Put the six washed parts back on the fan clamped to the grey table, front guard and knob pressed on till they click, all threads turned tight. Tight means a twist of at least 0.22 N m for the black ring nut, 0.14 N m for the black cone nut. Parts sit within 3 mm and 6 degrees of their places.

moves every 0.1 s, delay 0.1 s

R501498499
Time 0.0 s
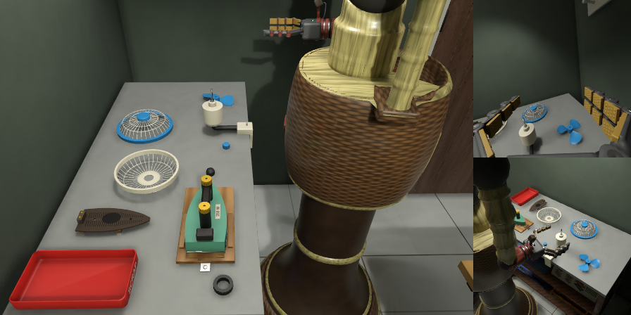C538 R526593546403507522522512597132e595484537

B497498500
B488494500
B476489500
B467484500
B462482500
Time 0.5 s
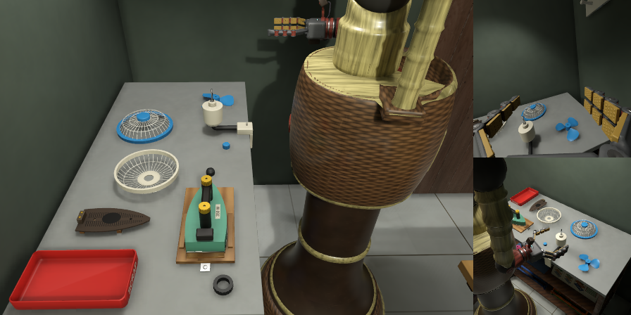C538 R535593549403507522523512597132e606484539

R502499499 B462482500
B467484500
B477488500
B489494500
hold
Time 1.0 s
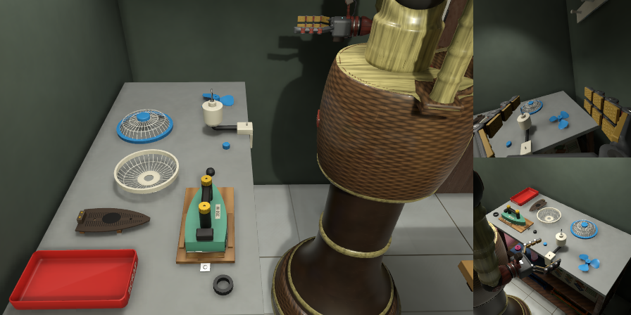C538 R552592553403507522522512597132e620484543

hold
hold
hold
hold
hold
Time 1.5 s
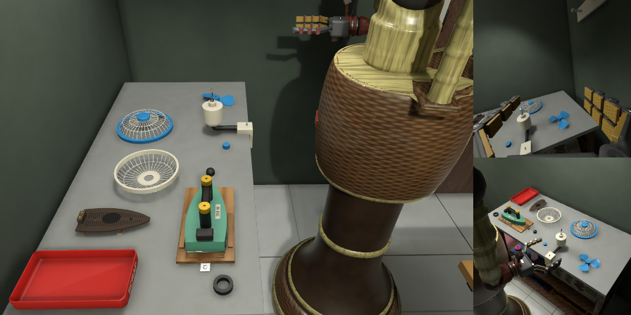C538 R550593553403507522522512597132e620484543

hold
hold
R495500493500499498460
R489502487500497496460
R479505476500494492460
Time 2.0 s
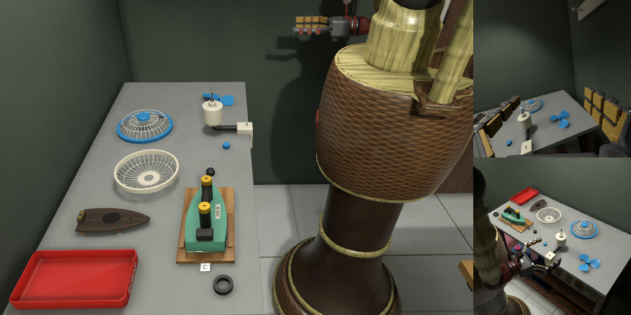C538 R549593551402510520521511597132e618483543

R471509467500491489500
R466511461500490486500
R464513459501489485460
R464514459501489485460
R465515459501489486460
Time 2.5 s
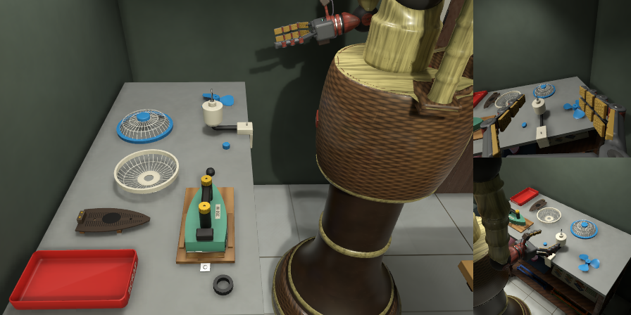C538 R530600532406533503506507600107e596474536

R466516460502488486460
R466518460503488486460
R466519461503489486460
R467521462504489487460
R468523463504489487468
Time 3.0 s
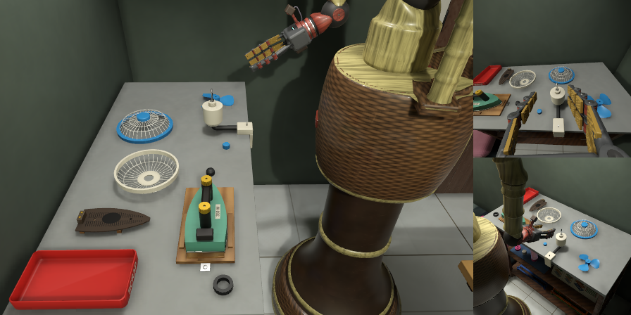C538 R511611511417555488487503599061e568469522

R469526464504489487500
R471530466504490488500
R474535470504491490500
R480541476503493492500
R486547483503495495500
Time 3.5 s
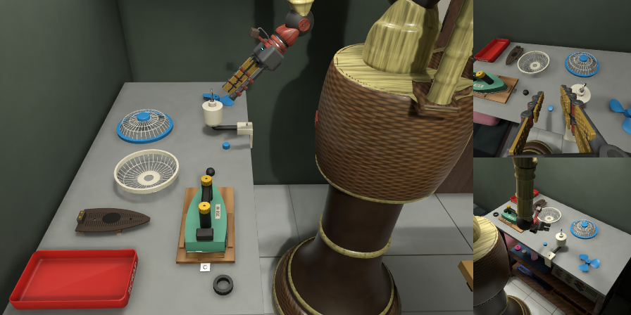C538 R496629494433571479470500596038e544476508

R494550491e463548507
R500549498500499499500
R502542501
R502532502
R502522500
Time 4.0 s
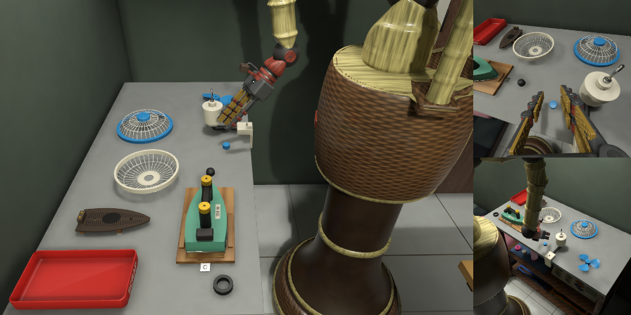C538 R494653492435573478468500595038e531499513

R502513500
R501506500
hold
hold
R501498499
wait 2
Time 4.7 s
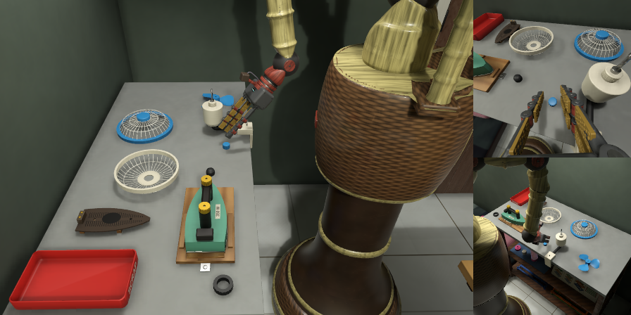C538 R494657492435573478468500595038e530503514

R501497499
hold
R502497499
hold
hold
hold
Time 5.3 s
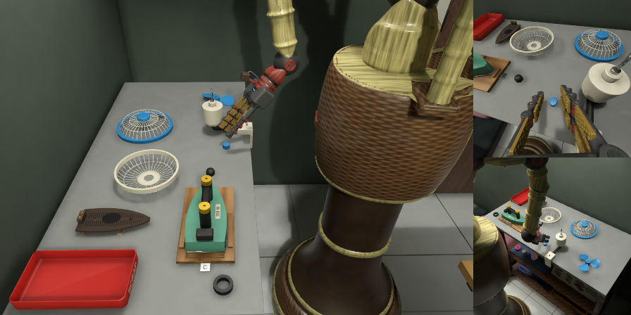C538 R494656492435573478468500595038e530502514

R499503499
R498508499501501501500
R498514499
R499518499
R500518499
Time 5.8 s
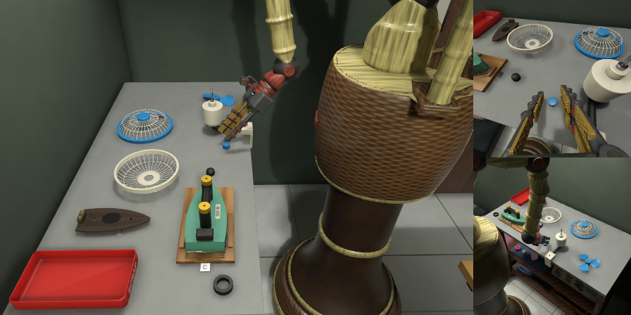C538 R493662491434573479469499595038e528509514

R500515500
R501510500
R502506500
hold
hold
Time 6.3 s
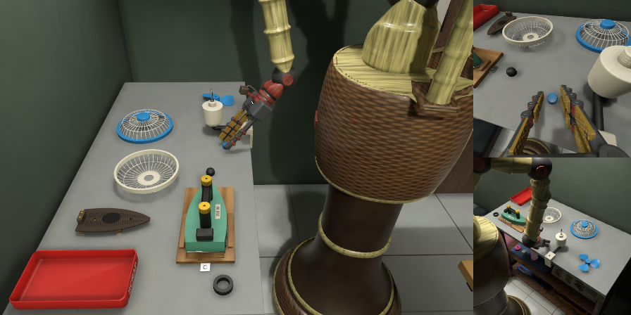C538 R493668492434573479469499595038e527515515

hold
R500499499500500500471
hold
hold
hold
hold
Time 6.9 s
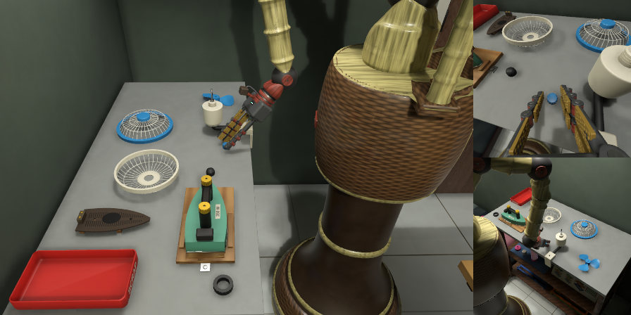C538 R493668491434573479469499595037e527515514

hold
hold
hold
hold
hold
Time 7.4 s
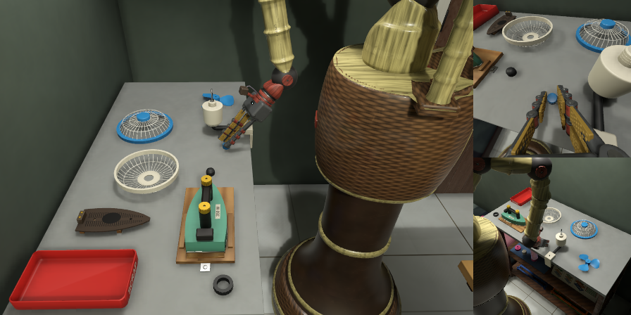C538 R493668491434573479469499595023e527515514

hold
hold
hold
hold
R501491500
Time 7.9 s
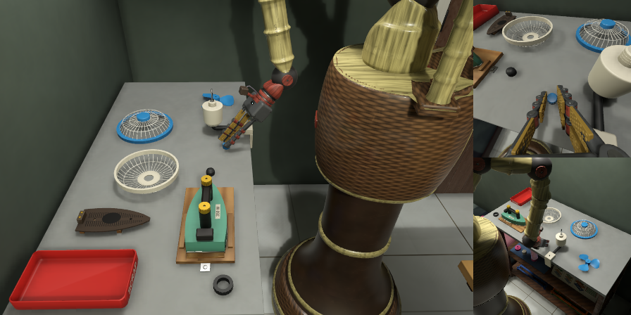C538 R493668491434573479469499595022e527515514

R503484501
R509475507500503500500
R519471515500506500500
R529473526500508500500
R536480533500510500500
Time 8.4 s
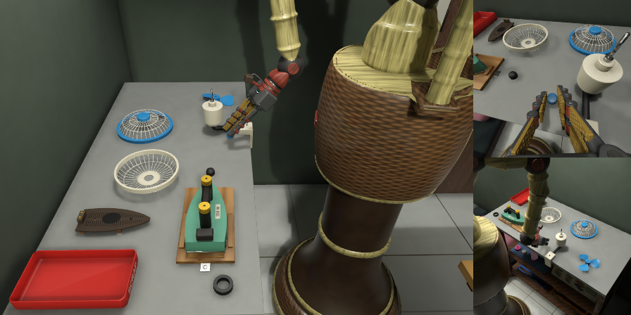C538 R500656498433573484476499597022e535503519

R538488536500511500500
R536493534500511500500
R530498529500510500500
R524502522501508500500
R516505513501505500500
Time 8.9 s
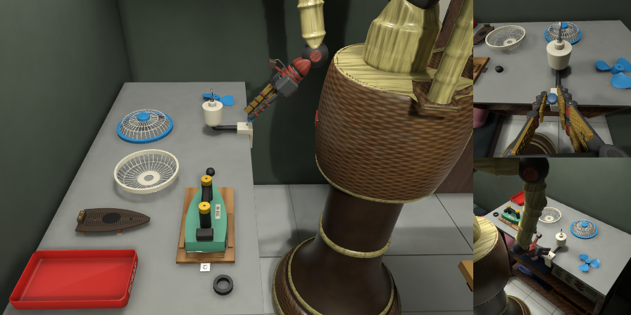C538 R517654515431572496493499600022e554502534

R509505506500503500500
R504502502
hold
hold
hold
R494500499
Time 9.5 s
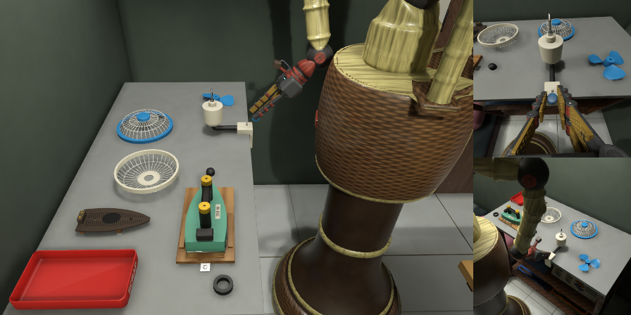C538 R519655517431572498496499600022e556504536

R487501499
R483502499
R484503499
R490504499501500500500
R496504500
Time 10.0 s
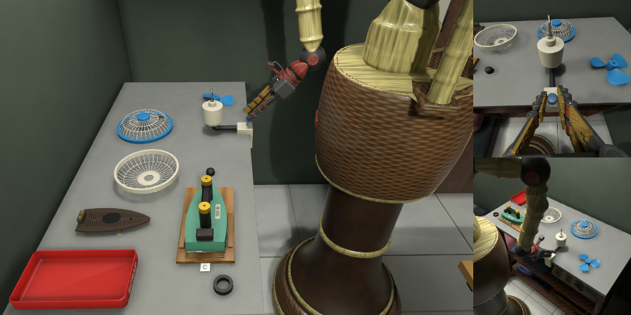C538 R512657517431572498496499600022e549505532

R499503499
R500503499
R501503499
R501503499
hold
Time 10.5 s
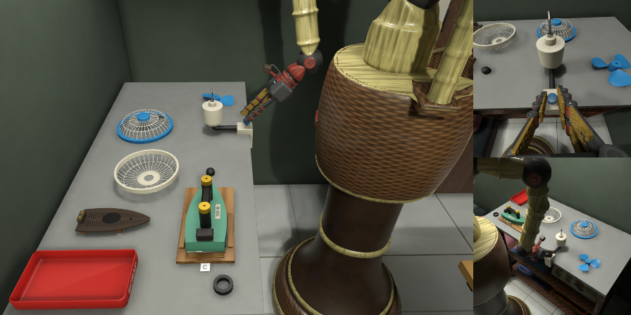C538 R511659517431572498496499600022e548508533

hold
hold
R501500499
R501503499
R501505499
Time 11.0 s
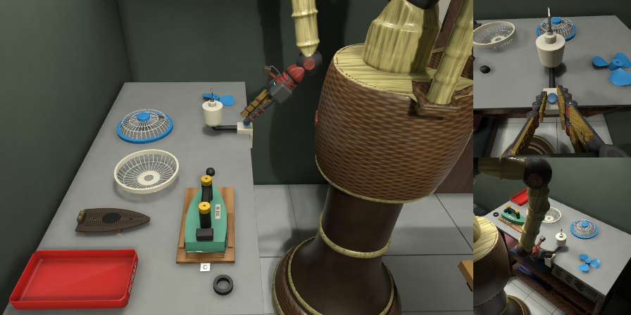C538 R511661517431572498496499600022e548509533

R501505499
R501507499
R500509499
R500509499
hold
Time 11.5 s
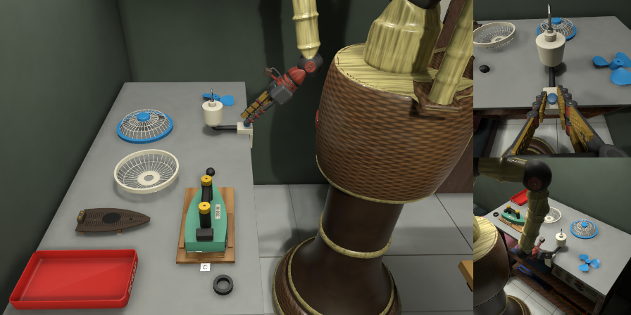C538 R511661517430571498496499600022e549510534

hold
R500505499
R500502499
R500500499
R500498499
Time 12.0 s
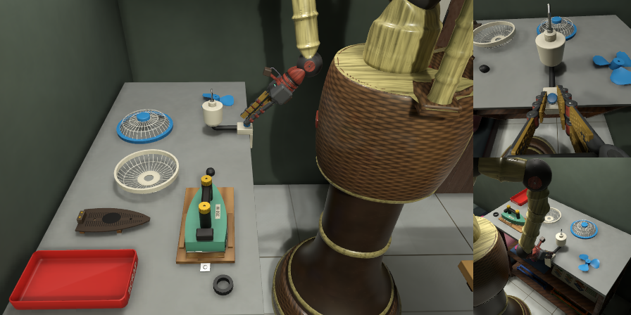C538 R511661517431572498496499600022e548509533

hold
hold
R500497499
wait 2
R501498499
hold
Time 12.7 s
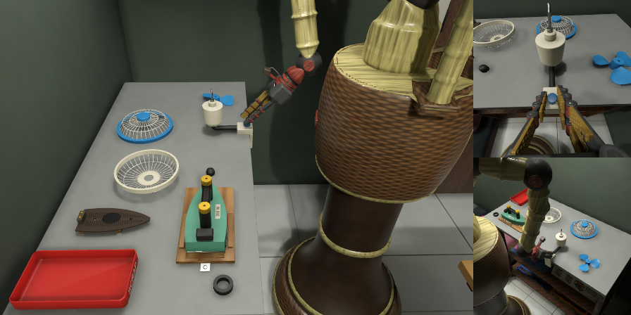C538 R511661517431573498496499600022e548509532

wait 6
R501498499500500500514
hold
hold
hold
hold
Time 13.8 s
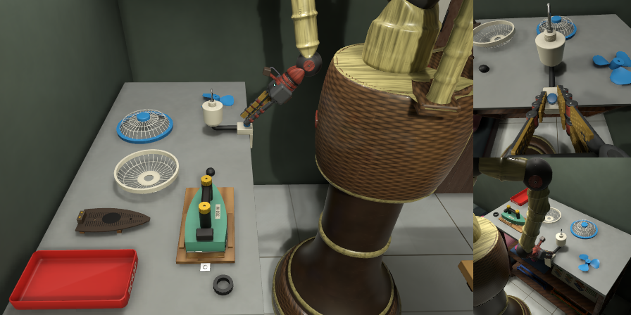C538 R511661517431573498496499600030e548509533

hold
R500497499
R500489499
R500479499500500500494
R499465498
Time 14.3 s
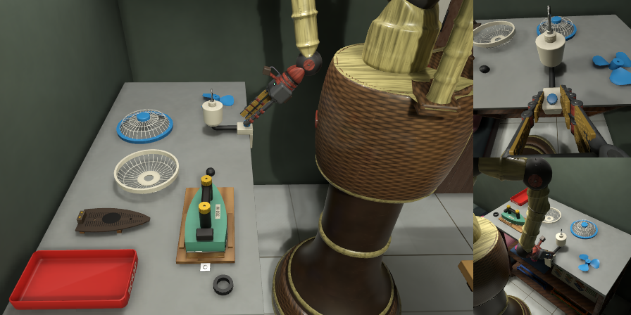C538 R511660517431573498496499600036e548507532

R496454496
R490447494500498501500
R484446490500497501500
R475450486500497501500
R466457482500496502500
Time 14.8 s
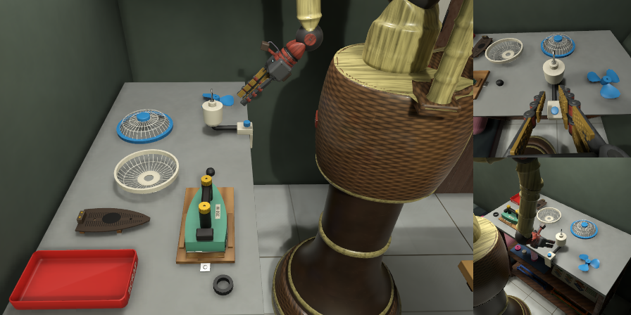C538 R507637514431572497495499600030e552483521

R459467478499495502500
R454476476499494502500
R451486474499493503500
R450494474500493503500
R451502474500494503500
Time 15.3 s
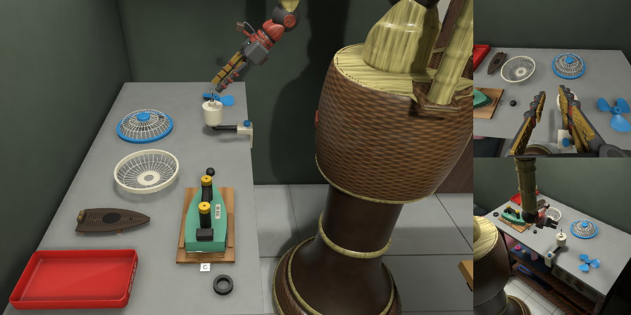C538 R482621501429570490485499599030e543470500

R452508474499494503500
R452512475499494503500
R452516476499494502500
R454520476499494502500
R456523477499494502500
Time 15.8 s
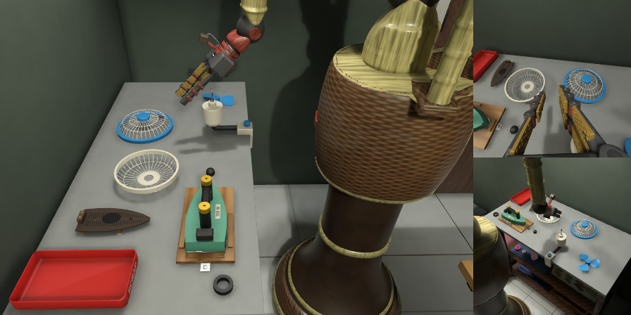C538 R456627487429568481474499597030e527481491

R457526478500495503500
R459529479500495503500
R463533480500495502500
R467534484499496502500
R476532488499497502500
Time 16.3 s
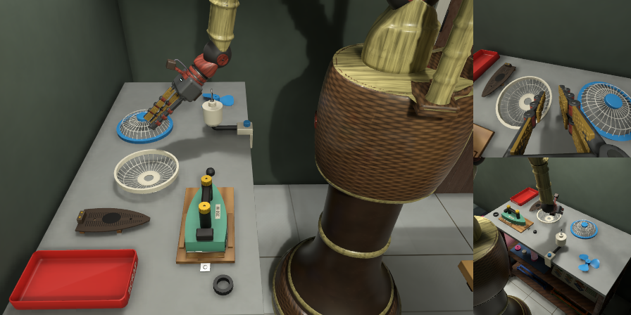C538 R434643474429565474465499594030e512500486

R485527493
R493519498
R499512500
R501505501
R502501501500499500500
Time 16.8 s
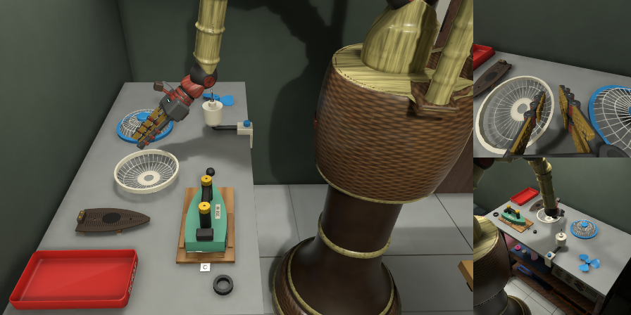C538 R427654471429564472463499593030e508510484

hold
R501499501500500500500
hold
hold
hold
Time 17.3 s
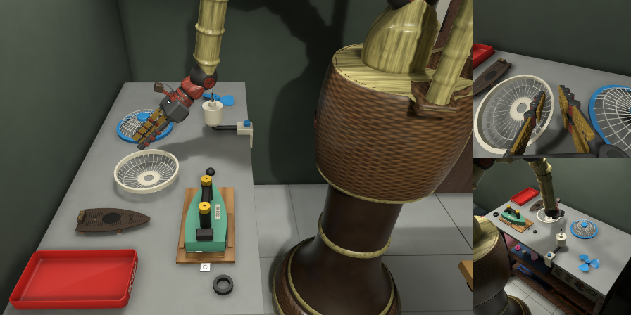C538 R427655471429564471462499593030e508510485

hold
R502498501
R502498502
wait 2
R501499500
R501504500
R501510500
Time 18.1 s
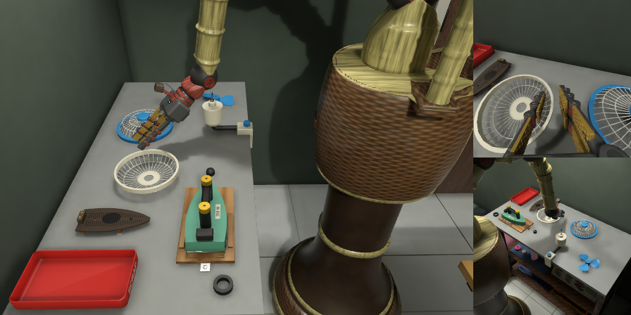C538 R427655471429564471462499593030e508511485

R501514500
R501515501
R502513501
R501507501
R502502500
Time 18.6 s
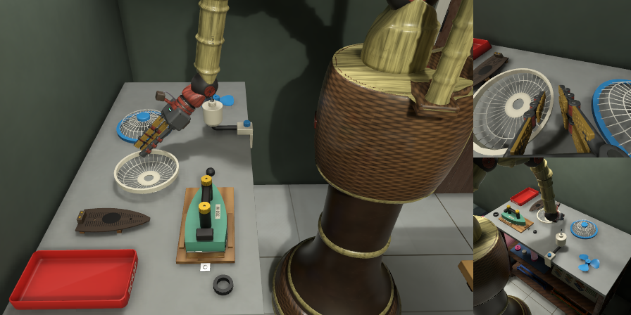C538 R427663471429564471462499593030e506518485

R502500500
hold
hold
R501498501500500500470
hold
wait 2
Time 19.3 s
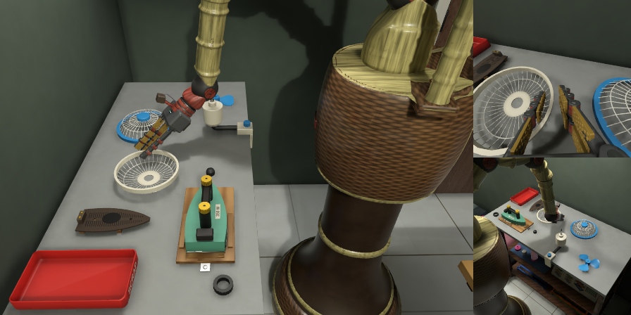C538 R427663471429564471462499593030e506519485

hold
R501498500
hold
hold
hold
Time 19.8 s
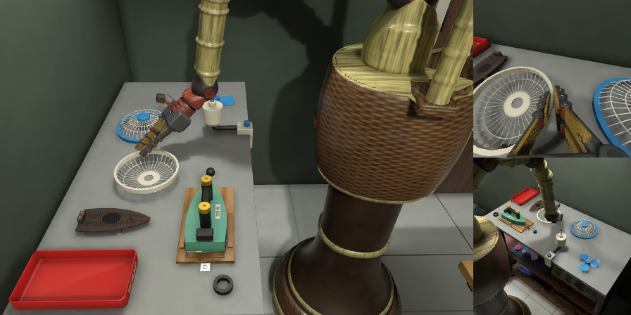C538 R427663471429564471462499593005e506519485

hold
hold
hold
hold
hold
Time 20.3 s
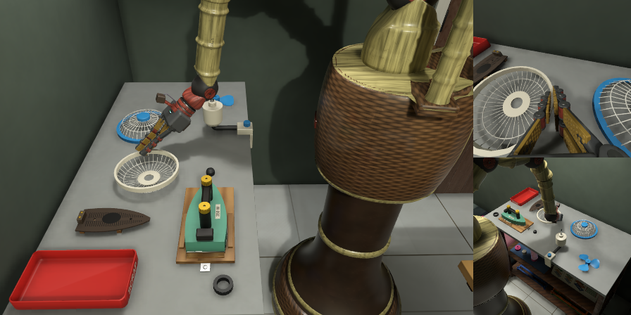C538 R427663471429564472462499593004e506519485

R501491501
R501483501
R503470503500501500500
R508460506
R513454513499503500500
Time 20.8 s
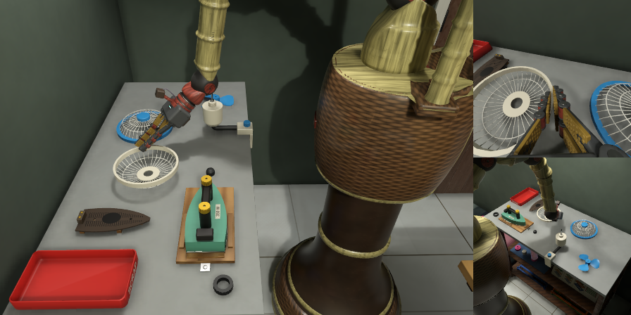C538 R428655472428564473463499593004e509508485

R518454520499504500500
R523458526499505500500
R526462529499506500500
R529467532498507500500
R531470535499507500500
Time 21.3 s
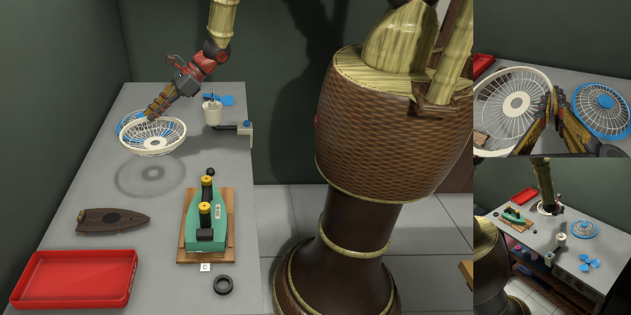C538 R439634484426564478472500596004e522488491

R532473536499507499500
R533476537499508499500
R534479538499509500500
R535481538499509500500
R536483539499508500500
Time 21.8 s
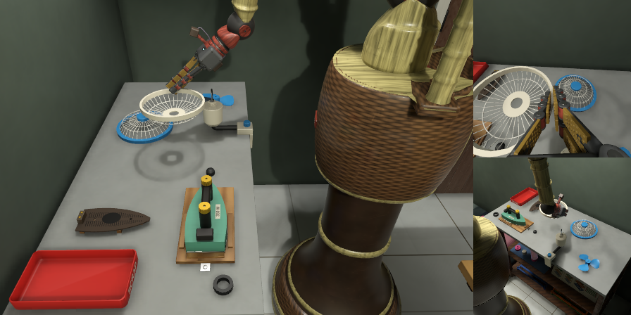C538 R455621504424564488485501599004e536476500

R536485539499508499500
R536488539499509499500
R535490540499509500500
R535493538499509500500
R533496536499508500500
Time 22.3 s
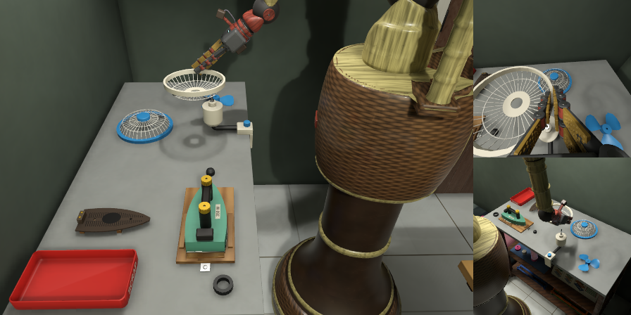C538 R472615523423564497499503600004e547470508

R528499530500507500500
R521503523500506500500
R513505513
R507505506500502500500
R503503501
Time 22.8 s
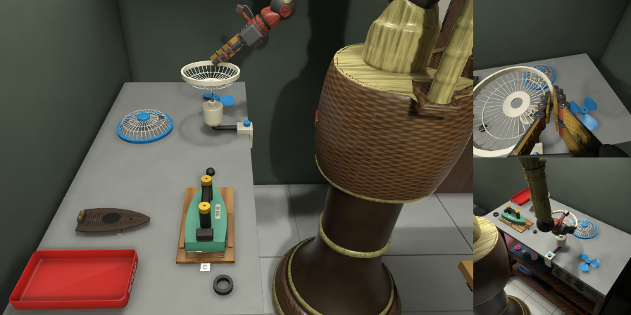C538 R484616538423564505509504599004e555471517

hold
hold
hold
hold
hold
hold
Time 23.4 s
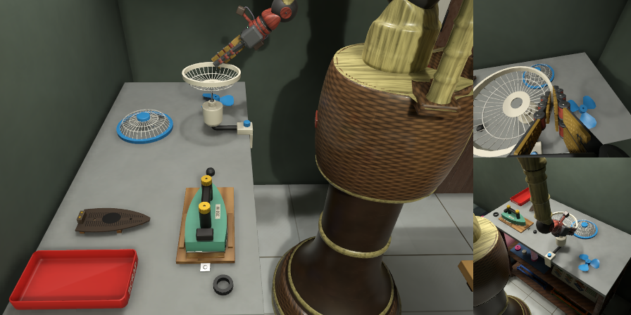C538 R485617538423564505510504599003e555472517

R500498498
hold
R501498498
hold
R501499499
R501503499503500500500
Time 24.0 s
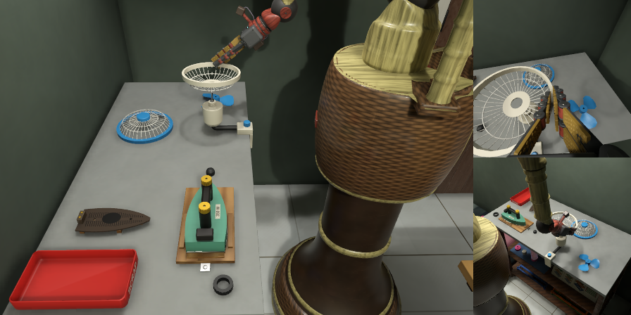C538 R485617538423564505510504599003e555472517

R501509498507500499500
R501519497
R501526497502500500500
R501526499
R501520500
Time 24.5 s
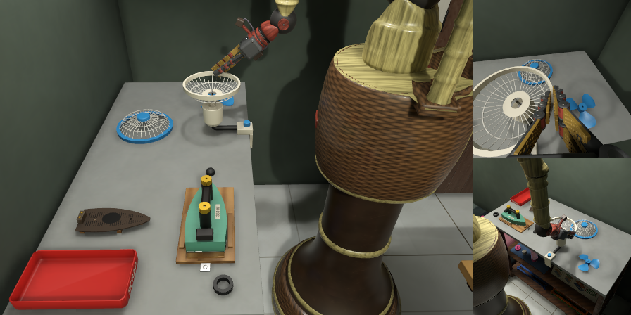C538 R484628538424564510510497599003e550481519

R501513499
R502508498
R502506498
R501507499
R500507499
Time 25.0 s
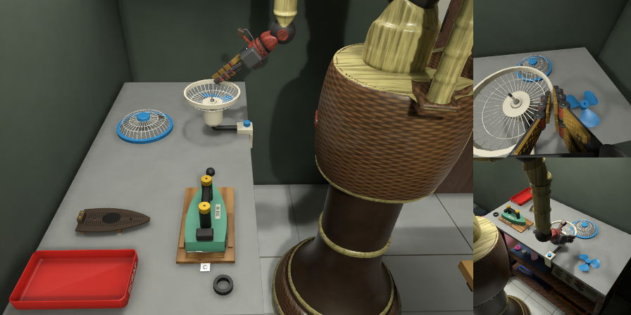C538 R485635538424564510511497599003e548487521

R500505499
R502502499
Re490501507
Re490500506
hold
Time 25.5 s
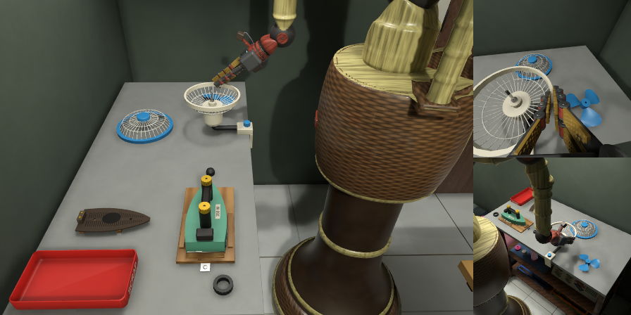C538 R485636538424564510511497599003e546489523

hold
R501499498501500500522
hold
hold
hold
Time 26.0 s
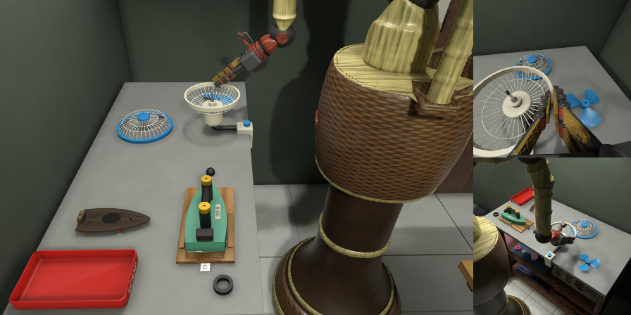C538 R485636538424564510510497599008e546489523

hold
hold
hold
hold
R500497499
R500491499
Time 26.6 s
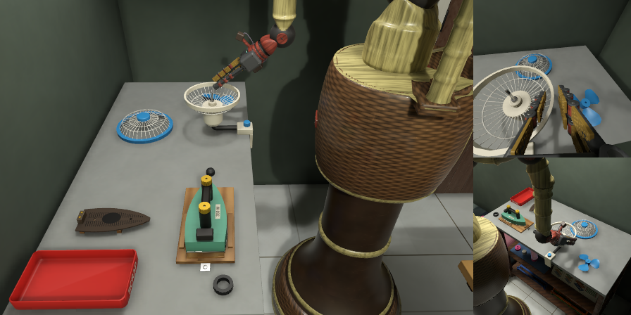C538 R485636538424564510510497599028e546489523

R500482498500499500532
R495472490501496498500
R488466479502493495500
R480466467503489493500
R475471458504486492500
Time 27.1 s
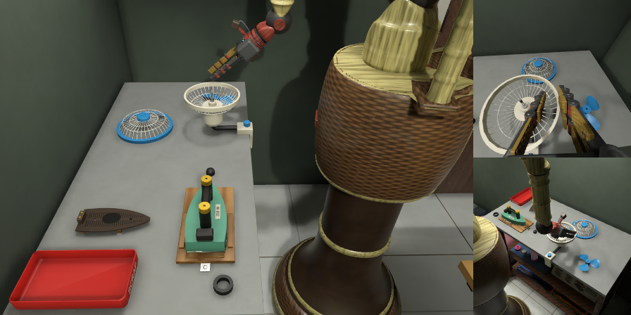C538 R480623530427568505501494600033e547474512

R474475454505484492500
R475478452505483492500
R478480450504482493500
R479481449505482493500
R480483448505483494500
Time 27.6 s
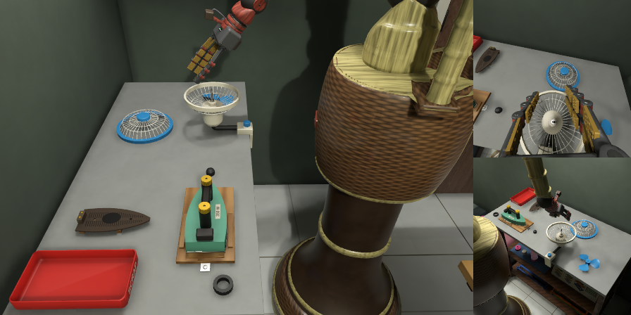C538 R468613507437577493473487595060e545463497

R482484447505483495500
R484486446504482495500
R486486446505482495500
R488487445505483496500
R490488444505483496500
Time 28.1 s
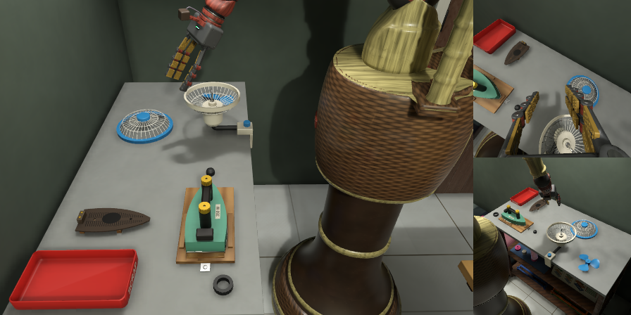C538 R458605475450585483442481579060e542454477

R493490444505483496500
R494491444505482496500
R497493444504482497500
R499494445505483497500
R503495444505483497500
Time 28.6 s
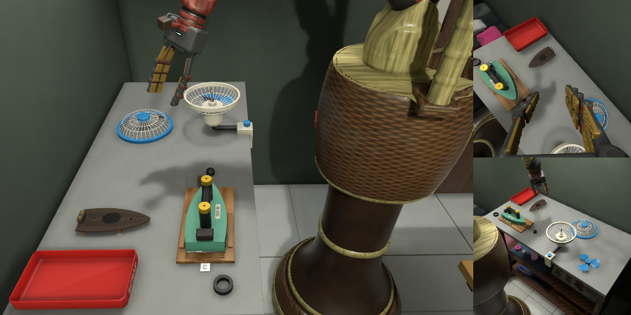C538 R455602448461589479421479558060e539451465

R505496444505482497500
R508498444505482497500
R510499445506483497500
R512501446506483497500
R515503447506483497500
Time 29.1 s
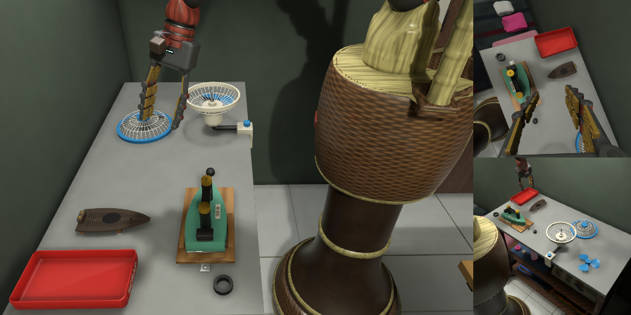C538 R459601417472594479406479528060e538451449

R517505447506483497500
R521509448506483496500
R523512450506483496500
R525515453506483496500
R527518455505484497500
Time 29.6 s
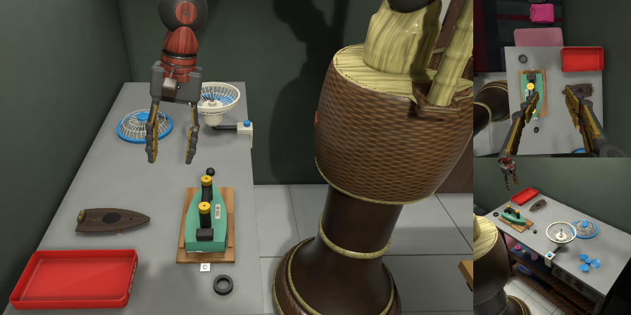C538 R470608386485598486402484492060e537457428

R528523458505484497500
R529528462505485496500
R529532465505486496500
R528537469505488497500
R526541474504490497500
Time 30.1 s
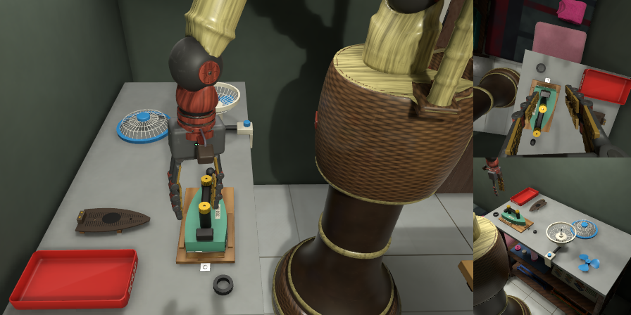C538 R485624366494600494407493465060e536469409

R522545479503491497500
R518548484502493498500
R515550489501495499500
R511548493501496499500
R507540496
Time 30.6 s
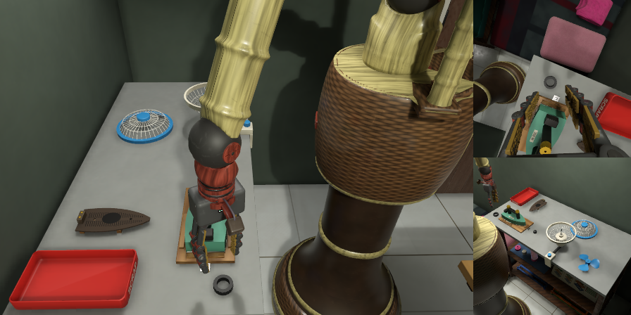C538 R494650357499600500411499454060e532490394

R504531498
R502521500
R501515501
R501507501
hold
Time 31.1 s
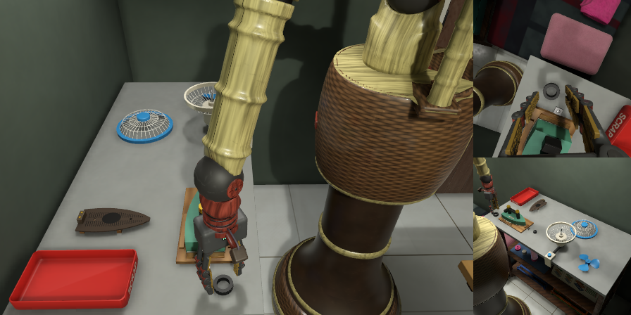C538 R495663356499600499412499453060e529499391

R501498501
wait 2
R501498501500499500500
R501501501
R501505502
R501509502
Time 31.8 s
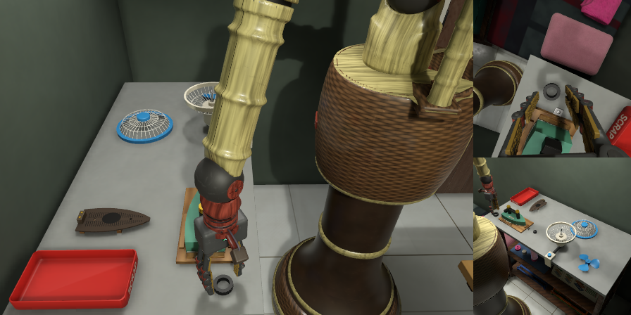C538 R495663356499600499412499453060e529500391

R500510501
R501510501
R501508501
R501504501
hold
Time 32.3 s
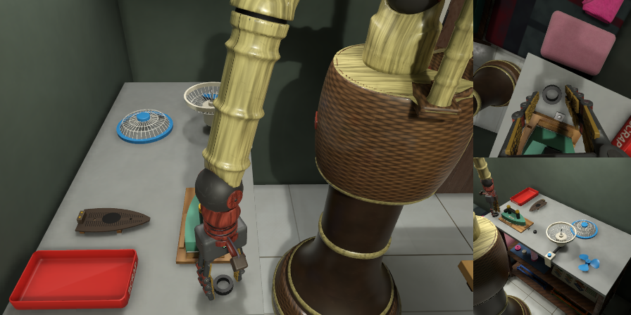C538 R495669357499600499412499453060e527505390

hold
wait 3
R501498502
hold
hold
hold
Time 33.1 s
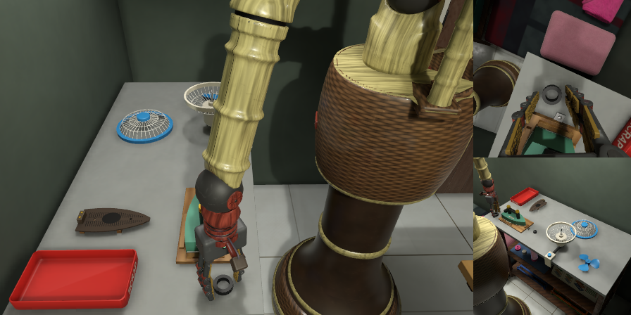C538 R494669357499600499412499453060e527505390

R502497501500500500470
hold
hold
hold
hold
hold
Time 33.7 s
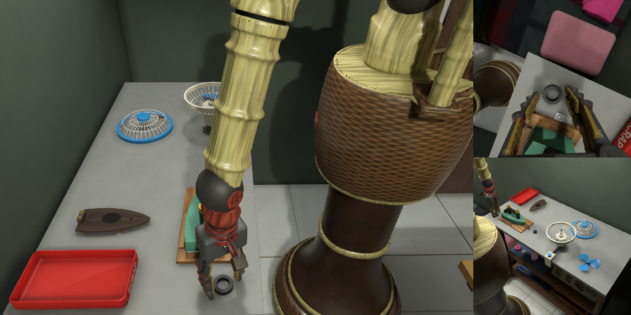C538 R495669357499600499412499453055e527505390

hold
hold
hold
hold
hold
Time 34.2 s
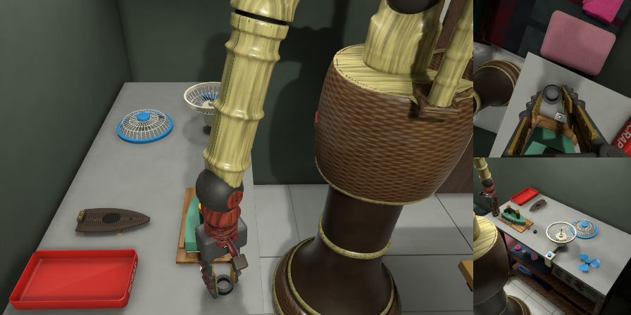C538 R495669357499600499412499453042e527505390

hold
hold
hold
R501491501
R501480501
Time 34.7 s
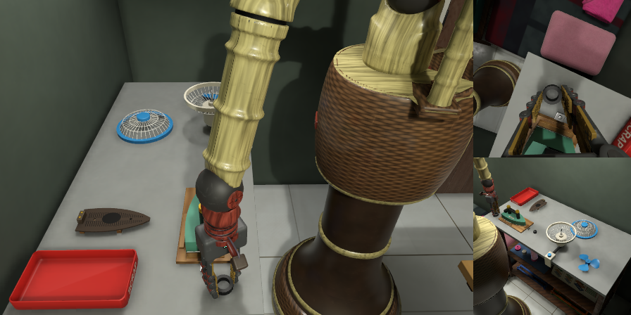C538 R495669357499600499412499453041e527504390

R500465501
R501454503500499500500
R501446505500497500500
R501443509500495499500
R500442512500492499500
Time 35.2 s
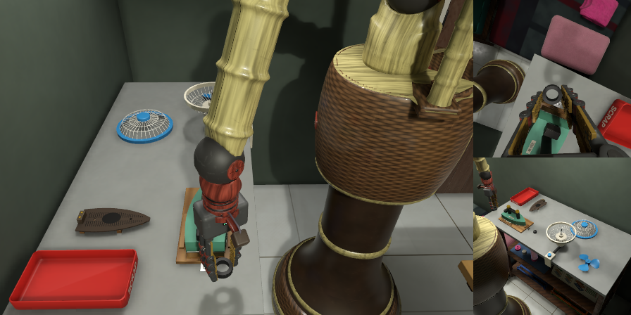C538 R495648359498600498413498450041e533484397

R499442515501490499500
R499444520501488500500
R499446524501485500500
R499449530501481500500
R498452535501478499500
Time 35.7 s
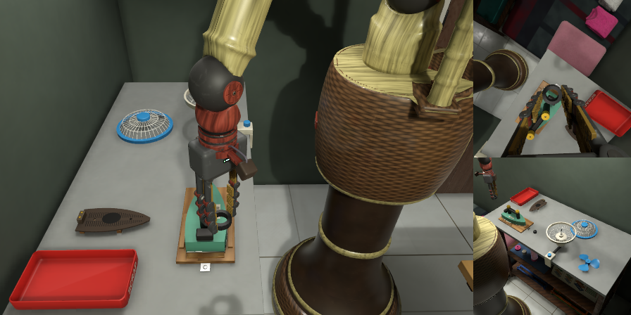C538 R494619369498600498426498432041e542462412

R498457540501475499500
R497461544501473500500
R497466547501470500500
R497471550501468500500
R497477553501466500500
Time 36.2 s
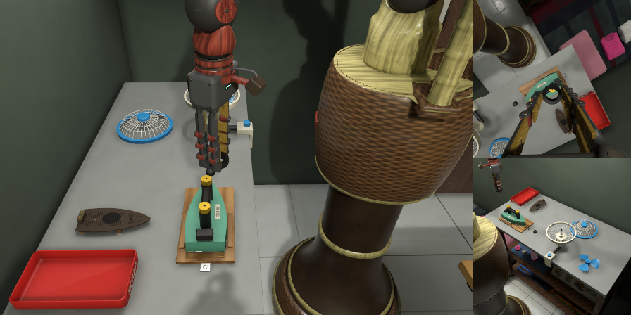C538 R492600388498600498461498408041e549450427

R496481555501465500500
R496486556501464500500
R496490556501463500500
R497495557501463500500
R496498557502464500500
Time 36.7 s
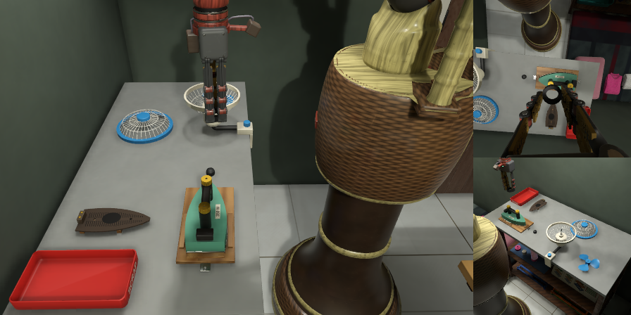C538 R489591419499600498530498405041e553442446

R496501557502464500500
R496503556501463501500
R496505557501463501500
R497508557501464501500
R497511557501464500500
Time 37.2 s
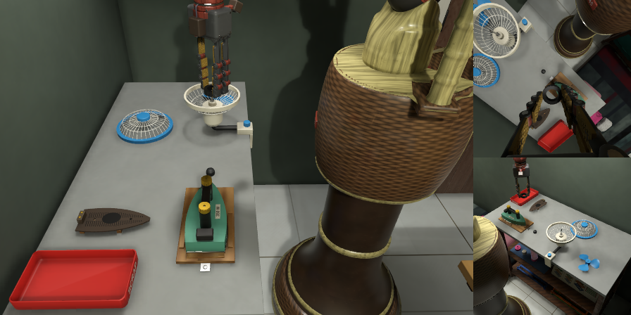C538 R485593449499600499582500443041e551442459

R496513556501464500500
R496514555501464501500
R496516555501465501500
R497518555501465501500
R497520554501465500500
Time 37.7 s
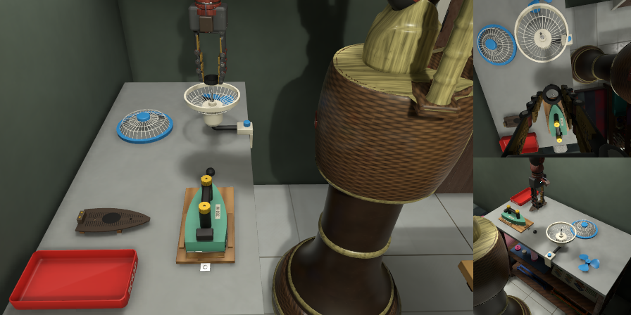C538 R483601478499600499600501504041e543447473

R497522553501466500500
R497524552501467501500
R497527550501468501500
R498528546501470501500
R498527538501476501500
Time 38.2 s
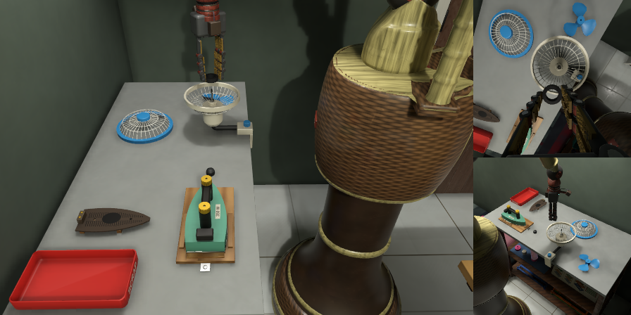C538 R480612502499600499583501555041e536455486

R499524528501482501500
R500518516501489500500
R501512507501495500500
R500506502
Re491502502
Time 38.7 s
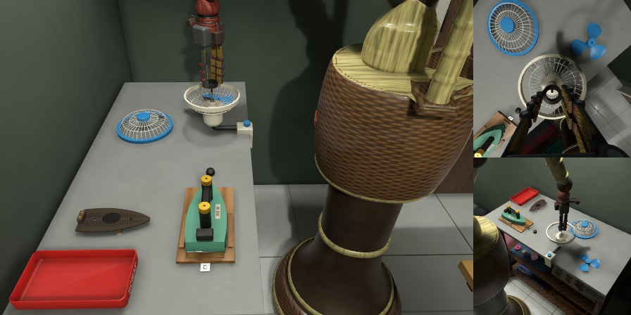C538 R479624515499600500565501576041e530464495

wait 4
R501499499
hold
hold
R501498499
hold
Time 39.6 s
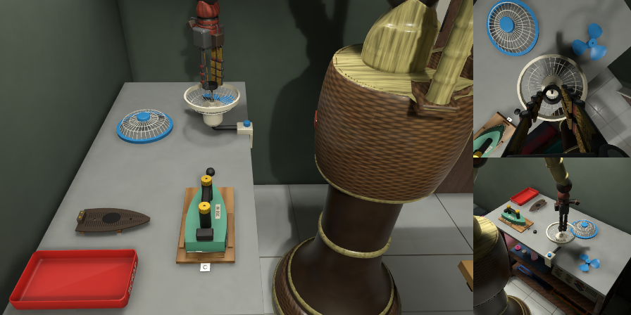C538 R479625515499600500564501577041e529465495

R501499499
R502504499
R503510499
R502517499
R501521500
R502520500
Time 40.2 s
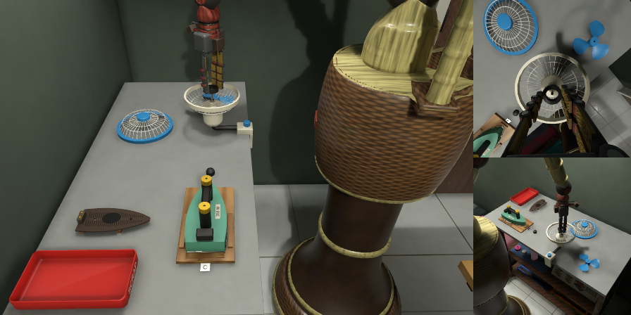C538 R479630515499600500564501577041e525470496

R502514500
R501508499
R501505499
R501503499
R501503500
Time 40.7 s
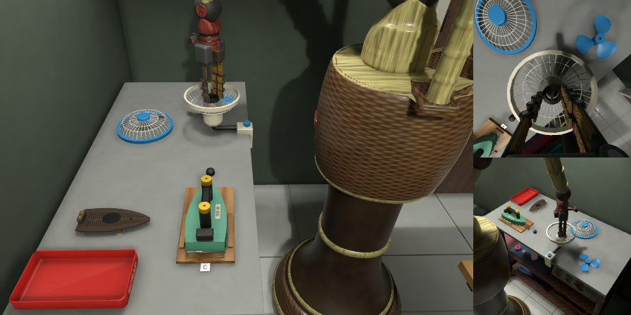C538 R479637515499600500564501577041e522474498

R501503500
R501502500
R501501500
hold
hold
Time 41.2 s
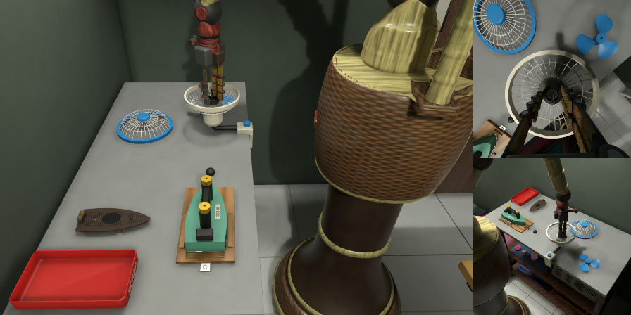C538 R479639515499600500564501577041e522475498

R501500499500513500500
R501500499500528500500
R501500499500542500500
R501500499500551500500
R501500499500555500500
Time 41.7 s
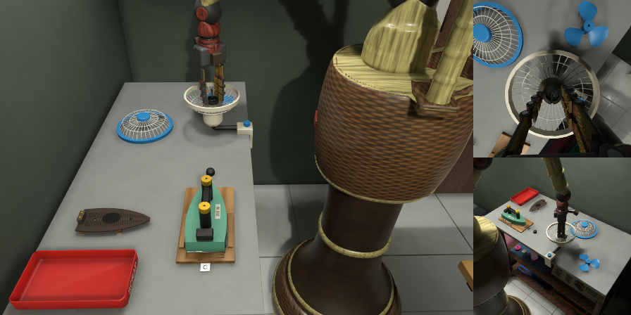C538 R479639515499600500587501550041e522475498

R501500499500556500500
R501500499500556500500
R501500499500557500500
R501500499500557500500
R501500499500556500500
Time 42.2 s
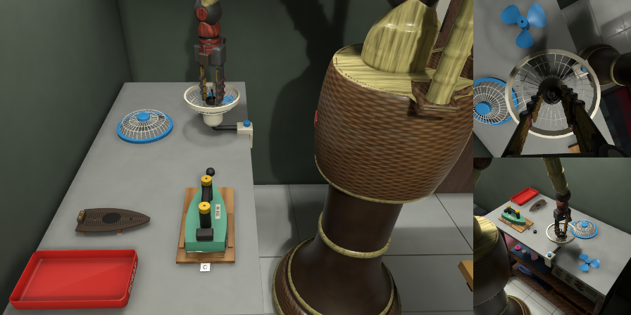C538 R479639515498600501583502444041e522475498

R501500499500556500500
R501500499500556500500
R501500499500557500500
R501500499500557500500
R501500499500556500500
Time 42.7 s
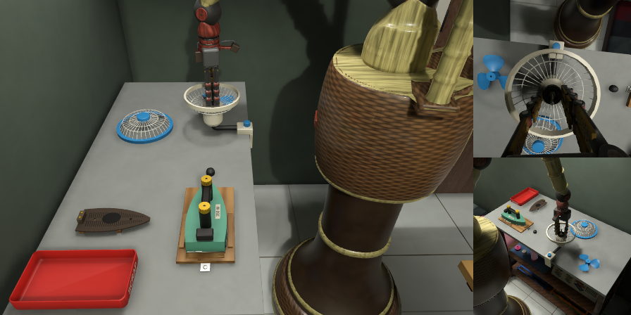C538 R479639515499600501507501400041e522475498

R501500499500553500500
R501500499500541500500
R501500499500528500500
R501500499500521500500
R501500499500519500500
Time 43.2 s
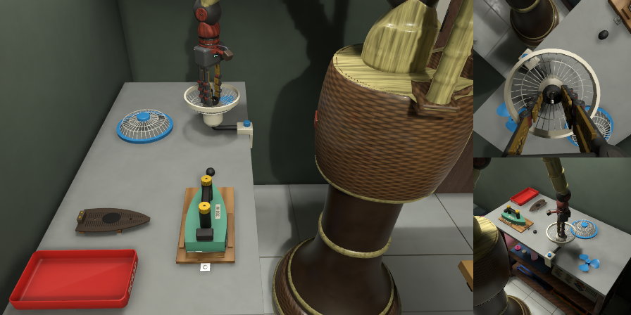C538 R479639515499600501433500426041e522476498

R501500499500519500500
R501500499500522500500
R501500499500534500500
R501500499500548500500
R501500499500555500500
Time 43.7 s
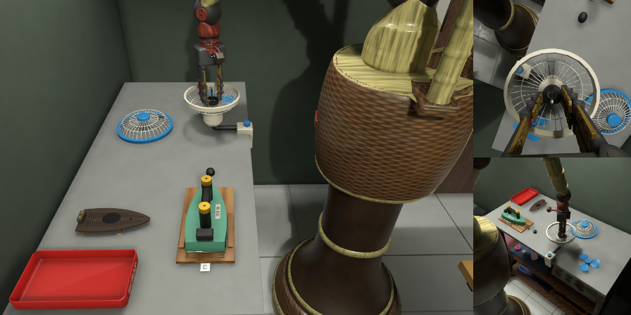C538 R479639515499600501405499469041e522476498

R501500499500556500500
R501500499500556500500
R501500499500556500500
R501500499500556500500
R501500499500557500500
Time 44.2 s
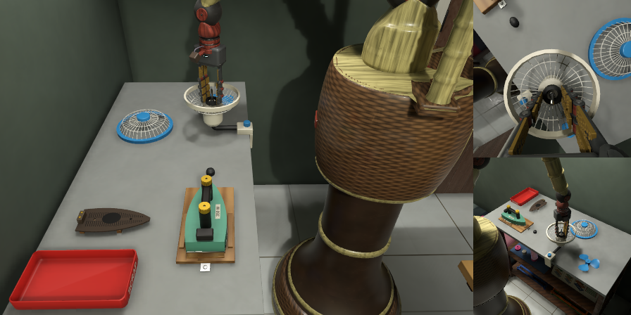C538 R479639515499600500423499564041e523476498

R501500499500557500500
R501500499500555500500
R501500499500547500500
R501500499500537500512
R501500499500521500500
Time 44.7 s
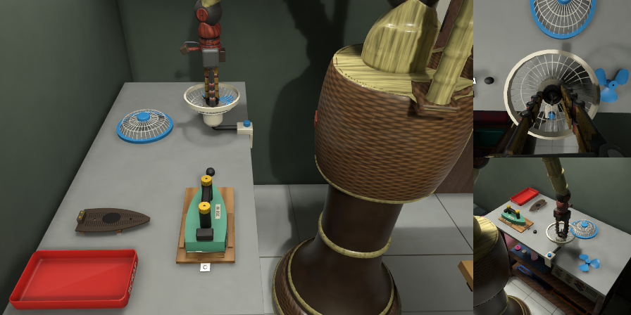C538 R479639515499600500505500600041e523476498

R501500499500508500500
hold
hold
R501498500
hold
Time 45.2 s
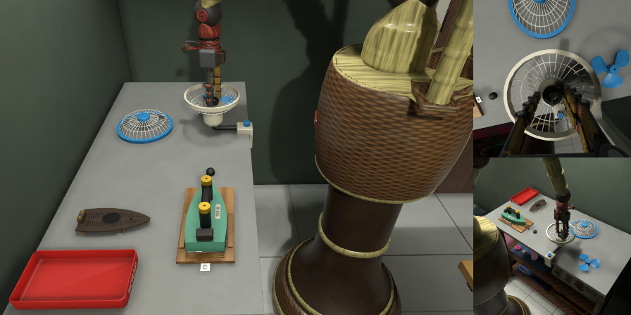C538 R479640515499600500517500598053e523476497

hold
R501498500500487500500
R501498500500471500500
R501498500500457500500
R501499499500449500500
R501499499500445500500
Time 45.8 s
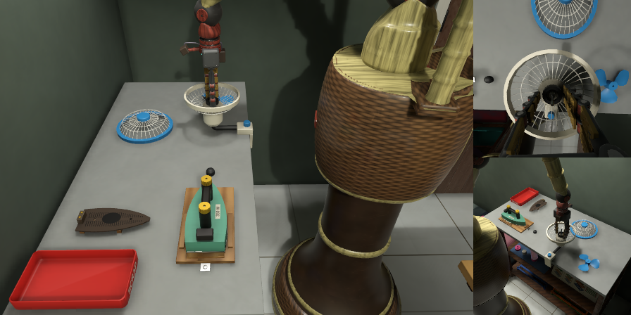C538 R479639515499600501471499596053e523476497

R501498500500444500500
R501498500500444500500
R501498500500444500500
R501498500500444500500
R501498500500444500500
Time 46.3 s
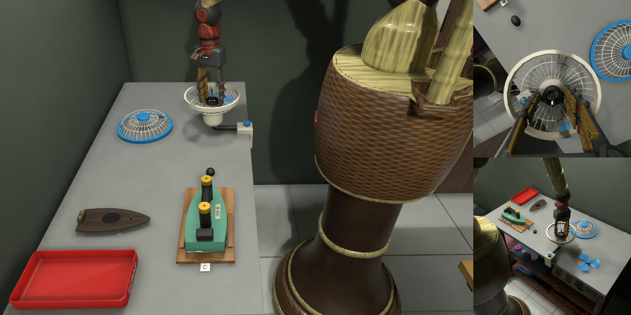C538 R479639515499600501403499525053e523476497

R501499499500444500500
R501499499500444500500
R501498500500444500500
R501498500500444500500
R501498500500444500500
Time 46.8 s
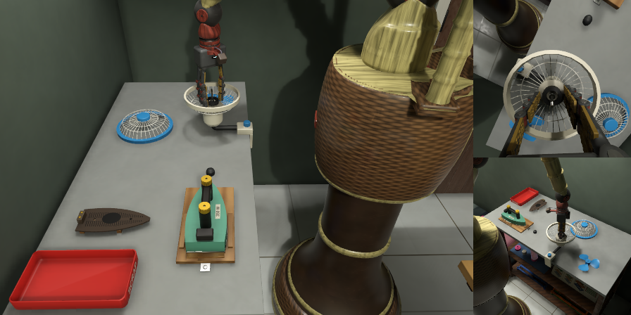C538 R479639515499600501428500431053e523476497

R501498500500444500500
R501498500500444500500
R501499500500444500500
R501499500500444500500
R500498500500444500500
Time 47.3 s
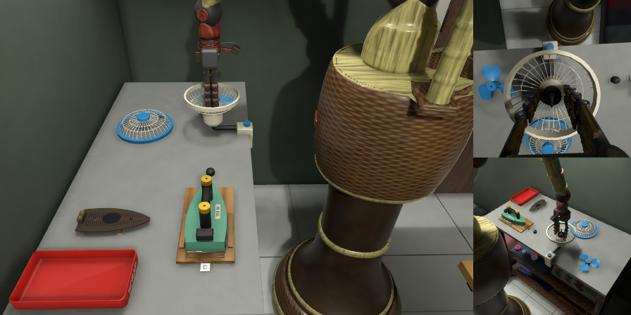C538 R479639515499600501522501402053e523476497

R500498499500444500500
R501498499500446500500
R502499499500459500500
R501499500500473500500
R501499500500480500500
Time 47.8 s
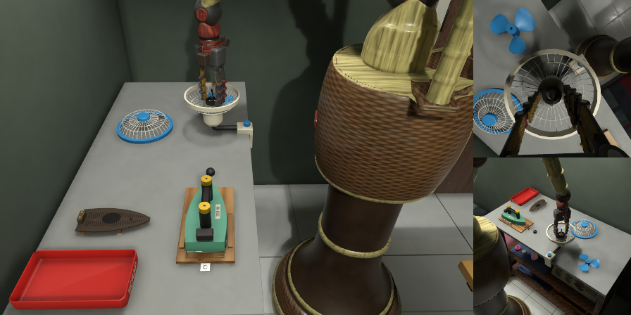C538 R479639515499600500589501455053e524477497

R501498500500481500500
R502498499500482500500
R501498499500480500500
R501499499500467500500
R501499500500452500500
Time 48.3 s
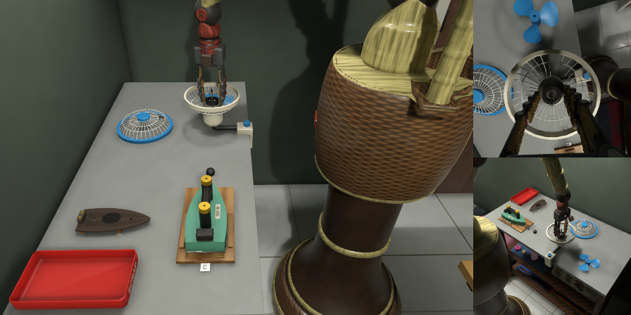C538 R479639515499600500600501492053e524477497

R501498500500445500500
R501498500500446501500
R501498500500453501500
R501498500500463500500
R500498500500479500500
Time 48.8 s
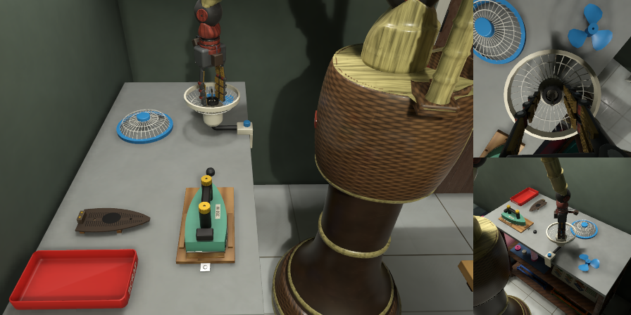C538 R479639515499600501568501573053e524476497

hold
hold
R501498500500500500476
hold
hold
hold
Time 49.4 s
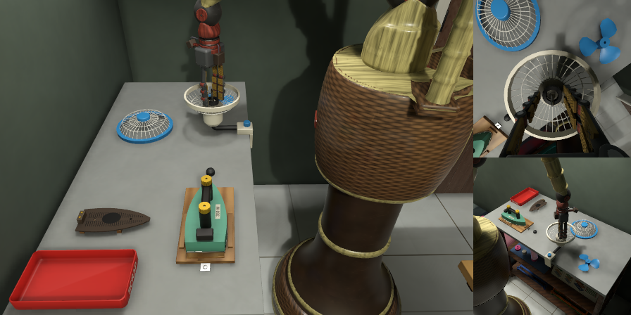C538 R479639515499600501558500581051e524477497

hold
hold
hold
hold
hold
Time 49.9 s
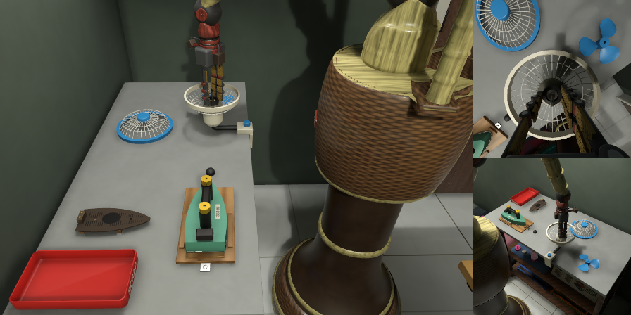C538 R479639515499600501558500581041e524477497

hold
R501499499500503500500
R501499499500514500500
R501499499500528500500
R501499499500541500500
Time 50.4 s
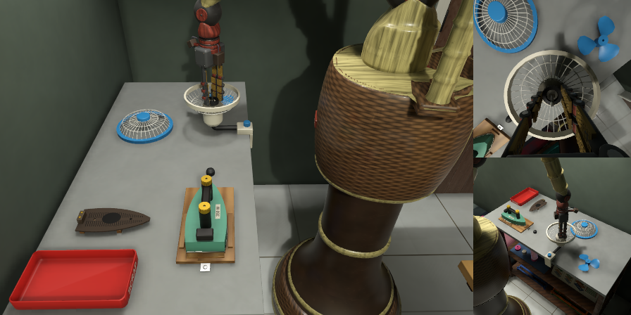C538 R479639515499600501569500572041e524477497

R501499499500551500500
R501499499500555500500
R501499499500556500500
R501499499500556500500
R501499499500556500500
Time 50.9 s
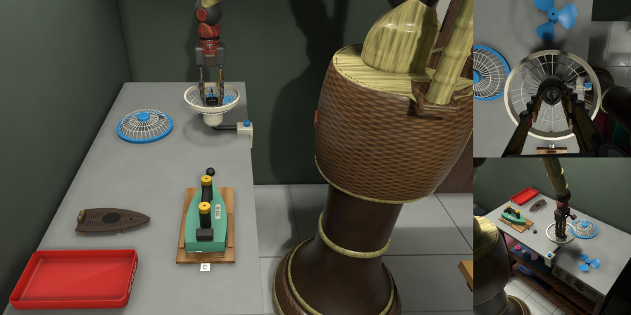C538 R479639515499600501599501487041e524477497

R501499499500556500500
R501499499500557500500
R501499499500557500500
R501499499500556500500
R501499499500556500500
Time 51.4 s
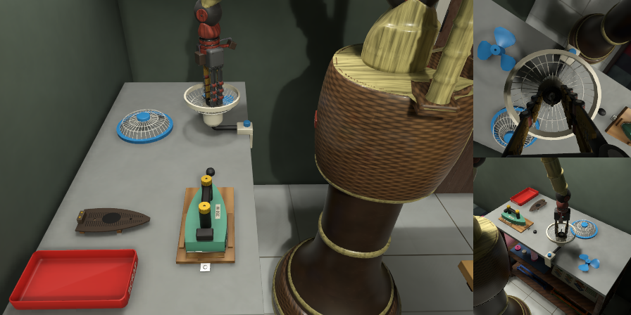C538 R479639515499600501549501413041e524477497

R501499499500556500500
R501499499500556500500
R501499499500556500500
R501499499500556500500
R501499499500556500500
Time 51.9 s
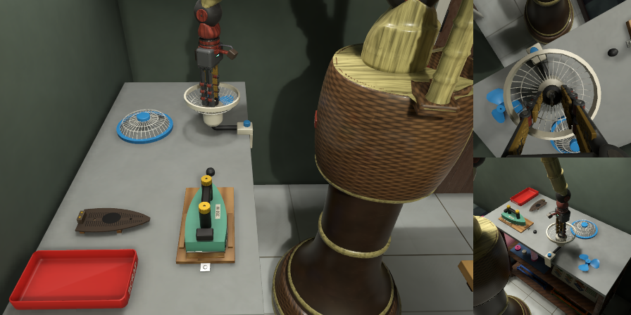C538 R479640515499600501451500413041e524477497

R501499499500557500500
R501499499500557500500
R501499499500556500500
R501499499500556500500
R501499499500556500500
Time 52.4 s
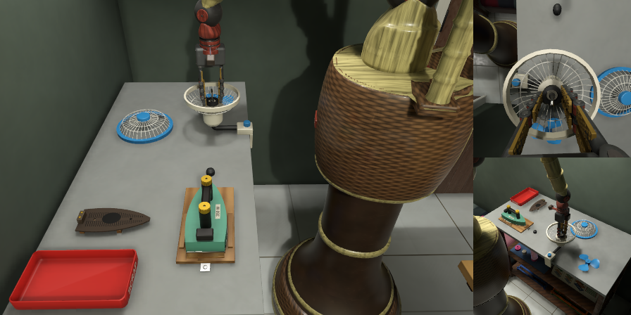C538 R479640515498600501400498507041e525477497

R501499499500556500500
R501499499499556500500
R501499499499556500500
R501499499500557500500
R501499499500555500500
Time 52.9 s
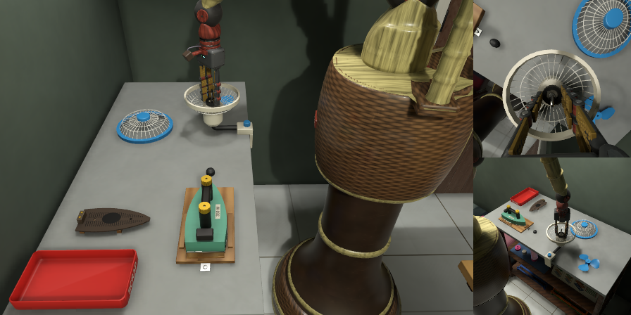C538 R479640515498600501454498589041e525477496

R501499499499547500500
R501499499499537500513
R501499499499521500500
Re488498504
Re488498504
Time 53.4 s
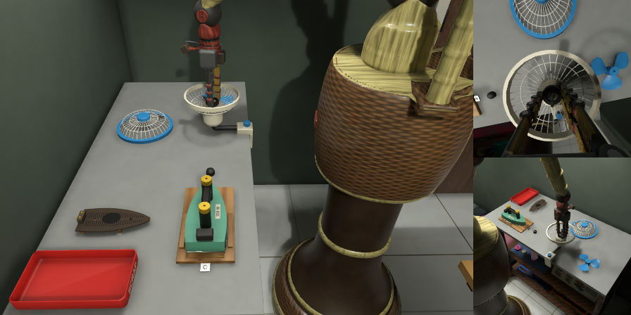C538 R479640515499600501516499599041e525478496

hold
hold
R501498500500501500500
hold
hold
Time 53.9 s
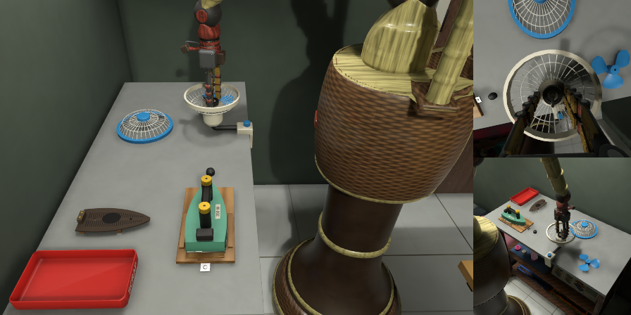C538 R479640515499600501518500598054e525478497

hold
R501498500500486500500
R501498500500471500500
R501498500500457500500
R501499499500449500500
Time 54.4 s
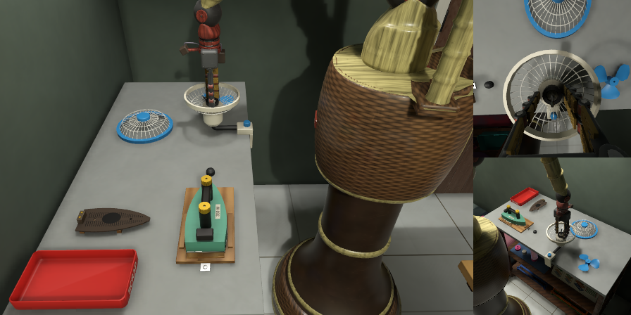C538 R479640515499600501481499598054e525478497

R501499499500445501500
R501498500500444500500
R501498500500443500500
R501498500500443500500
R501499500500444500500
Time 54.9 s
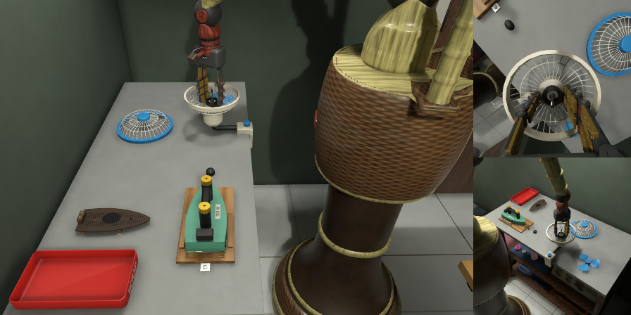C538 R479640515499600501406498535054e525478496

R501498500500444500500
R501499500500444500500
R501498500500444500500
R501498500500444500500
R501498499500444500500
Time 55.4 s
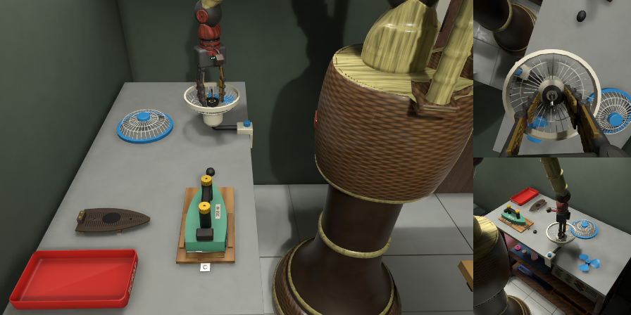C538 R479640515499600501422499438054e525478496

R501499499500444500500
R501499500500444500500
R501499500500443500500
R501498500500446500500
R501498500500459500500
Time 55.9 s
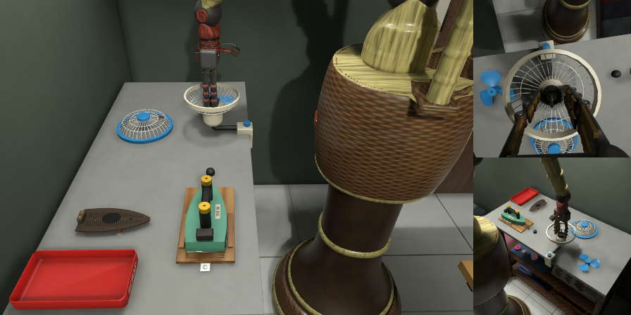C538 R479640515499600500512500401054e525478496

R501498500500473500500
R501499499500480500500
R501499499500482500500
R501499500500482500500
R501498500500479500500
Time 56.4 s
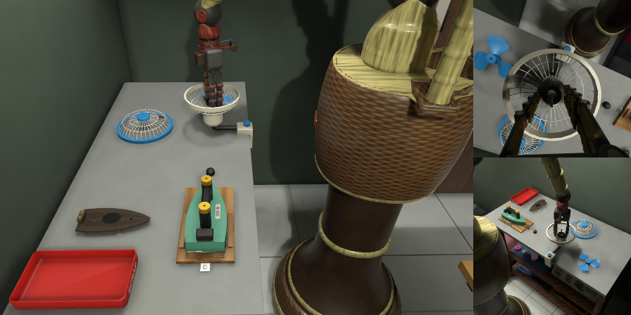C538 R479640515499600500548501412054e525478496

R501498500500466501500
R501498500500453501500
R501499500500446500500
R501498500501444500500
R501498499500443500500
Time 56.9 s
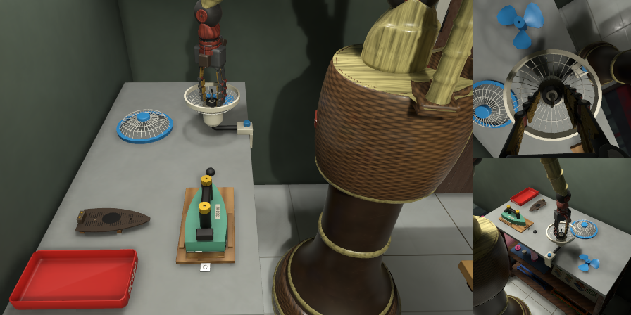C538 R479640515499600501598501479054e525478496

R501498499500443500500
R501498500500444500500
R501499500500446500500
R501499500500453500500
R501499499500463500500
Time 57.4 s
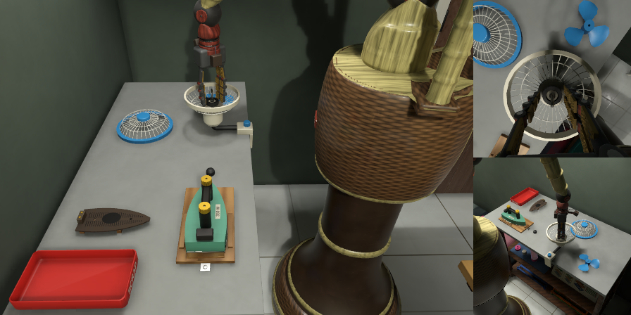C538 R479640515499600501572500570054e525478496

R501498499500479501500
hold
hold
R501498500500501500476
hold
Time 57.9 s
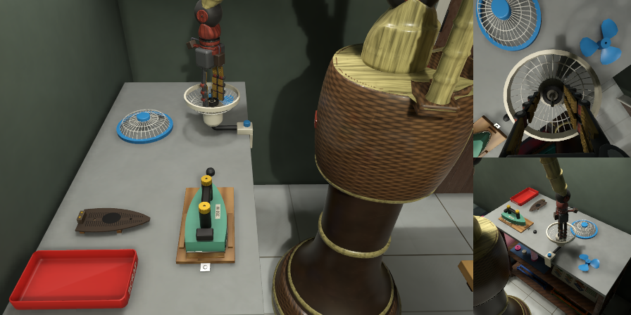C538 R479640515499600501558500582054e526478496

R501499500500500500500
hold
hold
hold
hold
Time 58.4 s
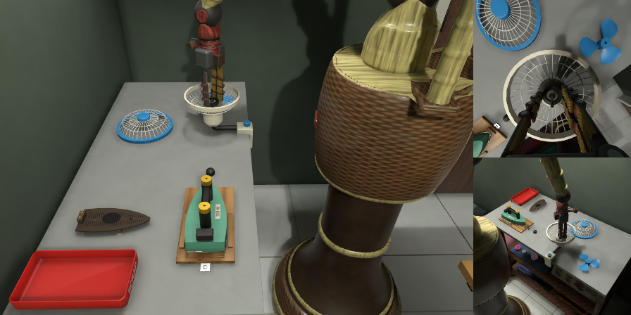C538 R479640515499600501558500582042e526478496

R501498499
hold
hold
R501498499500502500500
R501498499500514500500
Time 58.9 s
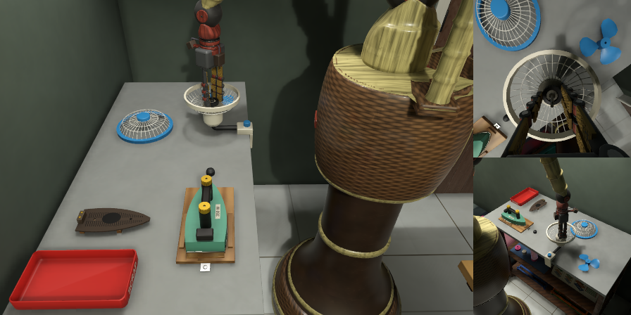C538 R479640515499600501559500581041e526478496

R501498499500528500500
R501498499500541500500
R501498499500550500500
R501498499500555500500
R501498499500557500500
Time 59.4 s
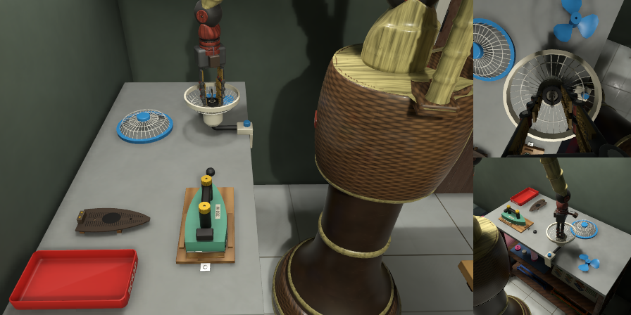C538 R479640515499600501598501519041e526478496

R501498499500556500500
R501498499500556500500
R501498499500556500500
R501498499500556500500
R501498499500556500500
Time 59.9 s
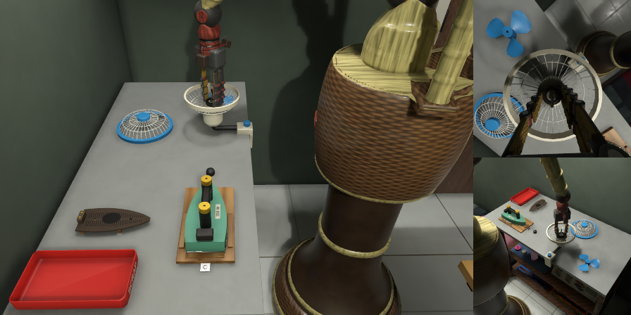C538 R479640515499600501567501426041e526478496

R501498499500557500500
R501498499500557500500
R501498499500556500500
R501498499500556500500
R501498499500556500500
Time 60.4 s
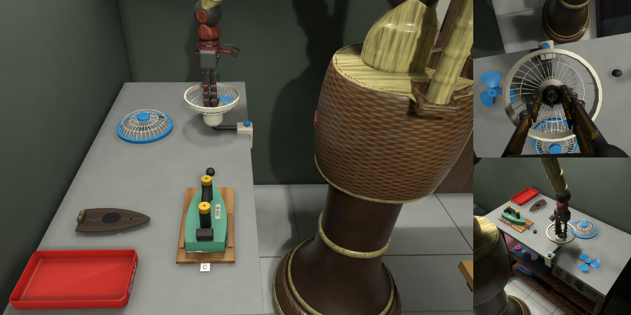C538 R479640515499600501481501402041e526479496

R501498499500556500500
R501498499500556500500
R501498499500556500500
R501498499500557500500
R501498499500557500500
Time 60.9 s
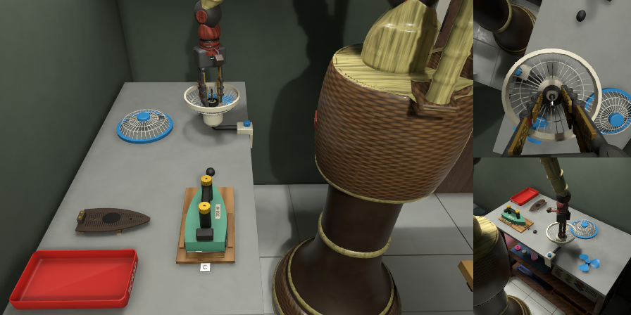C538 R479640515499600500406499465041e526479496

R501498499500556500500
R501498499500556500500
R501498499500556500500
R501498499500556500500
R501498499500556500500
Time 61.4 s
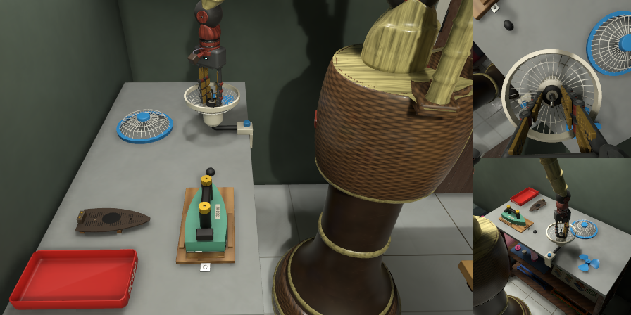C538 R479641515498600500422498562041e526479496

R501498499500556500500
R501498499500555500500
R501498499500548500500
R501498499500537500512
R501498499500521500500
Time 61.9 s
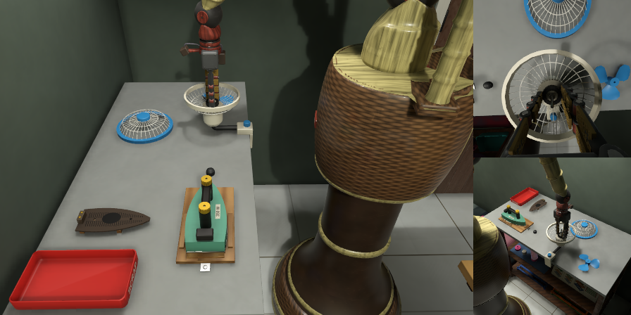C538 R479641515498600501510499600041e526479496

hold
hold
hold
hold
Re489501505
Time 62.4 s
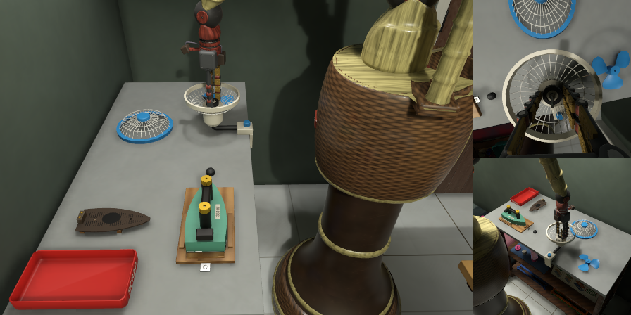C538 R479641515499600501516499599054e526479496

hold
hold
hold
hold
hold
R501498500500489500500
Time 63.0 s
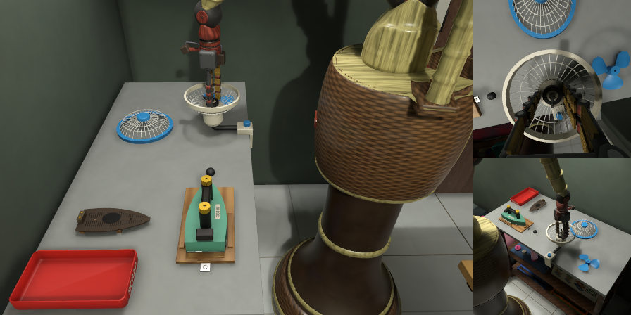C538 R479641515499600501516499599053e525478496

R501499500500476500500
R501499500500465500500
R501499499500458500500
R501498499500455500500
R501498500500454500500
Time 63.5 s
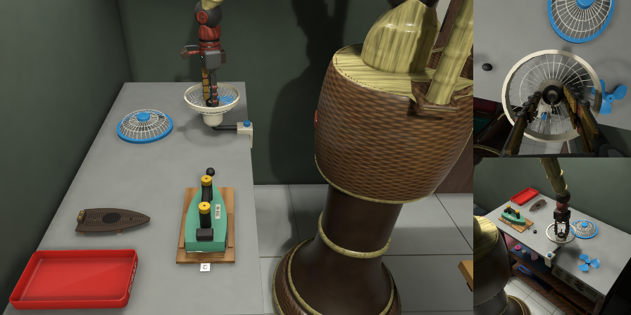C538 R479641515499600501454499589053e525479496

R501498500500453500500
R501498500500453500500
R501498500500454500500
R501499500500455500500
R501499499500461500500
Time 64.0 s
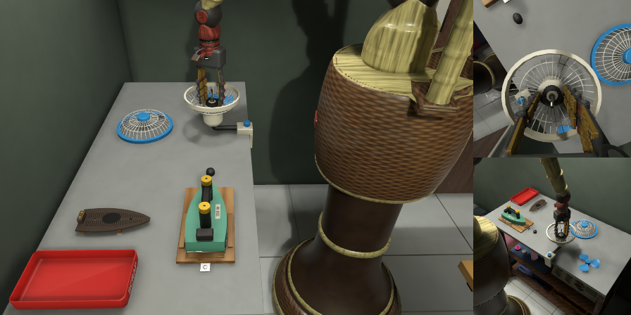C538 R479641515499600501403498525053e525479496

R501499499500470500500
R501498500500483500500
hold
hold
R501498500500501500476
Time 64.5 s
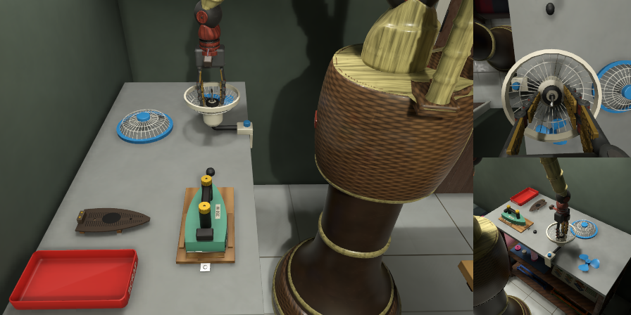C538 R479641515499600501400499497053e525479496

hold
hold
hold
hold
hold
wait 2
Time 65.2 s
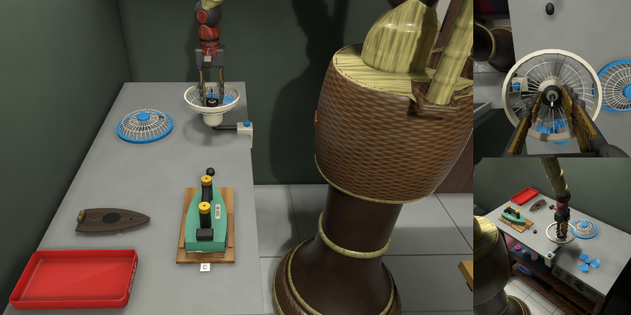C538 R479641515499600501400499497042e525479496

hold
hold
R500499499500502500500
R500499499500513500500
R500499499500527500500
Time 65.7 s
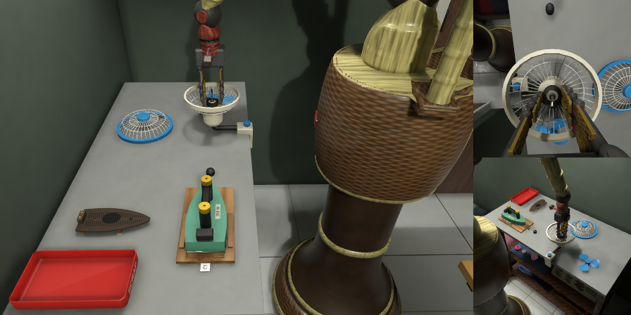C538 R479641515499600501400499500041e525479496

R500499499500541500500
R500499500500550500500
R501499500500554500500
R501499500500554500500
R501499500500545500500
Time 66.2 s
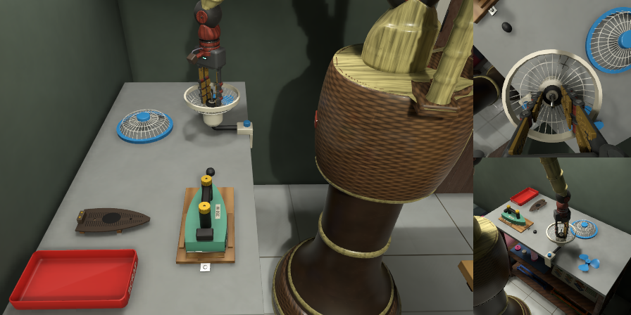C538 R479641515499600500424499565041e525479496

R501499500500532500500
R501499500500520500500
R501499500500512500500
R501499500500509500500
R501499500500508500500
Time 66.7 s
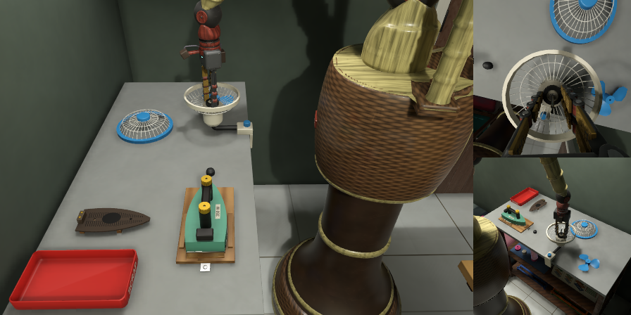C538 R479641515499600500470499595041e525479496

R501499500500508500500
R501499500500507500500
R501499500500504500500
R501499500500502500500
hold
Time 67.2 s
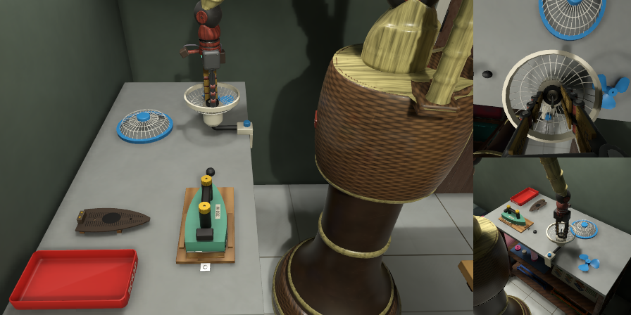C538 R479641515499600500481499598041e525479496

hold
R501499500500503500500
R501499500500505500500
hold
hold
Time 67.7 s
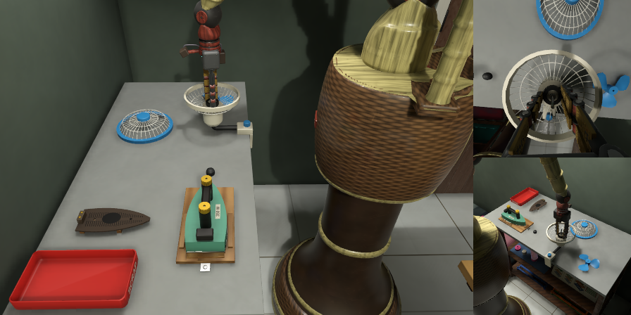C538 R479641515499600500485499599041e525479496

R501499500500501500513
hold
hold
hold
hold
hold
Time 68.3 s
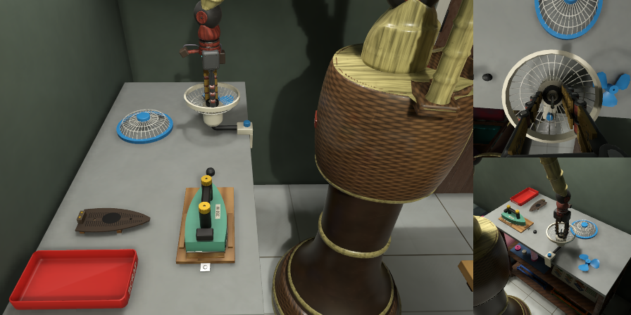C538 R479641515499600500485499599053e525479496

Re494499503
hold
R502497499
R502492499
R501484500
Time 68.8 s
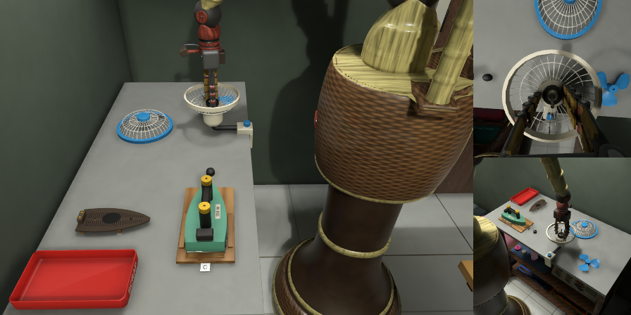C538 R479640515499600500486499599054e525478496

R501472501
R501464503500500502492
R502463513499500506500
R502469525497499511500
R502479533496499514500
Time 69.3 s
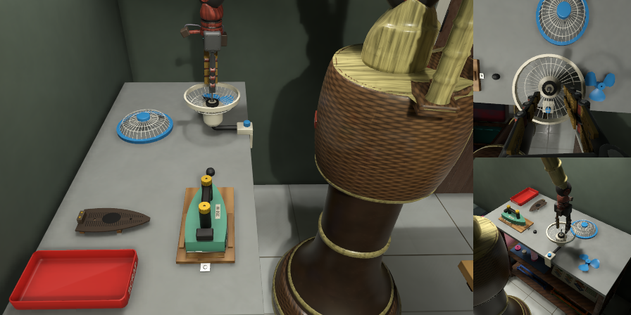C538 R479625518493600500485499599054e533468495

R502489537496499515500
R502497537497498516500
R501500537498498517500
R502505538498499518500
R503510541497499519500
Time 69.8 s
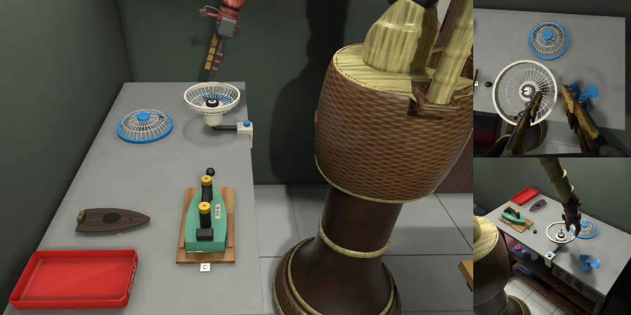C538 R480622540462592492482501598046e550471509

R503517544497498520500
R502523545498498521500
R502530541498499520500
R502536536498499518500
R502540527499500514500
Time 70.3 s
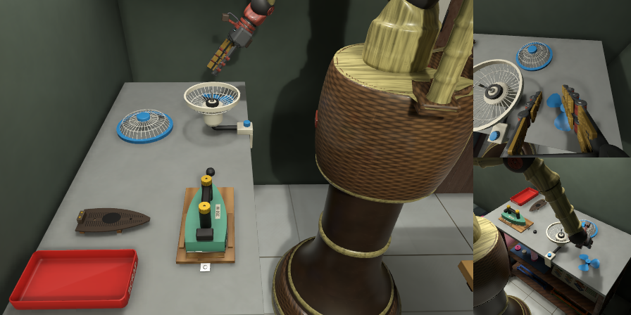C538 R480636564434574485478501598046e559497527

R502542519500500510500
R501538510500500507500
R501531504
R501522500
R500513498
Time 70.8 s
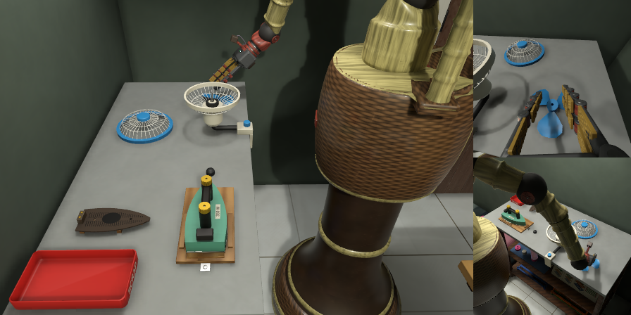C538 R481655570427566484478499598046e560518536

R500506498
hold
R501499498500500501500
hold
R501499499500500500500
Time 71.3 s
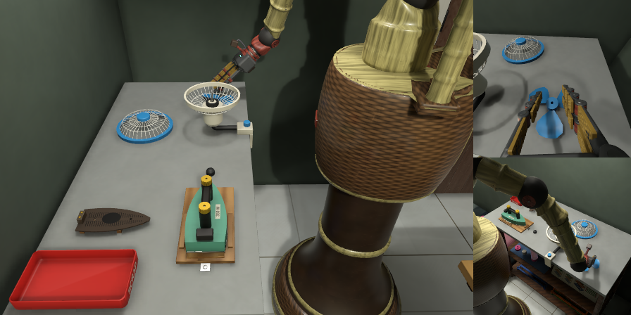C538 R481657570426565484478499598046e560520537

R501498499
hold
R501502498
R501508499
R501514499
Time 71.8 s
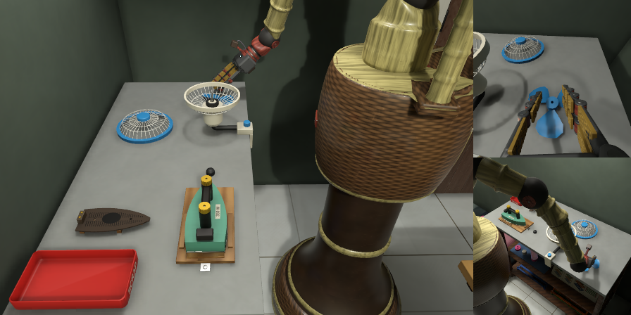C538 R481659570426566484478499598046e559522537

R501516499
R501513499
R501508499
R501503499
hold
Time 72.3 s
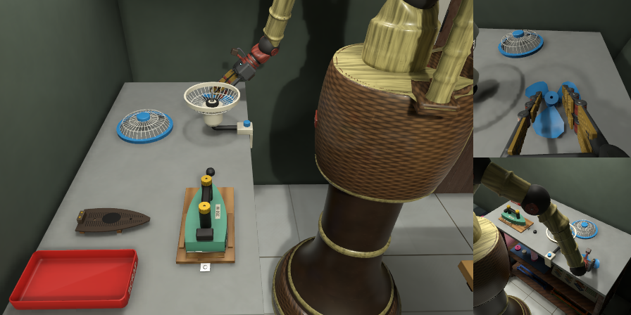C538 R481665570426566484478499598046e559527538

hold
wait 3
R500497499
hold
hold
R501498498
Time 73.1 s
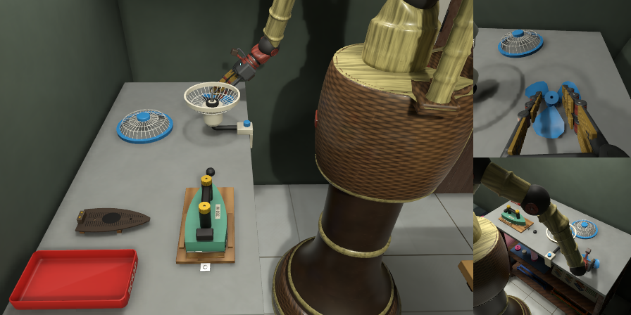C538 R481665570426566484478499598046e559528538

hold
R501498499500500500469
hold
hold
hold
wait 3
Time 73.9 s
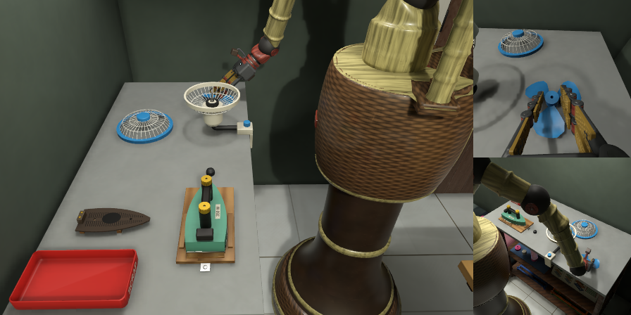C538 R481665570426566484478499598031e559528538

hold
hold
hold
hold
hold
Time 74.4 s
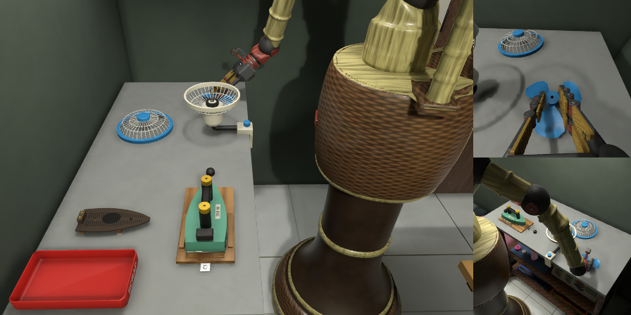C538 R481665570426566484478499598030e559528538

hold
hold
R501491498
R501481498
R500467498
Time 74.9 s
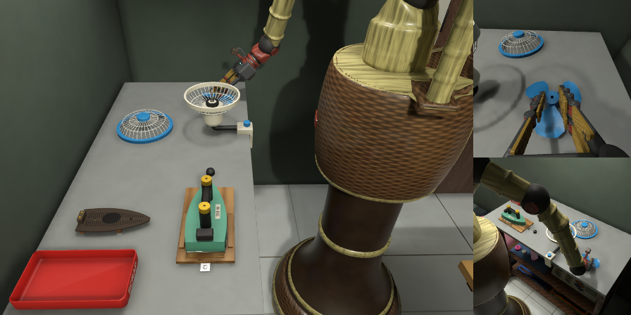C538 R481662570426566484479499598030e559525538

R500456497
R501447496500500500500
R501444494
R501443490500500500500
R500443487
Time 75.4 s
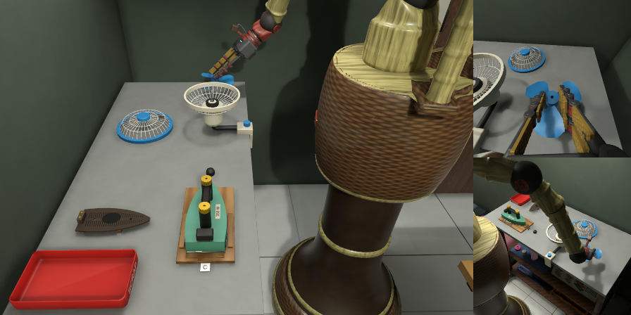C538 R481636568426566486480498598030e562502530

R500444483499501500500
R501446478499501500500
R501451470499502501500
R500457463499503501500
R501468455499503500500
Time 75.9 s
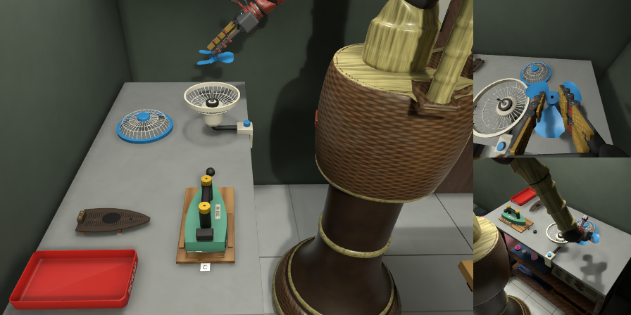C538 R481610555425566489484499599030e568479514

R501479449499504500500
R501494445499504500500
R501506445500504500500
R501516449500504500500
R501521455499504501500
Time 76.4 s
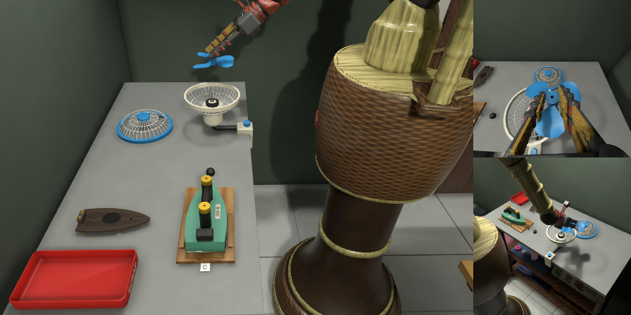C538 R481609528425566495492499600030e572473494

R501523464499503501500
R501521474500502500500e492514493
R501515484500501500500e490508499
R502509492
R502504497
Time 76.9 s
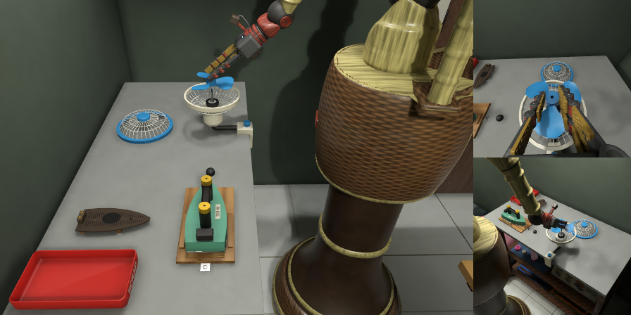C538 R481619515424565497496500600030e569479490

hold
hold
R501498500
hold
hold
R501499501
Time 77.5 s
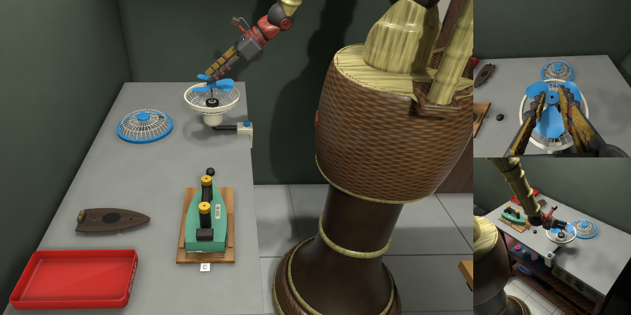C538 R481619515424565497496500600030e569480490

hold
hold
hold
R501499499
R501501499500501500500e495501502
R501503500
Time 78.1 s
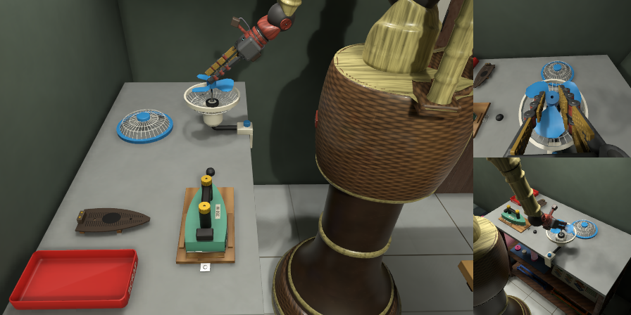C538 R482620515425566497496500600030e568480491

R500504500
R501505499
R501504499
R501503500
R501503500
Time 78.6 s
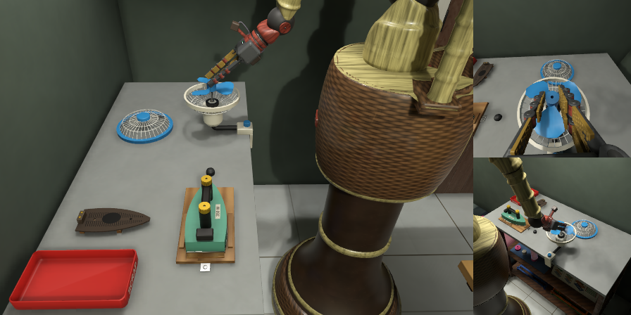C538 R481623515425566498497500600030e567482492

R501504500
R502504499
R502504499
R501503500
R501504500
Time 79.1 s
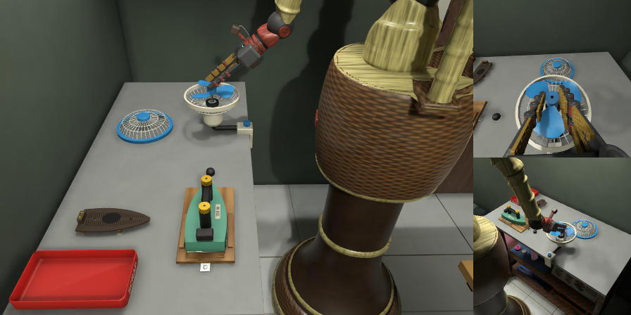C538 R481626515424565498497500600030e566484493

R501503500
R501503499
R501504499
R501504499
R501504500
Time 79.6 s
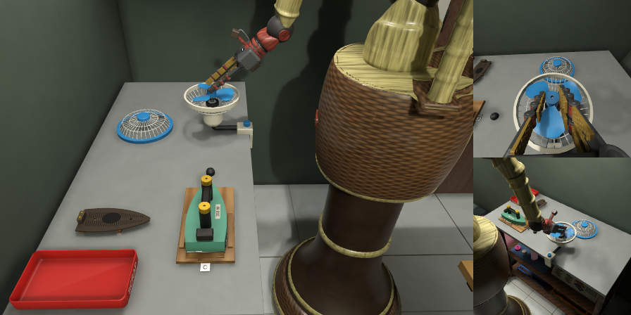C538 R481628515424566498497500600030e565486493

R501504500
R501504499
R501503499
R501503500
R501502500500500500514
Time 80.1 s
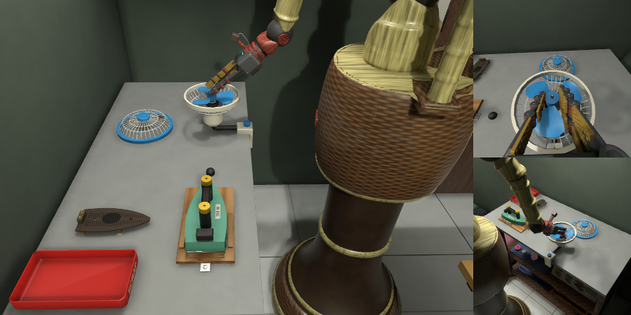C538 R481632515424566498497500600030e564489494

hold
hold
hold
hold
hold
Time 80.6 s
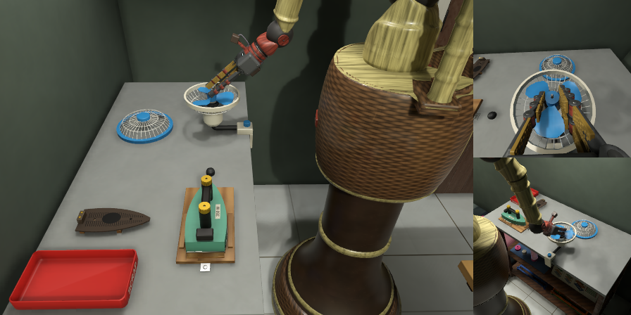C538 R481632515425566498497500600037e564489495

hold
hold
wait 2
R501491499
R501482498500499500500
R501473494502495499500
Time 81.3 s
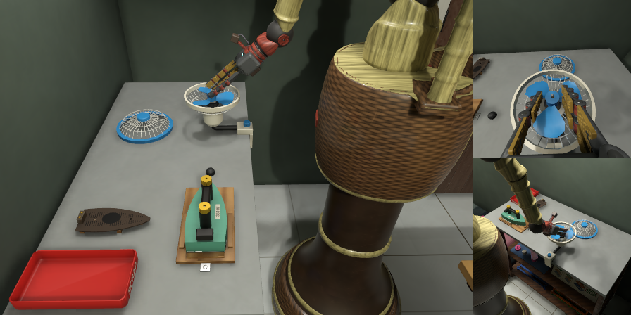C538 R481630515425566498497500600044e565487494

R501469487504489497500
R499475473508478494500
R498487460512467492500
R498499454516461491500
R499507453517460492500
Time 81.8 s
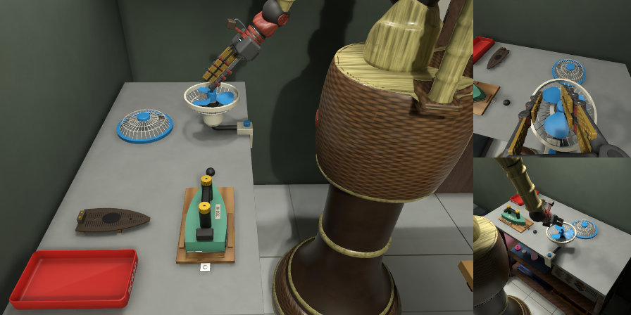C538 R481620502435574482461487591044e564475489

R500512453518460493500
R501516454519460494500
R501519456519460494500
R500521458519461493500
R500524461519463492500
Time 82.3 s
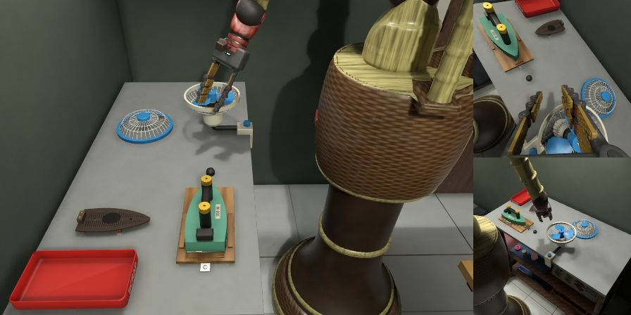C538 R481628478462589474410472535044e549474480

R500526464518466492500
R501525470515471492500
R501522477512477493500
R501520483510482494500
R502519487508485494500
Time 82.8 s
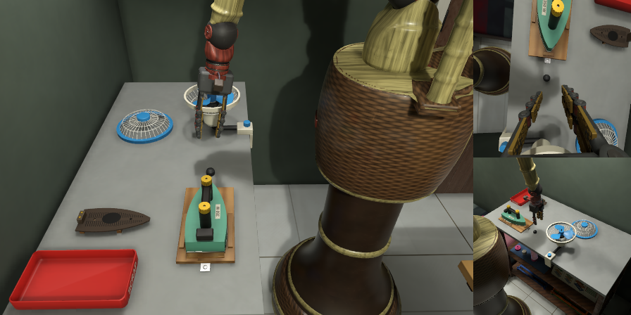C538 R480642462487598488404484477044e524476467

R501520488507487495500e465517482
R501522490506488495500
R500524492505490496500
R501526494504493497500
R500520496502496498500
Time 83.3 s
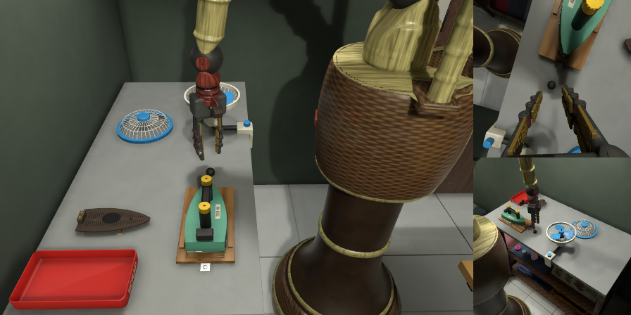C538 R480655455498600498410497456044e509487458

R501512499501498500500
R501504501
hold
R501498501500500500500
hold
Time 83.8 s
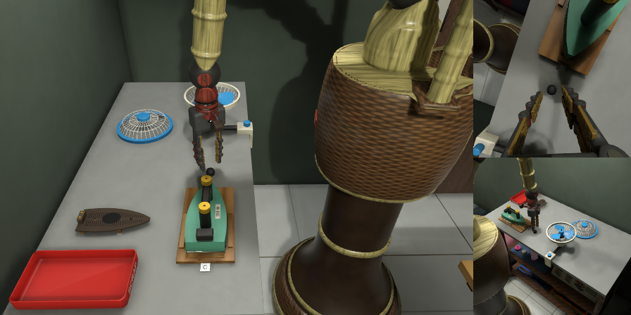C538 R480660455498600500412499453044e508490457

hold
R500504500
R500511500
R501516501
R501517501
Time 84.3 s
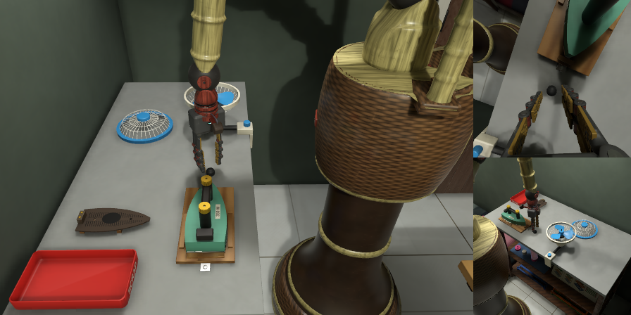C538 R480664455499600500412499453044e506494457

R502513501
R501508500
R501503500
hold
hold
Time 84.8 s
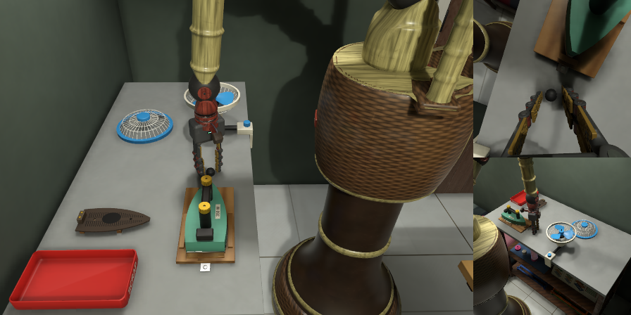C538 R480670454499600500412499453044e504498457

hold
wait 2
R501498502
R502498502
hold
hold
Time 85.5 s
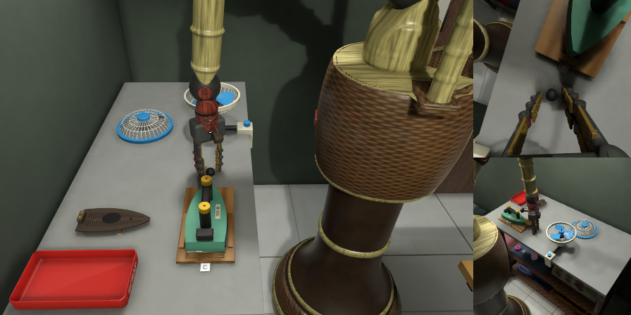C538 R480670455499600500412499453044e504498457

hold
R501499500500500500468
hold
hold
R501498501
hold
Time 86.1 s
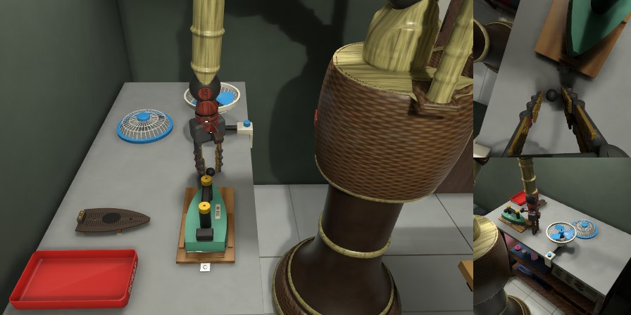C538 R480670455499600500412499453034e504498457

hold
hold
hold
hold
hold
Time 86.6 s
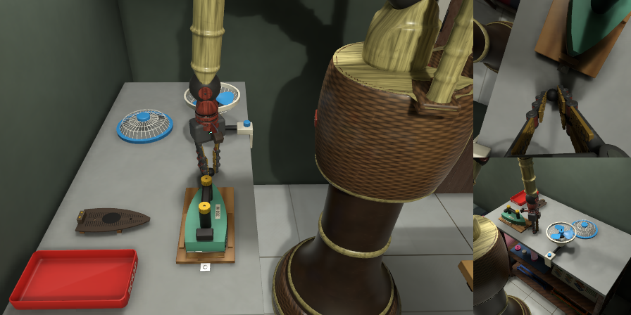C538 R480670455499600500412499453024e504498457

hold
hold
hold
hold
R501491501
R501482501499499500500
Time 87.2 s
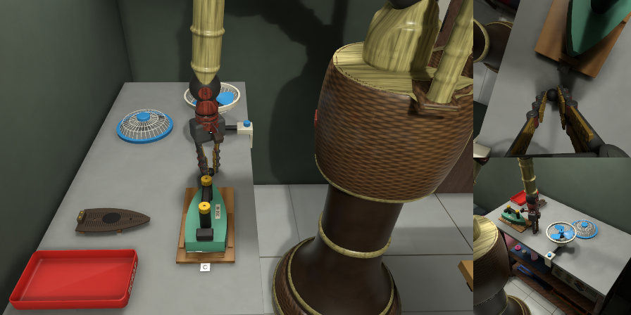C538 R480670455499600500412499453023e504498457

R501468503499495500500
R501457506500490500500
R501450513500481500500
R501450518500471500500
R500454523500463499500
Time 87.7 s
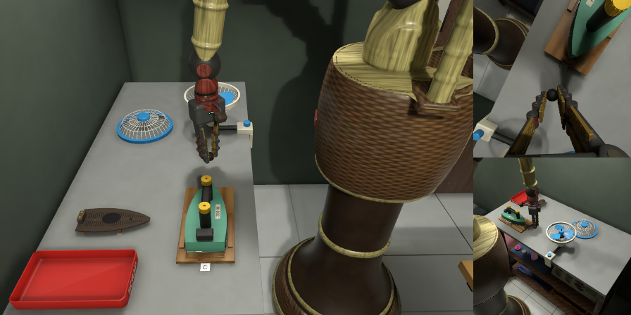C538 R480650458498600500423498436023e514479461

R500459526501458499500
R500466527501455499500
R501471527500455500500
R501475527500455500500
R501477527501454500500
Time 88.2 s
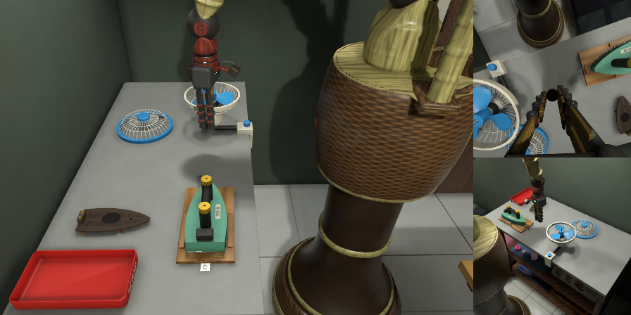C538 R480632472498600499490499400023e524466471

R501480527501454500500
R501482527500454500500
R500484528500454500500
R501486528501453500500
R501488527501453500500
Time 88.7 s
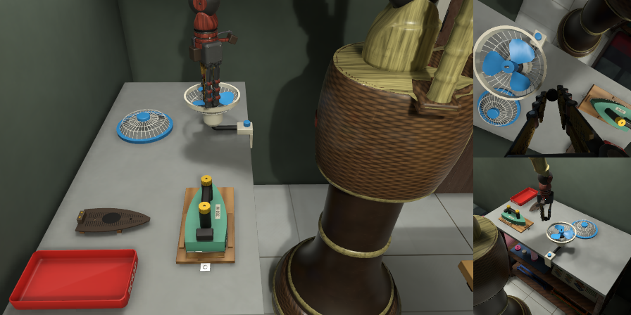C538 R479622486499600500568501426023e530461478

R501489527501454500500
R501491527500454500500
R501493527500454500500
R501495527500454500500
R501496527501454501500
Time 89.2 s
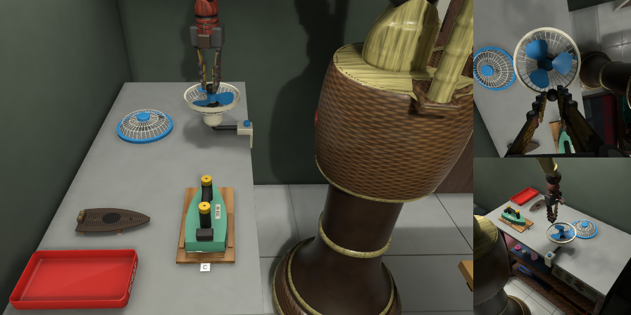C538 R479618500499600500600501502023e533460486

R501499526501455501500
R501502524500458500500
R501507520500464500500
R500510516501472500500
R502511510501482500500
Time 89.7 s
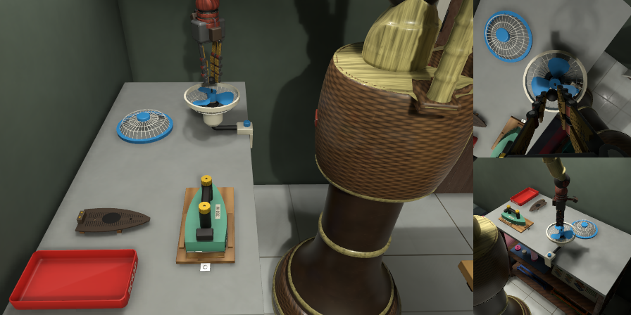C538 R479620513499600500573501569023e532463493

R501508504500491501500
R501504500
R502501499
hold
hold
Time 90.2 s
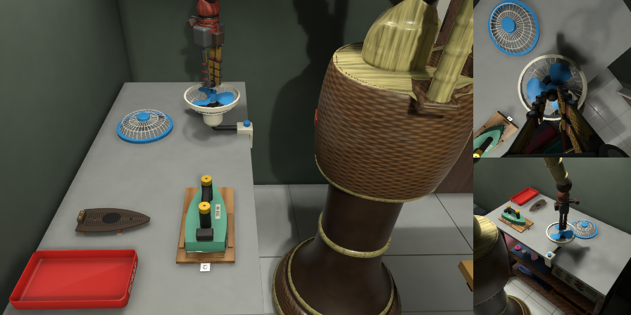C538 R479624515498600500564501577023e531465494

hold
hold
R500498499
Re492502500
hold
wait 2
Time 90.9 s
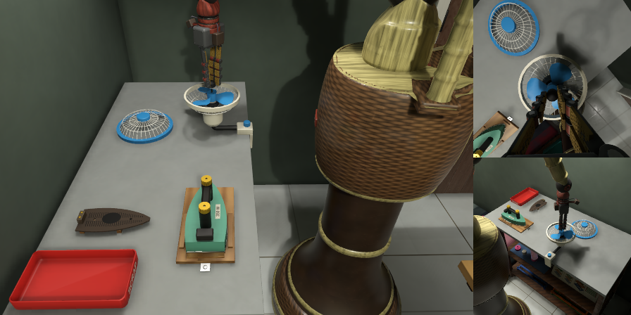C538 R479624515498600500564501577023e530465494

R502502499
R502505499501500500500
R502506499
R501504500
R501504500
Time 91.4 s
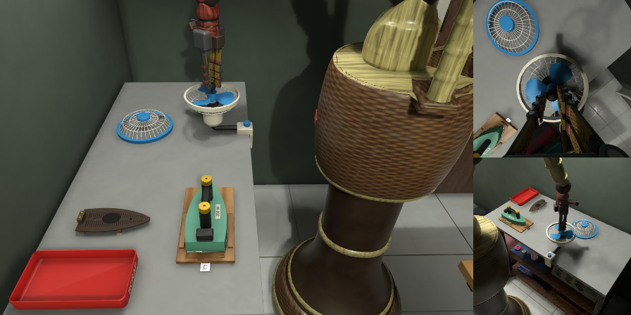C538 R479626515499600501564500577023e529466495

R501503500
R501503500500500500500
R501502500
hold
R501500499
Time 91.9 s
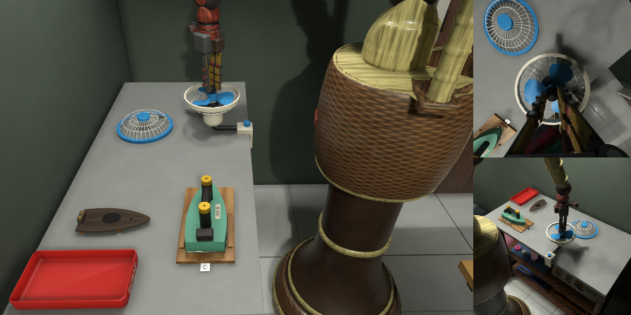C538 R479628515499600501564500577023e528468495

hold
hold
R501500499500513500500
R501500499500528500500
R501500499500542500500
R501500499500551500500
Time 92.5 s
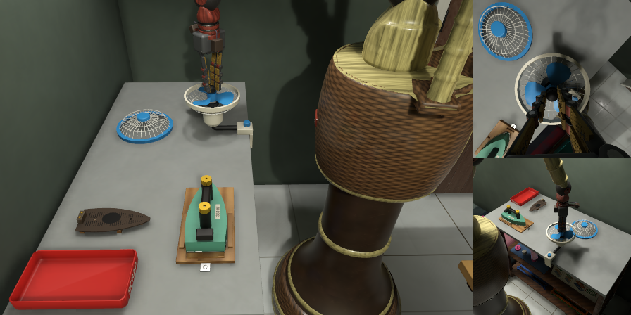C538 R479628515499600501582501558023e528468495

R501500499500555500500
R501500499500556500500
R501500499500556500500
R502500499500556500500
R502500499500557500500
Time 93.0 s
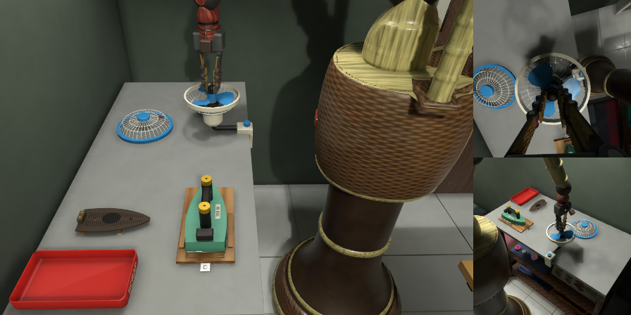C538 R479628515499600501593501463023e528468495

R502500499500557500500
R502500499500556500500
R501500499500556500500
R501500499500556500500
R501500499500556500500
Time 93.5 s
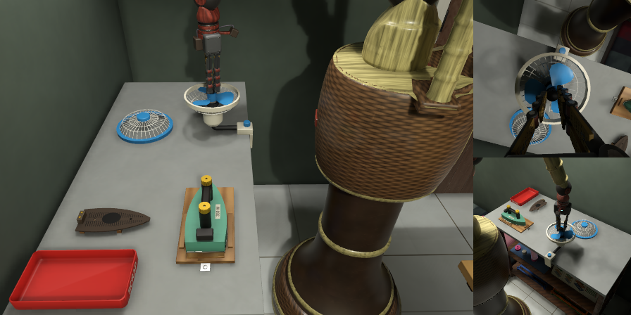C538 R479628515499600501518501402023e528468495

R501500499500556500500
R501500499500556500500
R501500499500556500500
R501500499501557500500
R501500499501557500500
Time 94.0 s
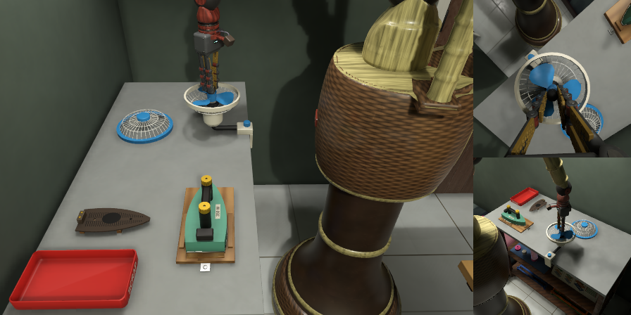C538 R479628515499600500426500433023e528468495

R501500499500556500500
R501500499500556500500
R501500499501556500500
R501500499500556500500
R501500499500556501500
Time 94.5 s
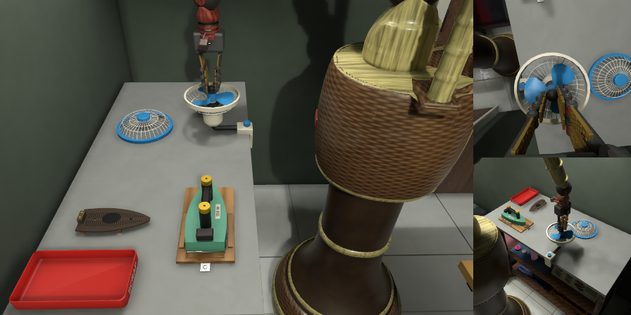C538 R479628515499600501404499527023e528469495

R501500499501556501500
R501500499501556500500
R501500499500557500500
R501500499501555500500
R501500499501547500500
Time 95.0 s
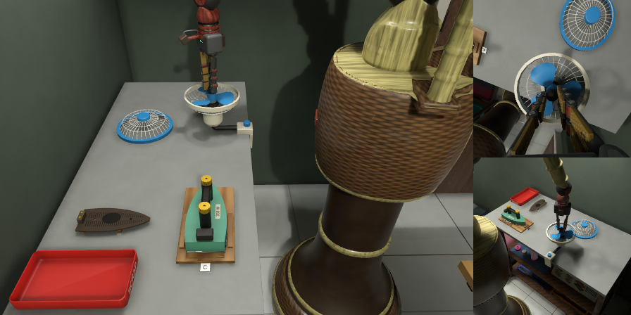C538 R479628515499600500463500593023e529469495

R501500499501537500513
R501500499501521500500
R501500499500508500500
hold
hold
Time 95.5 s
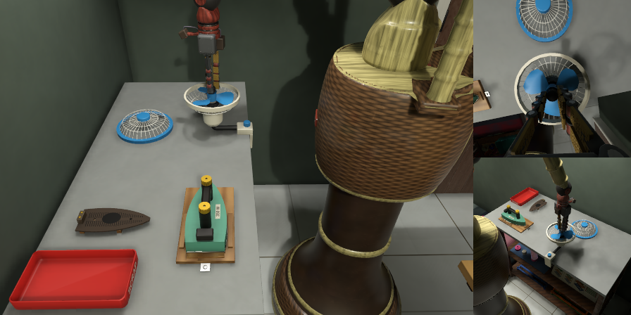C538 R479629515499600500516500599029e528469495

R501498500501500501500
hold
hold
hold
hold
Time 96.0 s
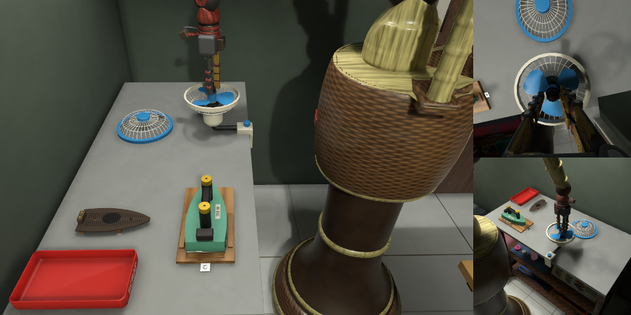C538 R479629515499600501516500599036e529469495

R501498500500486500500
R501498500500471500500
R501498500500458500500
R501498499500449500500
R501498499500445500500
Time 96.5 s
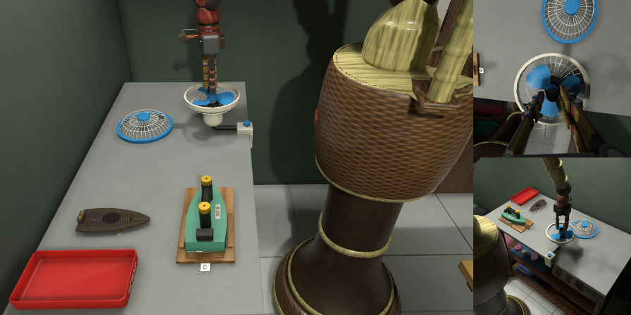C538 R479629515499600501461499592036e529469495

R502499500500444500500
R502499500500444500500
R501499500500444500500
R501498500500444500500
R501498500500444500500
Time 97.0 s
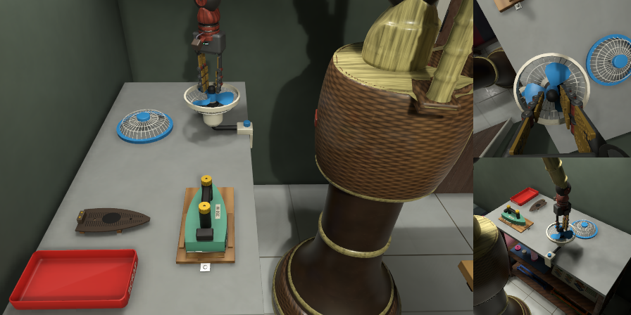C538 R479629515499600501401499515036e529469495

R501498499500444500500
R501498499500444499500
R501498500500444499500
R501499500500443500500
R502499500500443500500
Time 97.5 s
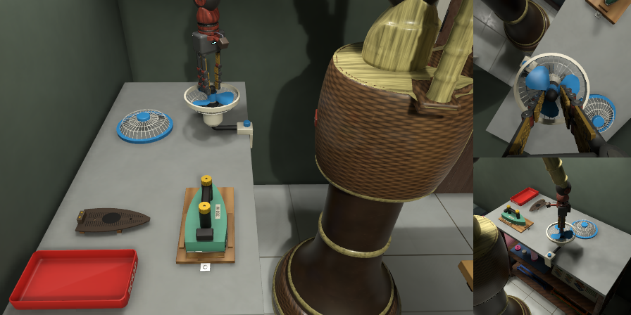C538 R479629515499600501436500423036e529469494

R502498500500444500500
R501498500500444500500
R501498500500444500500
R501498500500444500500
R501498500500447500500
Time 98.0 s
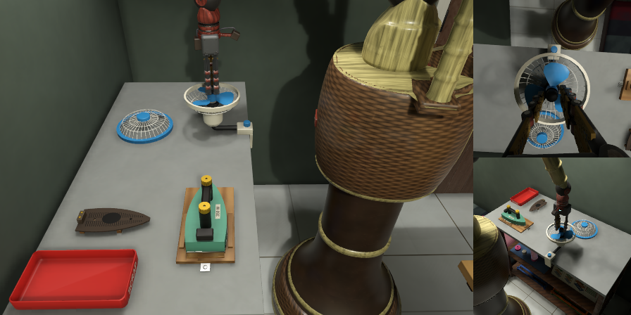C538 R479629515499600501533501406036e529469494

R501499500500459500500
R501498500500473500500
R501498499500480500500
R501498499500481500500
R501499499500481500500
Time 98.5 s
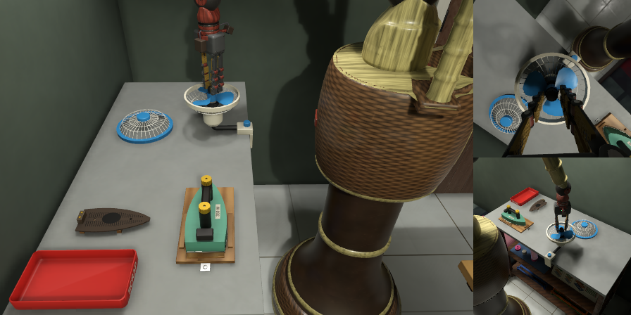C538 R479628515499600501577501436036e529469494

R501499500500479500500
R501498500500467500500
R501498500500453500500
R501498500500446500500
R501499500500444500500
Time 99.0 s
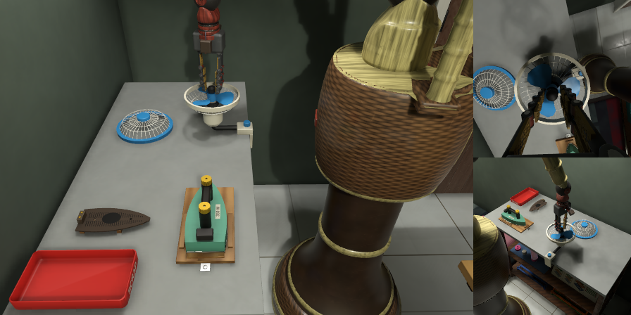C538 R479628515499600501600501500036e530469494

R501498500500444500500
R501498500500445500500
R501498499500453500500
R501499499500464500500
R501499500500479500500
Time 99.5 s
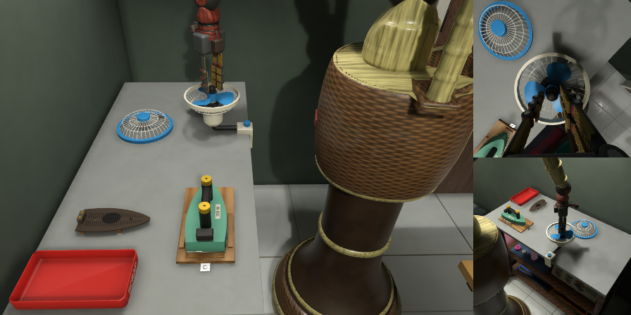C538 R479628515499600501563500577036e530469494

hold
R501498500
R501498500500500500476
hold
hold
hold
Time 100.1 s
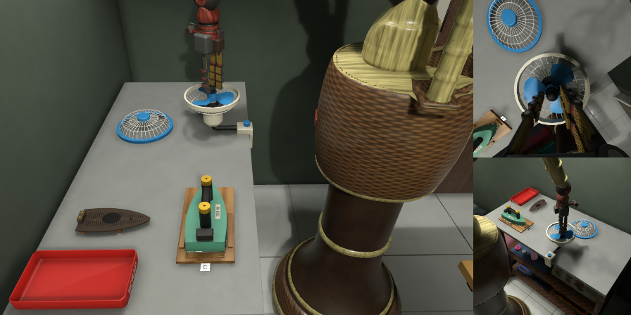C538 R479628515499600501558500582034e530469494

hold
hold
hold
hold
hold
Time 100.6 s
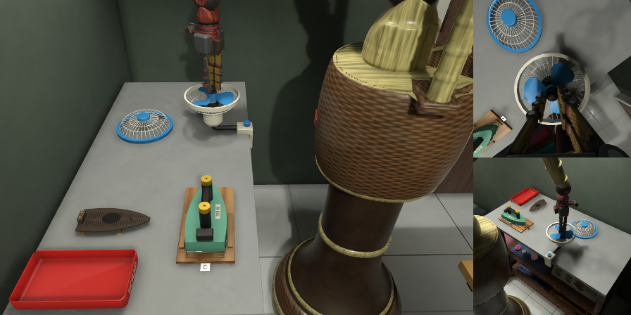C538 R479628515499600501558500582024e530469494

hold
R501498500500503500500
R501498500500514500500
R501498500500528500500
R501498500500541500500
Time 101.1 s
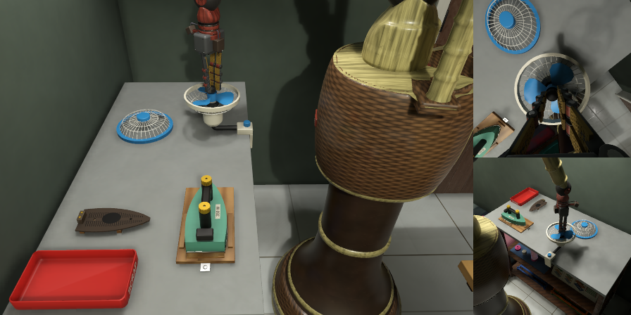C538 R479628515499600501568500573023e530469494

R501498500500551500500
R501498499500555500500
R502498499500556500500
R502498499500556500500
R502498499500556500500
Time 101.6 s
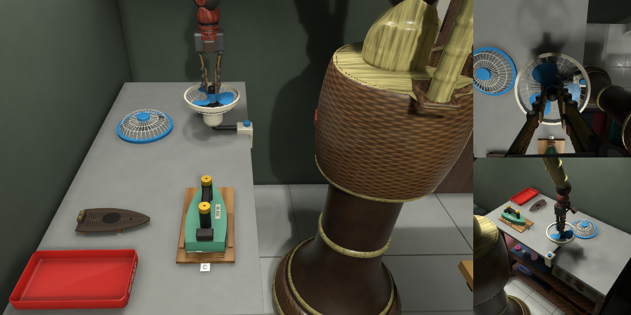C538 R479628515499600501600501498023e530469494

R502498499500556500500
R502498499500557500500
R502498499500557500500
R502498499500556500500
R502498499500556500500
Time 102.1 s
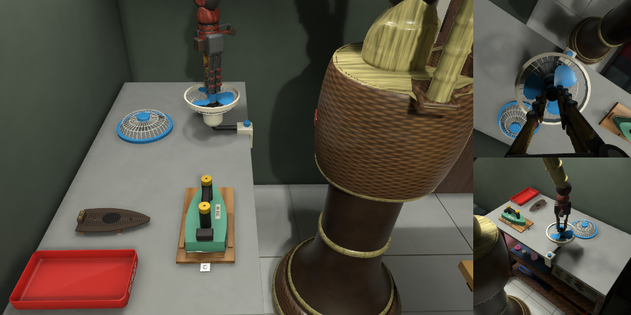C538 R479629515499600501541501409023e530469494

R502498499500556500500
R502498499500556500500
R502498499500557500500
R502498498500557500500
R501498498500556500500
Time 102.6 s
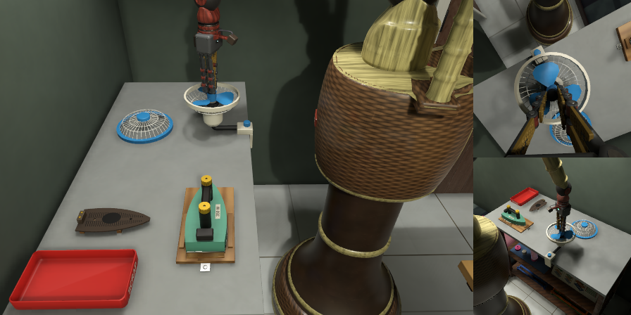C538 R479629515499600500443500418023e530469494

R501498498500556500500
R501498498500556500500
R501498498500556500500
R501498499500556500500
R501498499500557500500
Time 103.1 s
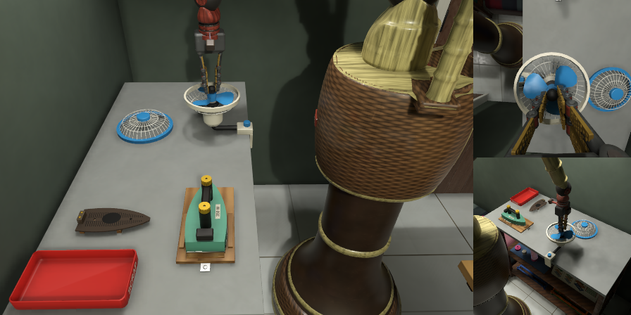C538 R479629515499600501400499506023e530470494

R501498499500557500500
R501498499500556500500
R501498499500556500500
R501498499500556500500
R501498499500555500500
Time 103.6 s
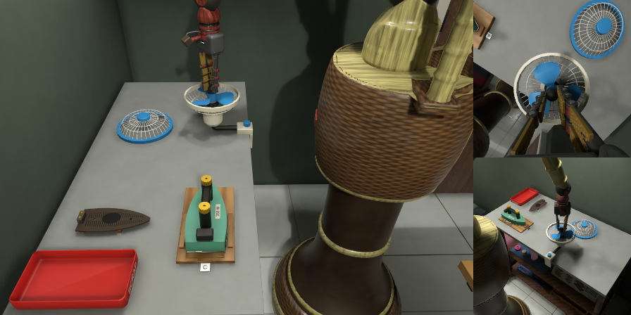C538 R479629515499600501454499589023e531470494

R501498499500547500500
R501498499500537500513
R501498499500521500500
hold
R501498500500501500500
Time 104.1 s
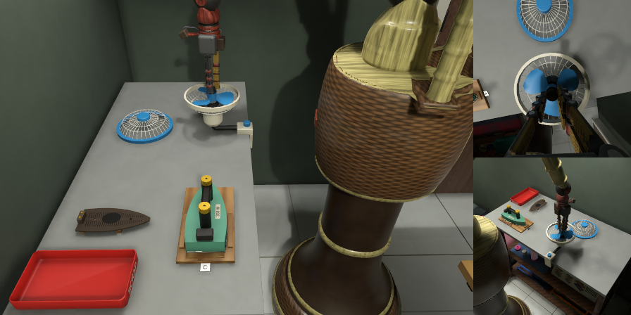C538 R479629515499600501516499599024e530470494

hold
R501499500
hold
hold
hold
R501498499500486500500
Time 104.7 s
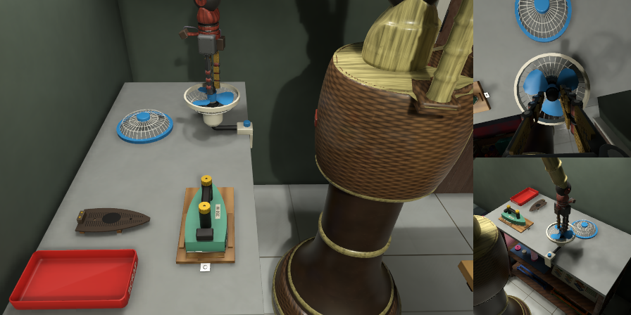C538 R479629515499600501517499599036e530470494

R501498500500471500500
R501498500500458500500
R501499500499449500500
R501499499499445500500
R502499500500444500500
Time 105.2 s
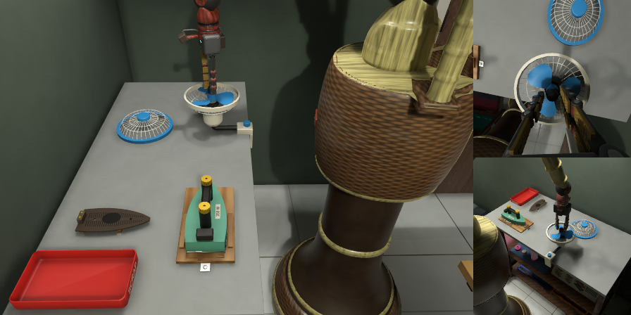C538 R479629515499600501461499592036e530470494

R501498500500443500500
R501498500500443500500
R501498500500444500500
R501498499500444500500
R501498499500444500500
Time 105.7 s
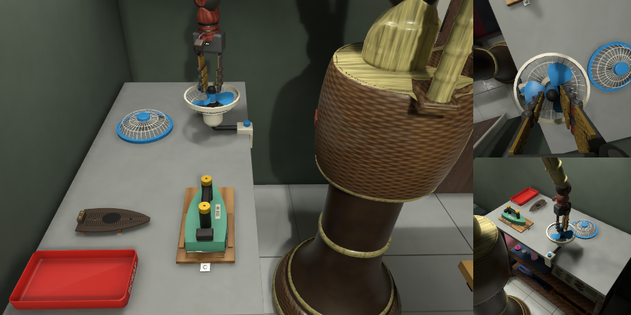C538 R479629515499600501400499504036e531470494

R501499500500444500500
R501499500500444500500
R501498500500444500500
R501498500500443500500
R501498500500443500500
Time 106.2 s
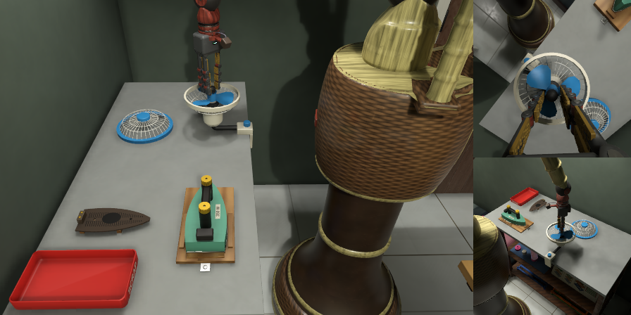C538 R479629515499600501445500417036e531470494

R501499500500444500500
R501499500500444500500
R501499500500444500500
R501498500500444500500
R501498499500444500500
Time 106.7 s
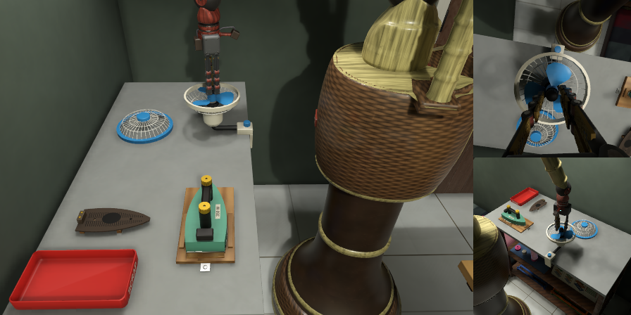C538 R479629515499600501533501406036e531470494

R501498499500443500500
R501498499500443500500
R501498500500444500500
R501499500500444500500
R501499500500444500500
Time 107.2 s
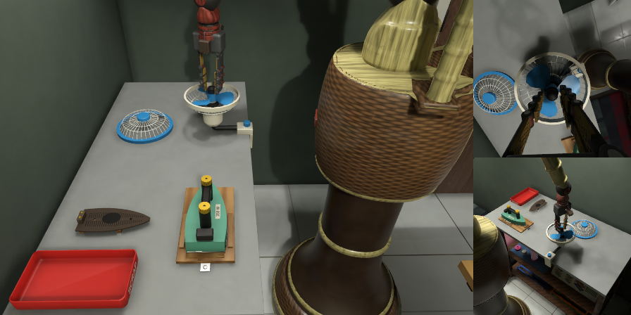C538 R479629515499600500600501490036e531470494

R501498500500444500500
R501498500500445500500
R502498499500453500500
R502499499500463500500
R501498500500479500500
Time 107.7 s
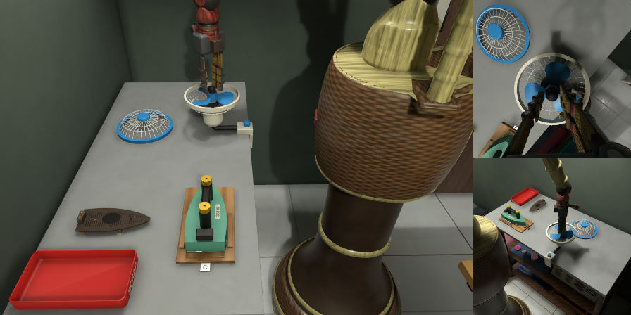C538 R479629515499600501567500574036e531470494

hold
hold
R501499500500500501476
hold
hold
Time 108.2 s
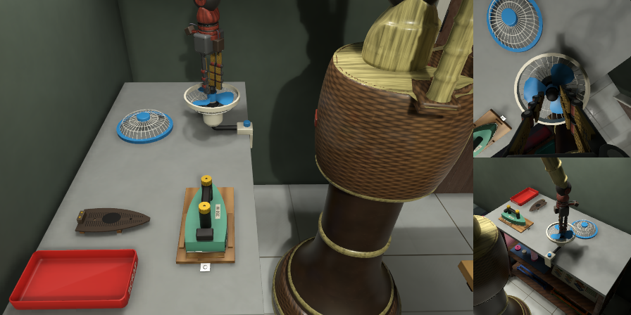C538 R479629515499600501557500582036e531470494

hold
hold
hold
hold
R501498499
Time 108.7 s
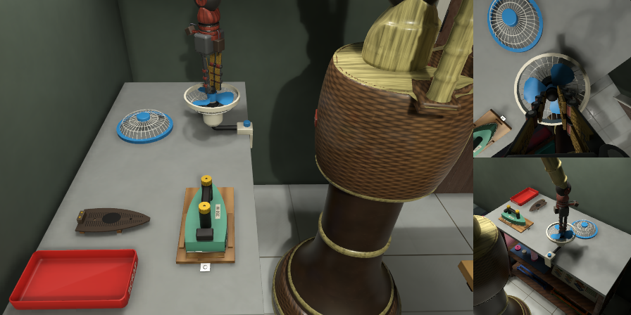C538 R479629515499600501557500582025e531470494

hold
hold
hold
hold
R501498499500502500500
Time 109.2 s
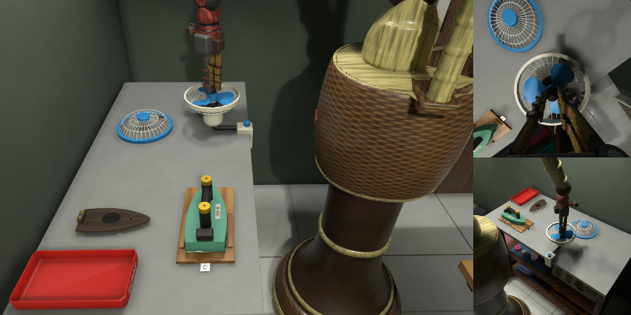C538 R479629515499600501557500582023e531470494

R501498499500514500500
R501498499500528500500
R501498499500542500500
R501498499500551500500
R501498499500555500500
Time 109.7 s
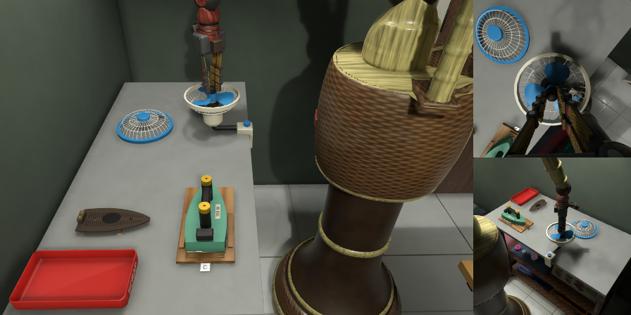C538 R479629515499600501588501548023e531470494

R501498499500556500500
R501498499500556500500
R502498499500556500500
R502498499500556500500
R502498499500556500500
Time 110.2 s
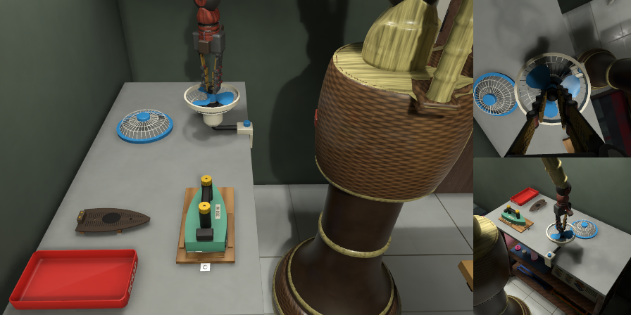C538 R479629515499600501587501450023e531470494

R502498499500556500500
R502498499500557500500
R502498499500557500500
R502498499500556500500
R502498499500556500500
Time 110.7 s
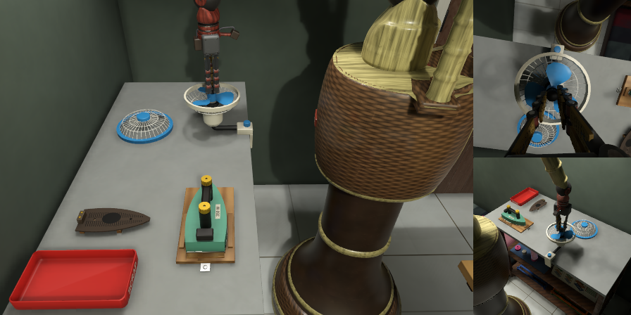C538 R479629515499600500502501400023e531471494

R502498499500556500500
R501498499500556500500
R501498499500557500500
R501498499500557500500
R501498499500556500500
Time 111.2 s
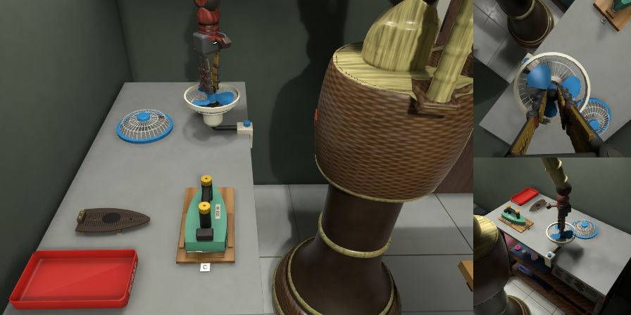C538 R479629515499600500415499447023e531471494

R501498499500556500500
R501498499500556500500
R501498499500556500500
R501498499500556500500
R501498499500557500500
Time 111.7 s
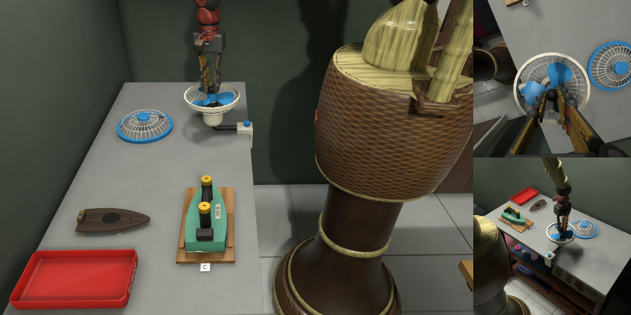C538 R479629515499600500406499535023e532471494

R501498499500557500500
R501498499500556500500
R501498499500554500500
R501498499500547500500
R501498499500537500513
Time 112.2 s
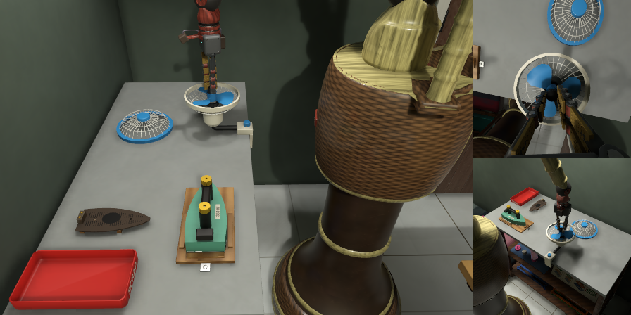C538 R479629515499600500489499599023e532471494

R501498499500521500500
R501498499500508500500
hold
hold
hold
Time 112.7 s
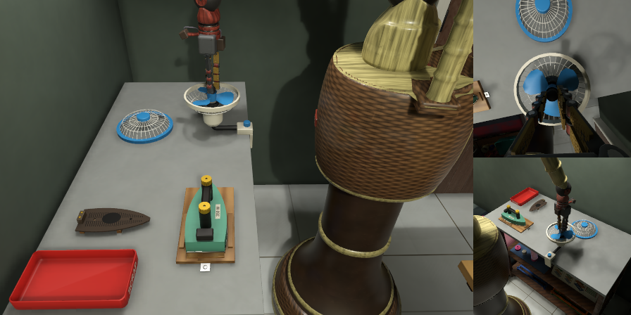C538 R479629515499600500516500599025e532471494

hold
hold
hold
hold
R501498500500486500500
R501498500500471500500
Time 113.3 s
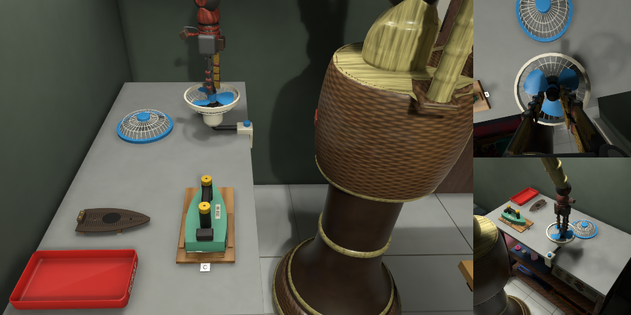C538 R479629515499600500514500599036e532471494

R501498500500458500500
R501499500500449500500
R501499500500445500500
R501499499500444500500
R501498499500444500500
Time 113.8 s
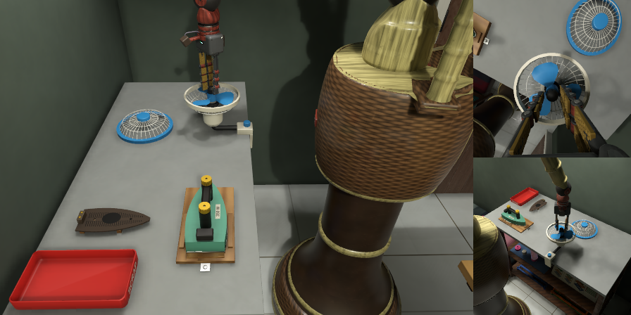C538 R479629515499600501435499576036e532471494

R502498500500444500500
R502498500500444500500
R501499500500444500500
R501499500500444500500
R501498500500444500500
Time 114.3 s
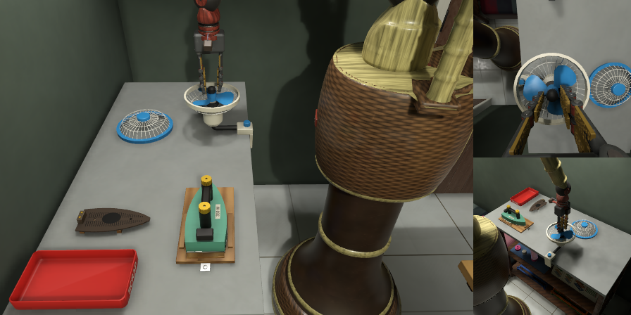C538 R479629515499600501404499473036e532471493

R501498500500444500500
R501498500500444500500
R501499500500444500500
R501498500500444500500
R501499499500444499500
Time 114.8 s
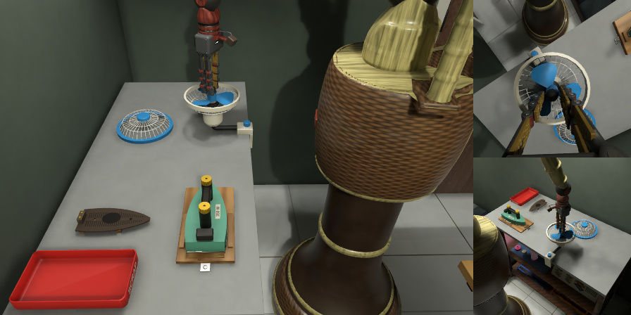C538 R479629515499600501473500404036e532471494

R501498499500444500500
R501499500500444500500
R502498500500444500500
R501498500500444500500
R501498500500446500500
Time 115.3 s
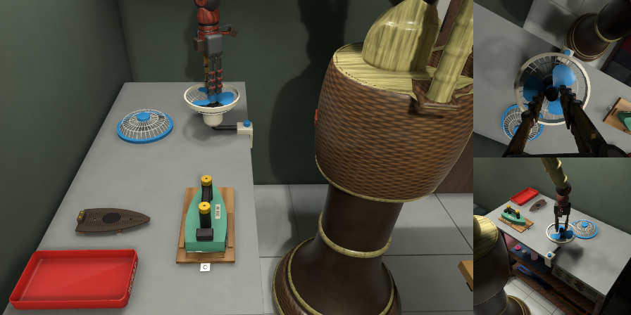C538 R479629515499600501568501427036e532471493

R501499500500459500500
R501499499500473500500
R501498499500480500500
R501498499500482500500
R501498500500482500500
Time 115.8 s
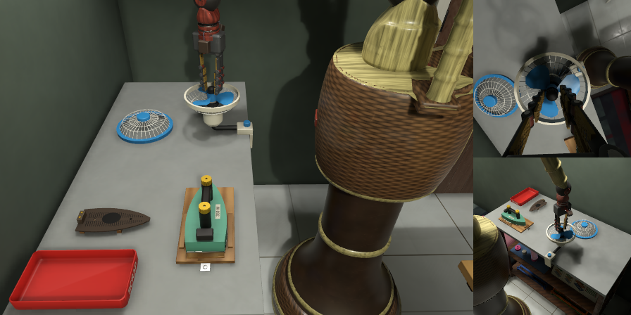C538 R479629515499600501595501469036e532471493

R501499500500479500500
R501499500500466500500
R501499500500453500500
R501498500500446500500
R501498500500446500500
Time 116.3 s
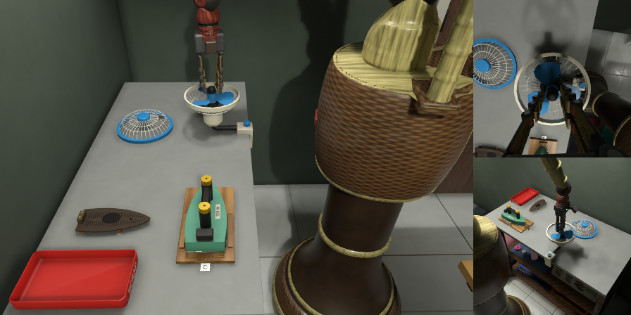C538 R479629515499600501595500530036e532471493

R502498499500453500500
R502498499499463500500
R501498500499479500500
hold
R501499500
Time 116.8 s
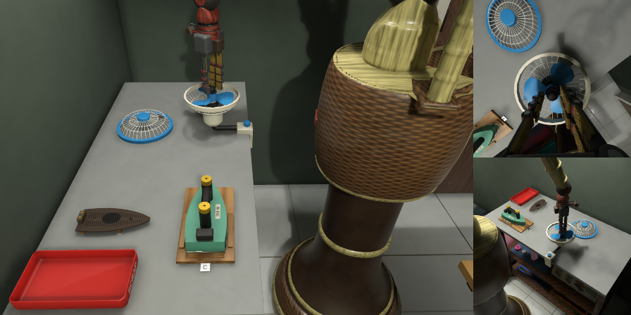C538 R479629515499600500558500581036e532471494

R501499499500500501476
hold
hold
hold
hold
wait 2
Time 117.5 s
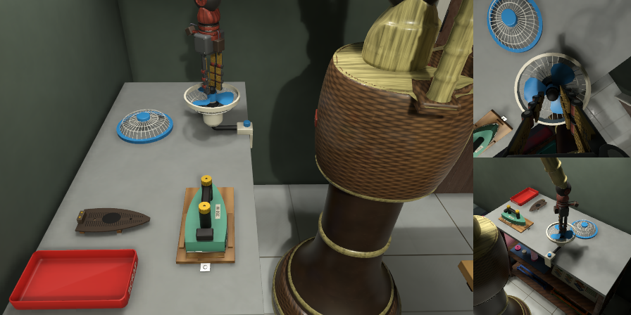C538 R479629515499600500558501581036e532471494

hold
hold
hold
hold
hold
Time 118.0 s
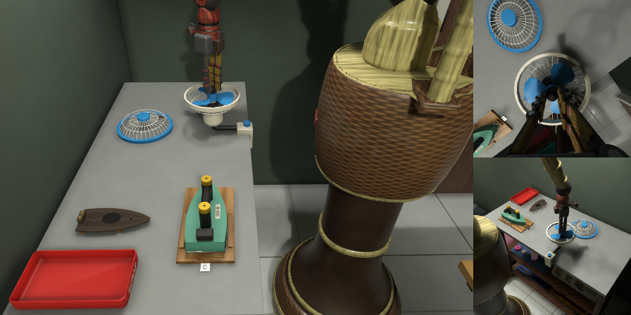C538 R479629515499600500558501581024e532471494

hold
hold
R501498500501502500500
R501498500501514500500
R501498500500528499500
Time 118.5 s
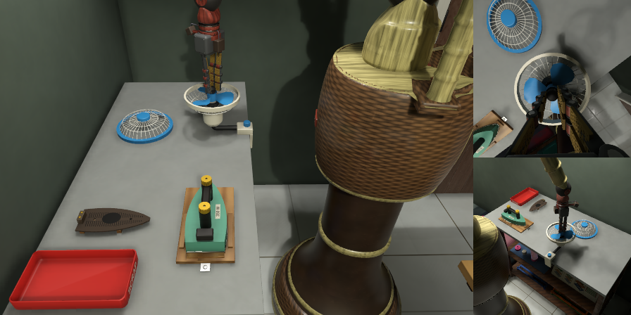C538 R479629515498600500564501576023e532471494

R501498500500541499500
R501498500501551500500
R501498500501555500500
R501498500500556499500
R502498500500556499500
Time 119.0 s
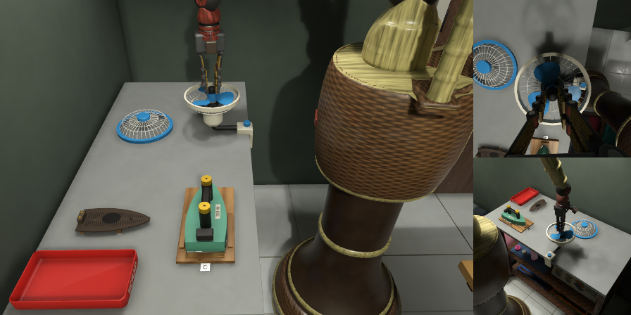C538 R479629515498600500600502508023e532471494

R502498500500556499500
R502498499500557499500
R502498499500557499500
R502498499500556500500
R502498499500556500500
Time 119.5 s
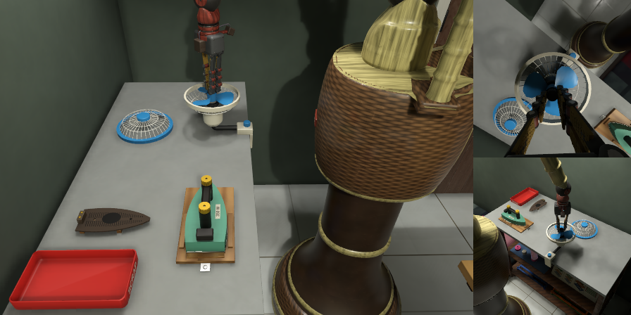C538 R479629515498600501550502413023e532471493

R502498499499556500500
R502498499499557500500
R502498499500557500500
R502498499499556500500
R502498498499556500500
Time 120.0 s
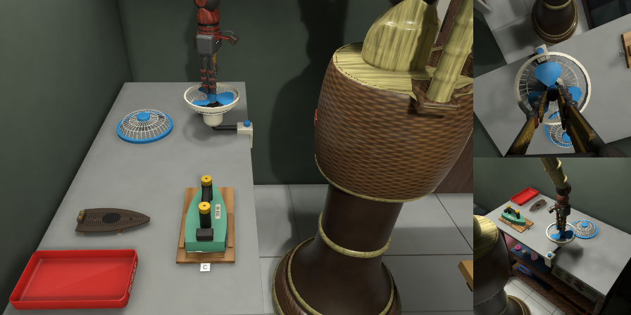C538 R479629515499600501452500413023e532471493

R502498498500556500500
R501498498500556500500
R501498498500556500500
R501498498500557501500
R501498498500557501500
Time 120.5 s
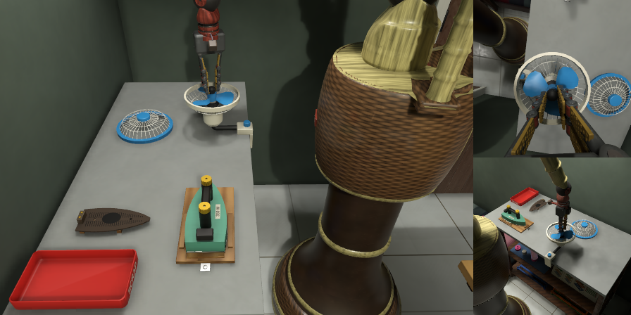C538 R479629515499600501401500486023e532471493

R501498498500556501500
R501498499500556501500
R501498499500556501500
R501498499500557501500
R500498499501557500500
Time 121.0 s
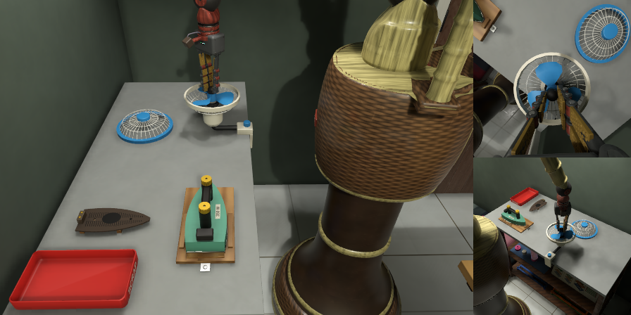C538 R479629515499600500445500583023e532471494

R500498499501555500500
R501498499501547501500
R501498499501536501512
R501498499501521500500
hold
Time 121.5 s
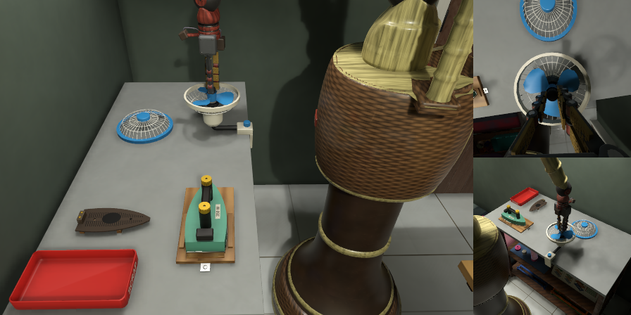C538 R479629515499600500514500599023e532471494

hold
hold
hold
hold
hold
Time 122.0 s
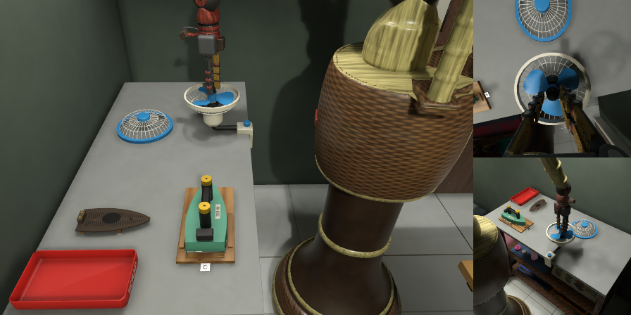C538 R479629515499600501517499599035e532471493

R501499500500486501500
R501499500500471501500
R501498500500457500500
R501498500500448499500
R501498500500444500500
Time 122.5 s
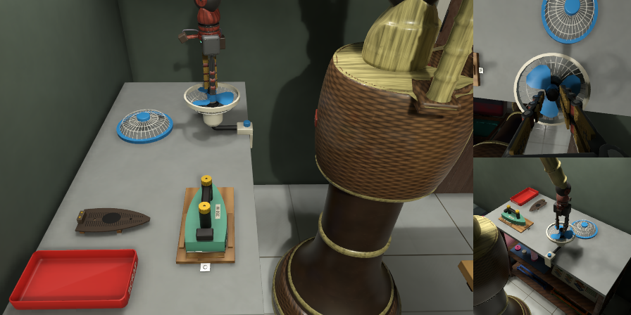C538 R479629515499600501460499592035e532471493

R501499500500443500500
R501498500500443500500
R501498500500443500500
R501498500499444500500
R502499500499445500500
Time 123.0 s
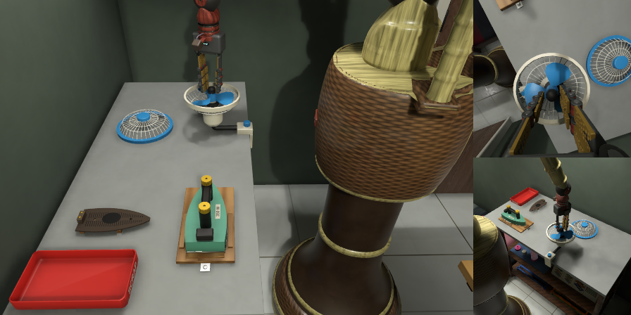C538 R479629515499600501403499523035e532471493

R501499500500452500500
R501498500500463500500
R501498499500479500500
hold
hold
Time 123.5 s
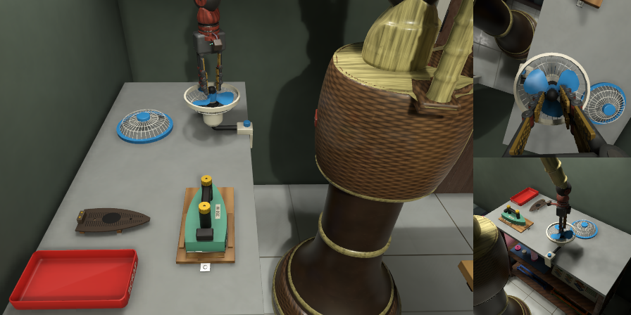C538 R479629515499600500409499459035e532471493

R501498500500500500476
hold
hold
hold
hold
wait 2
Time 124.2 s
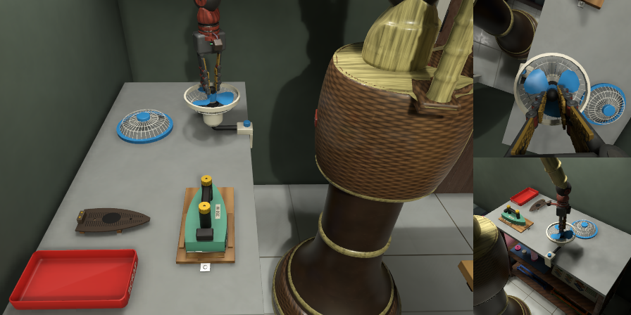C538 R479629515499600500409499459024e532471493

hold
hold
hold
R501499500500502500500
R501499500500511500500
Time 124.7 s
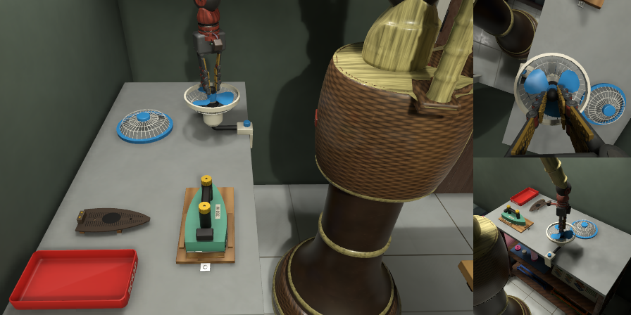C538 R479629515499600501409500459023e532471493

R501499500500523501500
R501499500500535501500
R501499500500542500500
R501499500500545500500
R501499500501546500500
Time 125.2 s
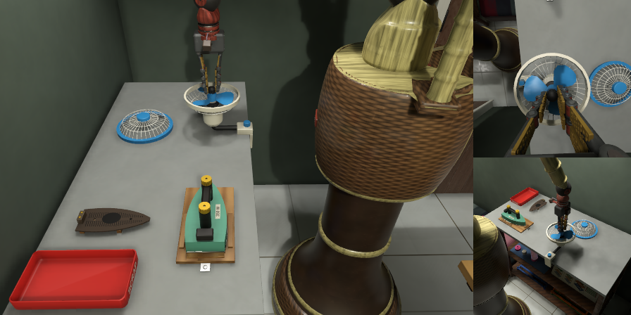C538 R479629515499600500401499512023e532472493

R501499500501546500500
R501499500500545500500
R501499500500537501500
R502499500501528500500
R502499500501522500500
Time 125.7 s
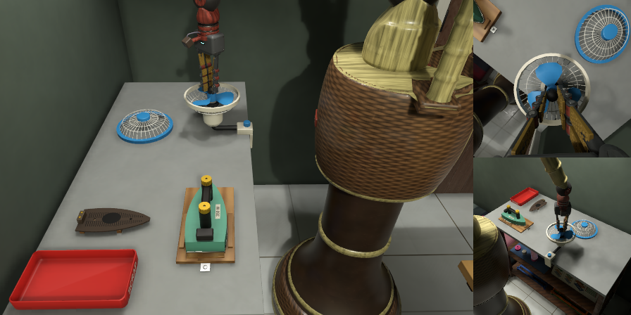C538 R479629515499600500433499574023e532472493

R502499500500520500500
R502499500500519500500
R502499500501519500500
R502499500501519500500
R502499500501518500500
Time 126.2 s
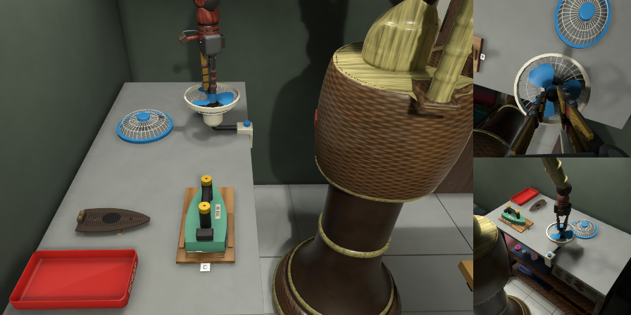C538 R479629515499600500465500594023e532472493

R502499500501511500500
hold
hold
R502499500501501500513
hold
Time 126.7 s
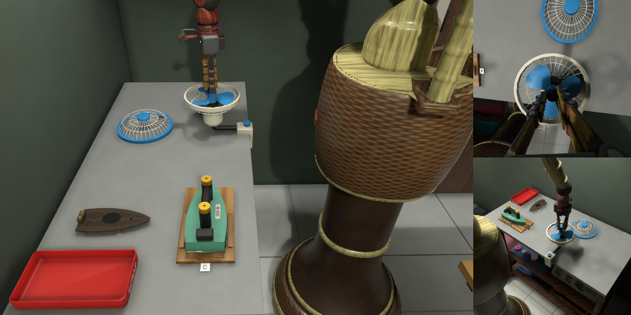C538 R479629515499600500481500598023e532472493

hold
hold
hold
hold
R500497499
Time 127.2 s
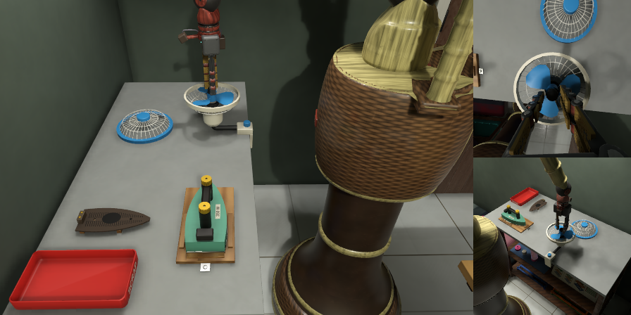C538 R479629515499600501481499598036e532472493

R501492499
R500485500
R497480501
R491480501500500500526
R477487502
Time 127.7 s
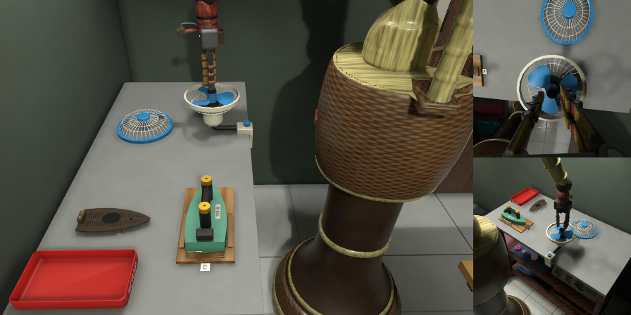C538 R478623515499600501481499598036e534469492

R462495504
R452504505
R450509505
R451512504500501501500
R452513505
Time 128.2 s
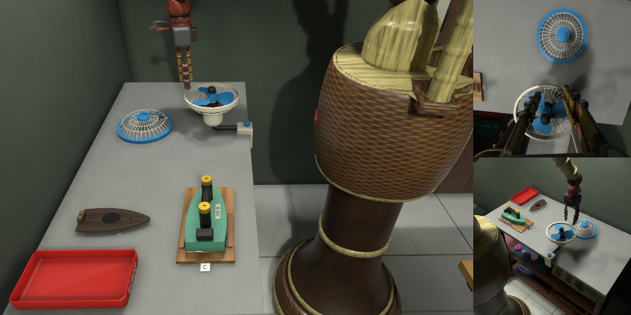C538 R456624517500600501481499598054e525476492

R453516504
R452519504
R453523504
R456526505
R461529504
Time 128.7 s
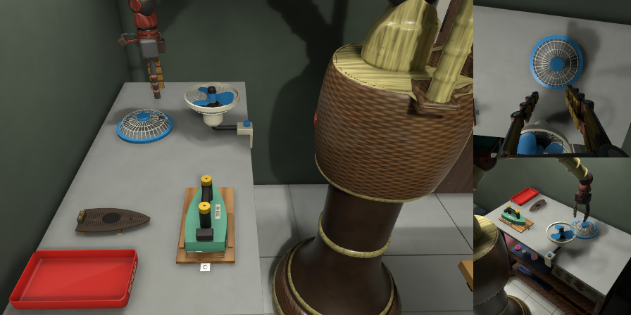C538 R428636519500600501482500598062e507502494

R466530503
R476528502
R486524502
R494517501
R499511500
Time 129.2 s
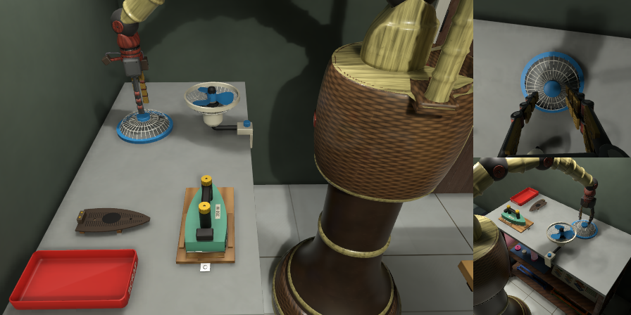C538 R416651520500600501482499598062e500522495

R501504500
hold
hold
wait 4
R502497500
hold
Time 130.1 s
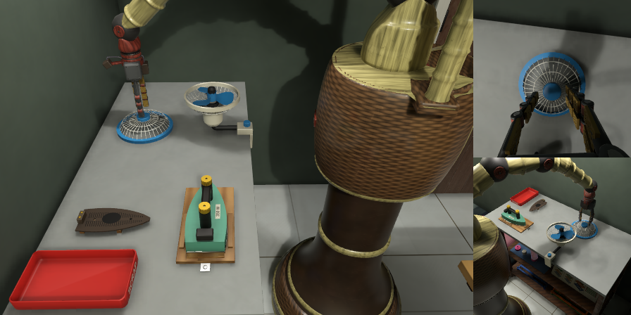C538 R415652520499600501482499598062e500523495

hold
hold
R502503500500501500500
R502507500
R502510500
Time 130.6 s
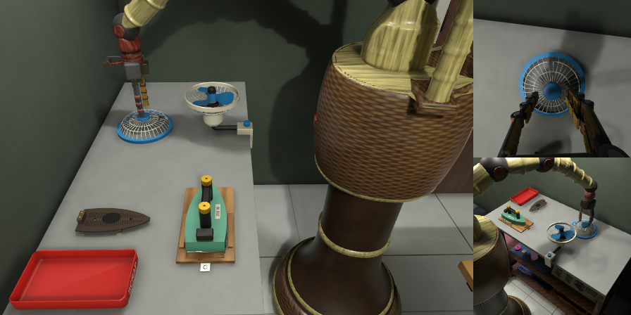C538 R416653520499600501483499599062e500524495

R501509500
R502508499
R501505499
R501501500
hold
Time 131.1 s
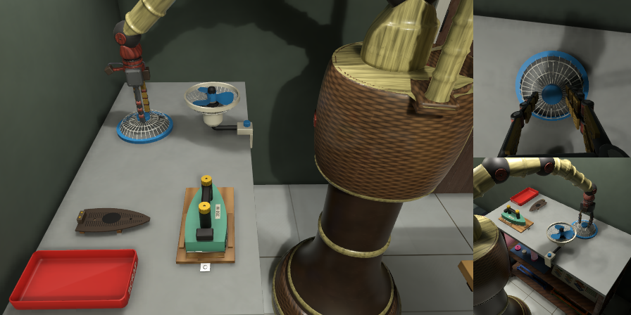C538 R416658520499600501483499599062e500527495

hold
hold
R502498500499500500468
hold
hold
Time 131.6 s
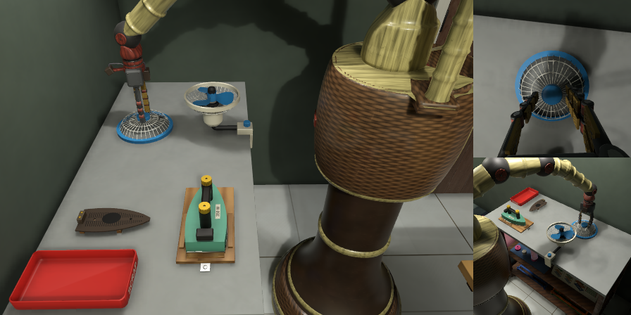C538 R416658520499600500483500599062e500528496

R501498499
hold
hold
hold
hold
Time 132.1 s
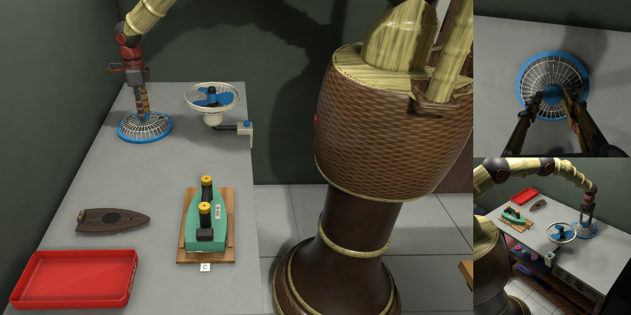C538 R416658520499600500483500599045e500528495

hold
hold
hold
hold
R501491500
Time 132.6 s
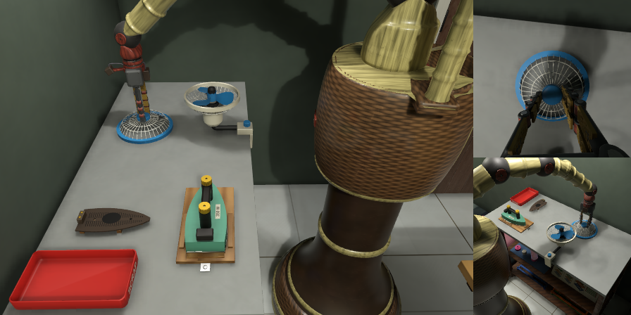C538 R416658520499600500483500599044e500528495

R502482500
R502466500
R504455499
R507446499
R511444499
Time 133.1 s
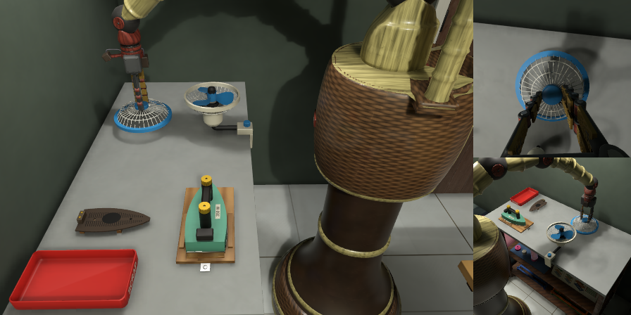C538 R416644520498600500483500599044e502517495

R515444499
R519445498
R526449497
R532452497
R539458496
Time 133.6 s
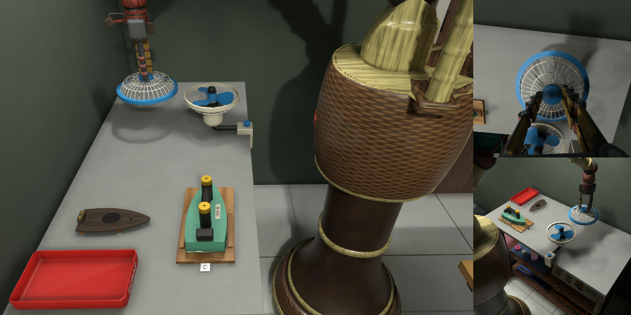C538 R428614519498600500483499599044e514486492

R545464496
R550473495
R553480495
R555489495
R556496495
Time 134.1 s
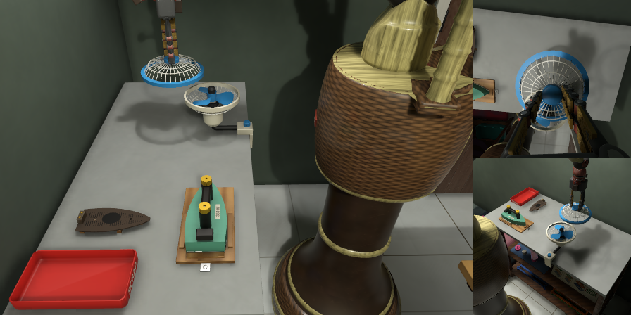C538 R451602517498600500483499599044e529469490

R555504495
R551508495
R541511495
R531512497
R519511498
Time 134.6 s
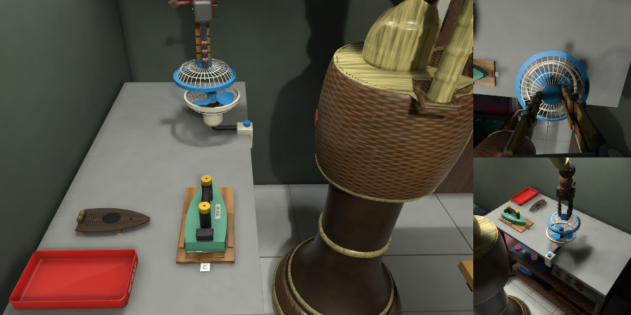C538 R477607515499600500483500599044e543459489

R510508499
R504503499
hold
R502498500
R502498500
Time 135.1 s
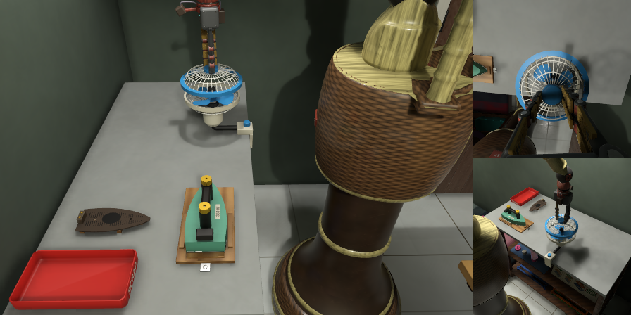C538 R480609515499600500483500599044e543460489

R501499500
R501503499
R501509499
R501516500
R500519500
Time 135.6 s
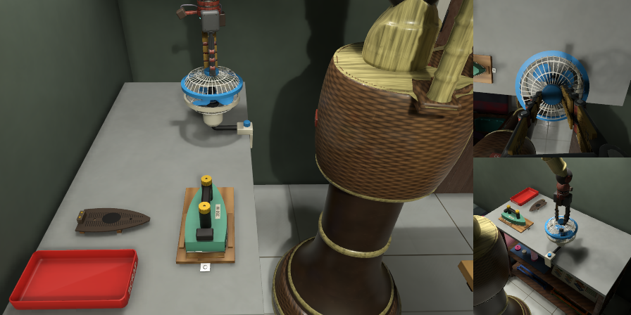C538 R480614515499600500483500599044e540462490

R501516500
R501511499
R502507499
R502504499
R501503500
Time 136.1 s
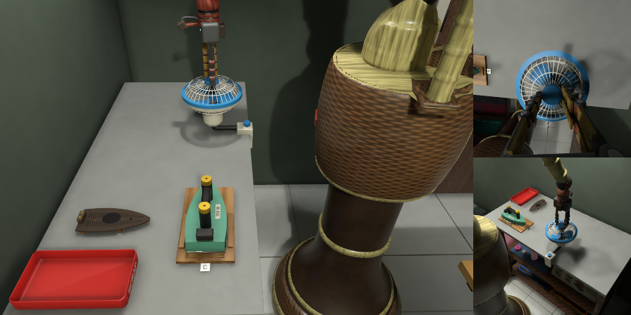C538 R480620515499600500483500599044e537466491

R501503500
hold
hold
hold
hold
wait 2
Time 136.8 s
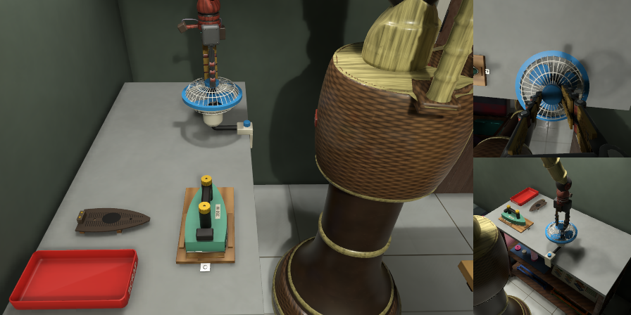C538 R479622515499600500483500599044e537467492

R501499499
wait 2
R501501499
R501503499
R501506499
R501509499
R502511499
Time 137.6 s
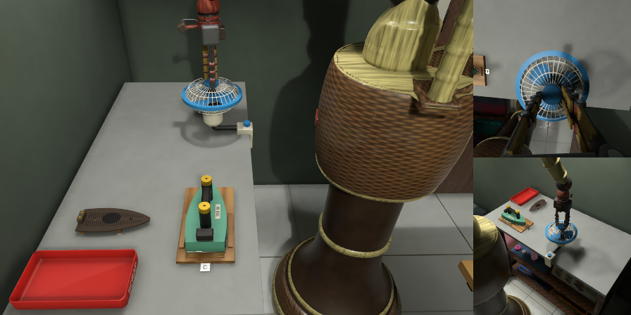C538 R479622515499600500483500599044e536468492

R502514499
R502515499
R502517499
hold
hold
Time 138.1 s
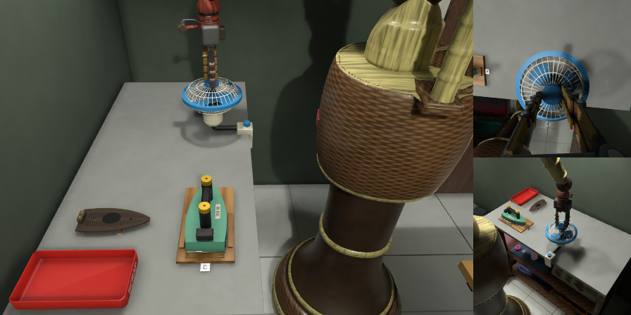C538 R479622515499600500483500599044e535468492

R502512498
R502508498
R502504498
R502500499
R502498499
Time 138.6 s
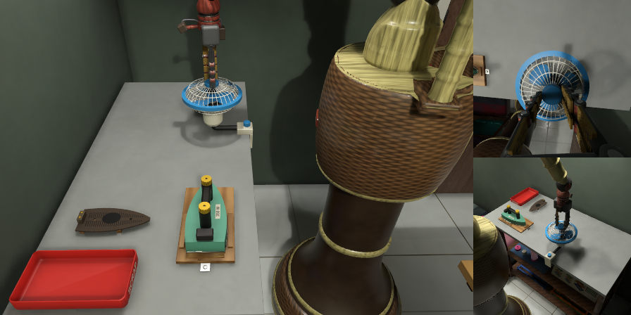C538 R479622515499600500483500599044e536468492

R501496499
hold
hold
R502497499
hold
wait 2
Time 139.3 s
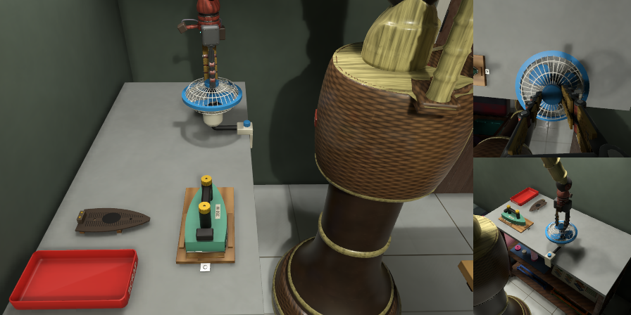C538 R479622515499600500483500599044e537467492

R502498499500500500515
hold
hold
hold
hold
hold
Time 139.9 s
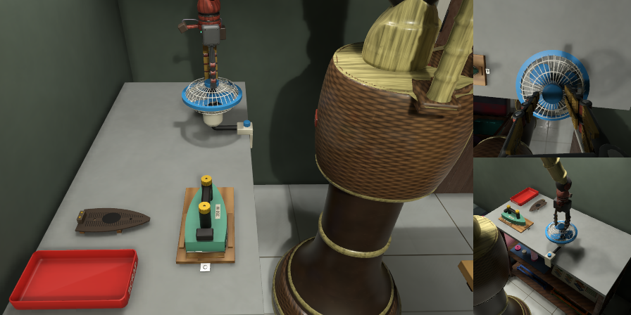C538 R480622515499600500483500599059e537467492

R501496500
R501488500
R501477499499500502540
R503465499496500505540
R506459499492500510540
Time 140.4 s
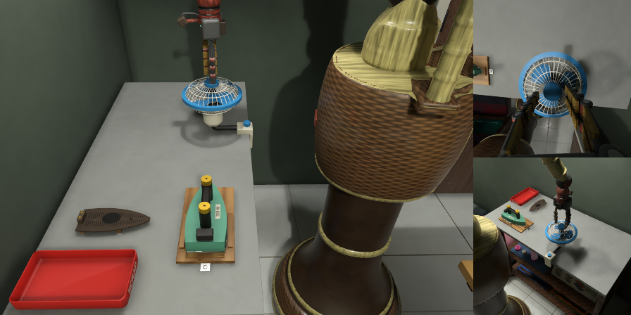C538 R480614514496600498483502599060e542461491

R509462500487500516540
R511469501485501521540
R512475502485501523540
R514480502487502525540
R517483502491503528540
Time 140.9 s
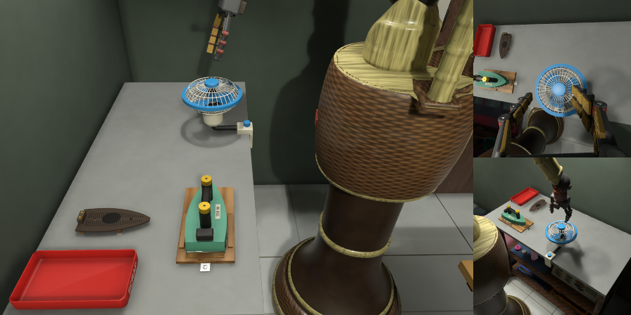C538 R485599515466591477480517597093e560454493

R520486503496505530535
R521491503505507526500
R519497503511508520500
R514501501511507512500e520510481
R508503501508505506500e509504491
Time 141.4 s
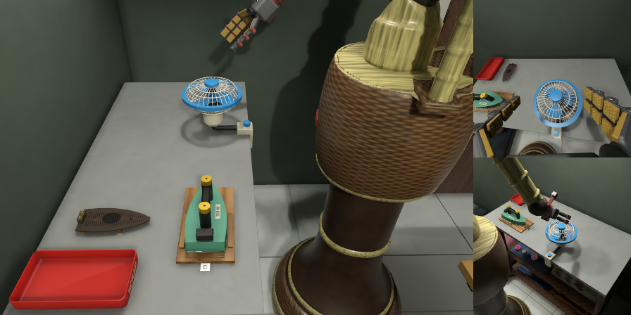C538 R495595517427567487484503599132e584461485

R503503501e502501497
Re501501499
hold
hold
hold
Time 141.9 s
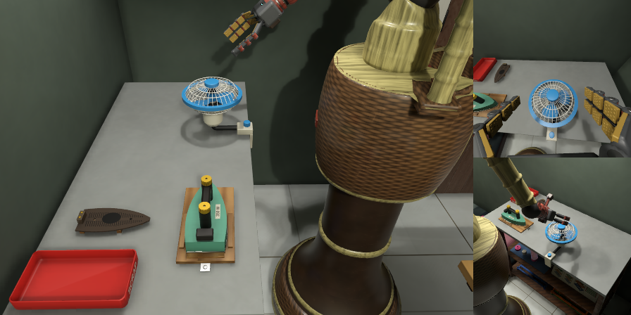C538 R496596517426566490486500599132e584461484

hold
hold
hold
hold
hold
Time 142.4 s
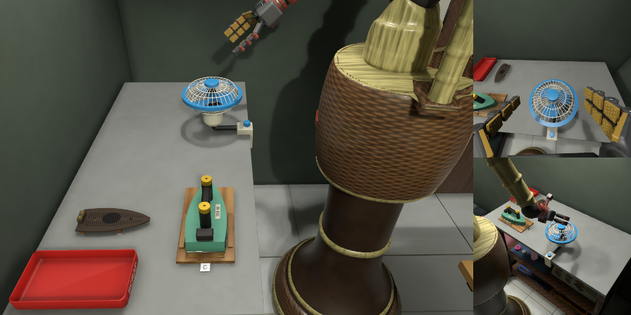C538 R496596517426566490486500599132e584461484

hold
hold
hold
hold
hold
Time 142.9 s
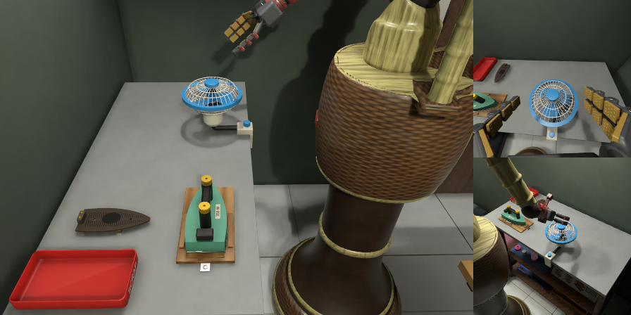C538 R496596517426566490486500599132e585461484

hold
hold
hold
hold
hold
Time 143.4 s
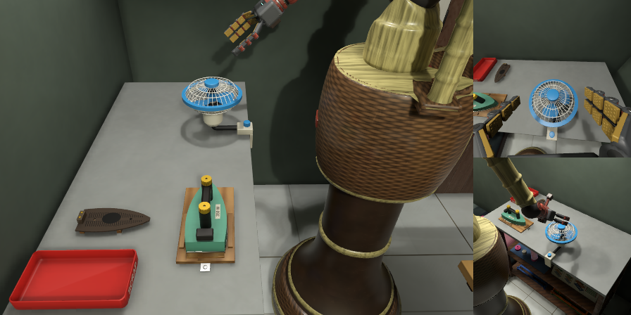C538 R496596517426566490486500599132e585461484

done
